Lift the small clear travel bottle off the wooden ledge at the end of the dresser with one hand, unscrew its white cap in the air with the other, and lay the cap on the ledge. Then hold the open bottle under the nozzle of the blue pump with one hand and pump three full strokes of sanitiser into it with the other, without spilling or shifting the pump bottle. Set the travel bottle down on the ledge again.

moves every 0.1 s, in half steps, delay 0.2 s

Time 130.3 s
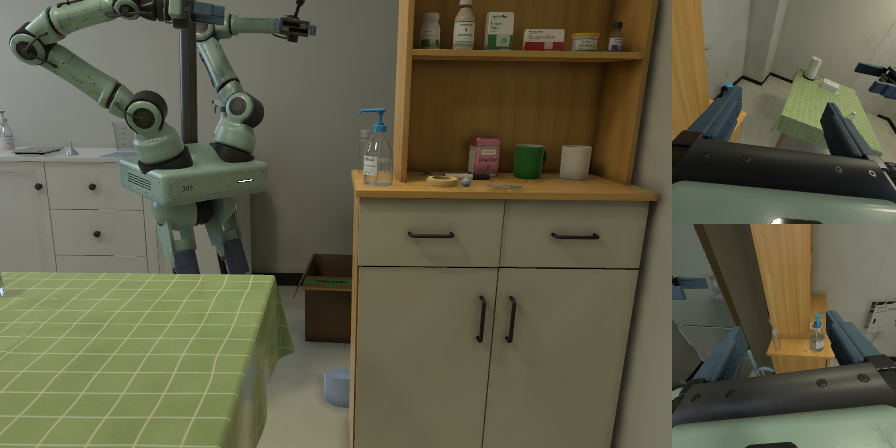C514 R428456623597510520521494402094e301474624 L471456689519512403403489479094e385456743

hold
R506504502500500502500 L504502498503500492500
R514510505498500504500 L508506497509500481500
R531526514497498512500 L517514493521500458500
R552542522496496520500 L527524488537502431500
R574558528494494529500 L537532483549504408500
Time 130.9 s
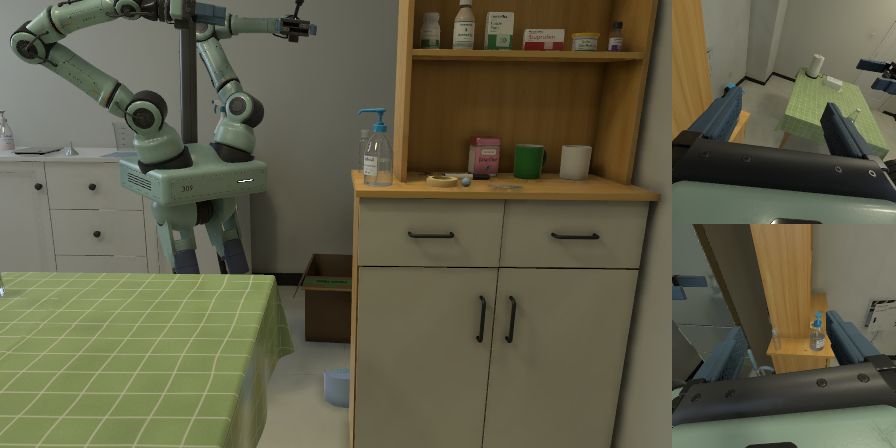C514 R429457623597512520521494402094e302473624 L472456688520514403402495479094e385456743

R589568535492494533500 L545536483560510395500
R597576539493494537500 L547538482566516393500
R599580541493494537500 L547538482570522392500
R599580541493494539500 L547540482572528396500
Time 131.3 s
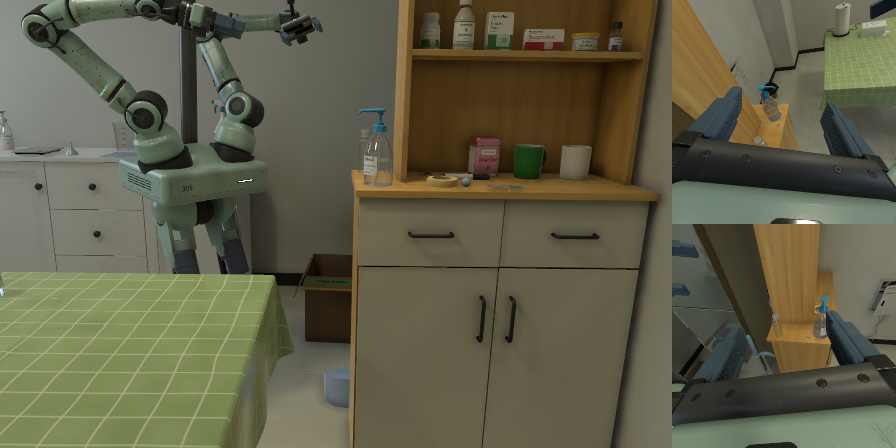C514 R441466628593528522525494403094e311463623 L477461686528529408413548488094e387456745

R599580539493492537500 L547538482575532398500
R597580539493494535500 L545538483577538402500
R595580539492494533500 L543538485579544404495
R591580539494498527500 L541538485581550408500
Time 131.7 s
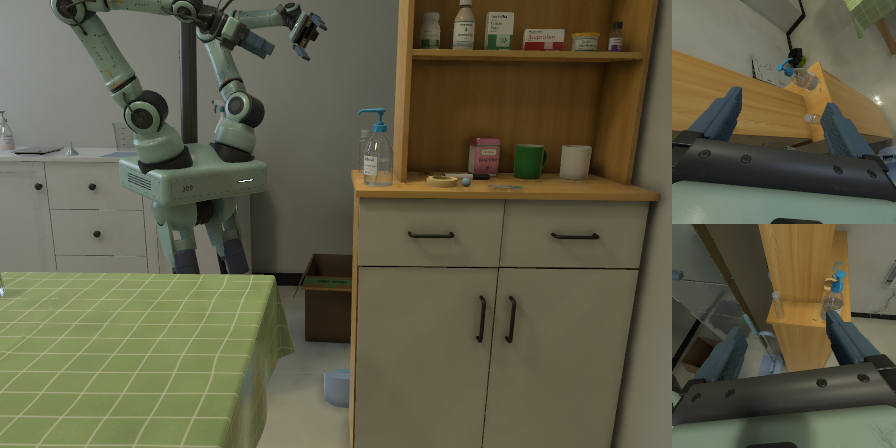C514 R458479635584548524530496405094e331449624 L485468683537546419456585528094e392455748

R587580540496500520495 L539536485582554412491
R583582540 L537536485582558416500
R581582540500504504496 L533536487580562420494
R577584538502508496500 L531536488581566424500
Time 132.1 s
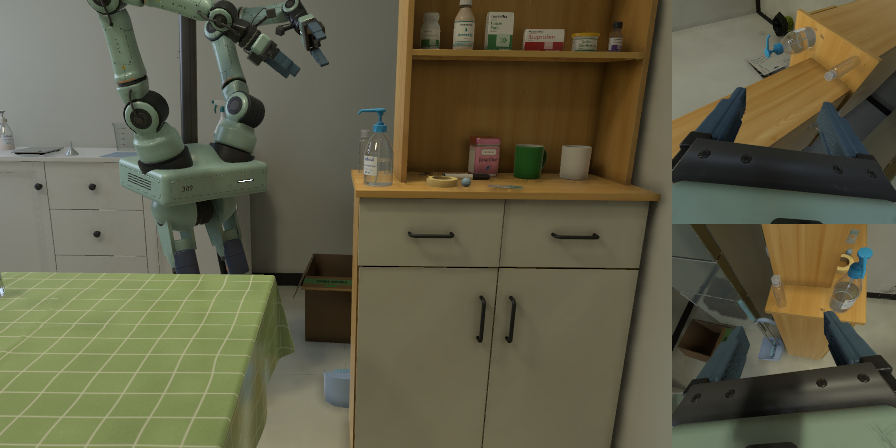C514 R473492641575561523532497405089e353442624 L492474680544559433514569571085e398453750

R573582539503510490495 L529536488581570428493
R569584539503512482500 L527536488581574430500
R565584537504516476495 L525536488581576432492
R563586537506518467500 L523536490581580434500
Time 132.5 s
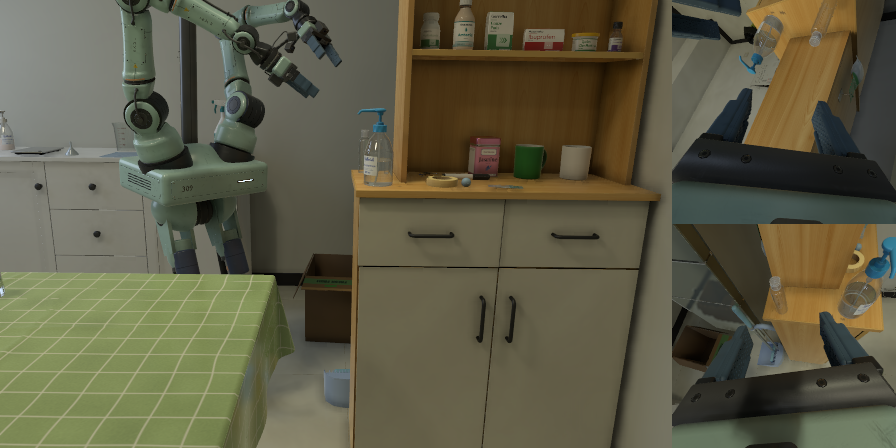C514 R486506648577560521528498404080e371441625 L497480678549568445564516576072e406451751

R559586536507520463495 L521536490582582438492
R557586536509520459500 L521536490582584442500
R555586536509520457495 L521536490582584444493
R551580534509520457500 L519536491580584448500
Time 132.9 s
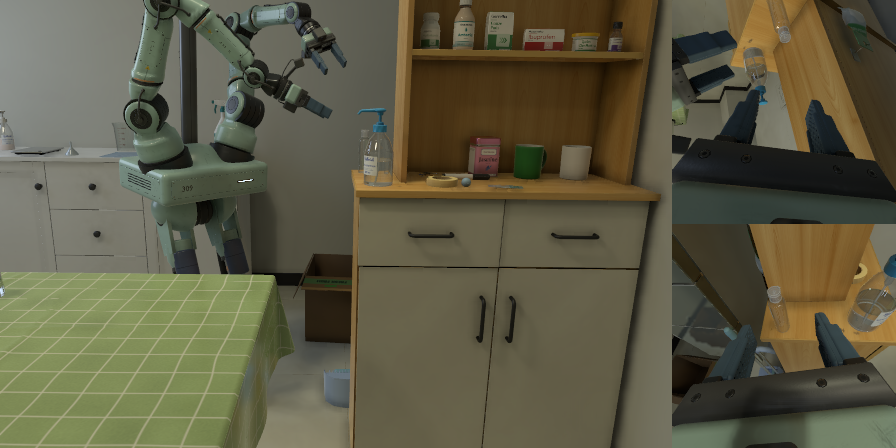C514 R497521654588545514518497402070e388445627 L501486676552572455585460533056e414450752

R546574531507520459500 L519534491579582452497
R536558525506516467500 L515528491567570461500
R525544518504512476500e581572512 L512522493550554472500
R515524509e548548500 L506512496531534484500
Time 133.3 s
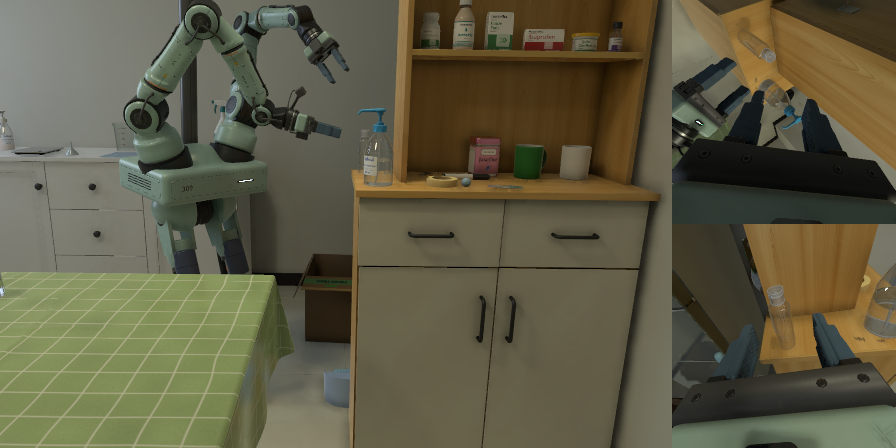C514 R505534660597523506506499400065e413456630 L505492675554576464570435469046e422450753

R506512504501504492500e524526494 L502506498
hold
hold
R500500500 L500500500500500500500
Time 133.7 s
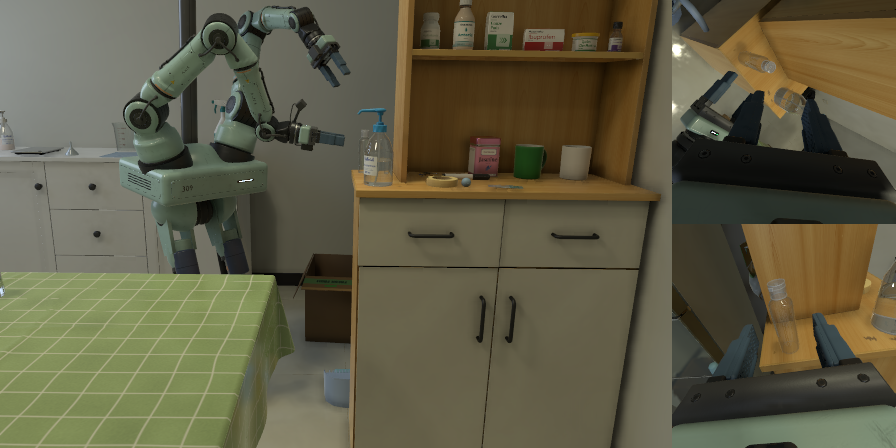C514 R508538661599514502502500400065e423466632 L506494674555577467555437445046e426449752

hold
R502500498 L500500500506508496500
R512504499 L500500500527536484500
R526508502 L500500500550570470500
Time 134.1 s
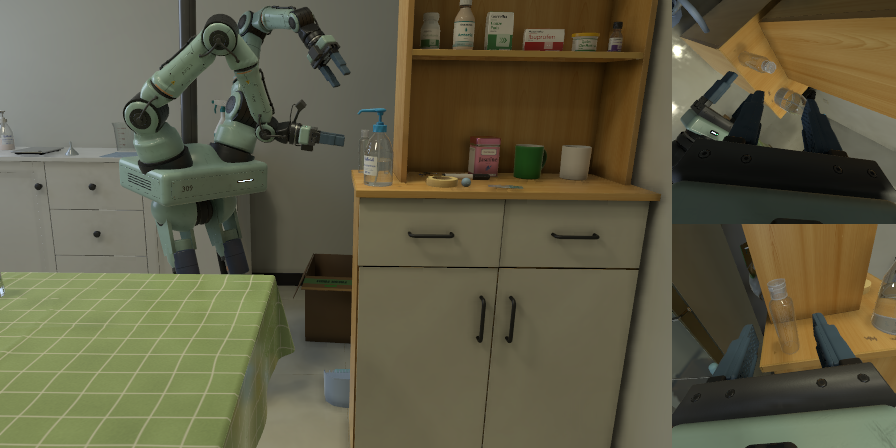C514 R508539662599514502502500400065e424466632 L506494674555577467554437445046e427449752

R548516504 L500500500569594459500
R569520505 L500500502575604454500
R579522506 L500500500577606454500
R577520504 L500500500571600457500
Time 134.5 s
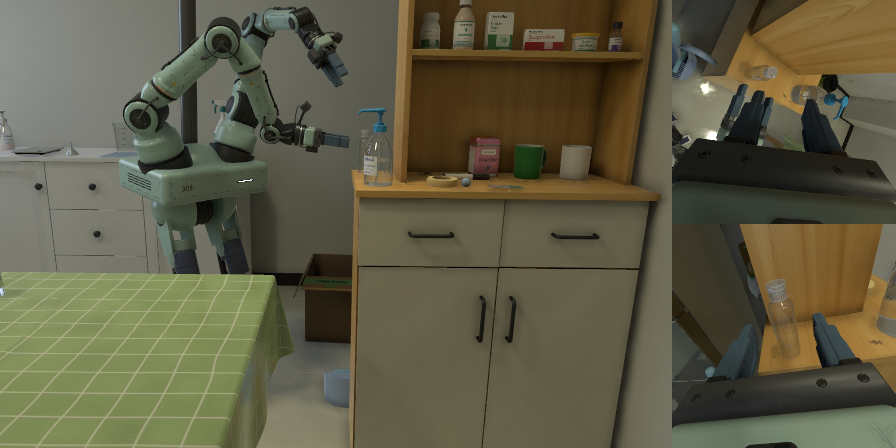C514 R513540662599514502502500400065e425468632 L506494674555577467517451415046e429451754

R567514505e527542492 L500500500552570470500
R556510502 L500500500527538484500
R540504501 L500500500
R528502500
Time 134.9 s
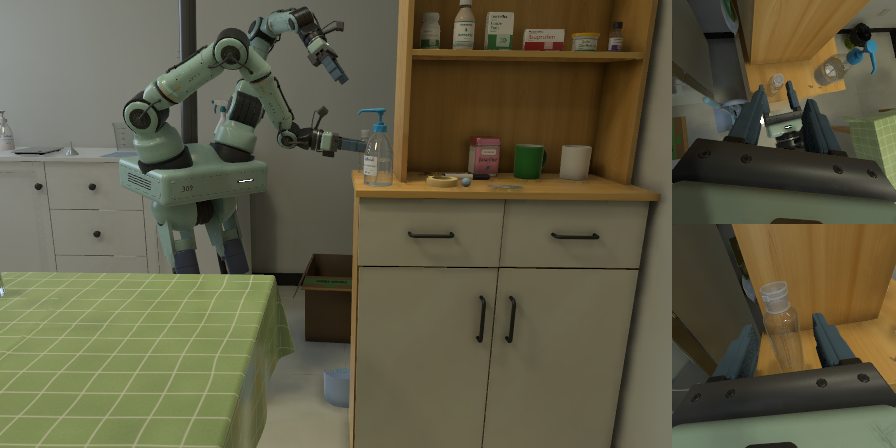C514 R525543663599514501502500400065e431475633 L506494674555577467463487408046e435454757

R514502501
hold
hold
R500500500500500500460
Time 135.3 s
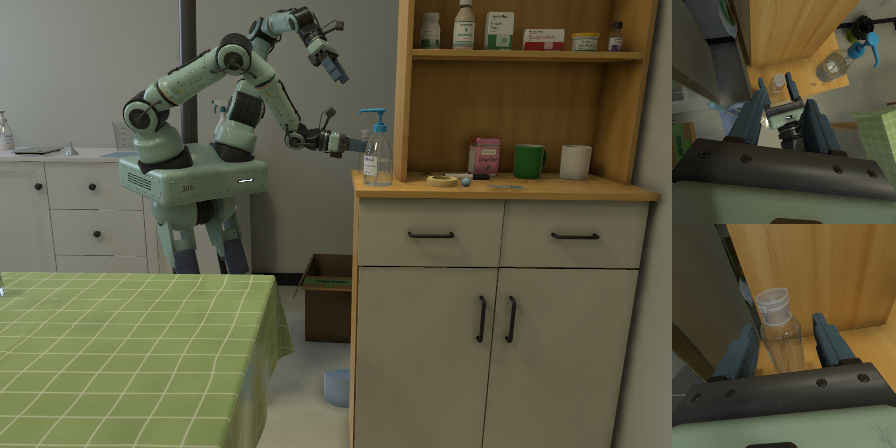C514 R530544663599514502502500400065e433479632 L506494674555577467460489409046e435454758

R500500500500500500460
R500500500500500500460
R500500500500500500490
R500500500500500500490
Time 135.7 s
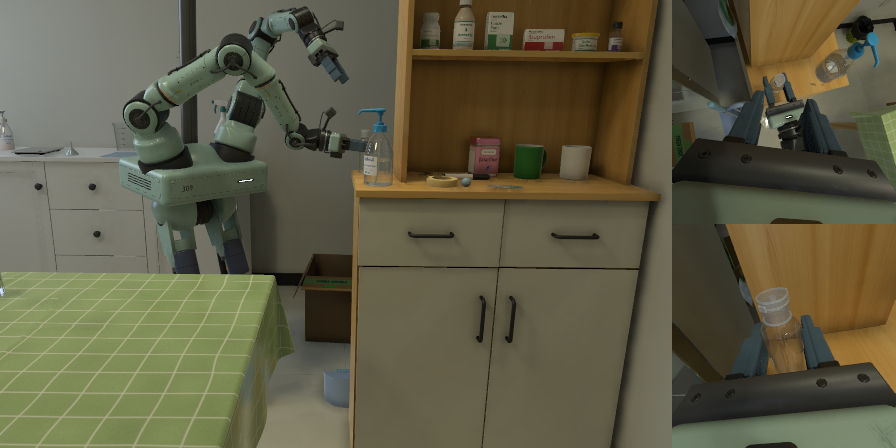C514 R530544663599514502502500400039e433479632 L506494674555577467460489409046e435454758

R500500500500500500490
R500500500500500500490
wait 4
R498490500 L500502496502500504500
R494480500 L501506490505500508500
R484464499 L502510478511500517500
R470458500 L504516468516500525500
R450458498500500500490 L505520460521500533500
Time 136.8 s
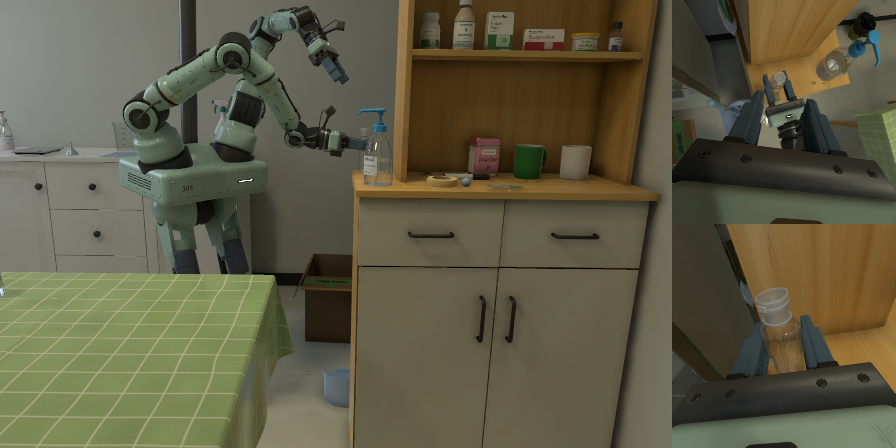C514 R529542663599514502502500400040e432478632 L506495673553579468461489409046e436453757

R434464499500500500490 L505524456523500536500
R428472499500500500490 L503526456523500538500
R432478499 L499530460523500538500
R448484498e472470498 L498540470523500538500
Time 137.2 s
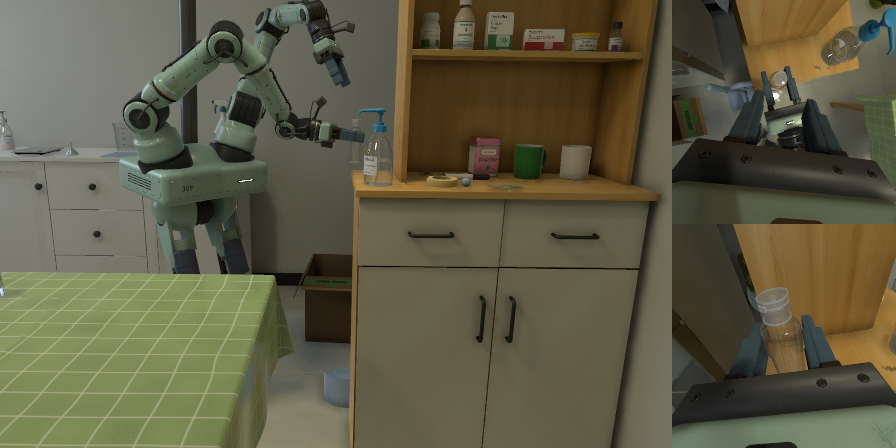C514 R521535663599514502502500400042e427471630 L507498667537590478462493408046e443448745

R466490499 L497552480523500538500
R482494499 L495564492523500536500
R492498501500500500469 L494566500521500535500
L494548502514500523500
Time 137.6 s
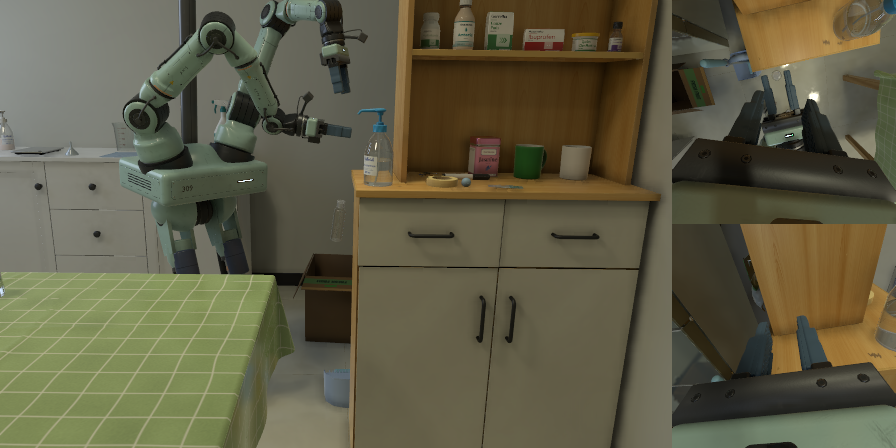C514 R513533662599514502502500400031e422465629 L506505662516598490464497407046e450444729

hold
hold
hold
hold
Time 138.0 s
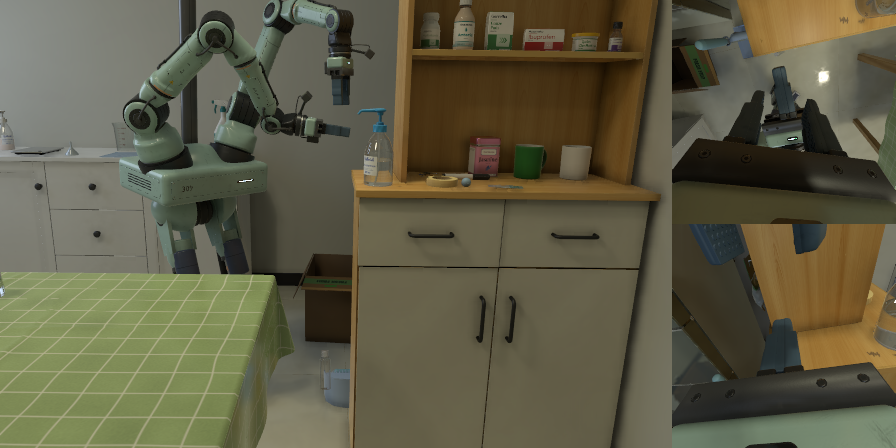C514 R512532662599514502502500400000e421465629 L505512662504600498464499407046e454444719

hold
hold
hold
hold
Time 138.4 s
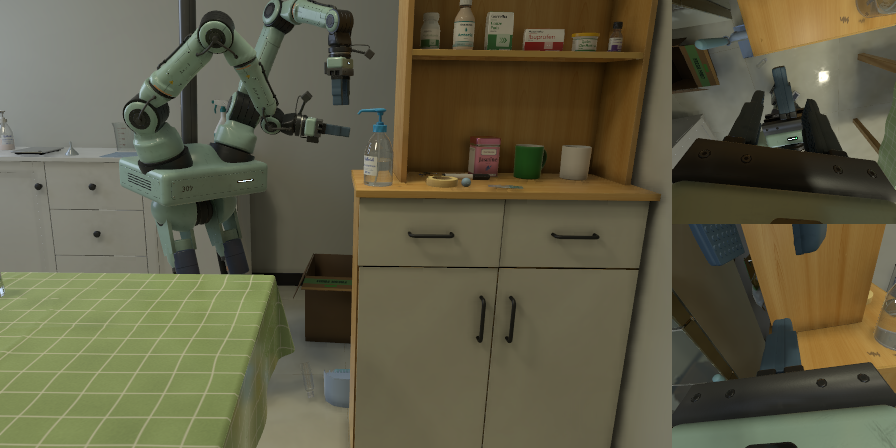C514 R512532662599514502502500400000e421465629 L505512662504600498464499407046e454444719

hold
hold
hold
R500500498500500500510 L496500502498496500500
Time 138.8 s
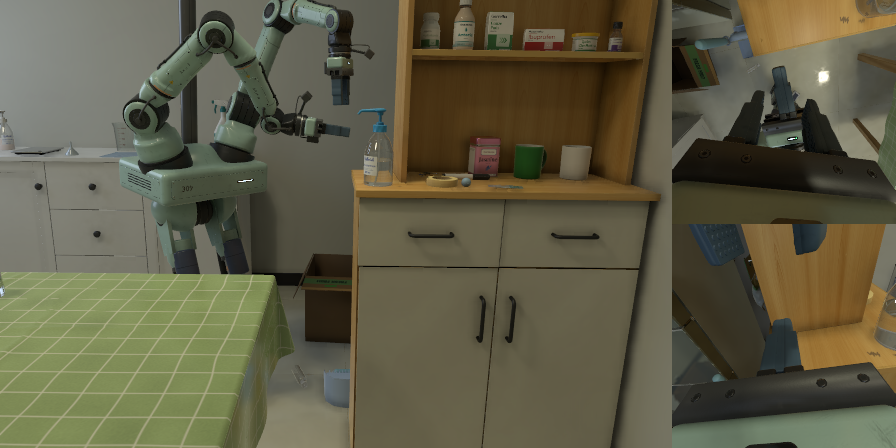C514 R512532662599514502502500400000e421465629 L505512662504600498464499407046e454444719

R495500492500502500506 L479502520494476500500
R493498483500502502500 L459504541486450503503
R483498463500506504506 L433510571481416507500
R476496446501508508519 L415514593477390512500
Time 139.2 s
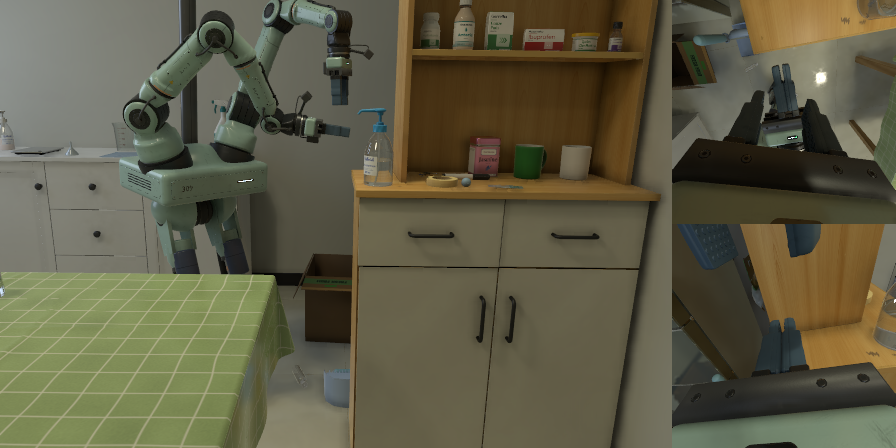C514 R512532662599514501501500400002e421465629 L504513663504600496470498405046e453444720

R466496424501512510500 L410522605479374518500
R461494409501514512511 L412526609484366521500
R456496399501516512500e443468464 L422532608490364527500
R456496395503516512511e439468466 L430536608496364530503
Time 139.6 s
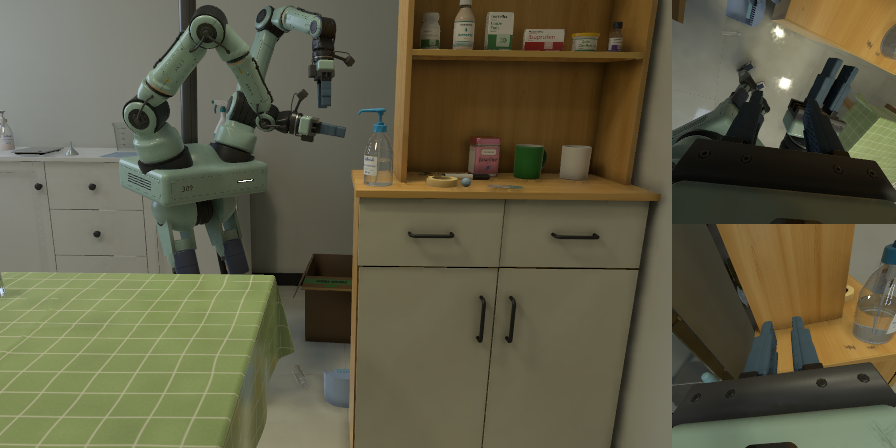C514 R508532653598518496496500400032e417462625 L490515678503599486530485406049e444447741

R454496393503516512500e437468469 L442540607504364532500
R456494393501516512511 L450546604511366533503
R454494393501516512500 L462552601517366533500
R456496397501516512507 L469558599521366533500
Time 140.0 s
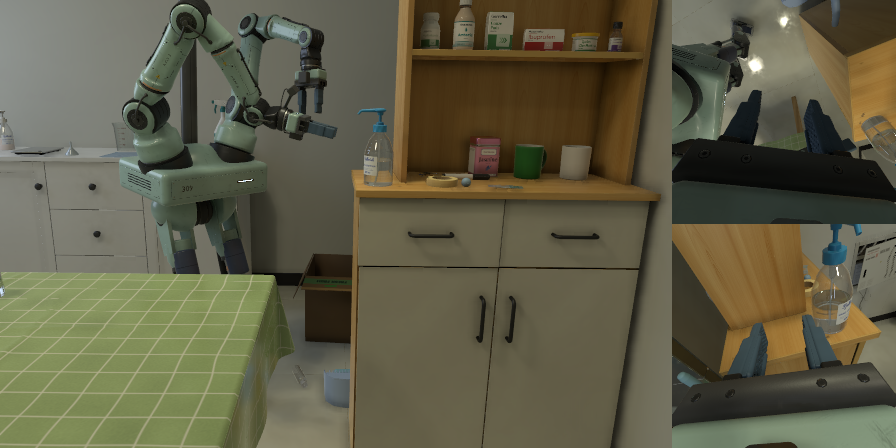C514 R500531635596525488487501401054e407457619 L479521696499599484589494455054e427451755

R459496407501514512500 L479564596524366530500
R466496420501512510503 L485568593530366528503
R473496440501510508500 L493576591534368524500
R483498459 L500582586538368521500
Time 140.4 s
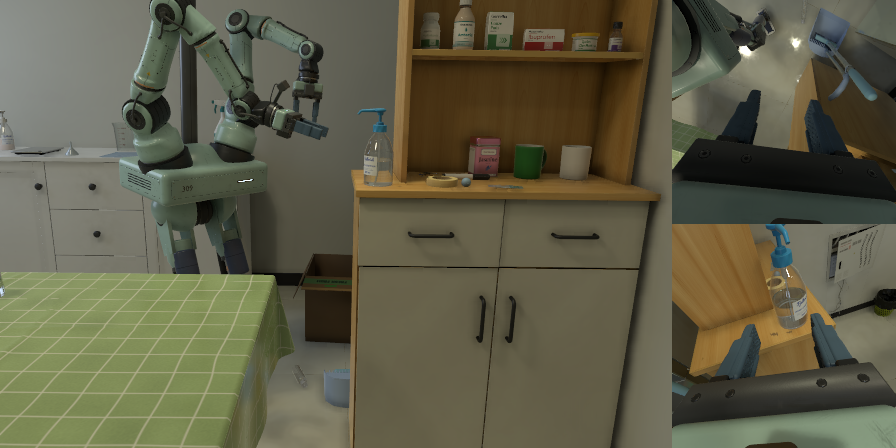C514 R493530619593531480479500402064e397453615 L474531712490599491594512530057e417449750

R490500479 L508592582542370519500
R497500490500502502500 L512600577543370517500
L518612573545370513500
L521622567547370509504
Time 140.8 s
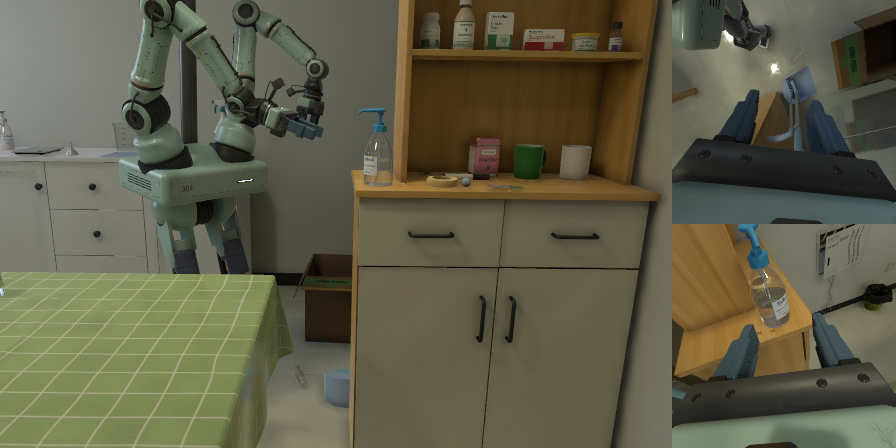C514 R490530612591534477476500403064e392451613 L474545726480598501545508589057e425443738

L525636560548370504500
L526646554546372501500
L525658544544376497500
R500500500 L523664534540382493503
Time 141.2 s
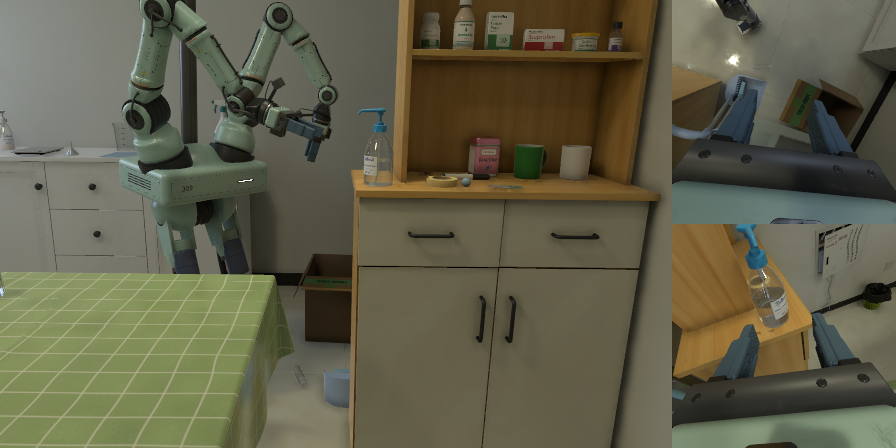C514 R490530612591534476475500403064e391451613 L478565737470595508473483595061e451445729

L518670523535390491500
L513672515529398488500
L506674506523408484500
L498674498519418483500
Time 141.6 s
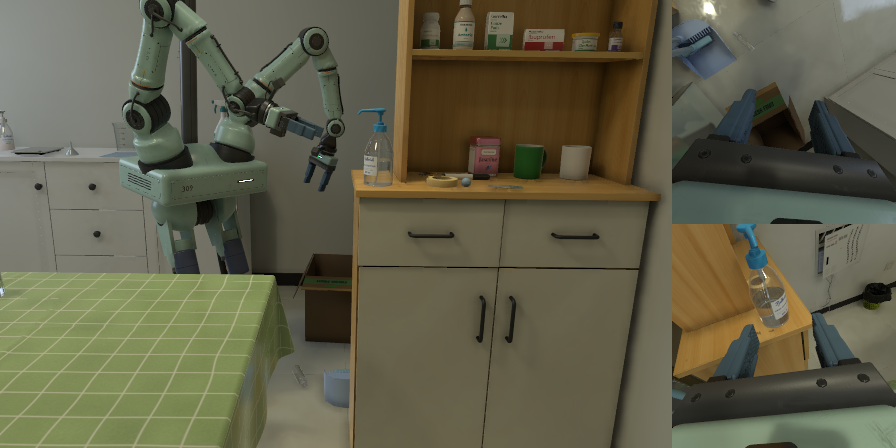C514 R490530612591534476475500403064e391451613 L481592743467594508421468552064e481462725

L489674491513426481500
L483674483508434479504
L474672480506442475500
L468668474504450474500
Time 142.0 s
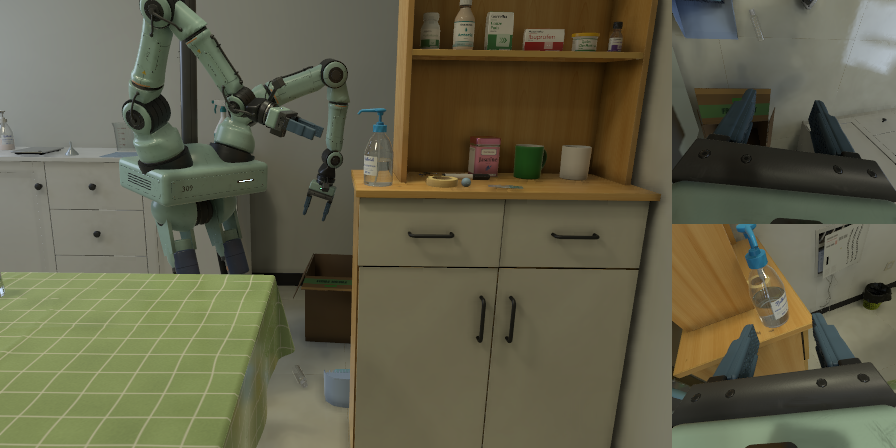C514 R490530612591534477475500403064e391451613 L481621743473596504404472506064e497488729

L460664471502458470500e481668590
L458658469500466468500
L458636471500474470500
L464606477500484474503
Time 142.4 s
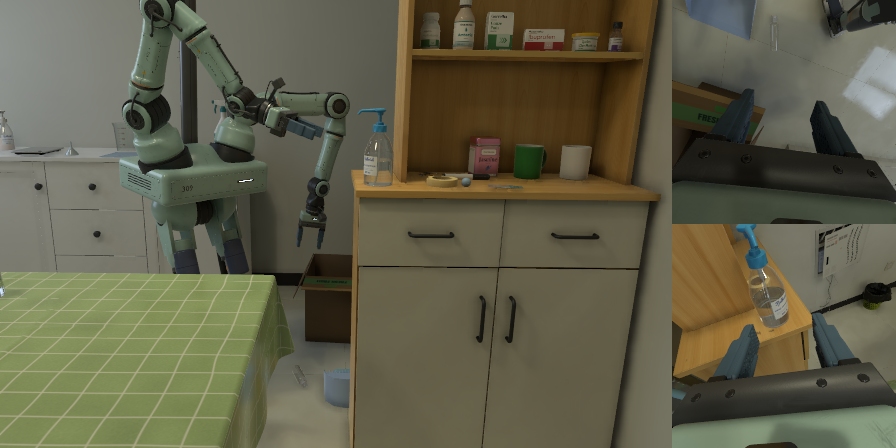C514 R490530612591534477475500403064e391451613 L475650739486599501403487478068e499515742

L477564484
hold
hold
L500502500
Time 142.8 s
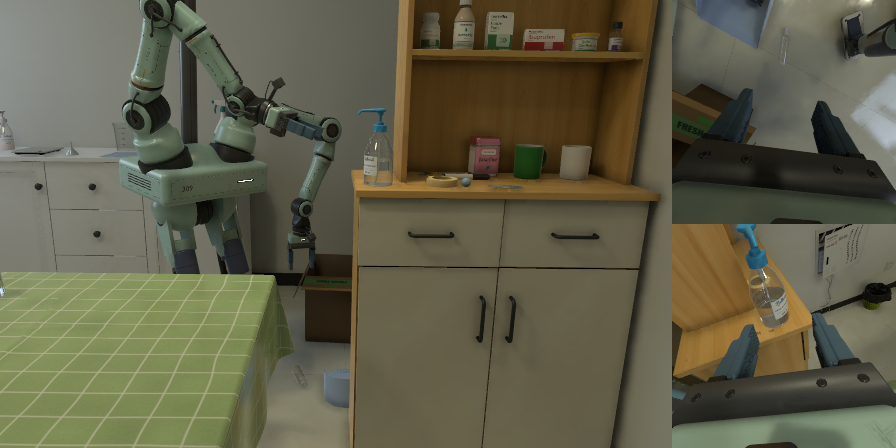C514 R490530612591534476475500403064e391451613 L470667735499600500405499469071e492537751

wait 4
R500502500 L498502502
R498510502e496510498 L496506504e494506504
R496520502e492524497 L492516507e491516509
R496532504502500500500e484540495 L491528509e489526509
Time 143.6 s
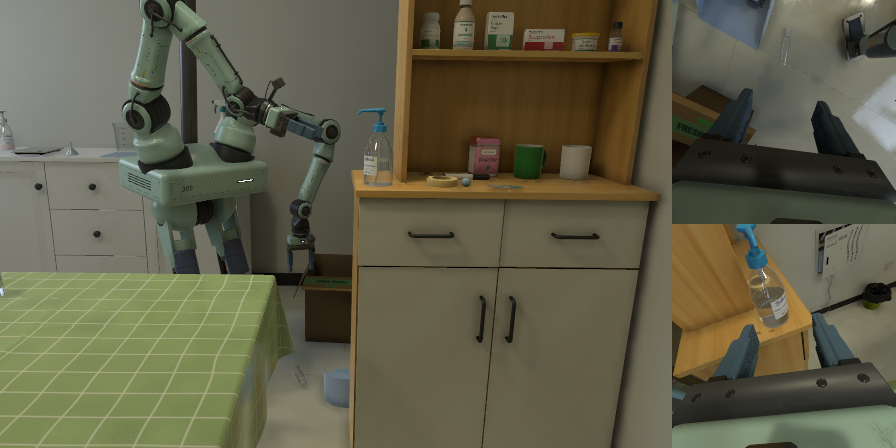C514 R490530612591534476475500403064e391451613 L469667735500600500405500469071e491539752

R496538504e478556498 L492538507500498500500e488536505
R496546502e474568500 L498548502e490544503
R500556500e476576500 L502556498e490552501
R502562498e480580498 L506564496e490560499
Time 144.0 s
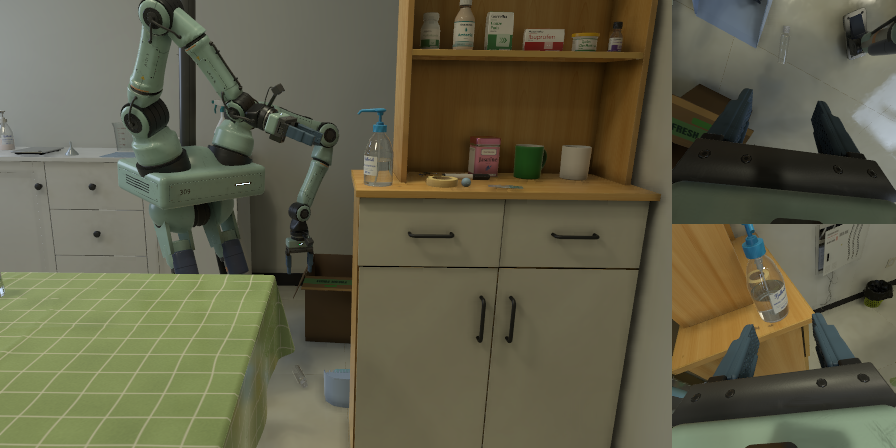C514 R489535612591535477475500403064e390457612 L468671737499600500405499469071e490543753

R504562498e484578497 L506566496e492562497
R504562498e486574497 L506562494e494560496
R502556496e486570499 L504558496e496556496
R502552498e486566501 L504554496e496552498
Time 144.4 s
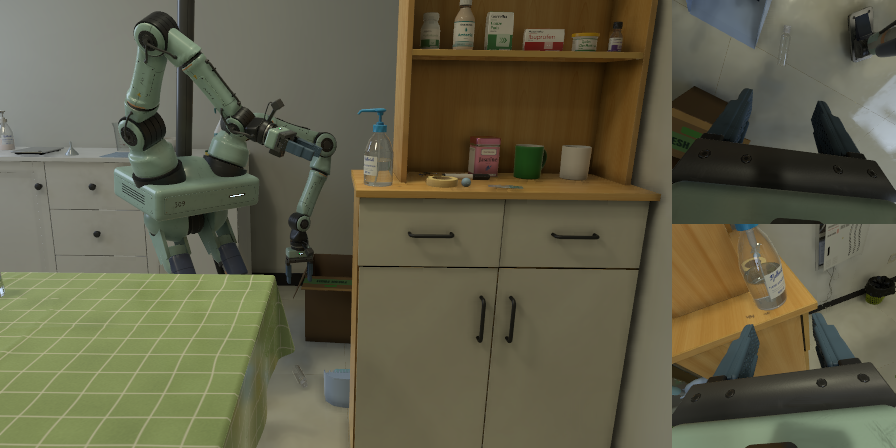C514 R489545613591535477475501403064e387470612 L468682737499600500405500468071e488552753

R500552498e488564501 L504554498e496552498
R502554500e490562499 L504554498e496552498
R502552500e492560499 L502552498e496552498
R502554498e494560496 L502554498e496552500
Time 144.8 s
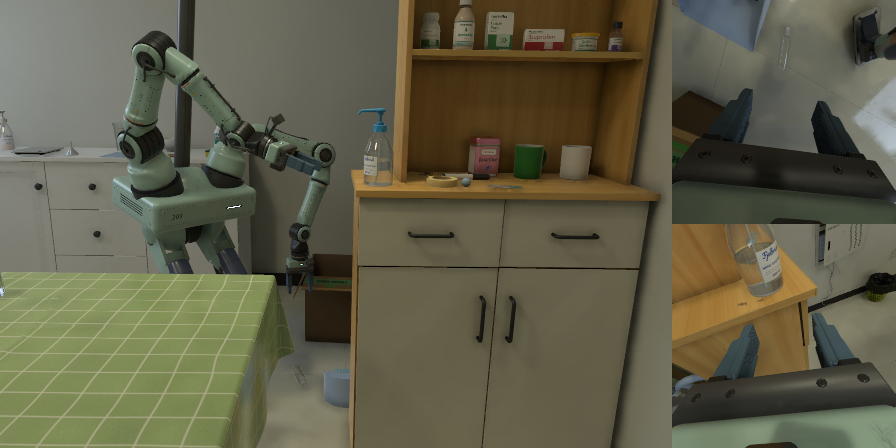C514 R490554612591535477475501403064e385481612 L468691736500600500405500468071e487562752

R500552498e494558496 L502552498e496552500
R500554498e498560494 L502556498e496554498
R502554500e498558494 L500554498e498554498
R502554498e498558496 L500554498e498554498
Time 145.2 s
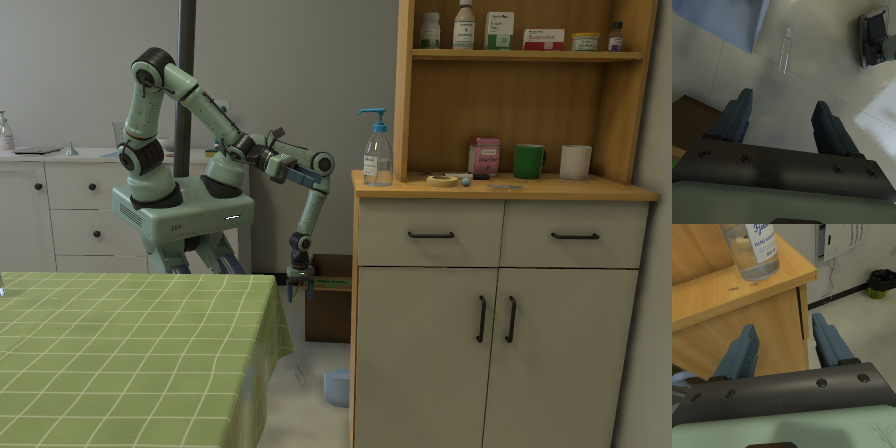C514 R490563612591534477475501403064e384491612 L469700736500600500405500468071e486570752

R502556500e498560496 L500554498e498554500
R500556500e498560494 L502558500e498556500
R500556500e498560494 L502556500e498556500
R500558498e499560492 L502558500e500558500
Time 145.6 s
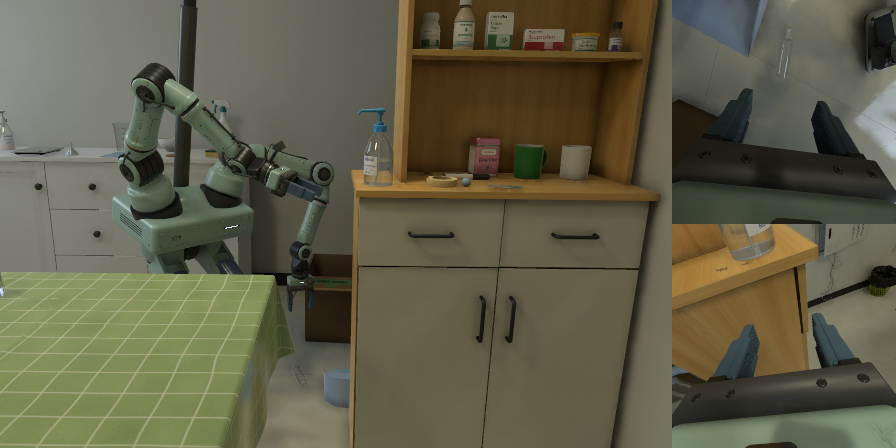C514 R490572612591534477475500403064e383501611 L469709736500600500405500468071e486579752

R502554498e498558494 L500554500e500554500
R500556498e498558494 L500554500e500556502
R502554500e498558494 L500554500e502554502
R500558500e499562492 L500558500e502558502
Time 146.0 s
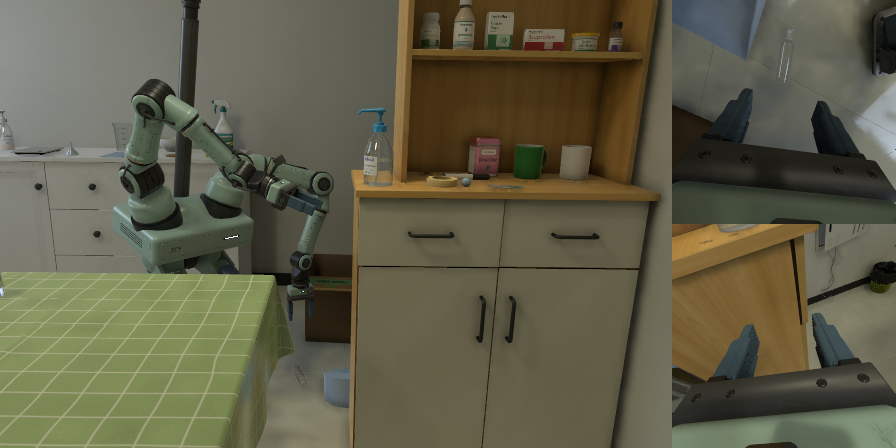C514 R490581612591534477475500403064e383511610 L469718736500600500405500468071e486589752

R502556500e497560492 L500556498e502556502
R500554500e497560492 L500554498e502556502
R500554500e497558492 L502554498e502556504
R500554500e497558492 L502554500e502556504
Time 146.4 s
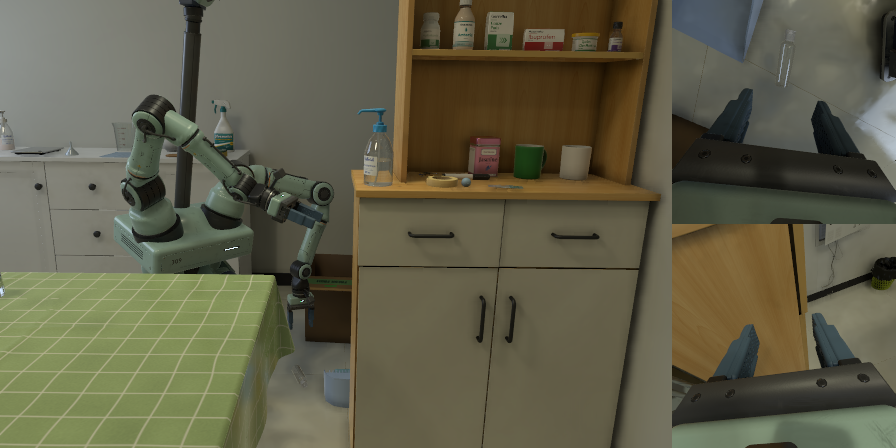C514 R490591612591534477475501403064e383521609 L469728735500600500405500468071e486598752

R500554500498500500500e499558492 L502556500e502556504
R500552500e499556492 L502552500e502554504
R500544500e498552494 L502546500e504548504
R500538500e494544496 L500538500e504540506
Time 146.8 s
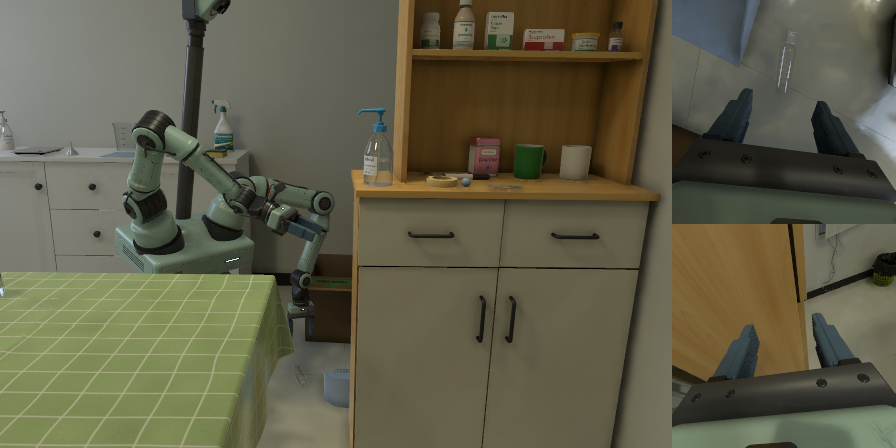C514 R490600611591534477475500403064e382531608 L469737735500600500405500468071e487607753

R500528500e494534496 L500528500e500530504
Re498522494 L498518500e500520504
R500508500
hold
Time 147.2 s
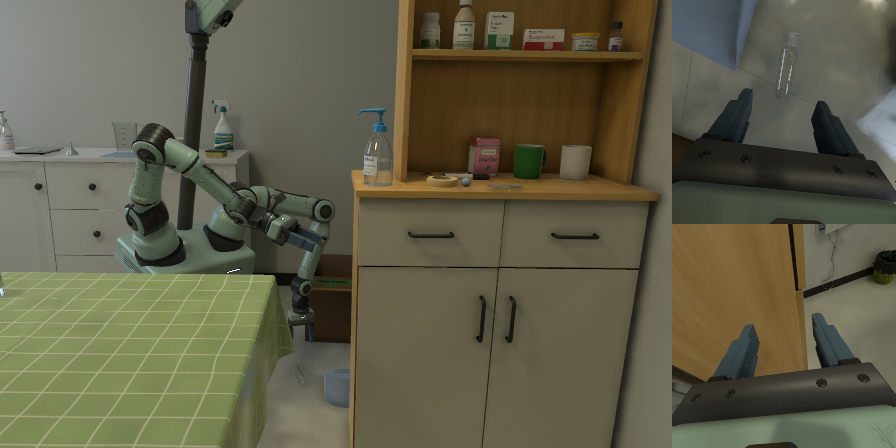C514 R490606612591534477475500403064e382539607 L469744735499600500405500468071e487615754

hold
hold
hold
L502512498
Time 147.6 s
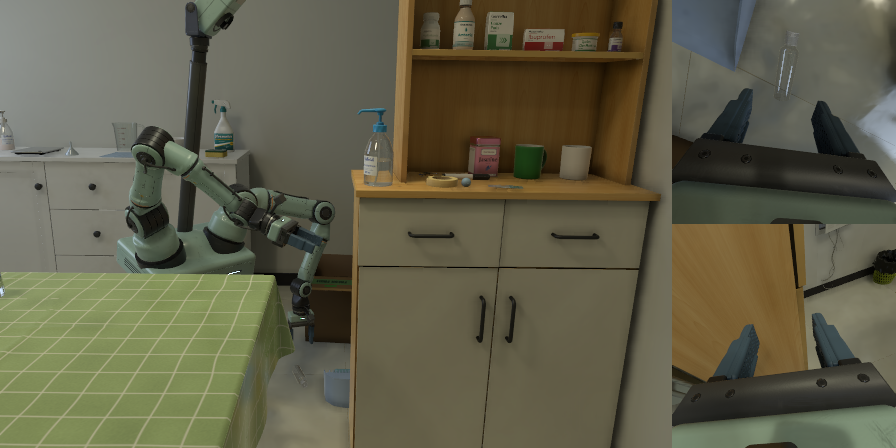C514 R490607612591534477475500403064e382540606 L469744735500600500405500468071e487616754

L502528496500500500496
L501556492
L501580488500498498497
L501602484
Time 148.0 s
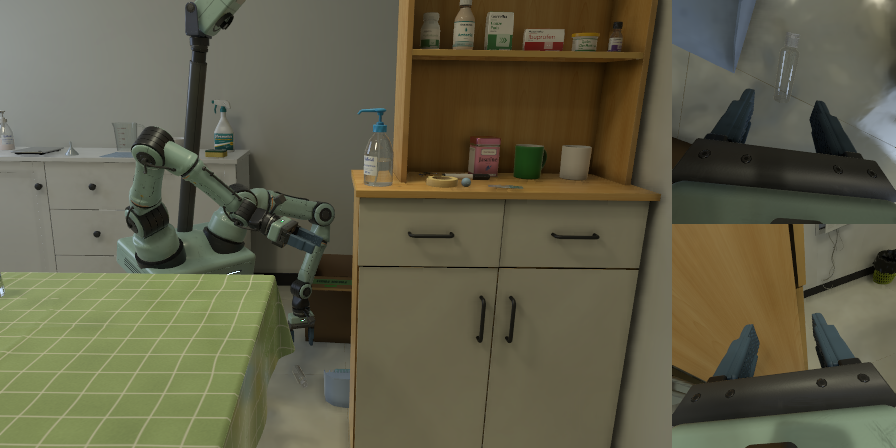C514 R490607612591534477475500403064e382540606 L470747735500600500405500468067e487617753

L501612482
L501614484500498500500
L501608486
L501590490
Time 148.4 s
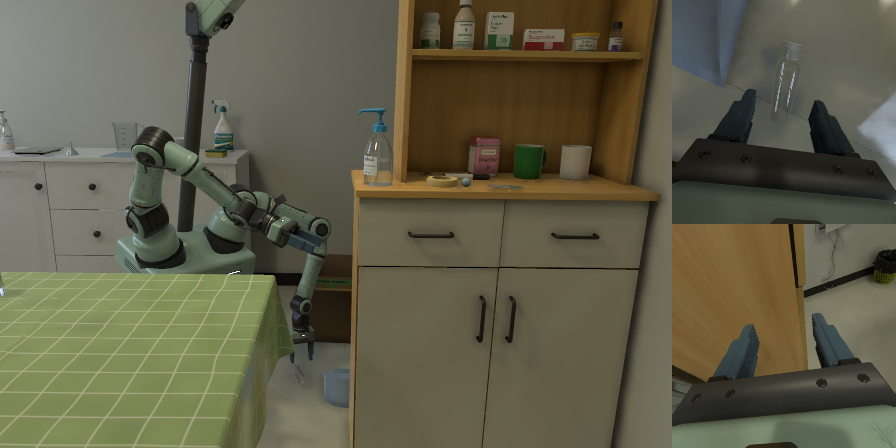C514 R490607612591534477475500403064e382540606 L470763732500600500405500468064e484631750

L502570494
L502554498
L500544500
L500532500
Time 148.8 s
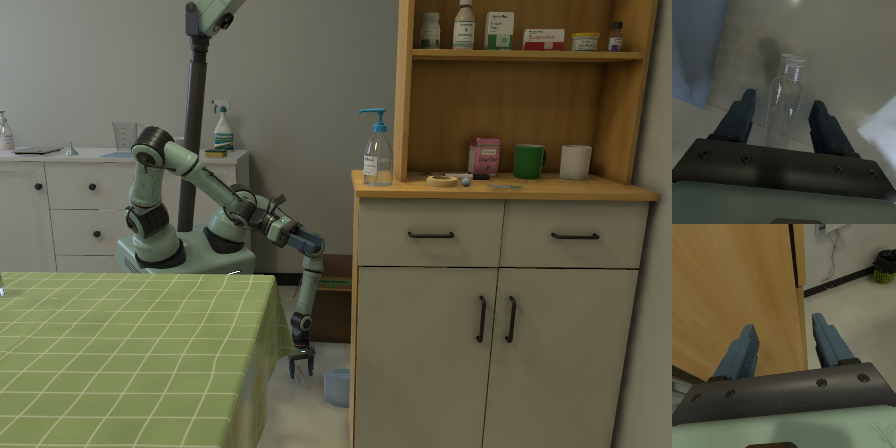C514 R490607612591534477475500403064e382540606 L470778731500600500406500467064e478645743

L500522502
hold
hold
hold
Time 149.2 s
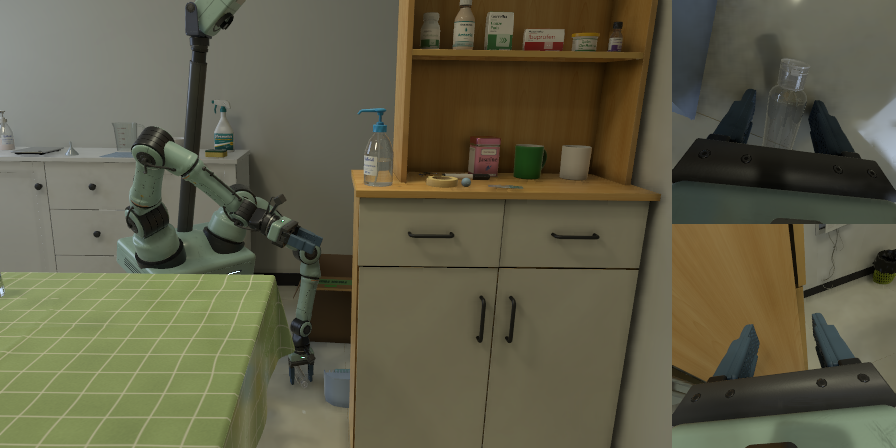C514 R490607612591534477475500403064e382540606 L470783731500600500406500467064e475650740

L500500498500500500460
L500500498500500500460
L500500498500500500460
L500500500500500500490
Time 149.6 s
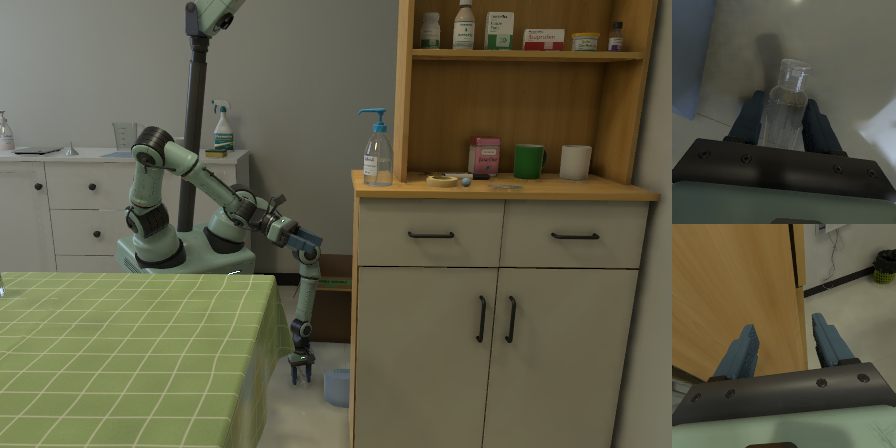C514 R490607612591534477475500403064e382540606 L470784731500600500406500467037e474651740

L500498500500500500490
L500488500500500500490
L500474500
L500454500
L500440502
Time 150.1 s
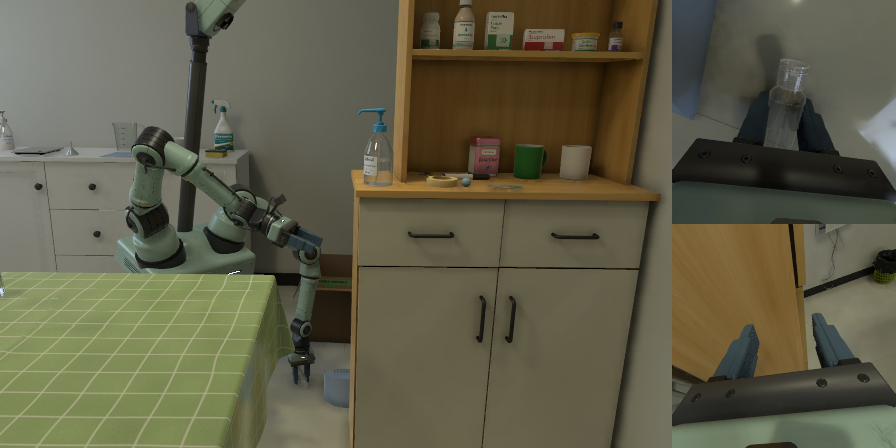C514 R490607612591534477475500403064e382540606 L470783731500600500406500467035e475650740

L500448502
hold
hold
hold
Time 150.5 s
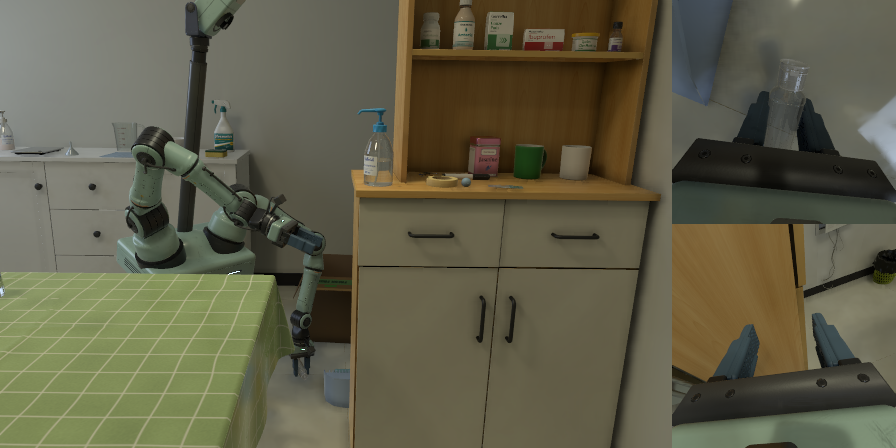C514 R490607612591534477475500403064e382540606 L470774731500600500406500467035e479643744

hold
R500498500 L500498500
R500492500e498494500 L500494500e498494502
R498482502e496488498 L500484500e498484504
R498472502e494478498 L500474500e496474504
R498462500e494468498 L500462500e496462502
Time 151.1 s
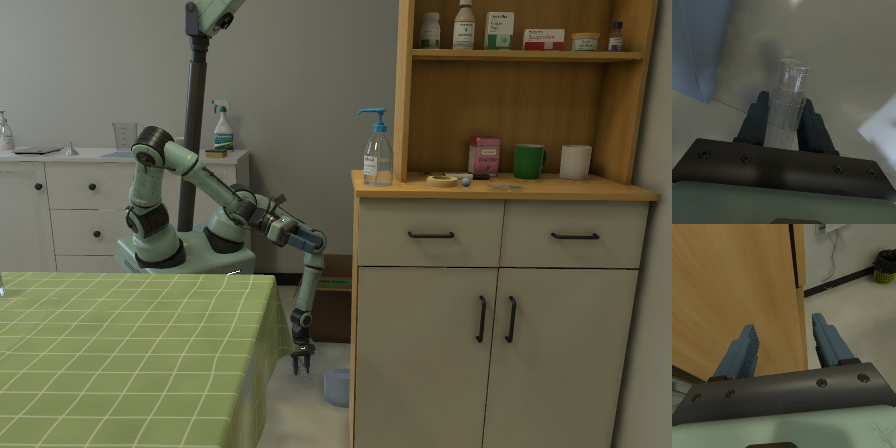C514 R490607612591534477475500403064e382540606 L470773731500600500406500467035e480642744

R500450500e494458500 L500452500e496450502
R500440500e492450503 L502442500e498442502
R500434500e490444503 L502436500e500436504
R500436502e492444503 L502436498e498436502
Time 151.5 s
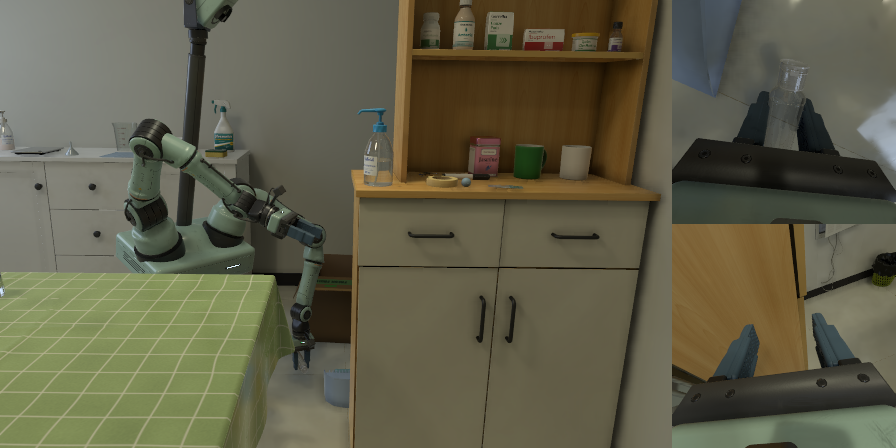C514 R490600612591534476475500403064e381535606 L470767731500600500406500467035e479636745

R500438500e496444500 L502438498e498438502
R500444498e498446498 L500442498e496442498
R502446498e500448498 L500444500e496444498
R502450500e502450496 L500448500e496448496
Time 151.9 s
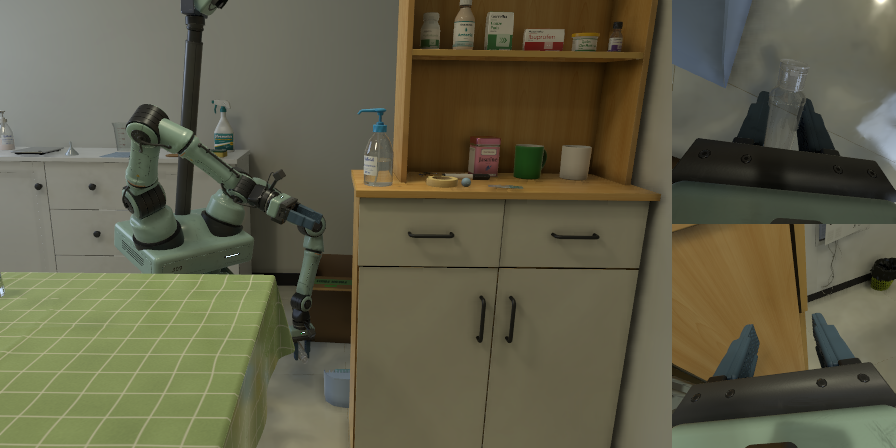C514 R490589612591534477475500403064e379526607 L470756731500600500406500467035e479626746

R502448500e502450498 L502448500e496448498
R500448500e500450496 L500450498e496448496
R500446500e500448496 L500448498e498446498
R500448500e500450496 L500448500e498448498
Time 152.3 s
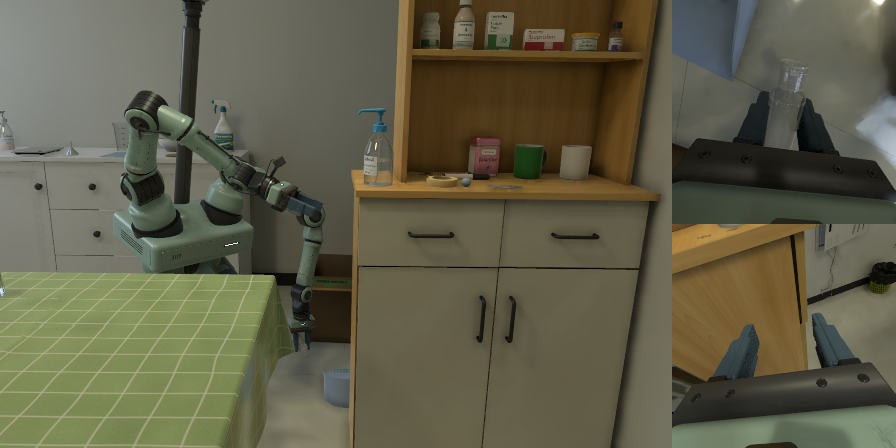C514 R490580612591534476475500403064e379517606 L471747731500600500406500467035e478616745

R500450498e502450496 L500448500e498448500
R500448498e500450496 L500448500e500446500
R502448500e502450496 L500448500e500448500
R502446500e500448496 L500446500e502446502
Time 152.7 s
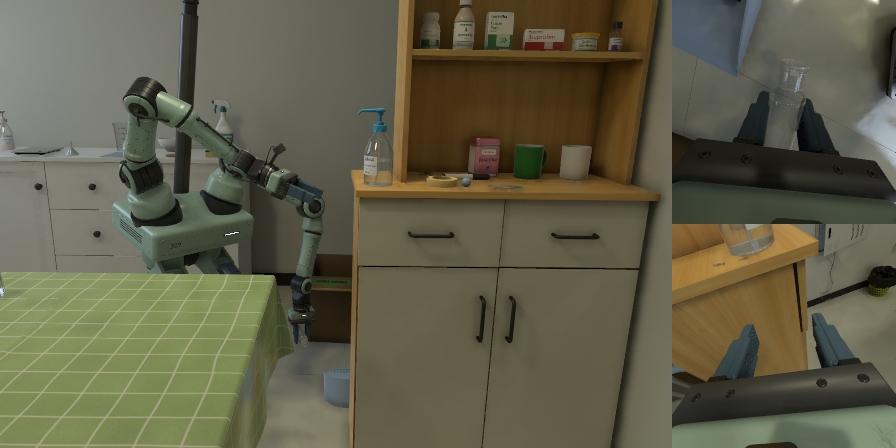C514 R490571612591534476475500403064e379509606 L470738730500600500406500467035e478608745

R502448500e502448496 L500446500e502446502
R500444498e500446496 L500444500e502446504
R500444500e500446496 L502444500e504444504
R500446500e502448494 L502446500e504446504
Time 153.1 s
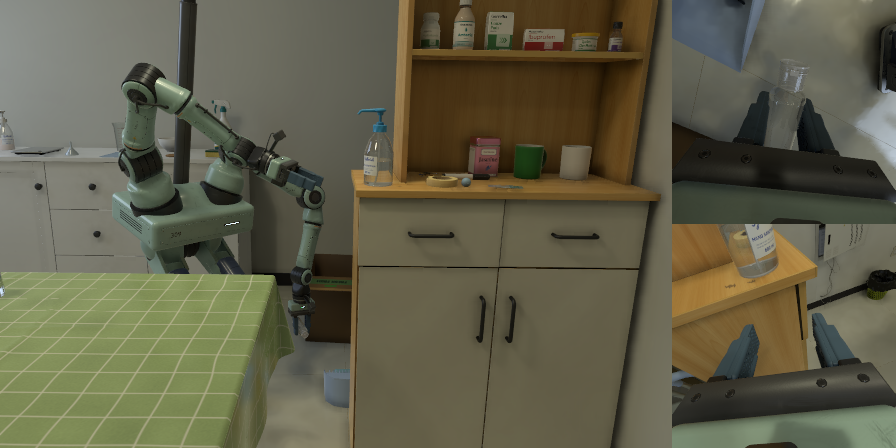C514 R490563612591534477475500403064e379500605 L470729730500600500406500467035e478599745

R502446500e504448494 L502446498e504448502
R502448498e503446492 L502446498e504448502
R502446498e505444492 L502448498e504448502
R502444498e505444490 L502446498498500498500e504446502
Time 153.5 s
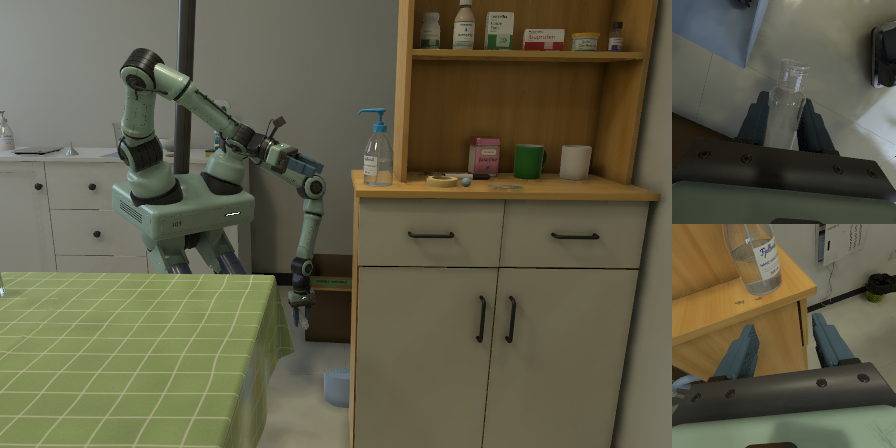C514 R490553611591534477475500403064e379491604 L471720730500600500406500467035e479590746

R502444500500500498500e507442487 L502446498e504446502
R502444500e509440485 L502444498e504446502
R500444498e511438483 L504444498e504446502
R500444498e513438481 L502446498e504446502
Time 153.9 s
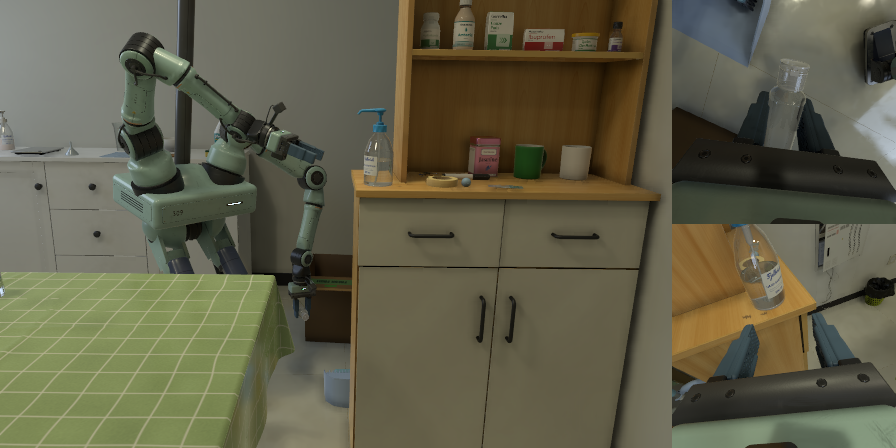C514 R491544611591534477475500403064e380482603 L471711730501600499406501467035e479581746

R500450498e516440477 L500450500e502452502
R500460502e524446470 L498458502e498458500
R500472502e526456470 L496468504e496468500
R498482502e518472477 L494480506502500502500e496480502
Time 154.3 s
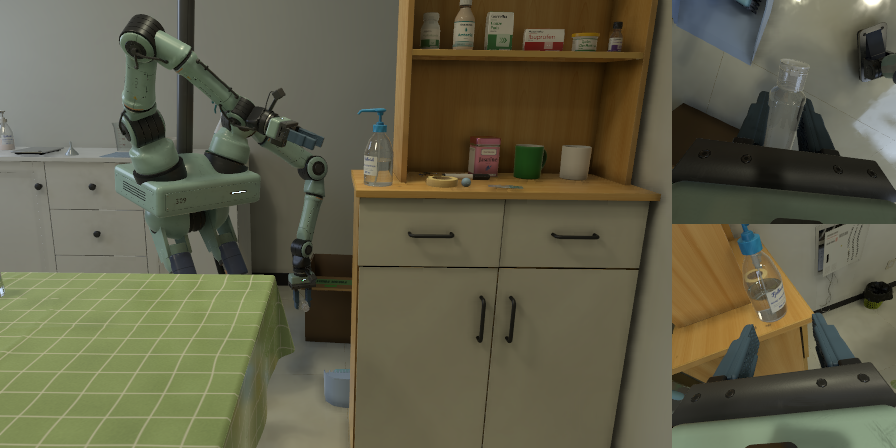C514 R491535611591534477475500403064e382472600 L471702730501600499406501467035e480572747

R496496502500500502500e509488485 L490492507e494492504
Le494500506
hold
hold
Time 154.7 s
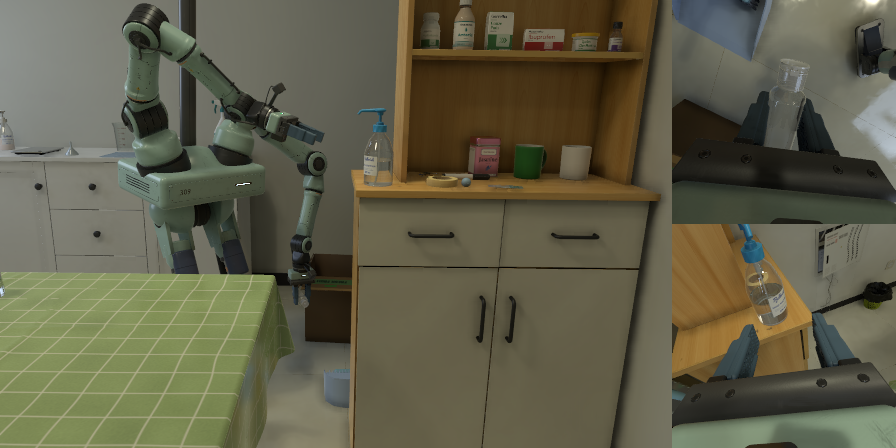C514 R490533611591534477475500403064e386466595 L470699731500600500406500467035e479568747

hold
hold
L502494498
L505470492498498502500
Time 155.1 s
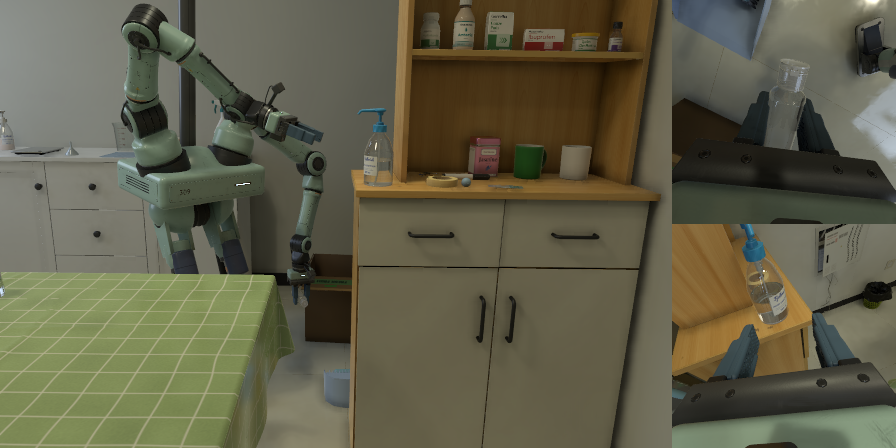C514 R490533612591534477475500403064e386467595 L470699731500600500406500467035e479568748

L511438485498498506500
R502498500 L518394473497496512500
L519364464497496516500
L521342458495494518500
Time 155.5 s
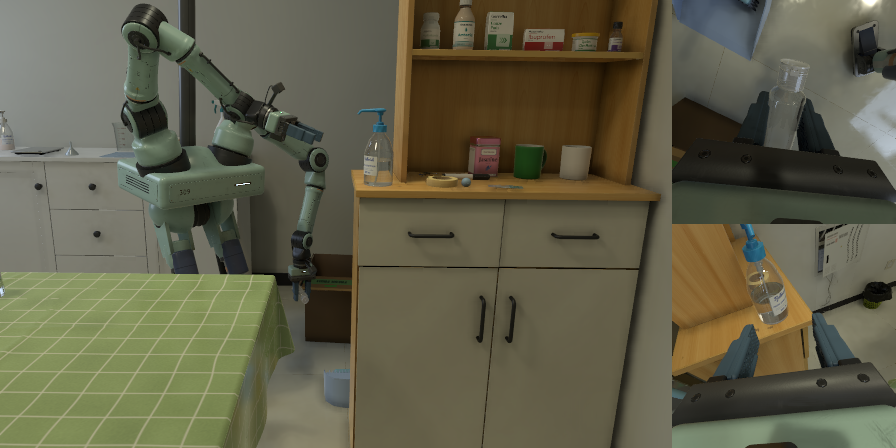C514 R490533612591534477475500403064e386467595 L471694730499600499406498466035e481565748

L519336456493494519500
L517332457491494519500
L515332457489494519500
L513332453487494517500
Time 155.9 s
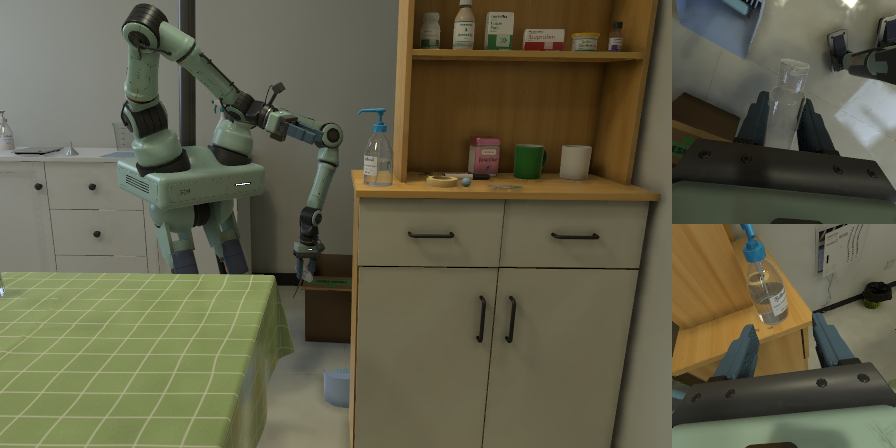C514 R490533612591534477475500403064e386467595 L474668723489599496408489463035e494543745

L510332451485492517500
L510332449481492515500
L510332447477490516500
L508334441473490516500
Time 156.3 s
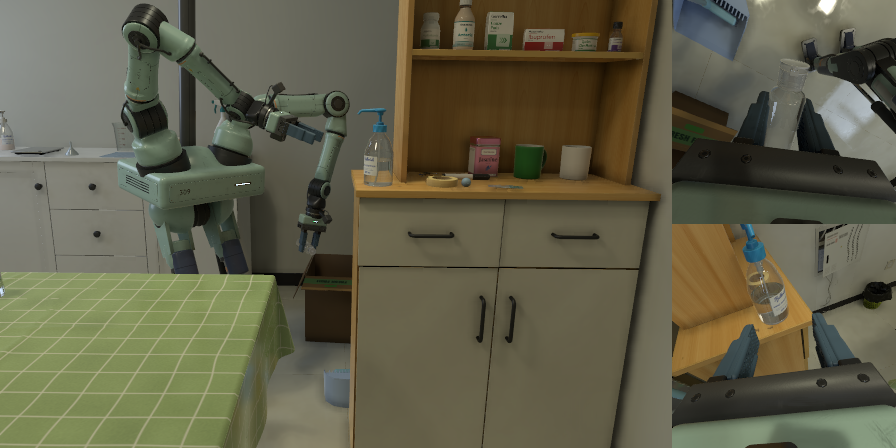C514 R490533612591534476475500403064e386467595 L476641716480597489411478461035e499515737

L507334437467490515500e446350454
L507334431463490515500e434362475
L509334427457490515500
L510334421453488516500
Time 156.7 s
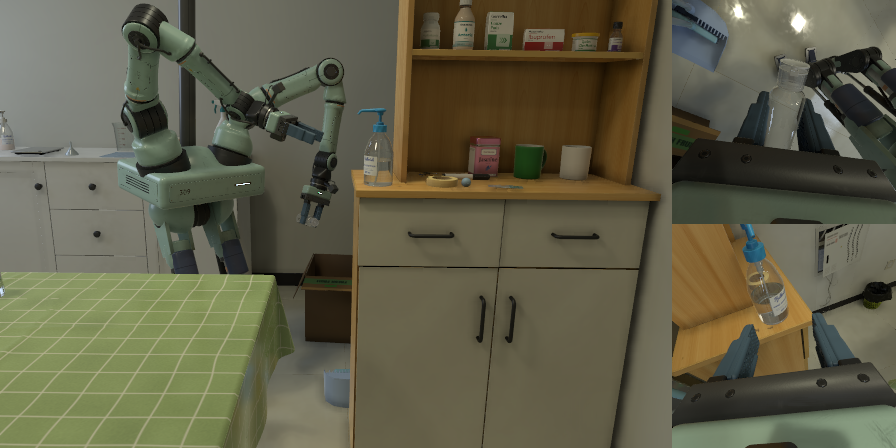C514 R490533612591534477475500403064e386467595 L478614706474593473415465461035e495487727

L516336415447488514500
L521340406441486510500
L529342400436486507500
L540348393434486503500
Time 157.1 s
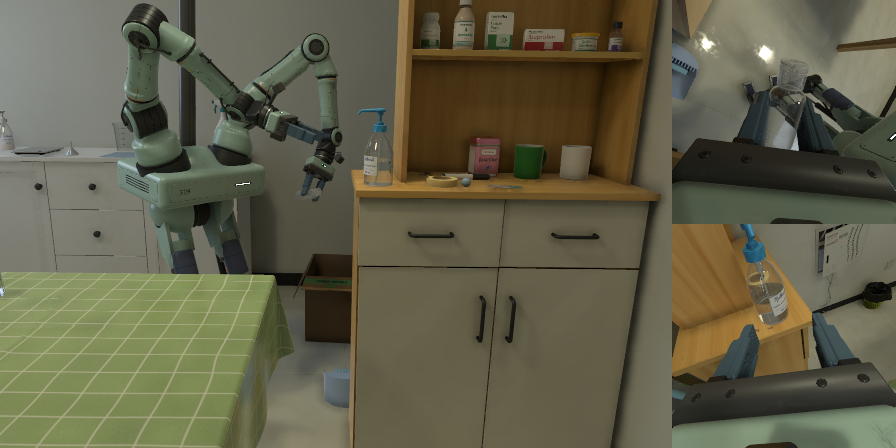C514 R490533612591534477475500403064e386466595 L480587693470580448421449466035e482468727

L552354388432486497500
L565362383431484489500
L579370382432480479500
L592384385437478469500
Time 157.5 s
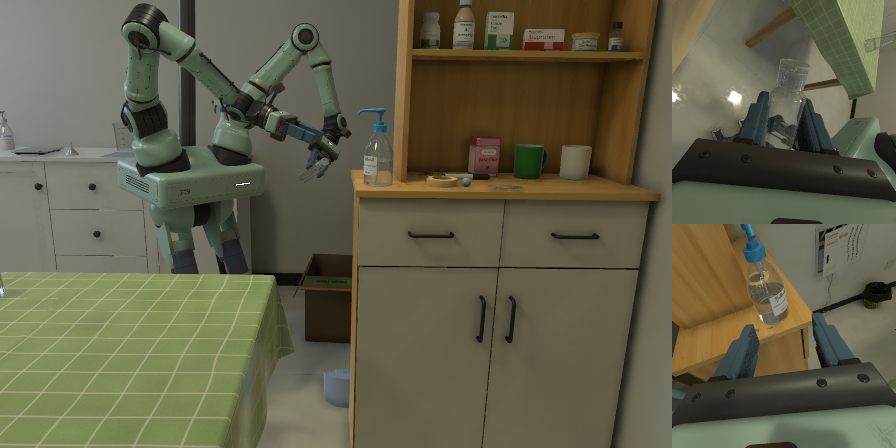C514 R490533612591534477475500403064e386466595 L486562676474556421424438481035e474461728

L600398390445474458500
L603416400452472449500
L604434410462468443500
L601454426469466438500
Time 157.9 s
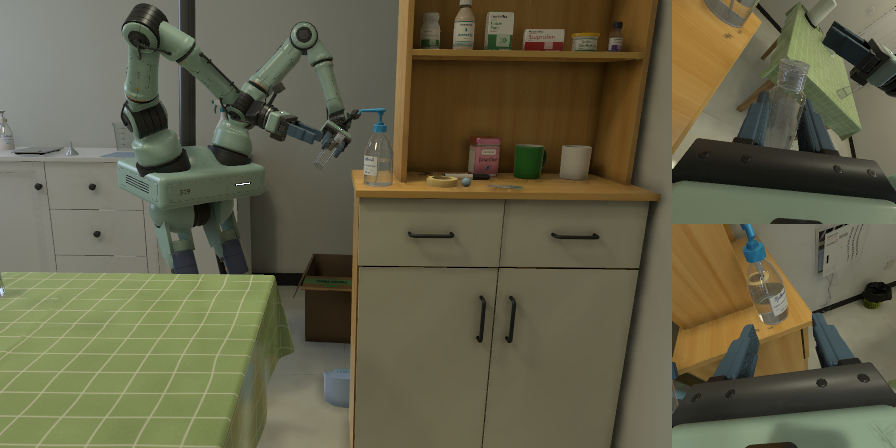C514 R490533612591534477475500403064e386466595 L500544657492529404415448491035e474460727

L596474439477464438500
L583494454484466441500
L572510467488468447500
L557524480493474458500
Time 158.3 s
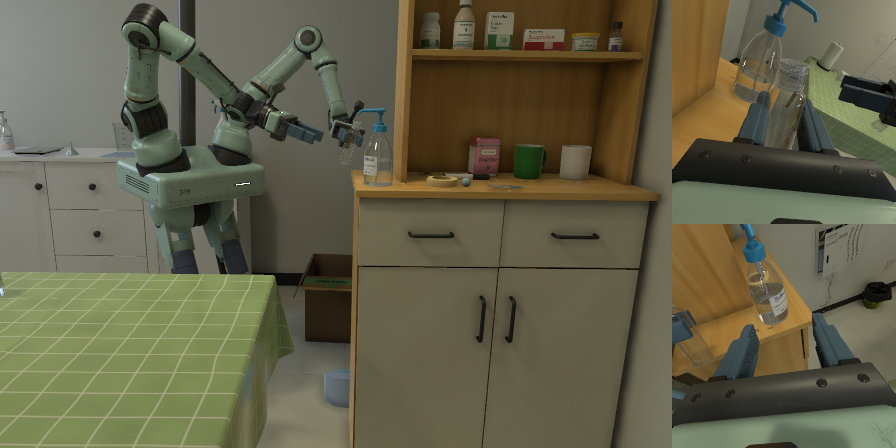C514 R490533612591534477475500403064e386466595 L516536645517510402405477481035e478463724

L539532489496482470500
L524530494499490484500
L512524497499494492500
hold
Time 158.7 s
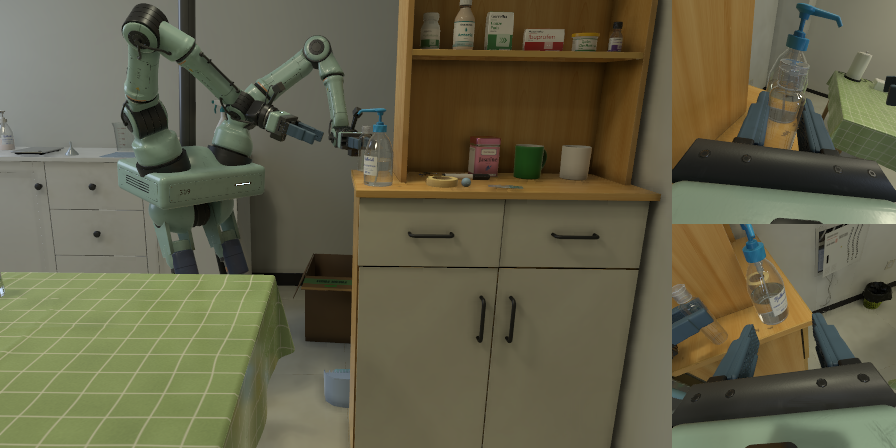C514 R490533612591534477475500403064e386466595 L525540641531501405405498469035e486471722

hold
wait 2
L500502500
L500504500
L500506500
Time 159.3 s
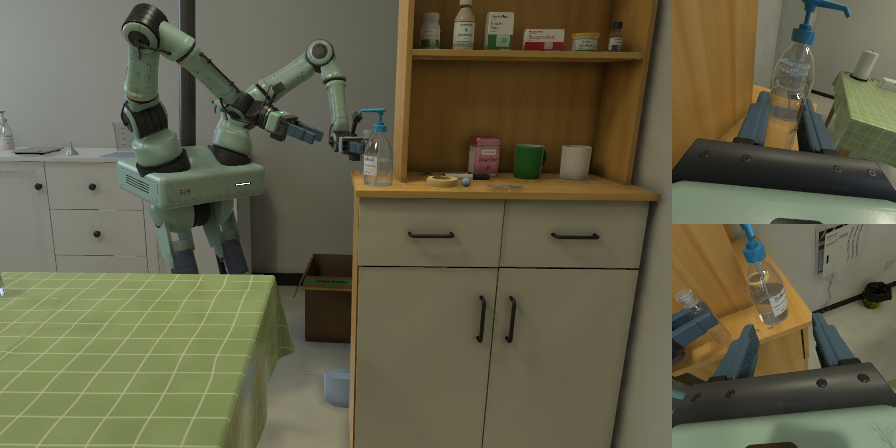C514 R490533612591534477475500403064e386466595 L526542641533500406406500467035e488474721

L500504500500500500529
hold
hold
hold
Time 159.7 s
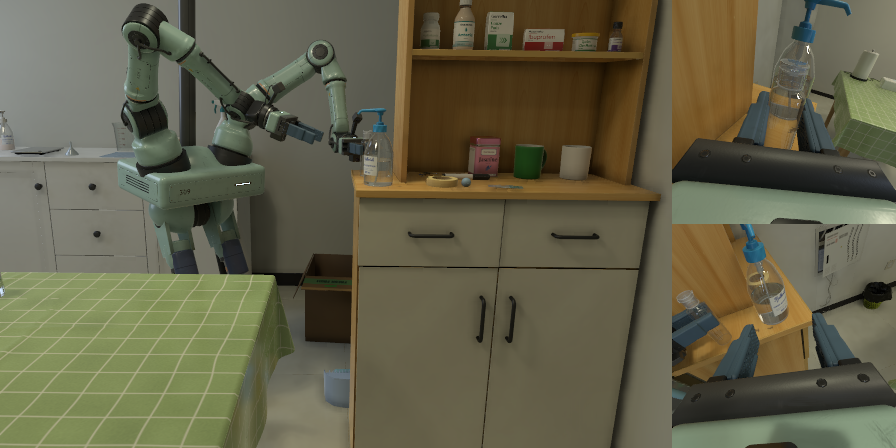C514 R490533612591534477475500403064e386466595 L526543641533500406406500467047e489475721

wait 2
L497496512
L490490529500502500500
L482480554504504502500
L475472572512508495500
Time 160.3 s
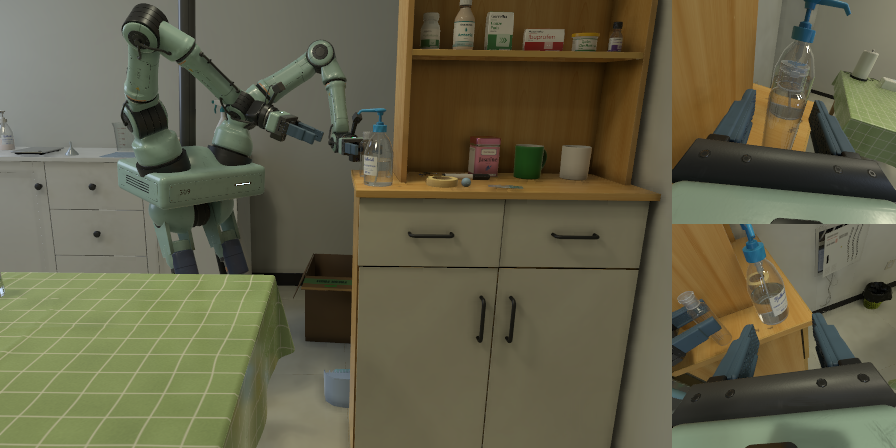C514 R490533612591534477475500403064e386466595 L525543642533500406406500467064e488475721

L474462580532516466500
L474458578549524432500
L479456566561534405500
L484458551562540395500
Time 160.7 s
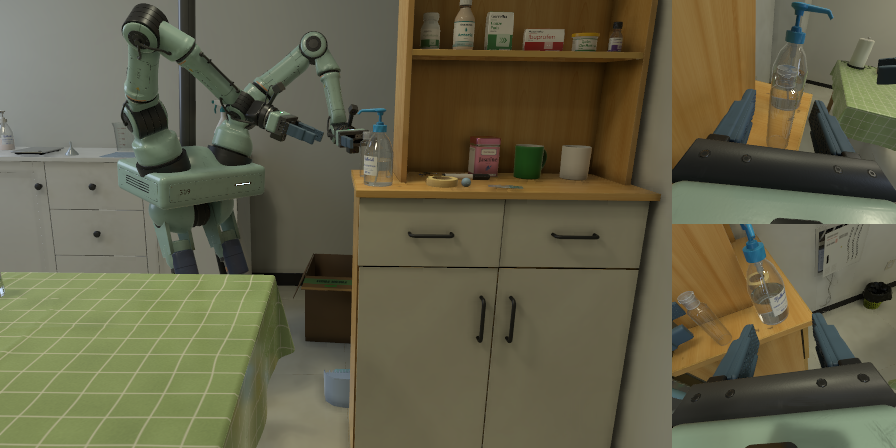C514 R490533612591534477475500403064e386466595 L522538653528507404404511473064e482468726

L489458535562544393500
L492460525560548391497
L493460517558552393500
L495462510556554393500
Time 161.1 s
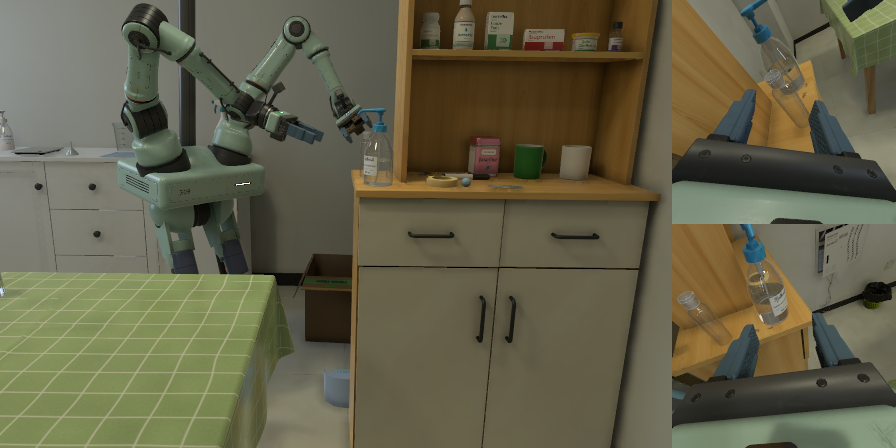C514 R490533612591534477475500403064e386466595 L519531661516528405426567507063e468456727

L496460504556558395500
L496460500554560396495
R505502508500498498500 L496458496554564398500
R511504519500494496500 L494458494555566400497
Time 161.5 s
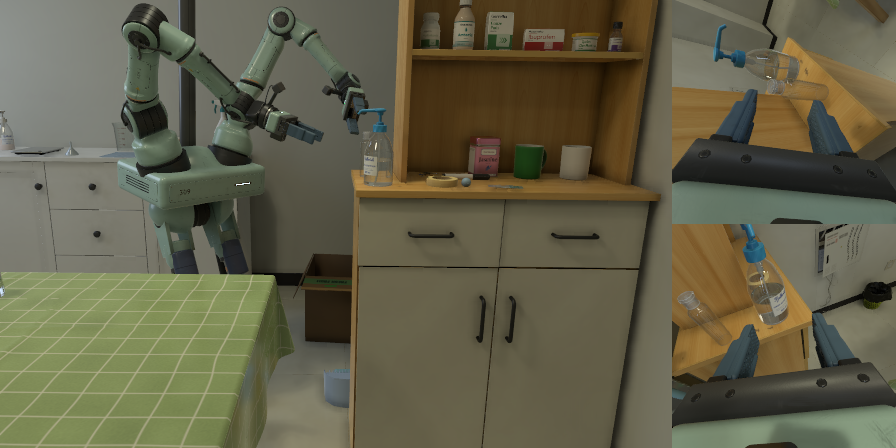C514 R490533612591534477475500403064e386466595 L518525663512550414485586548056e456449726

R523506540499490492500 L491456493557568403500
R532508558499486488500 L491454491557570403497e439482495
R542512575499482486500 L489452491559572405500e437484493
R546516585499480484500 L487450489559572407497
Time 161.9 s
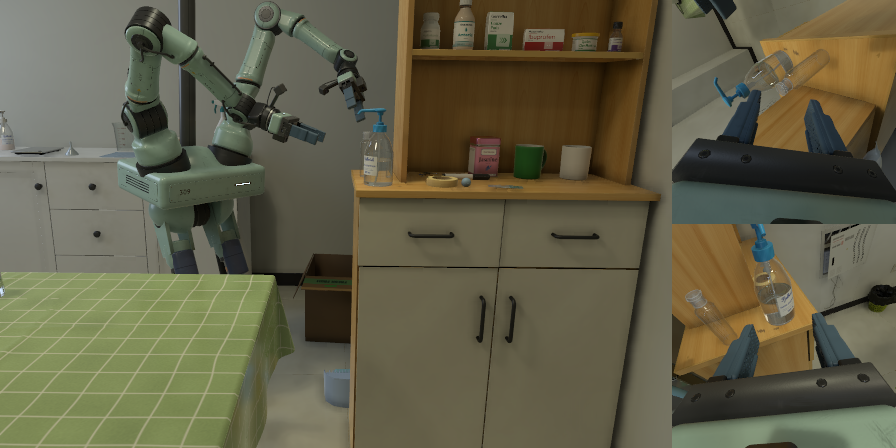C514 R492533615593532480478500402064e388468595 L517517662516568428551556565050e445445726

R549516591499478484500 L481446487561574411500
R549516593499478482500 L475440486564574413500
R547514589499480484500 L469434484566576413500
R542514581499482484500 L463430483564574417500
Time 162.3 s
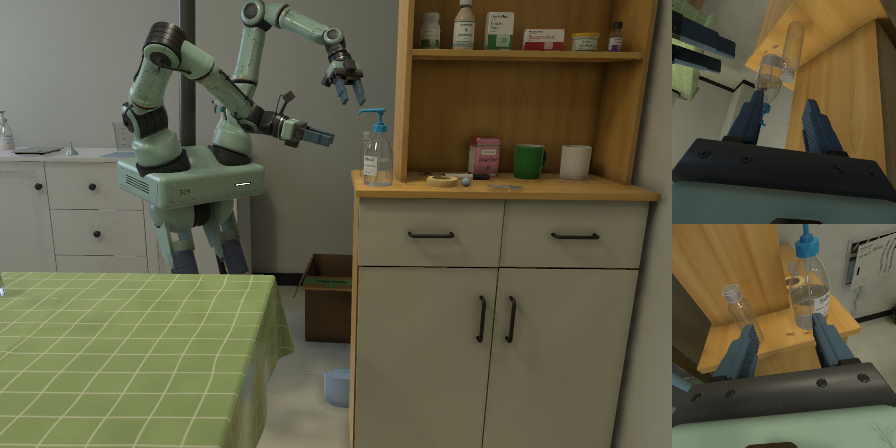C514 R500536629597523490490501401064e398477593 L514509660528578445590497543047e435443725

R533510564499484488500 L457432483557566428500e422498498
R521508545 L457440485544554443500e432502499
R512504523500494496500 L469460490527534464500
hold
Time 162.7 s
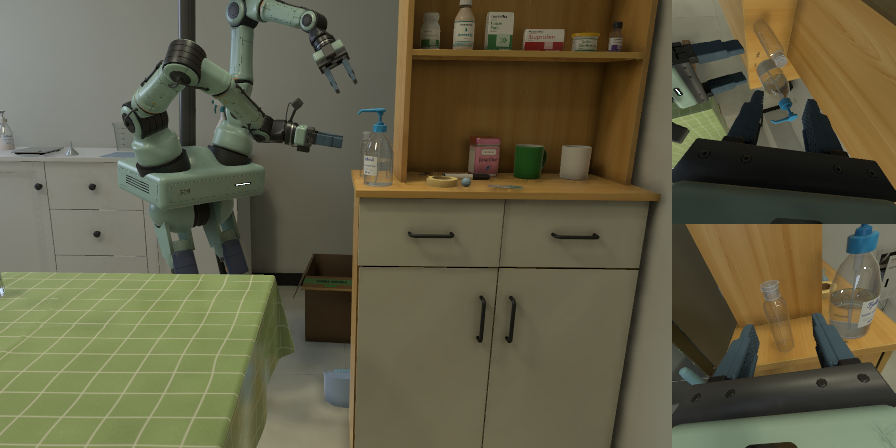C514 R507538642599515500500500400064e409486594 L508498657545578458585448495047e423442725

hold
hold
hold
L500500500
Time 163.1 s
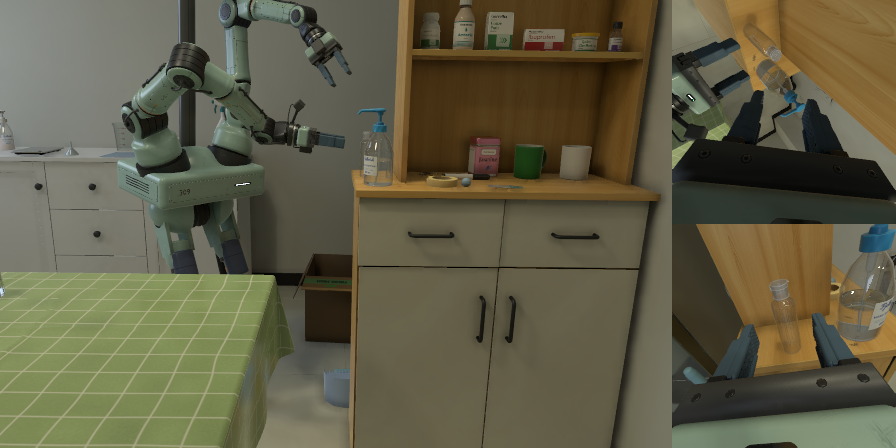C514 R508538644599514502502500400064e411488594 L505494657550577459577440481047e417442725

R504502500 L500500500511518491500
R514504501 L500500500534550473500
R536510501 L500500500553582456500
R560518501e535524517 L500500500564600447500
R576522500 L502500500568606443500
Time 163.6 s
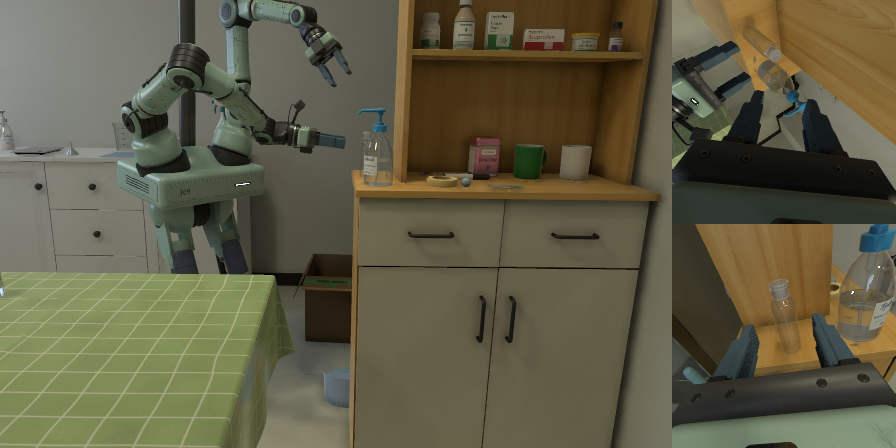C514 R508538644599514502502500400064e411489594 L505494656550577460572438471047e418442726

R582522500 L502500500570608443500
R576518500 L502500500570608443500
R566514501 L500500500570608443500
R550510500 L500500500557588452500
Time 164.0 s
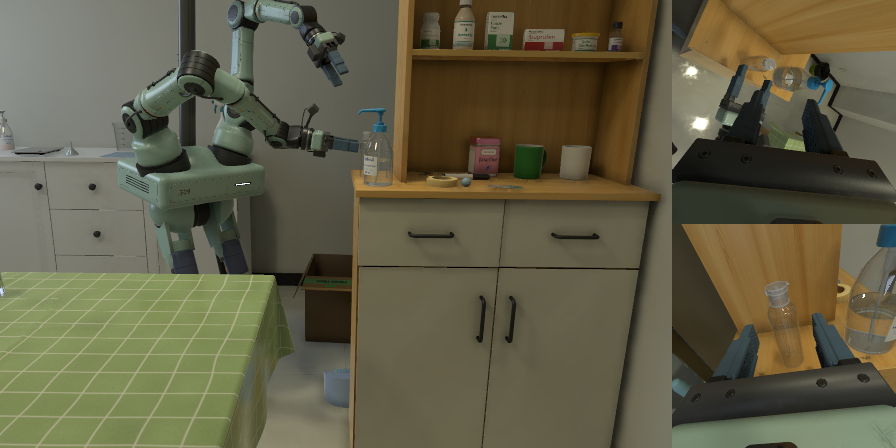C514 R519541644599514502502500400064e417493598 L505494656550576459519444419047e423443733

R536506501 L500500500536556469500
R522502498
hold
hold
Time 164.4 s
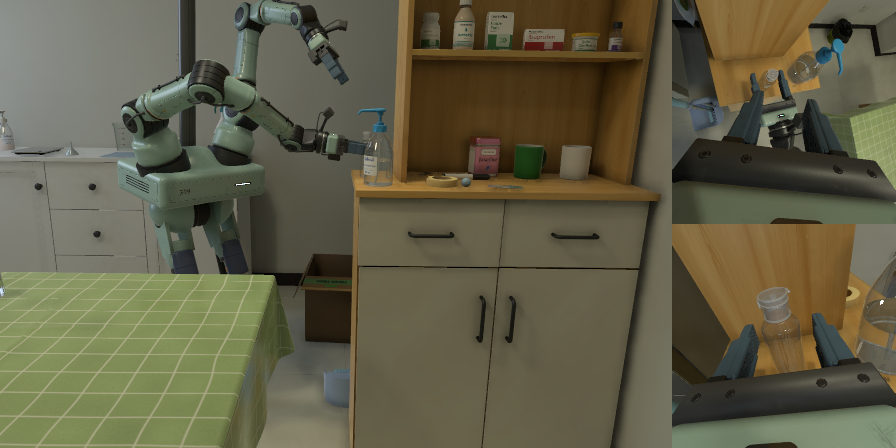C514 R529543644599514502502500400064e422498601 L505494656550576459462477411047e427444737

hold
R500500502500500500460
R502500500500500500460
R502500500500500500460
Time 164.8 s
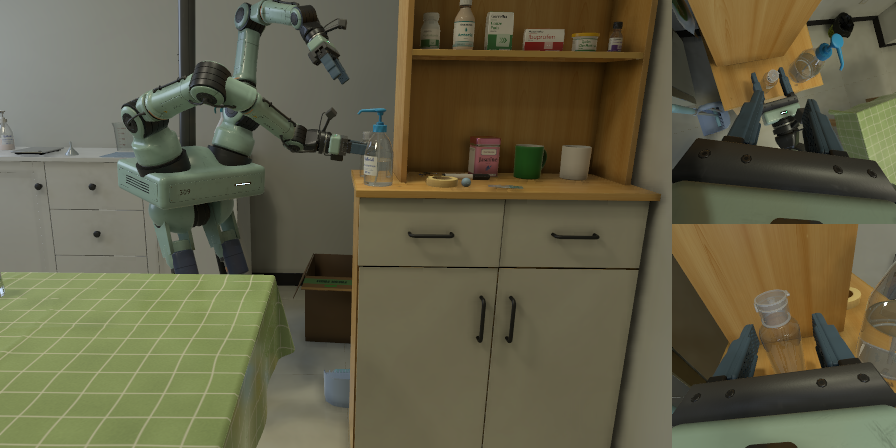C514 R530543644599514502502500400064e422498601 L505494656550576459458480411047e427444737

R502500500500500500490
R500500500500500500490
R500500500500500500490
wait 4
R498490500 L500502494502500504500
R494480500 L501506488507500508500
R482466501 L502512476513500515500
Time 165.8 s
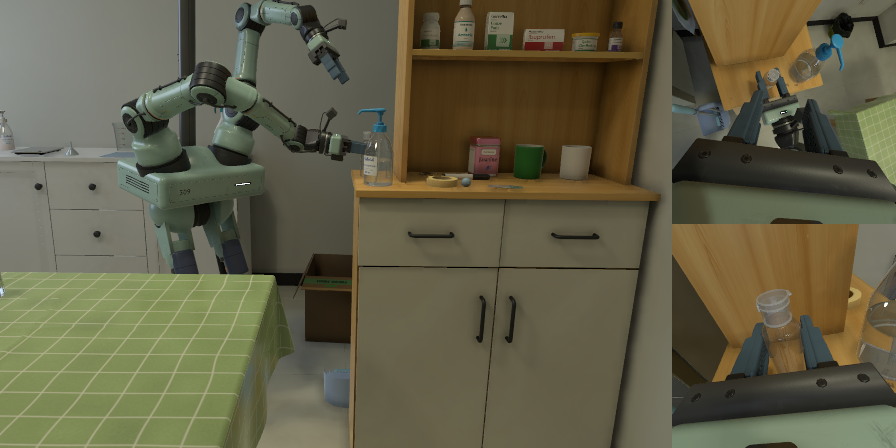C514 R531543644599514502502500400039e423498601 L505494656550576459459479411047e427444737

R468458500 L505516465520500523500
R448460500 L507522457524500528500
R434464497 L507524453527500534500
R428472497e457454483 L505528454529500534500
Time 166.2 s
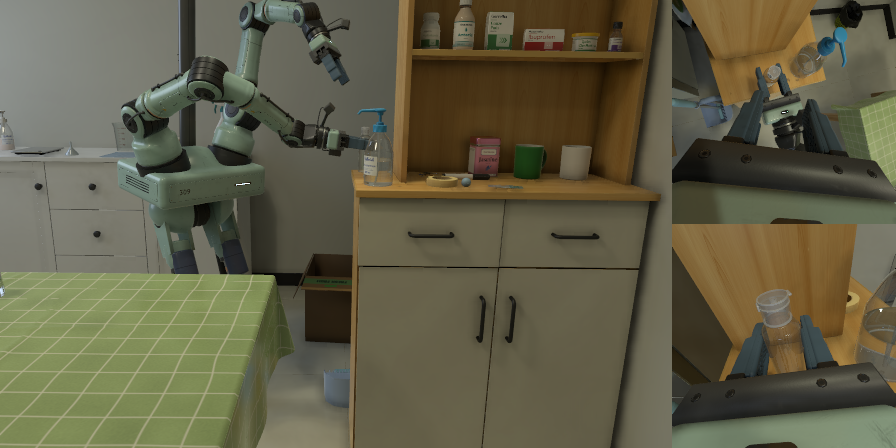C514 R528539645599514502502500400039e420495601 L506495653544582464460482410047e433444733

R432476499e459458487 L503532458529500536500
R448484500e469468490 L500542468529500534500
R464490499e479480494 L498554480529500534500
R482494499 L495562490526500532500
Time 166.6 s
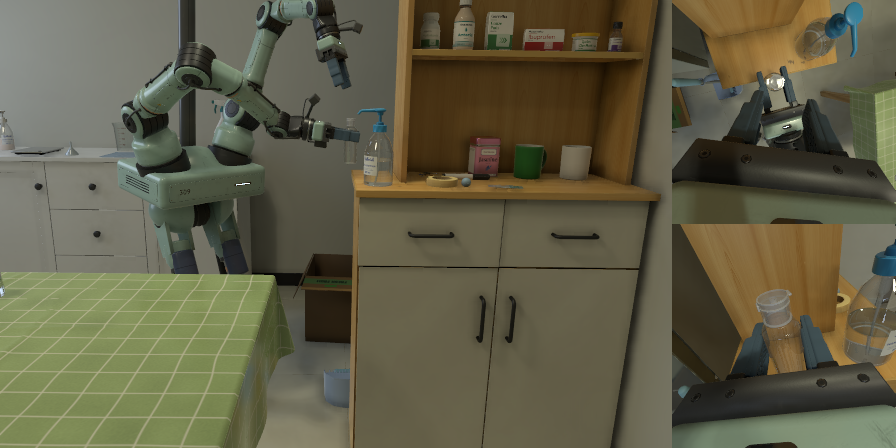C514 R517534644599514502502500400039e413487598 L506500646527594478463489408047e450446721

L496566498526500532500
L496556502520500525500
L496540504513500517500
L496522502507500510500
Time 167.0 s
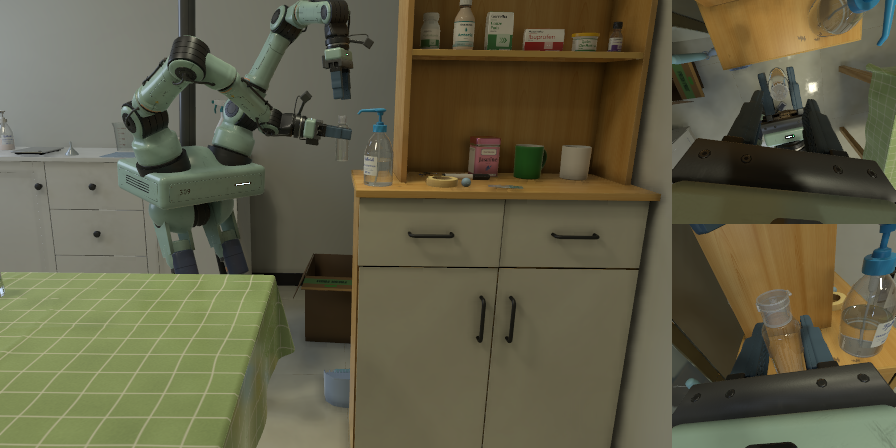C514 R512532644599514502502500400039e411484597 L506509643509599493464497407047e462450711

hold
hold
hold
hold
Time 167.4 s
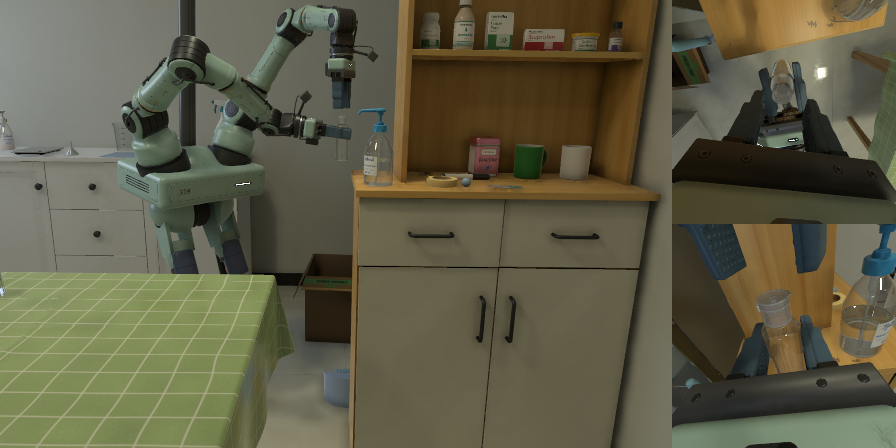C514 R512532644599514502502500400039e411484597 L505514644500600500464500407047e466453708

L500508500
L502518502
L504534504
L506546504
L504544504
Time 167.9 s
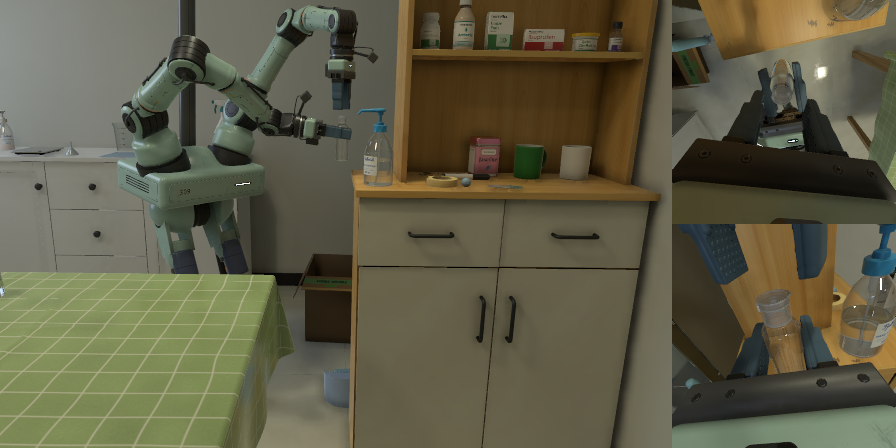C514 R512532644599514502502500400039e411484597 L506515644500600500464500407047e466453707

L504536502
L502520502
hold
hold
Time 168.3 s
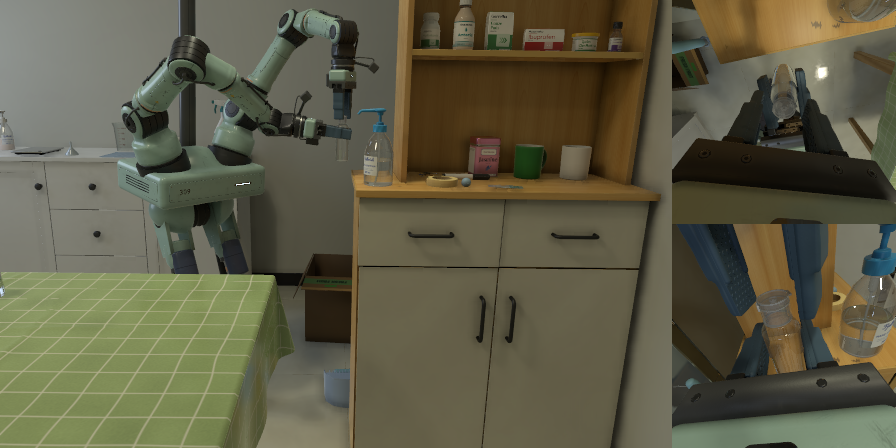C514 R512532644599514502502500400039e411484597 L506522644500600500464500407047e467454708

L500500500500500500460
L500500500500500500460
L500500500500500500460
L500500500500500500490
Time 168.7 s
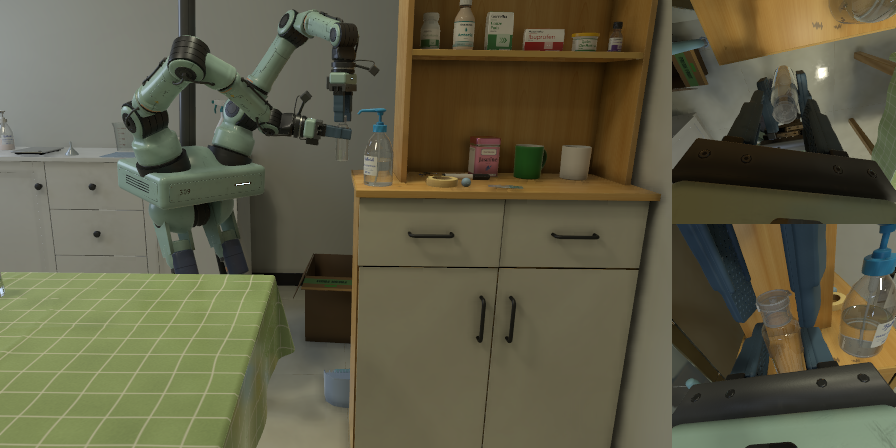C514 R512532644599514502502500400039e411484597 L507523644500600500464500407045e467454708

L500500500500496500490
L500500500500478500490
L500500500500452500500
L500500500500414500500
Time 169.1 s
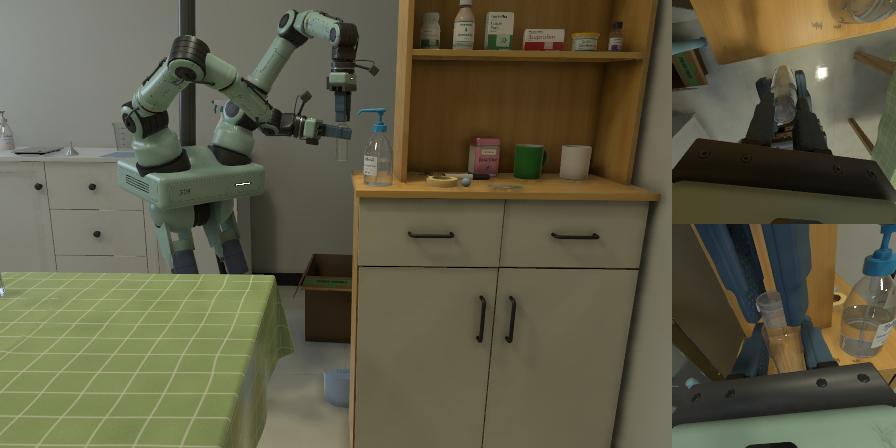C514 R513532644599514502502500400039e411484597 L506523644500600500465500406025e467454707

L500500502500382500500
R500500498500506500500 L500500502500364500500
L500500502500356500500
L500500500500356500500
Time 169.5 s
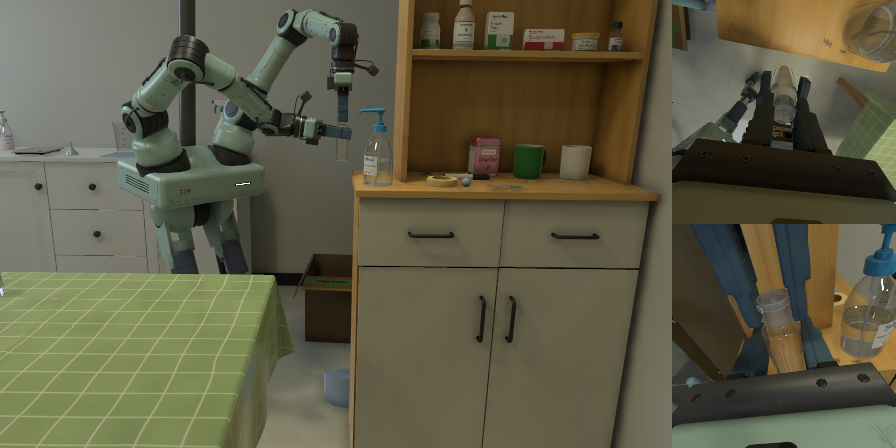C514 R512532644599514503503500400039e410484597 L506523644501600500511500401025e467454707

L500500500500356500500
L500500500500358502500
L500498500500358502500
L500498500500358500500
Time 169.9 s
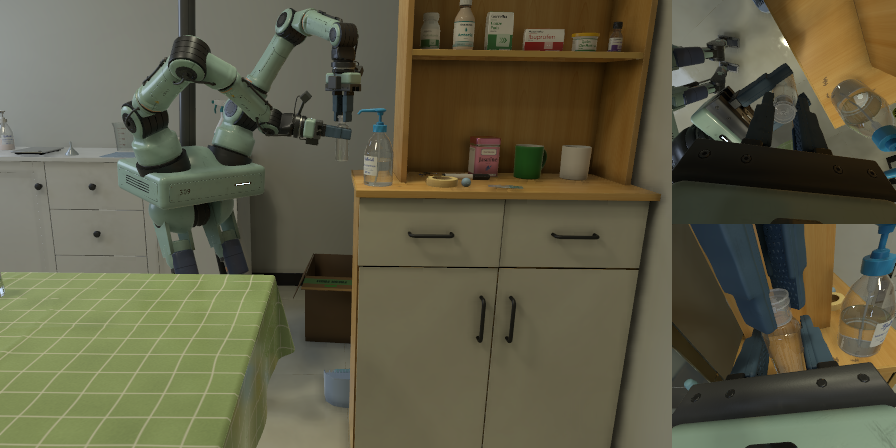C514 R512532644599514501501500400039e411484597 L507523644501600500580500441025e466453706

L500498500500356500500
L500500500500356500500
R500500502502498500500 L500500500500356500500
L500500500500356500500
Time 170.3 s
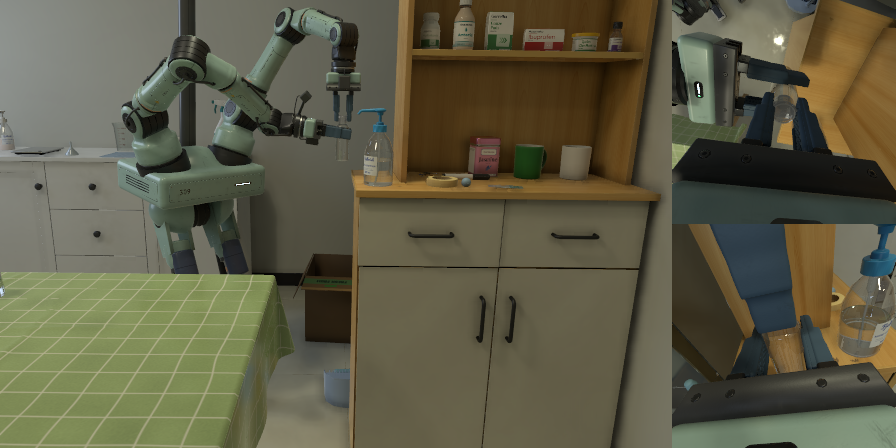C514 R512532644599514501501500400039e411484597 L506523644500600501598500518025e465452705

L500498500500358500500
L500498500500358500500
L500498500500358500500e498500502
L500500498500356500500
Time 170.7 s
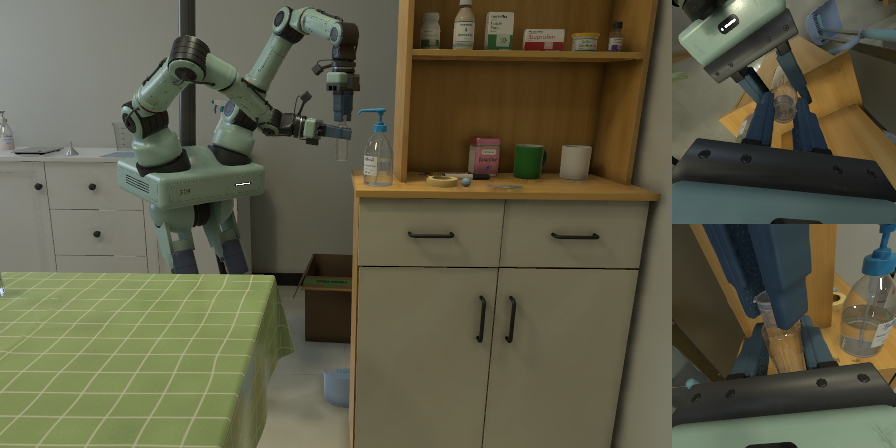C514 R513532644599514502502501400039e411484597 L506523645499600501555500584025e464452704

L500500500500356500500
L502500498500356498500
L500498498500356498500
L502500500500356498500
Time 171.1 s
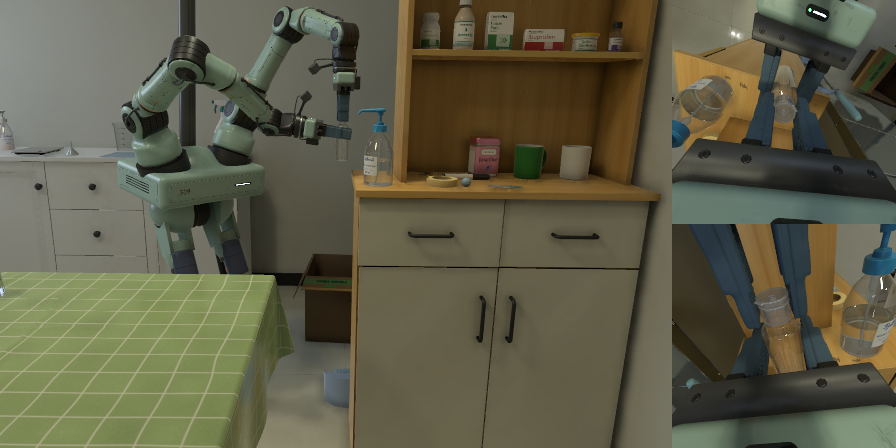C514 R513532644599514502502501400039e411484597 L506523644499600500476499597025e463452704

L502500500498356500500
L502500500500358500500
L500498500500364500521
L500498500500400498500
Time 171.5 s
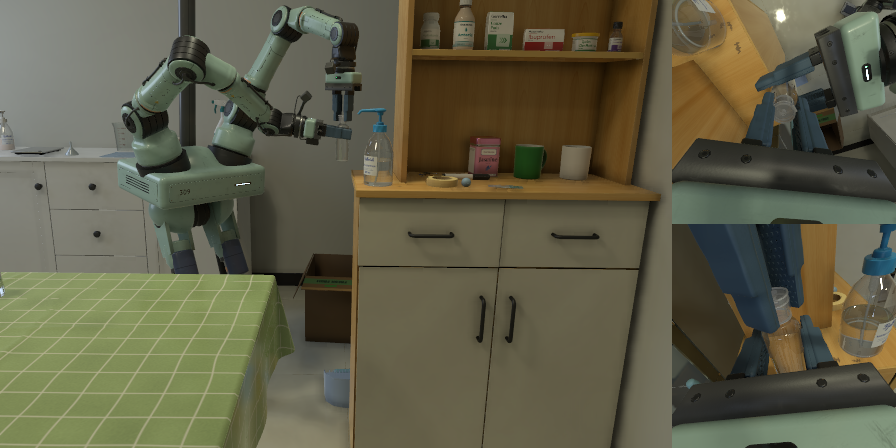C514 R513532644599514502502501400039e411484597 L506523644499600500413500549025e462451703

L500498500500440498500
hold
L500500500500492500500
hold
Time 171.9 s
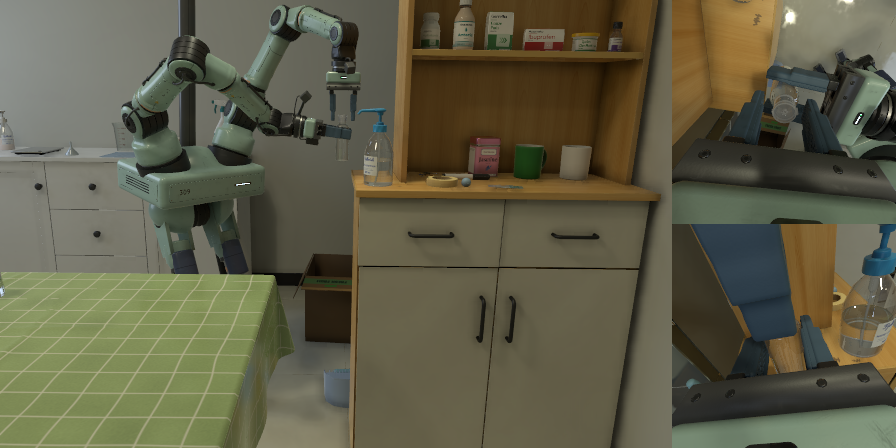C514 R512532644599514502502501400039e411484597 L507523644500600500400500497046e461451703

hold
L500500500500546500500
L500500500500592500500
L500500500500630500500
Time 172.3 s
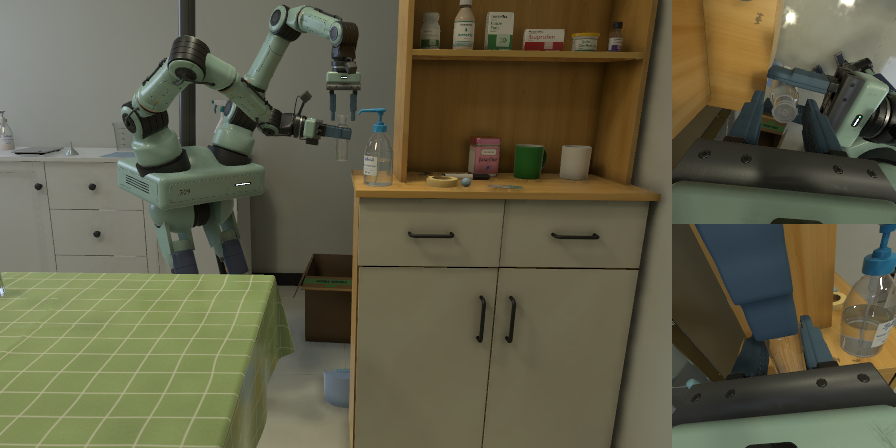C514 R512532644599514502502501400039e411484597 L507523644500600500400500496046e461451703

L500500500500642500500
L500500500500644500500
L500500500500644500500
L500500500500644500500
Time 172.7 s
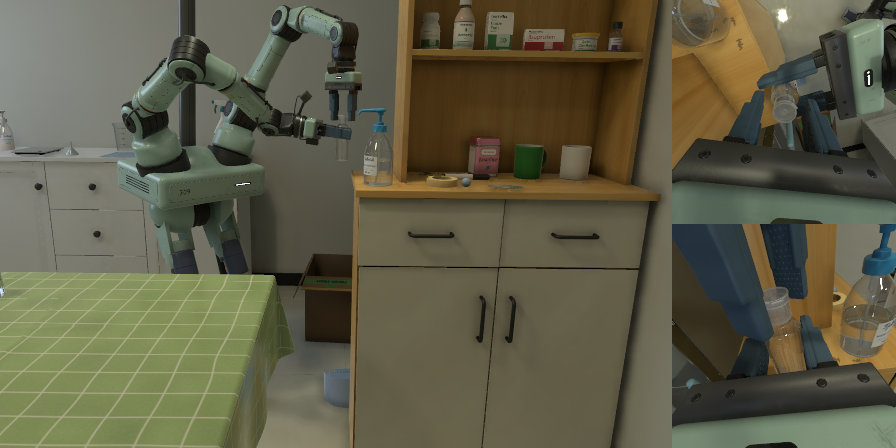C514 R512532644599514502502501400039e411484597 L507523644500600500420500561046e462451703

L500500500500644500500
L500500500500646500500
L500500500500646500500
L500500502500644500500
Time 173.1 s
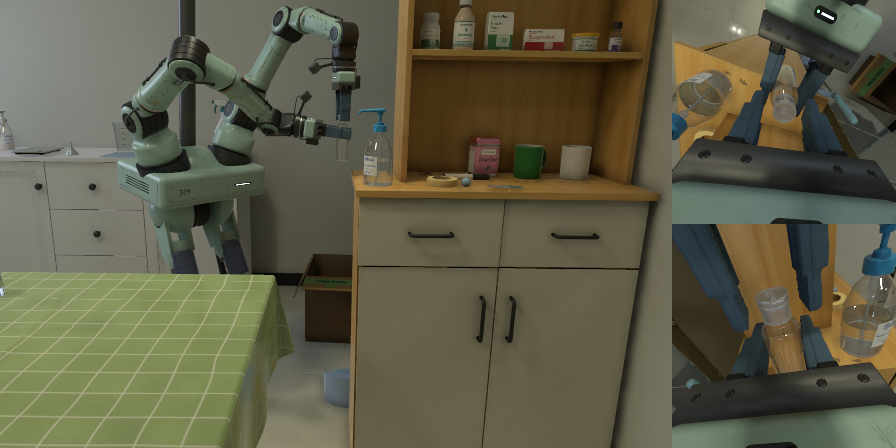C514 R512532644599514502502501400039e411484597 L507523644500600500490500600046e463452704

L500500500500644500500
L500500500500644500500
L500500500500646500500
L500500500500646500500
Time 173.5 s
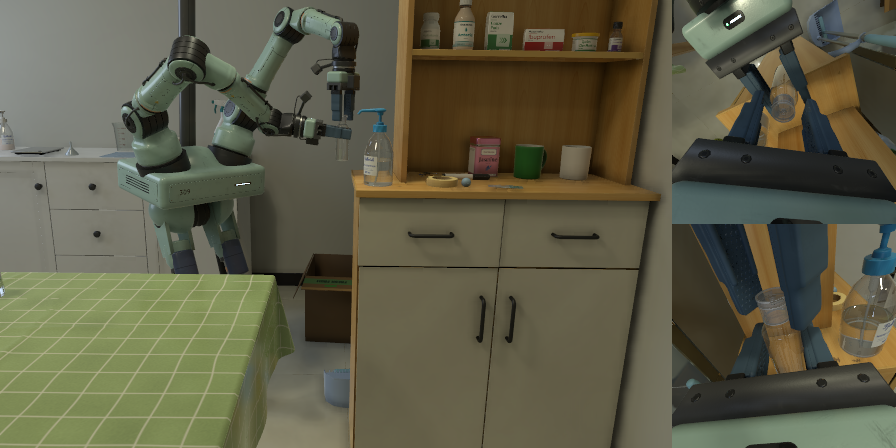C514 R512532644599514502502501400039e411484597 L507523644500600500566500575046e464452705

L500500500500644500500
L500500500500644500500
L500500500500636500500
L500500500500600498500
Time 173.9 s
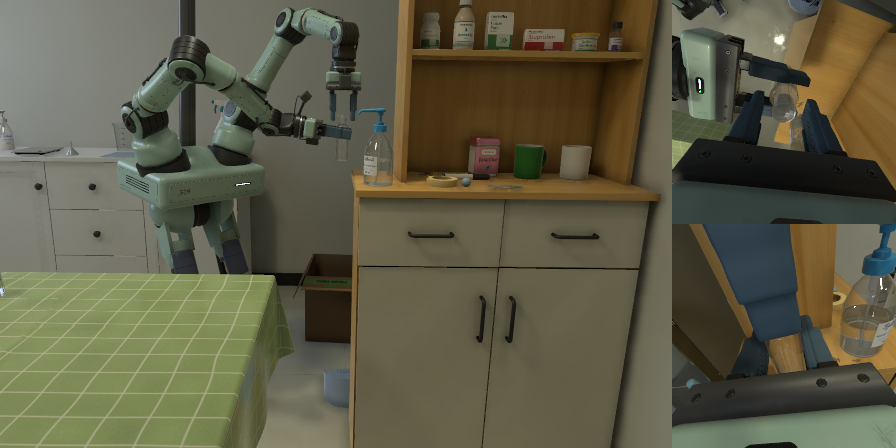C514 R512532644599514502502501400039e411484597 L507523644500600500600500502046e465453705

hold
hold
L500500500500504500460
L500500500500500500460
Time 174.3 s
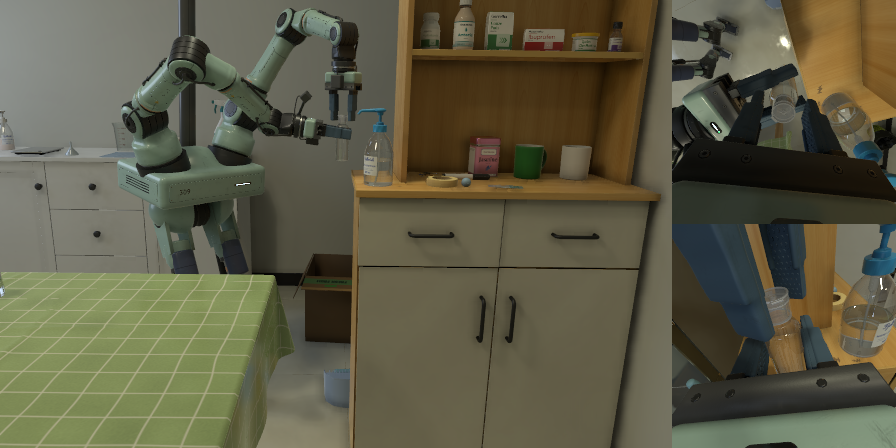C514 R512532644599514502502501400039e411484597 L507523644500600500587500450046e466453706

L500500500500500500475
hold
L500500500500492500500
L500500500500454500500
L500500500500410500500
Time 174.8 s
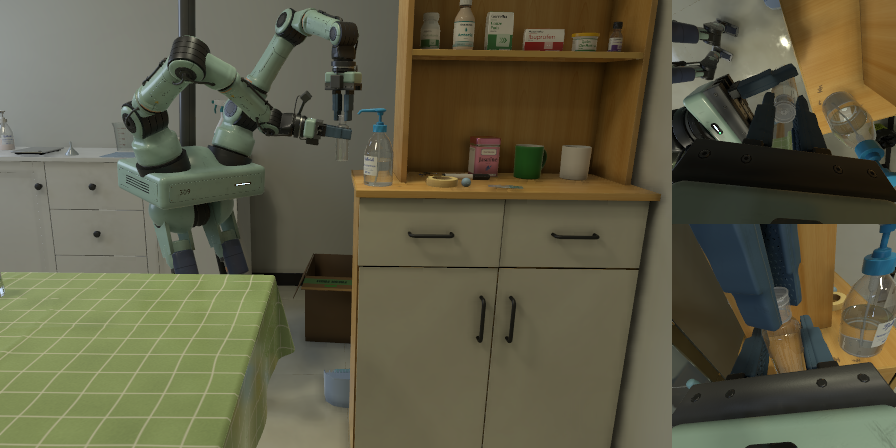C514 R513532644599514502502501400039e411484597 L507523644500600500586500450024e466453706

R500500498498500498500 L500500500500376500500
L500500500500360502500
L500500500500356502500
L500498500500356502500
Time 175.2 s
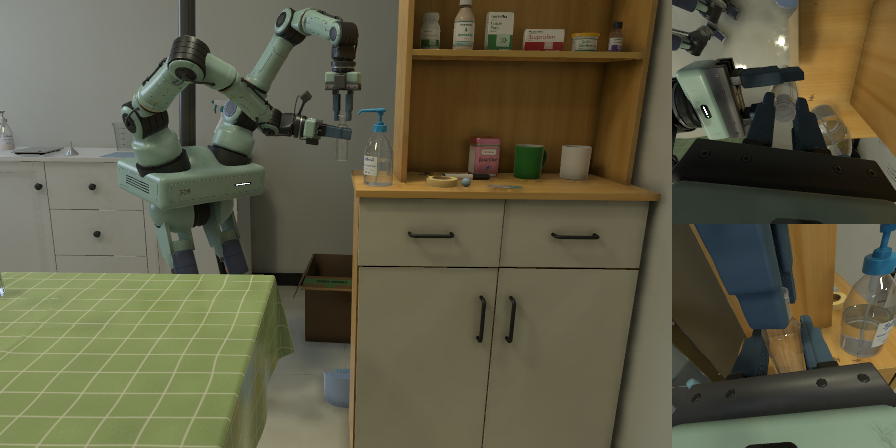C514 R513532644599514502502501400039e411484597 L507523644501600500599500487024e465453706

L500498500500356502500
L500498500500354502500
L500498500500354500500
L500500500500354500500
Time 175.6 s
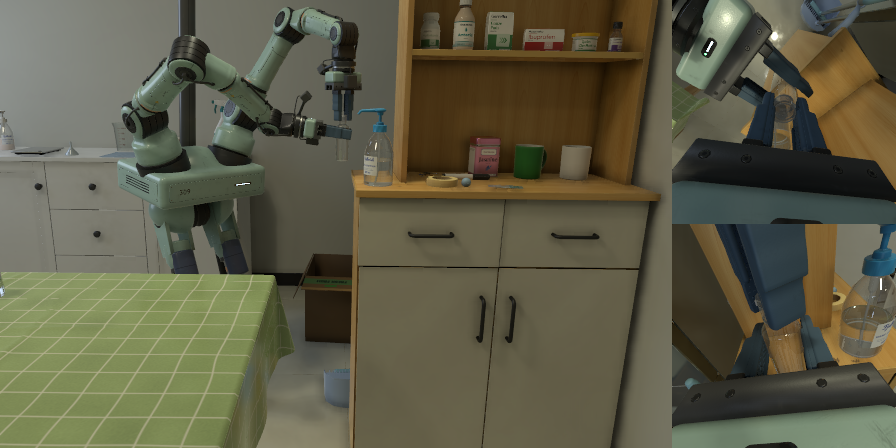C514 R513532644599514502502500400039e411484597 L507523644500600500578500563024e464452705

L500500500500356500500
L500500500498356500500
L500498500498356500500
L500498500498354500500
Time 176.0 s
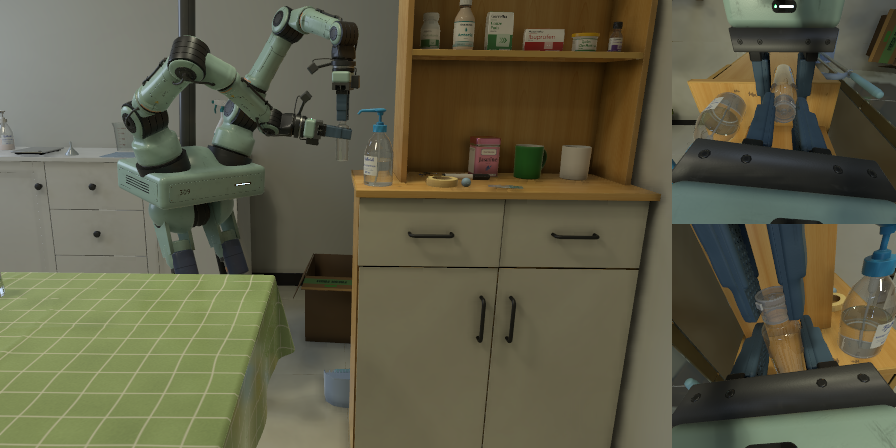C514 R513532644599514502502500400039e411484597 L506522644500600500506500600024e463452704

R498500500502500500500 L500498500500354500500
L500500500500354500500
L502500500500356500500
R500500500 L502498500498364500500
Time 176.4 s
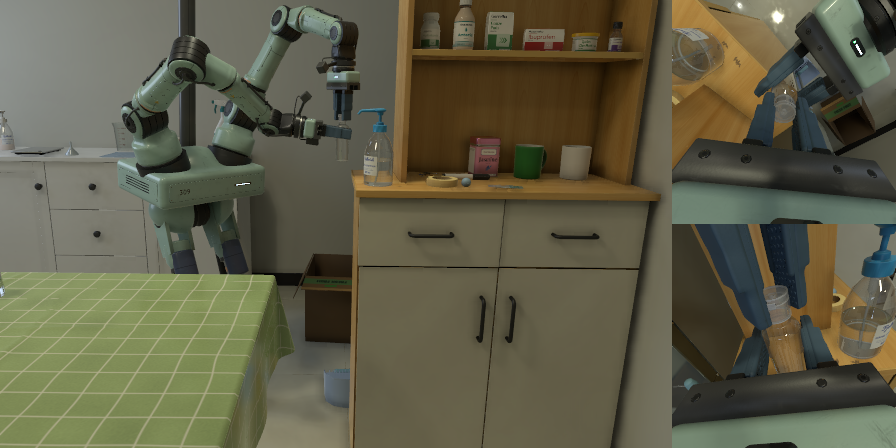C514 R513532644599513502502499400039e411484597 L506522644500600500431500572024e462451703

L502496502500402500500
L500492502500446500500
hold
hold
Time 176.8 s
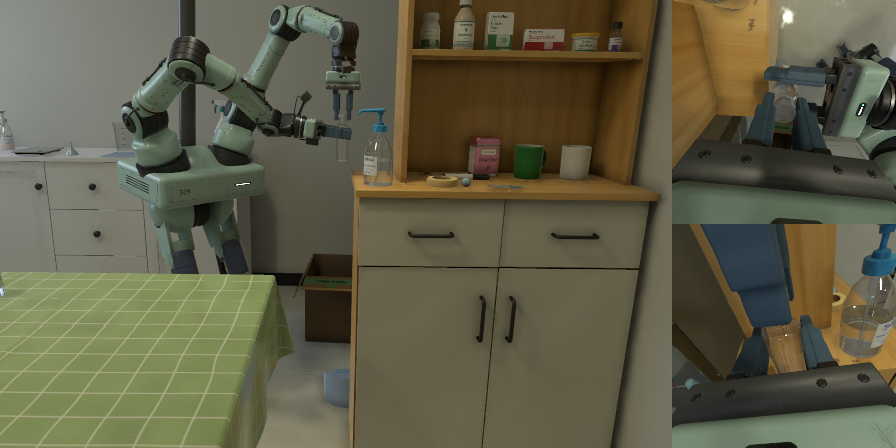C514 R513532644599514502502500400039e411484597 L507522644500600499400500504024e461451702

L500498500
L500500500500500500500
hold
L500500500
L500490500
L500474500
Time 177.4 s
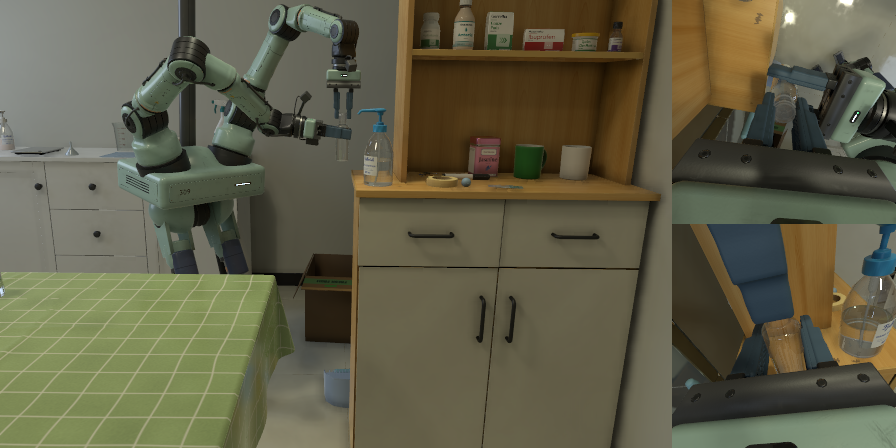C514 R512532644599514502502500400039e411484597 L507521644500600500400500496024e461451702

R495500492 L515468511
R489502481 L540476529
R479504455 L570500549
R467506428 L587524564
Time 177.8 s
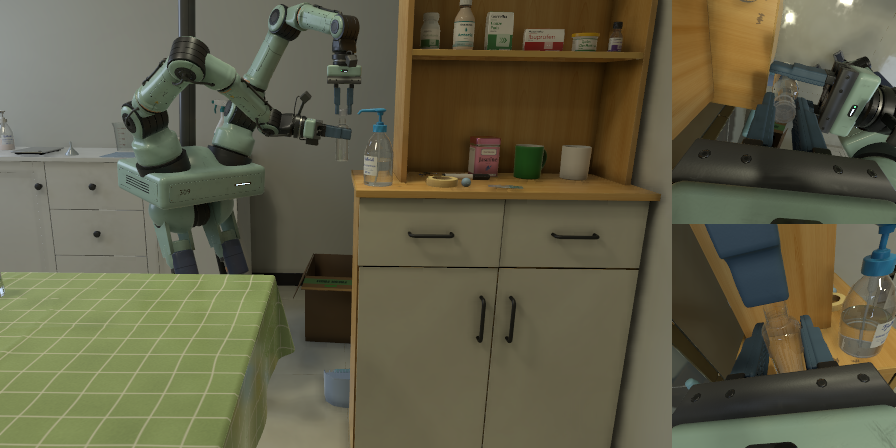C514 R512532644599514502502500400039e411484597 L507518645500600499400500496024e460450703

R463498405 L583556560
R468482390 L562588545e532520502
R478464389 L536616525
R486454391500502500500 L519634515500500498500
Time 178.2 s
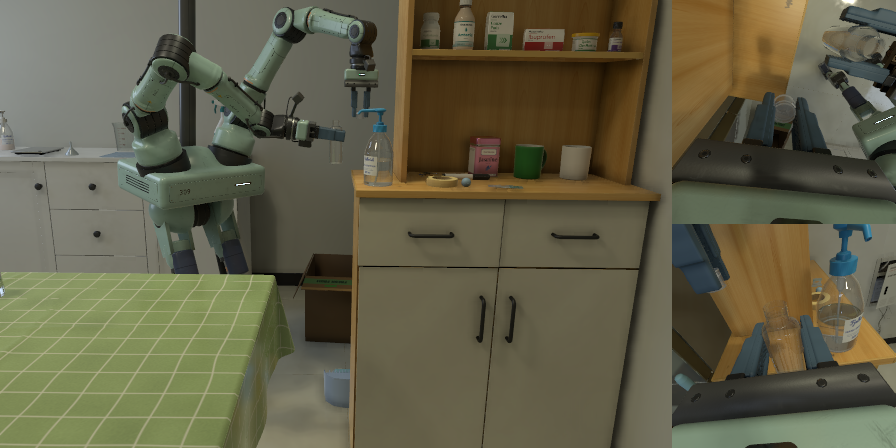C514 R507532632599514502502500400039e403484591 L521522655499600499400499495024e464452703

R493454408 L511642507
R495464430 L506646506
R499476456 L504630504
R498488478 L504602504
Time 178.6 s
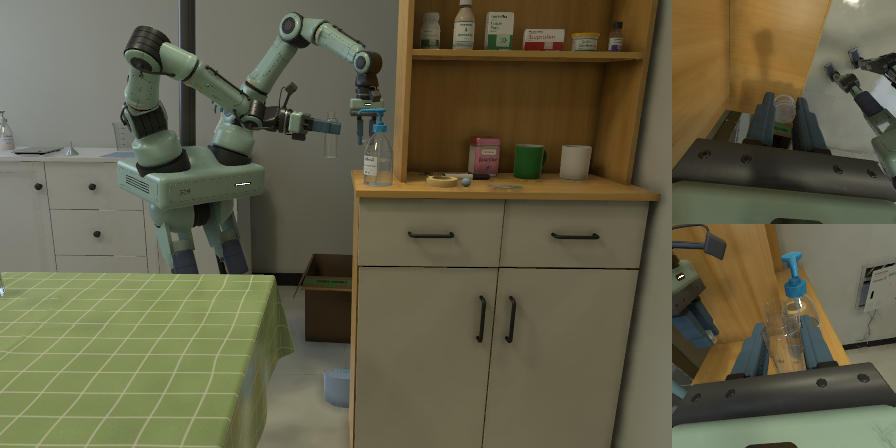C514 R505525615599514501501500400039e389480586 L524544657500600500400500496024e469456701

L502568502
L500542502
R500500500 L500522500500500500520
L500512500
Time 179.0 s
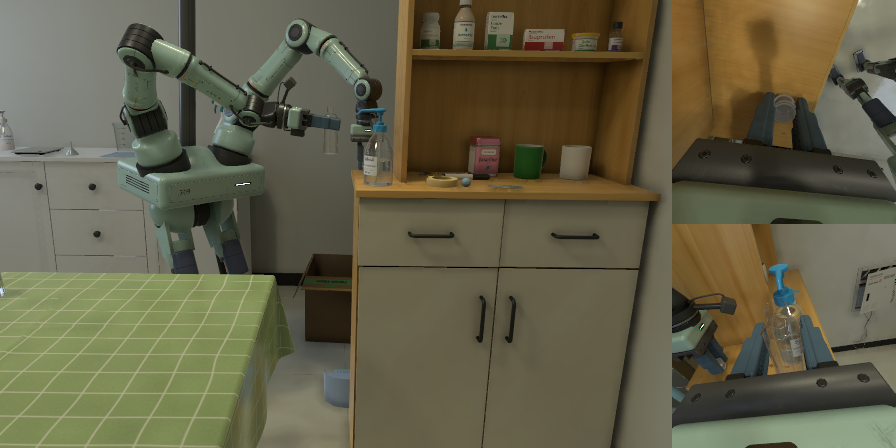C514 R504523611599514501501500400039e386479585 L525561658500600500400500495024e475461697

hold
hold
hold
hold
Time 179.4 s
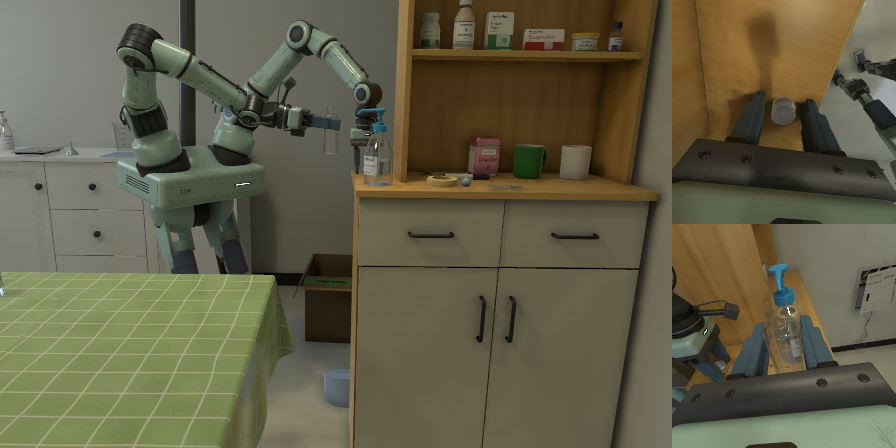C514 R504523611599513501501500400039e386479585 L525563658500600500400500495044e476462696

L500476500
L500452498500500500496
L501414488496500496500
R500500500 L502390476492500495492
R504504500500500504500 L505374454485500489500
R510512499499500508500 L505372437479500486493
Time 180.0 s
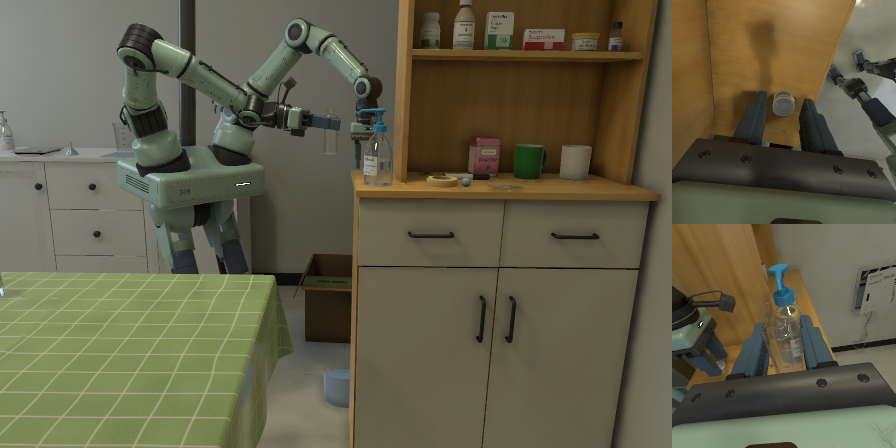C514 R505523611599514501501500400039e386479585 L525557657500600499400500495040e474460697

R522524498499500516500 L506374423475500482500
R532534500500500522500 L506374419472500480492
R540538501500498526500 L506374419472500480500
R542536501500498526500 L508374419472500480493
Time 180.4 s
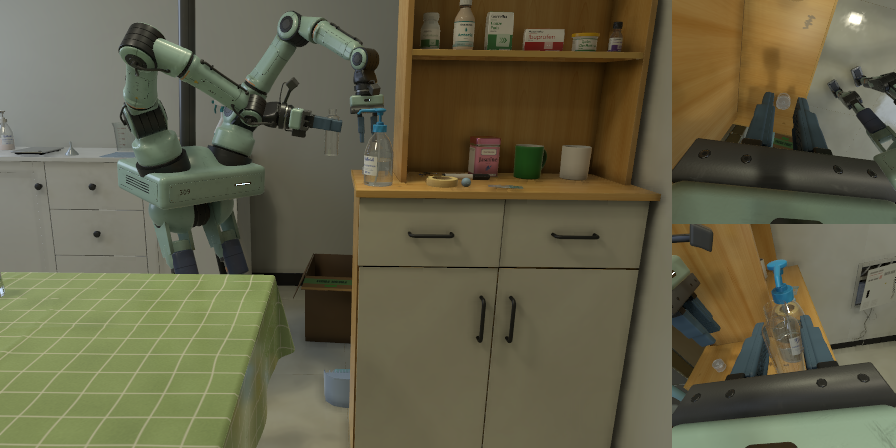C514 R506525611598517501501500400039e387478586 L526536648508599489400507495025e467455702

R542528501500498520500 L510382415470500480500
R540520501499500514500 L513396409470500478497
R538512501501500508500 L519422400466500476500
R534506501 L526446394466500474495
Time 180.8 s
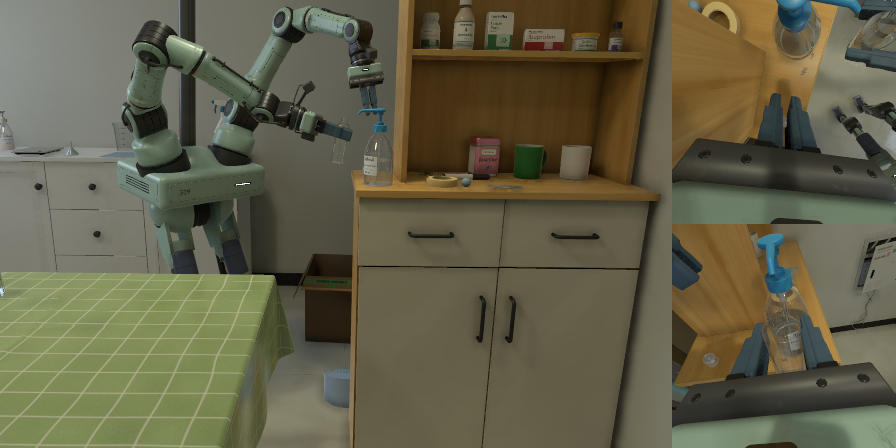C514 R513531611595531502502500400039e394476591 L527515635519594473402518493010e463452703

R526502500 L528472392464500475500
R518502499 L529490400466500476500
L521510428475500484500
L511524461
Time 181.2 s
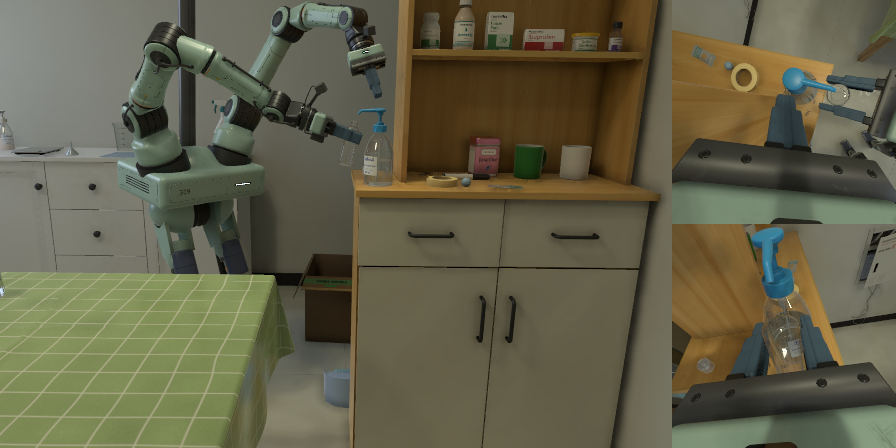C514 R519532611594534502502501400039e399477593 L531504618532584456405530488000e463452700

L505522486
L502514498498500498500
L500504500500500498500
hold
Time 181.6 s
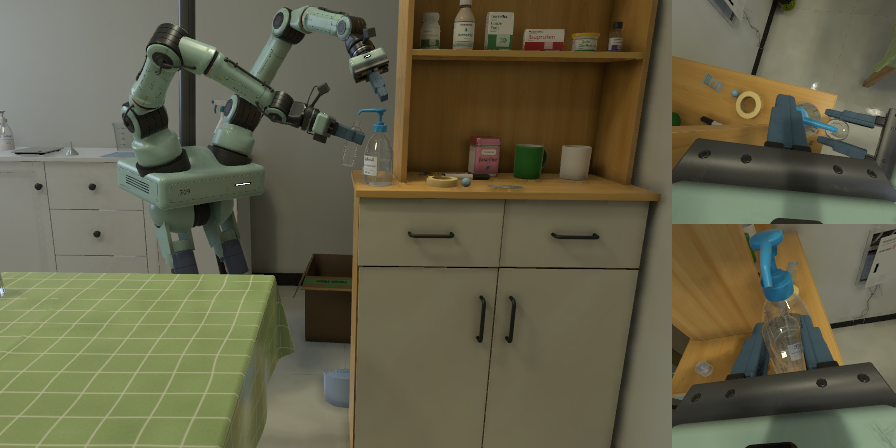C514 R520533611594534502502500400039e400478594 L533507609537577448407535485000e464454697

hold
hold
L500510500
L498518500
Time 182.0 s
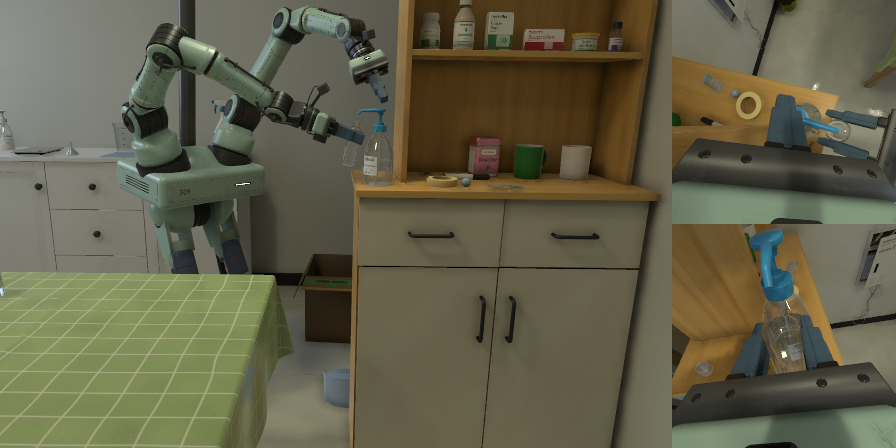C514 R520533611594534502502500400039e400478594 L533507609538576448408535485000e464453697

L498526500
L500526500
L500520500
L500518500
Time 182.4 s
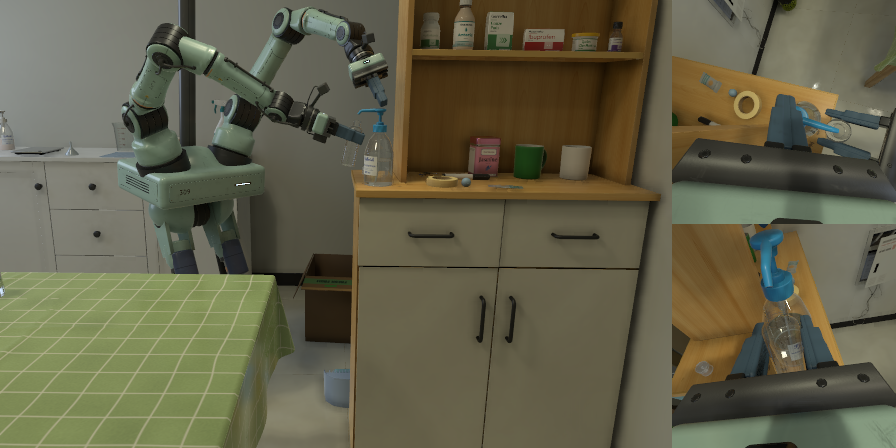C514 R520533611594534502502500400039e400478594 L533510609538576448408535485000e464454697

L500518500
L500518500
R502500500 L500520500
L500522500
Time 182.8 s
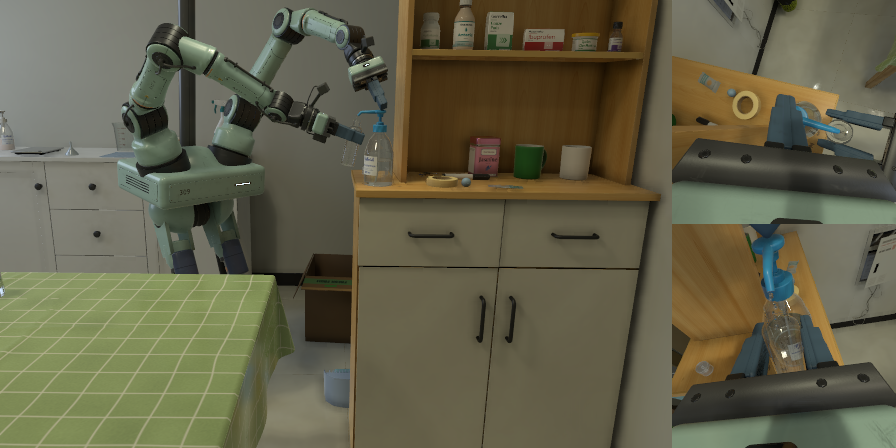C514 R520532611594534502502500400039e400478594 L533511609538576447408536485000e464454696

L500526500
L500528500
L500530500
L500532500
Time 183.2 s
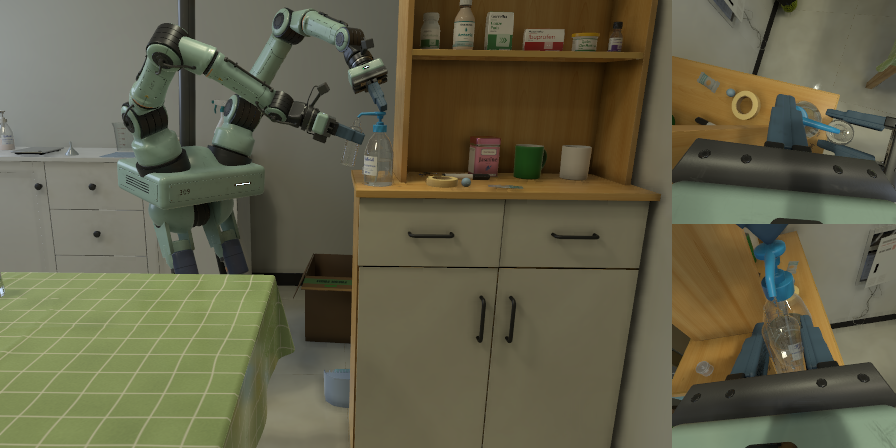C514 R520532611594534502502500400039e400478594 L533513609539575447408536485000e464454696

hold
hold
hold
hold
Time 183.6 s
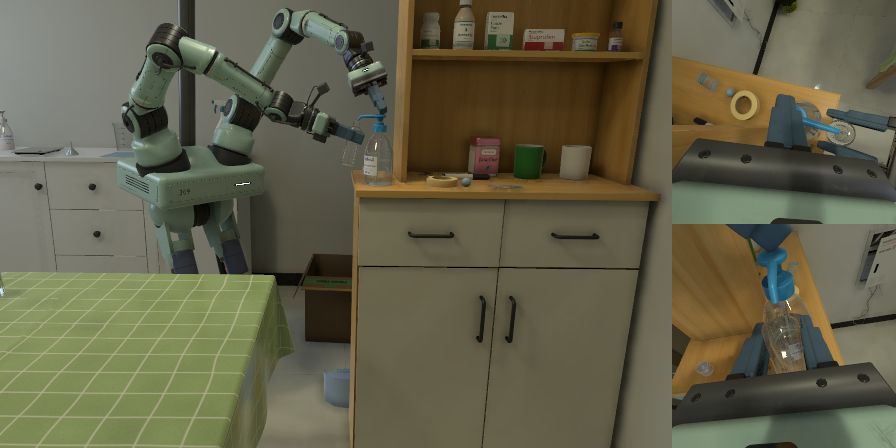C514 R520532611594534502502500400039e400478594 L533514609539575447408536484000e464454696

hold
hold
R504502498
hold
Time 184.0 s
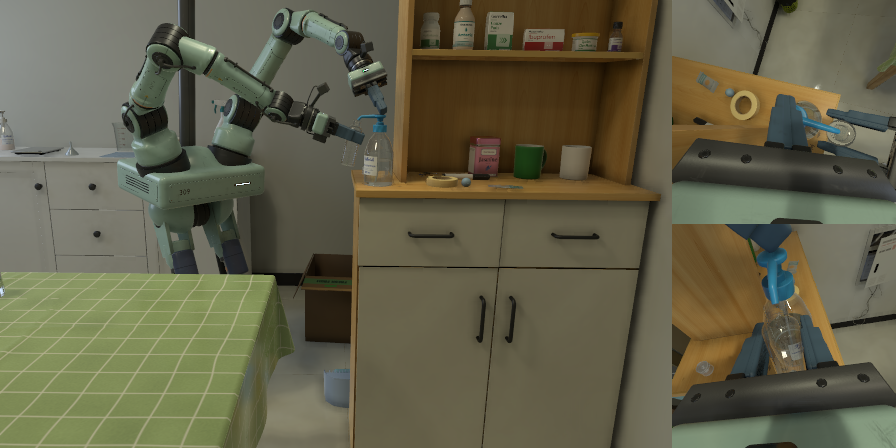C514 R520532611594534502502500400039e400478594 L533514609539575446408537484000e464454696

hold
hold
R502500498
hold
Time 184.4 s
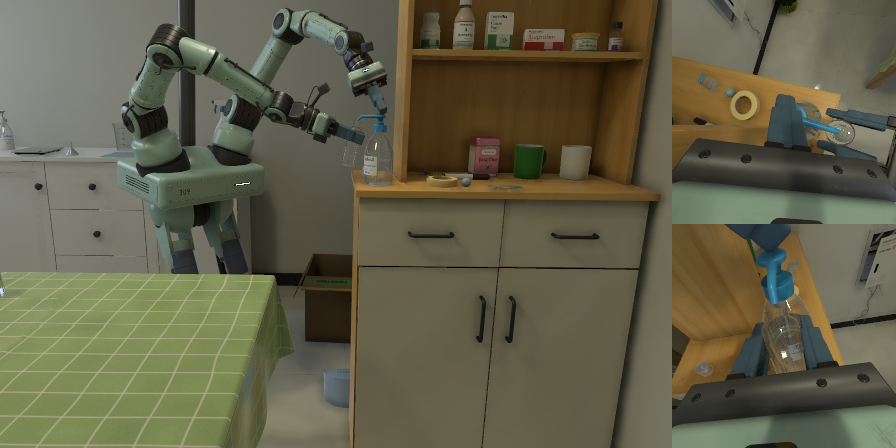C514 R520533611594534502502500400039e400478594 L533514609539575446408537484000e464454696

hold
L500526500
L500530500
hold
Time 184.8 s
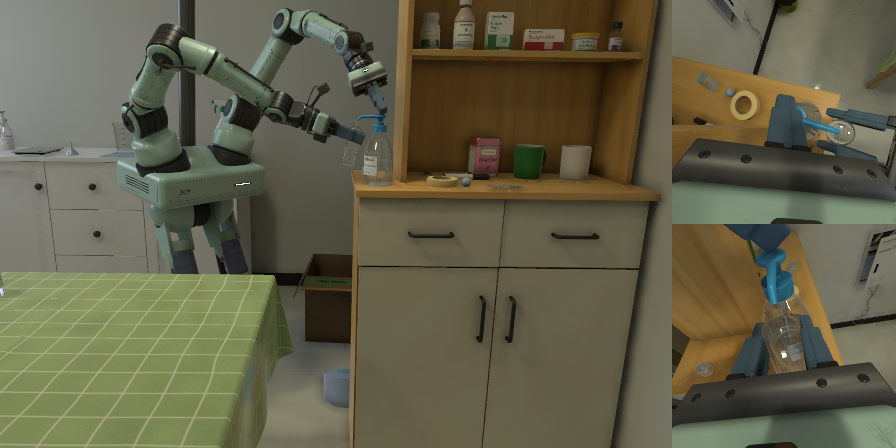C514 R520532611594534502502500400039e400478594 L533514609539575446408536484000e464454696

L500524500
L500510500
L500494500
L500476500
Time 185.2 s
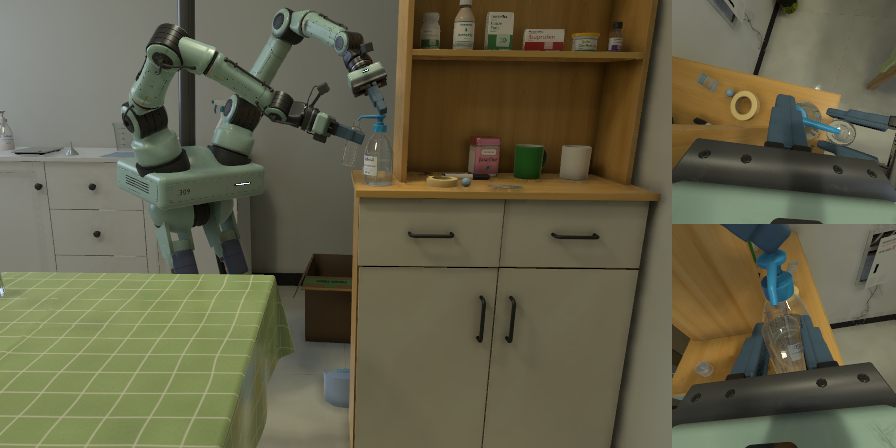C514 R520532611594534502502500400039e400478594 L533514609539575446408537484000e464454696

L500470500
L500480500
L500492500
L500506500
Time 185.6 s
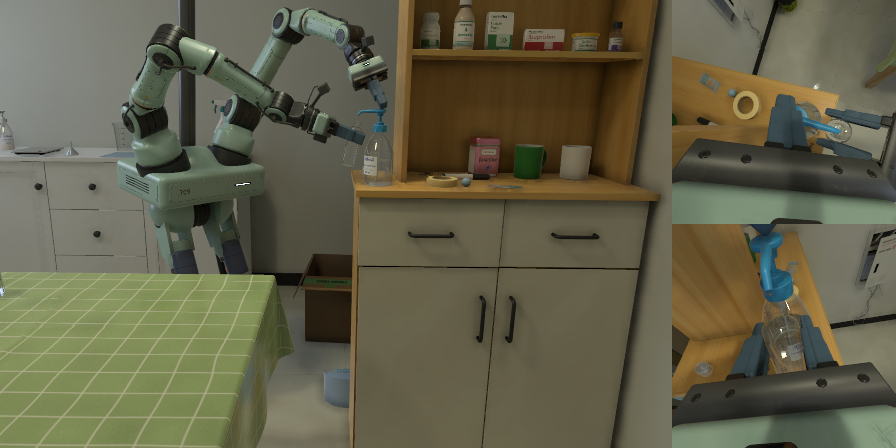C514 R520533611594534502502500400039e400478594 L533510609538576447408536485000e464454697

L500512500
L500516500
L500518500
L500520500
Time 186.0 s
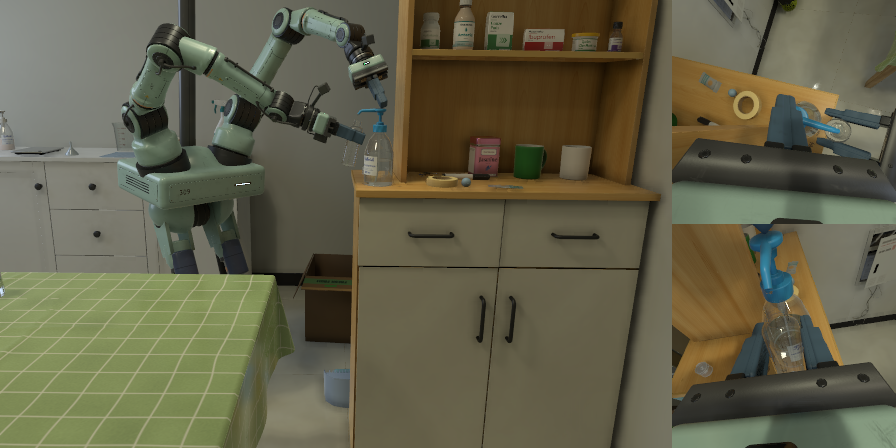C514 R520532611594534502502500400039e400478594 L533510609538576447408536485000e464454696

L500520500
L500524500
L500526500
L500530500e510506499
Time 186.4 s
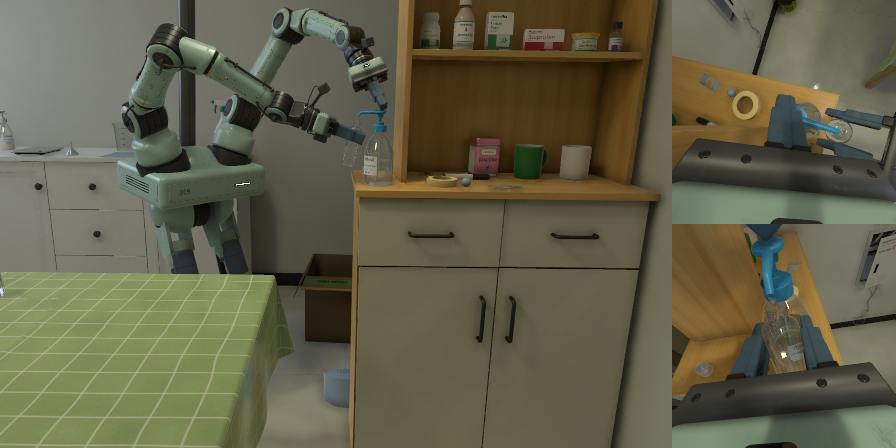C514 R520532611594534502502500400039e400478594 L533512609538576447408536485000e464454696

L500532500
L500534500
L500536500
hold
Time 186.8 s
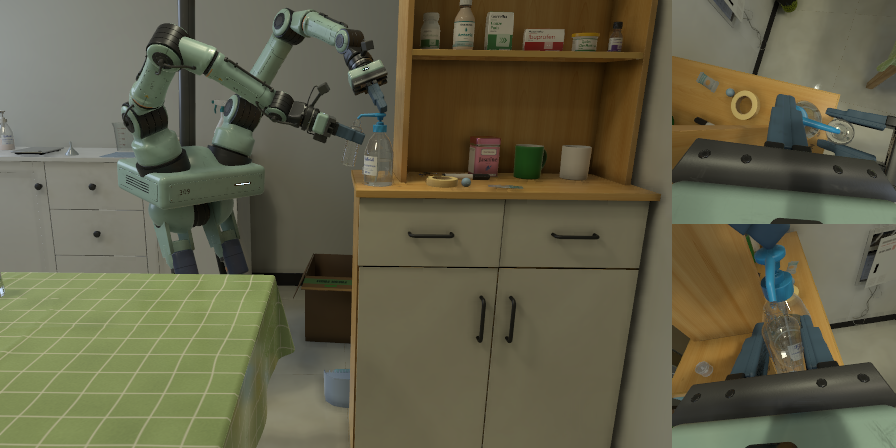C514 R520532611594534502502500400039e400478594 L533514609539575447408536485000e465454697

L500526500
L500510500
L500494500
L500476500
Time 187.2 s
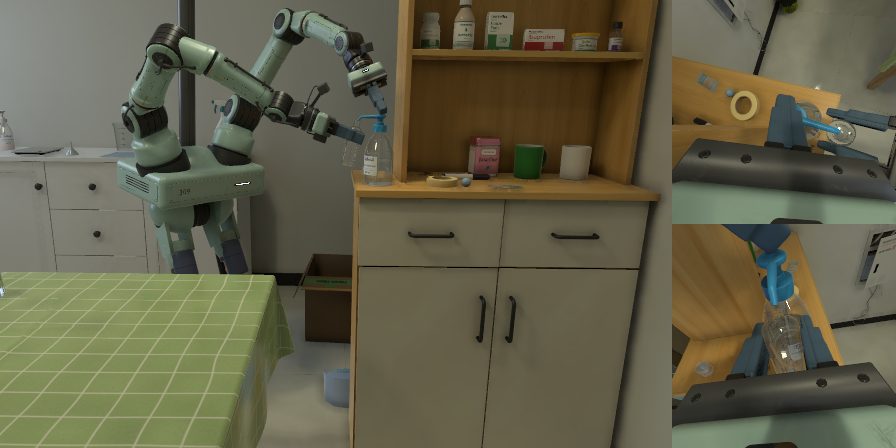C514 R520532611594534502502500400039e400478593 L533514609539575446408537484000e465454697

L500470500
L500480500
L500492500
L500506500
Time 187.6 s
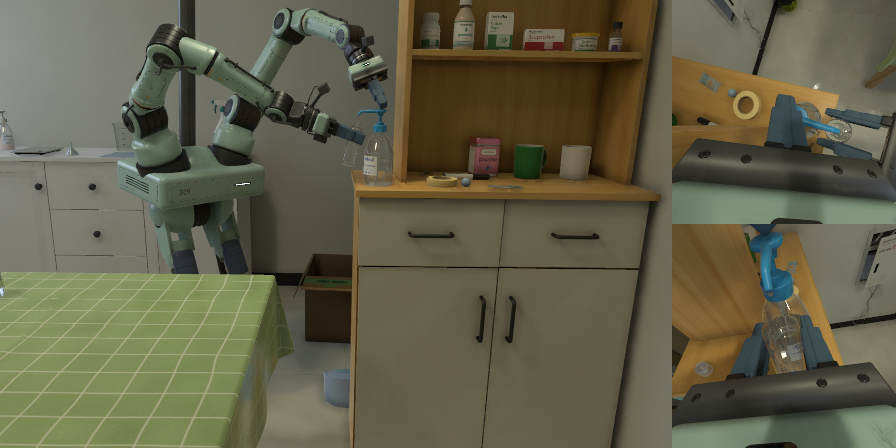C514 R520533611594534502502500400039e400478594 L533510609538576447408536485000e465454697

L500512500
L500516500
L500518500
L502520500
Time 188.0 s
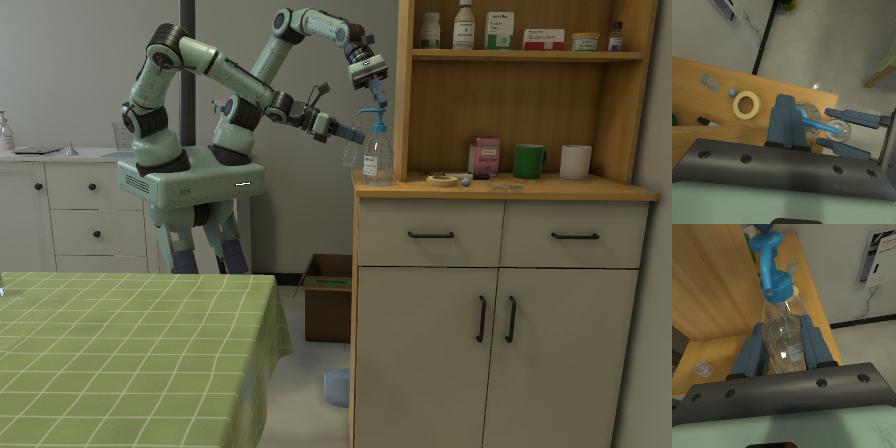C514 R520532611594534502502500400039e400478594 L533510609538576447408536485000e465454697

L502520500
L500524500
L500526500
L500530500
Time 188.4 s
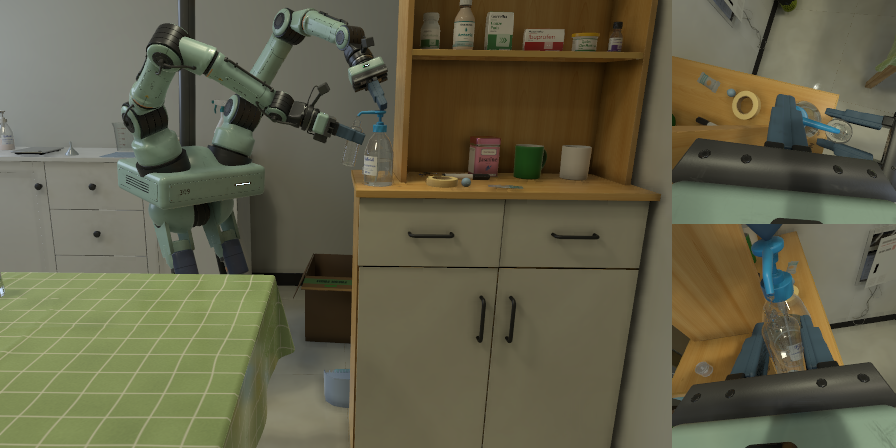C514 R520532611594534502502500400039e400478594 L533512609538576447408536485000e465454697

L502532500
L502534500
L502536500
hold
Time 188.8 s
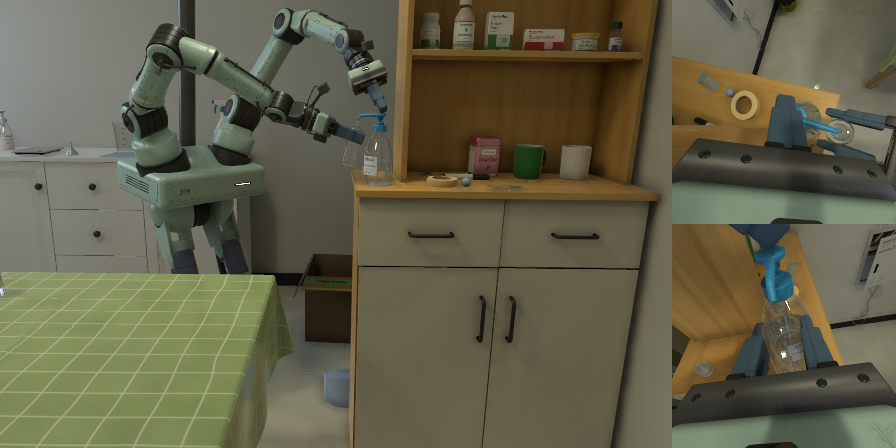C514 R520532611594534502502500400039e400478593 L533514609539575447408536485000e465454697

hold
L502528500
hold
hold
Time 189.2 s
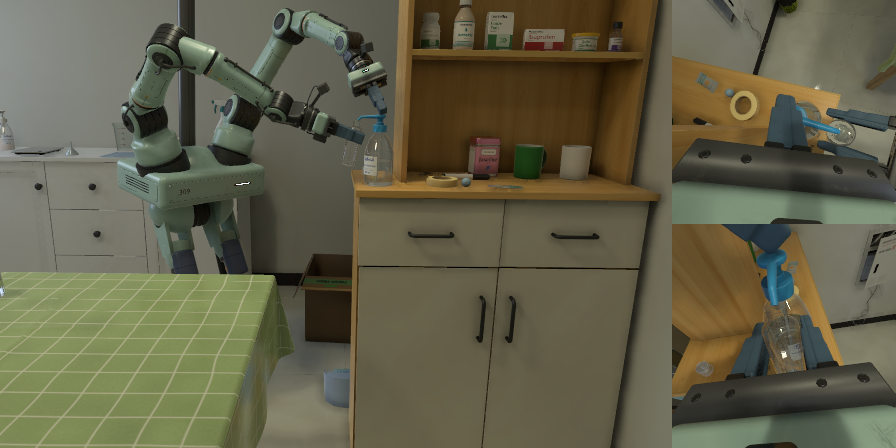C514 R520532611594534502502500400039e400478593 L533514609539575446408537484000e465454697

hold
hold
hold
hold
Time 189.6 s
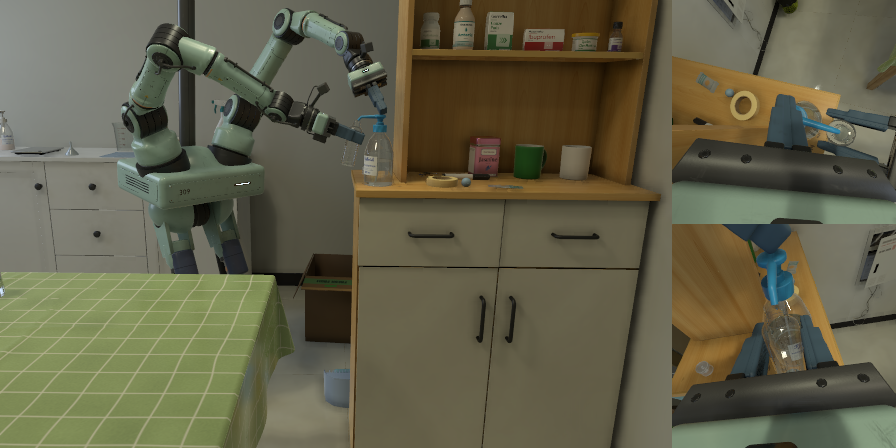C514 R520532611594534502502500400039e400478593 L533514609539575446408537484000e465454697

hold
L502526500
L502512500
L502494500
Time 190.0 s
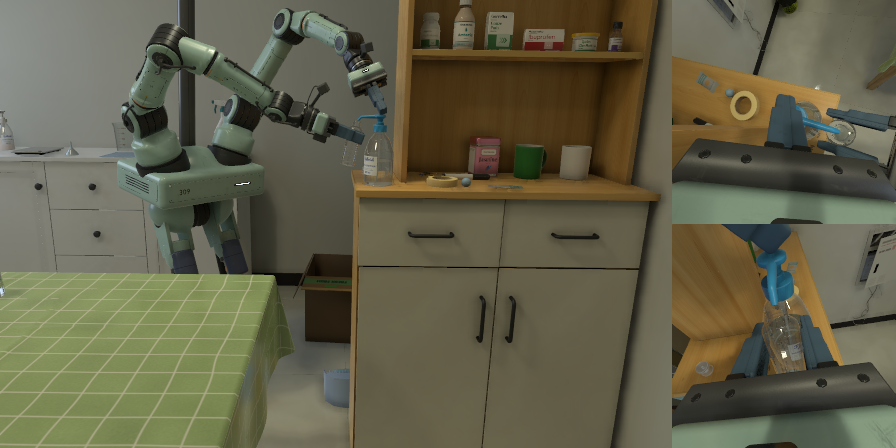C514 R520532611594534502502500400039e400478593 L533514609539575446408537484000e465454697

L502476500
R500500500 L500464502
R492502501 L491452515
R480504502 L480440532500500502520
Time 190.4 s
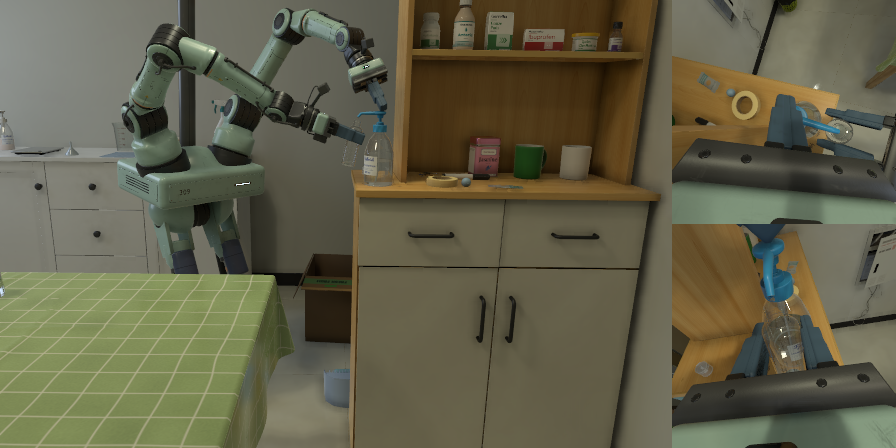C514 R520533611594534502502500400039e400478594 L533511609538576447408536485000e465454697

R475506514500500496500e488494495 L462432555500500500500
R476506530499500492500e496500496 L443438574500500500538
R499510560499500486500 L431450589
R522514583501500482500 L425460598500500500526
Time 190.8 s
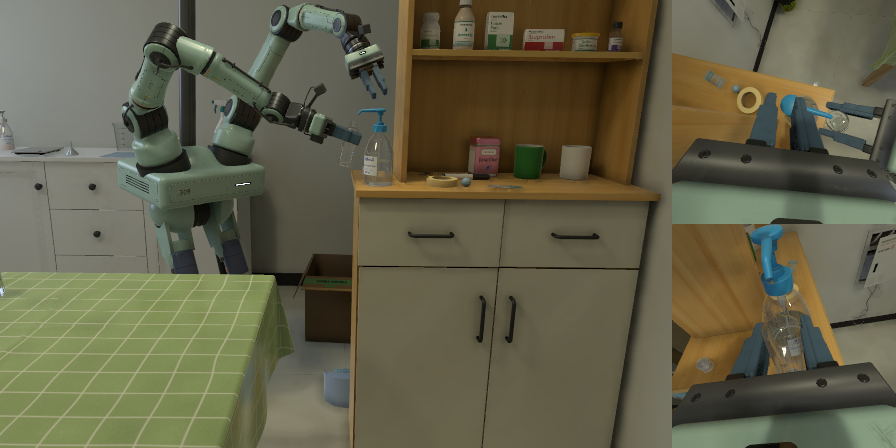C514 R517533611594533502502500400039e399477593 L529502614538576447408535485035e462451702

R542514601500500478500 L423466600
R550516603500500476500 L421470598500500500520
R551518592500500478500 L427474590
R552524574501500482500 L436478579
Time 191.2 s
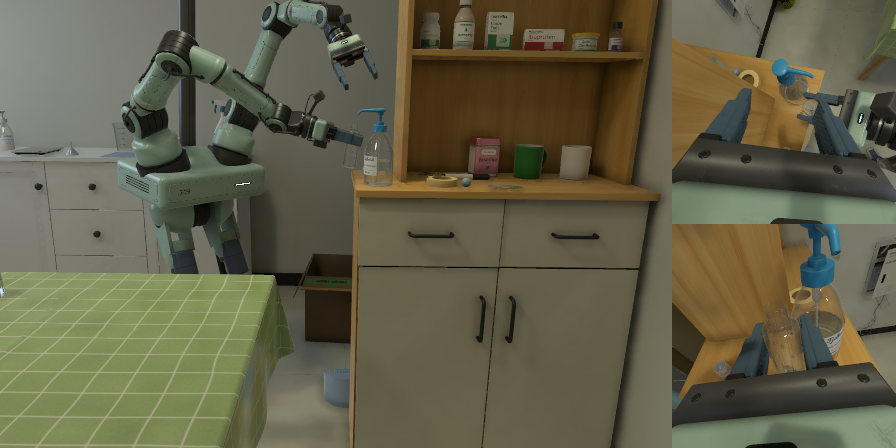C514 R521535625597523502502500400039e405481594 L517495630538576447408536485089e453446719

R552530548 L458486553502500502500
R548536524
R533536508
R516530501500500500525
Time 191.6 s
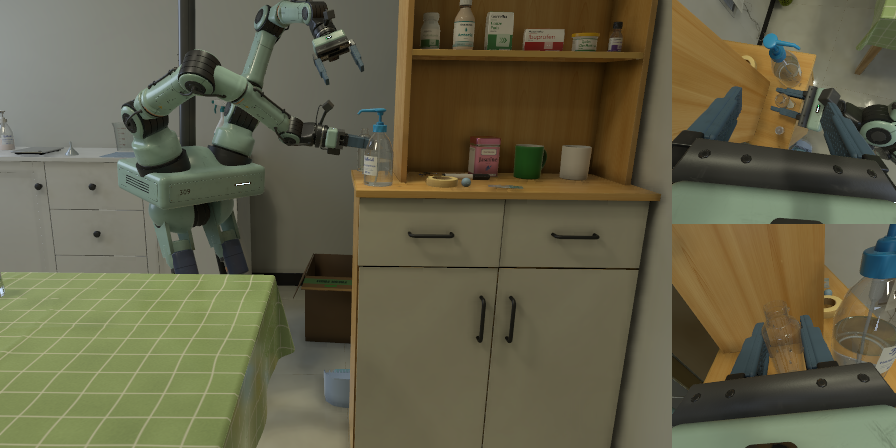C514 R529539636599514502502500400039e417492598 L507491642538576447408536485094e444447735

R504518500e506508504
hold
hold
L500500500
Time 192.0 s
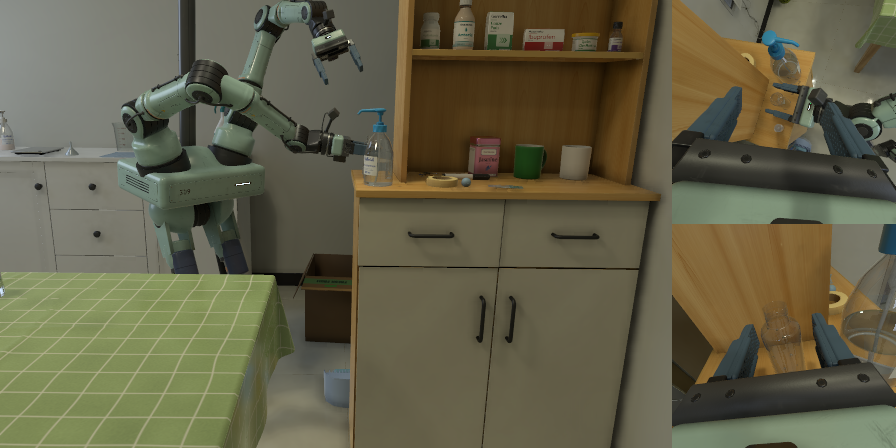C514 R532543637599514502502500400064e421497599 L507491642538576448408535485094e444447736

hold
hold
hold
hold
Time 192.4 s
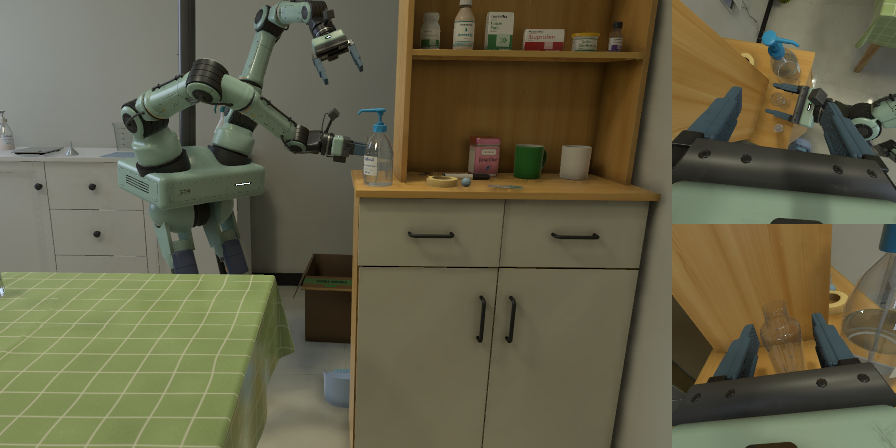C514 R532543637599514502502500400064e421497600 L507491642538576448408535485094e444447735

R498500502
hold
hold
R498500500
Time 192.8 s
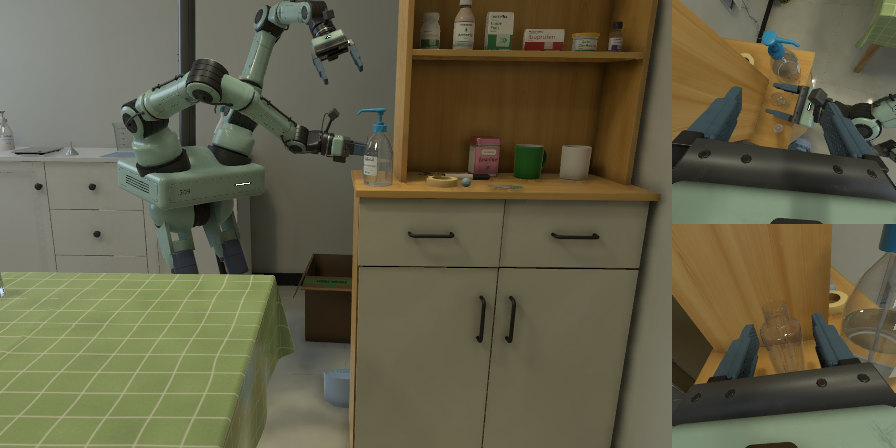C514 R532543637599514502502500400064e421497600 L507491642538576448408535485094e444447736

hold
hold
hold
R490500501
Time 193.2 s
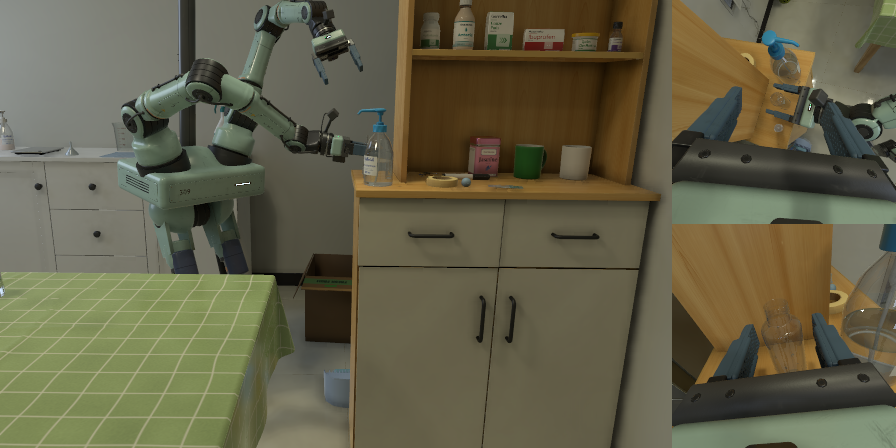C514 R532543637599514502502500400064e421497600 L507491642538576448408535485094e444447736

R478498500
R454496499
R432492499500500502505
R410488499501500508500
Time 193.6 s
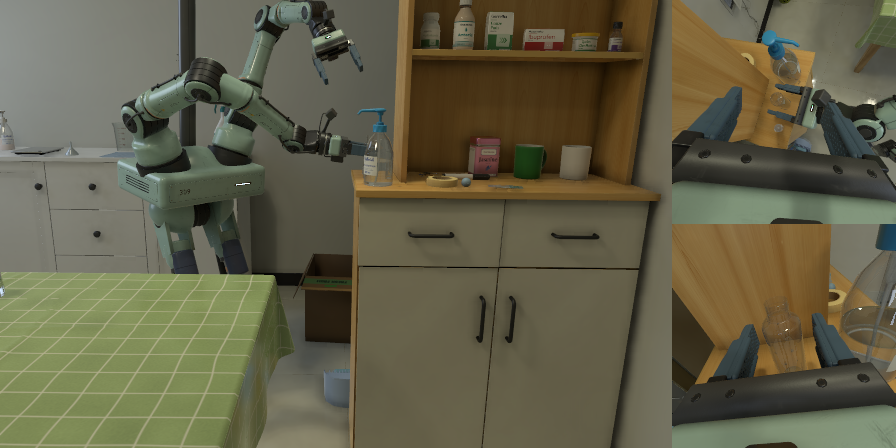C514 R530543637599514502502500400064e420496599 L507491642538576448408535485094e444447736

R400480498499500514509
R396472498500500522500
R400470500500500530503
R420472500500500528500
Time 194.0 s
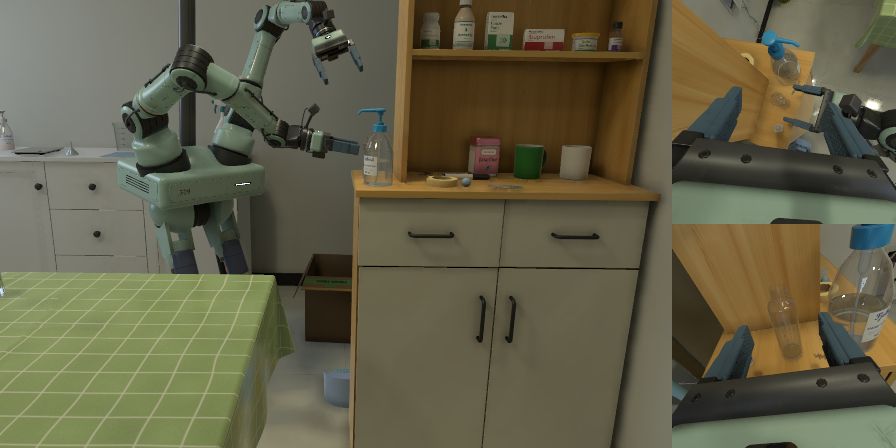C514 R516541637598518502502500400077e413490595 L507491642538576448408535485094e444447736

R442480500500500522500
R468490500499500514500
hold
hold
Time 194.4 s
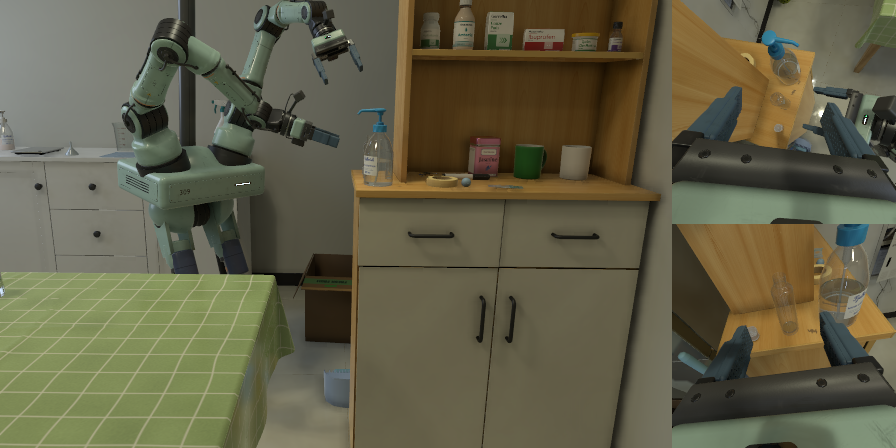C514 R503537636595532502502500400080e401474597 L507491642538576448408535485094e444447736

R500500500
hold
hold
hold
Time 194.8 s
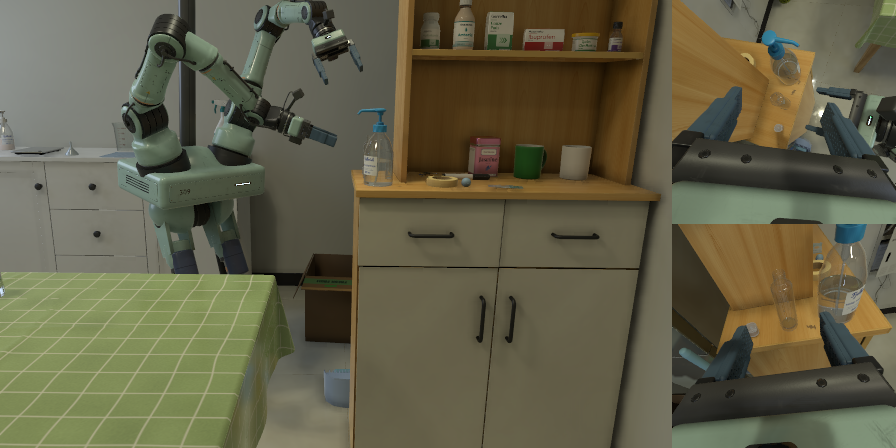C514 R502536636594534501502500400080e399472598 L507491642538576448408535485094e444447736

hold
hold
hold
hold
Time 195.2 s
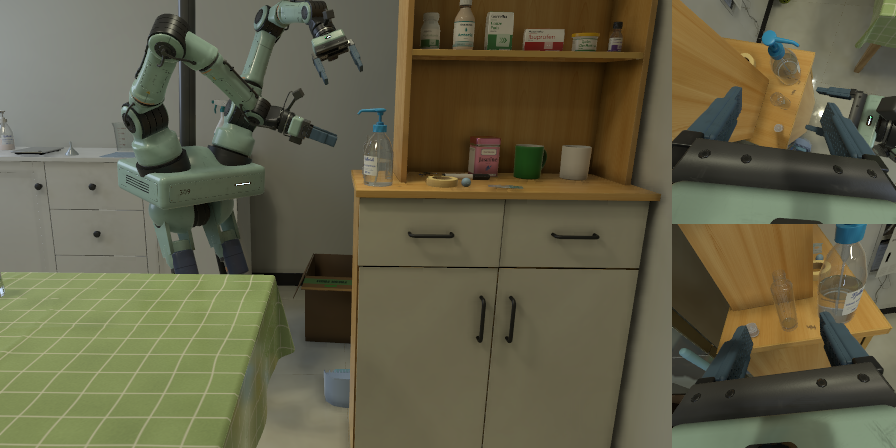C514 R502536636594534501502500400080e399472598 L507491642538576448408535485094e444447736

hold
hold
hold
hold
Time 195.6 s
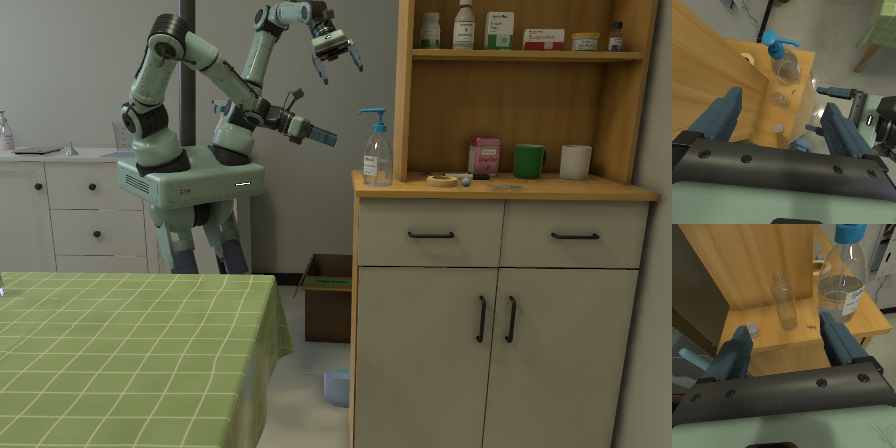C514 R502536636594534501502500400080e399472598 L507491642538576448408535485094e444447736

hold
hold
hold
hold
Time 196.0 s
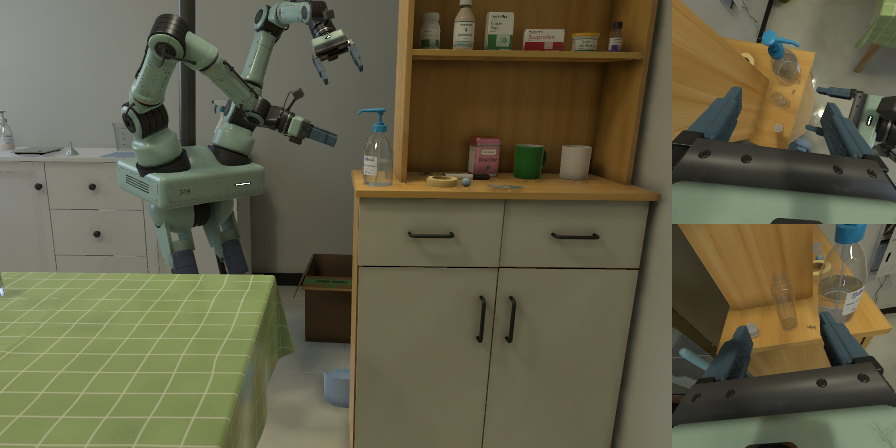C514 R502536636594534501502500400080e399472598 L507491642538576448408535485094e444447736

hold
hold
hold
hold
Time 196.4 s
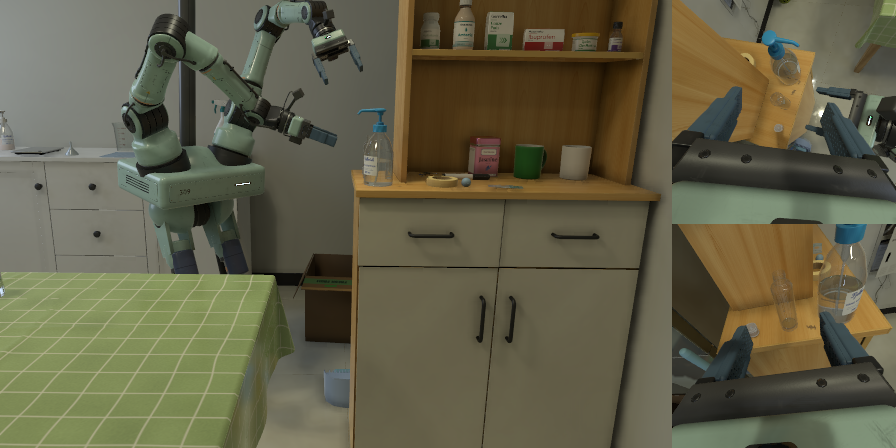C514 R502536636594534501502500400080e399472598 L507491642538576448408535485094e444447736

done
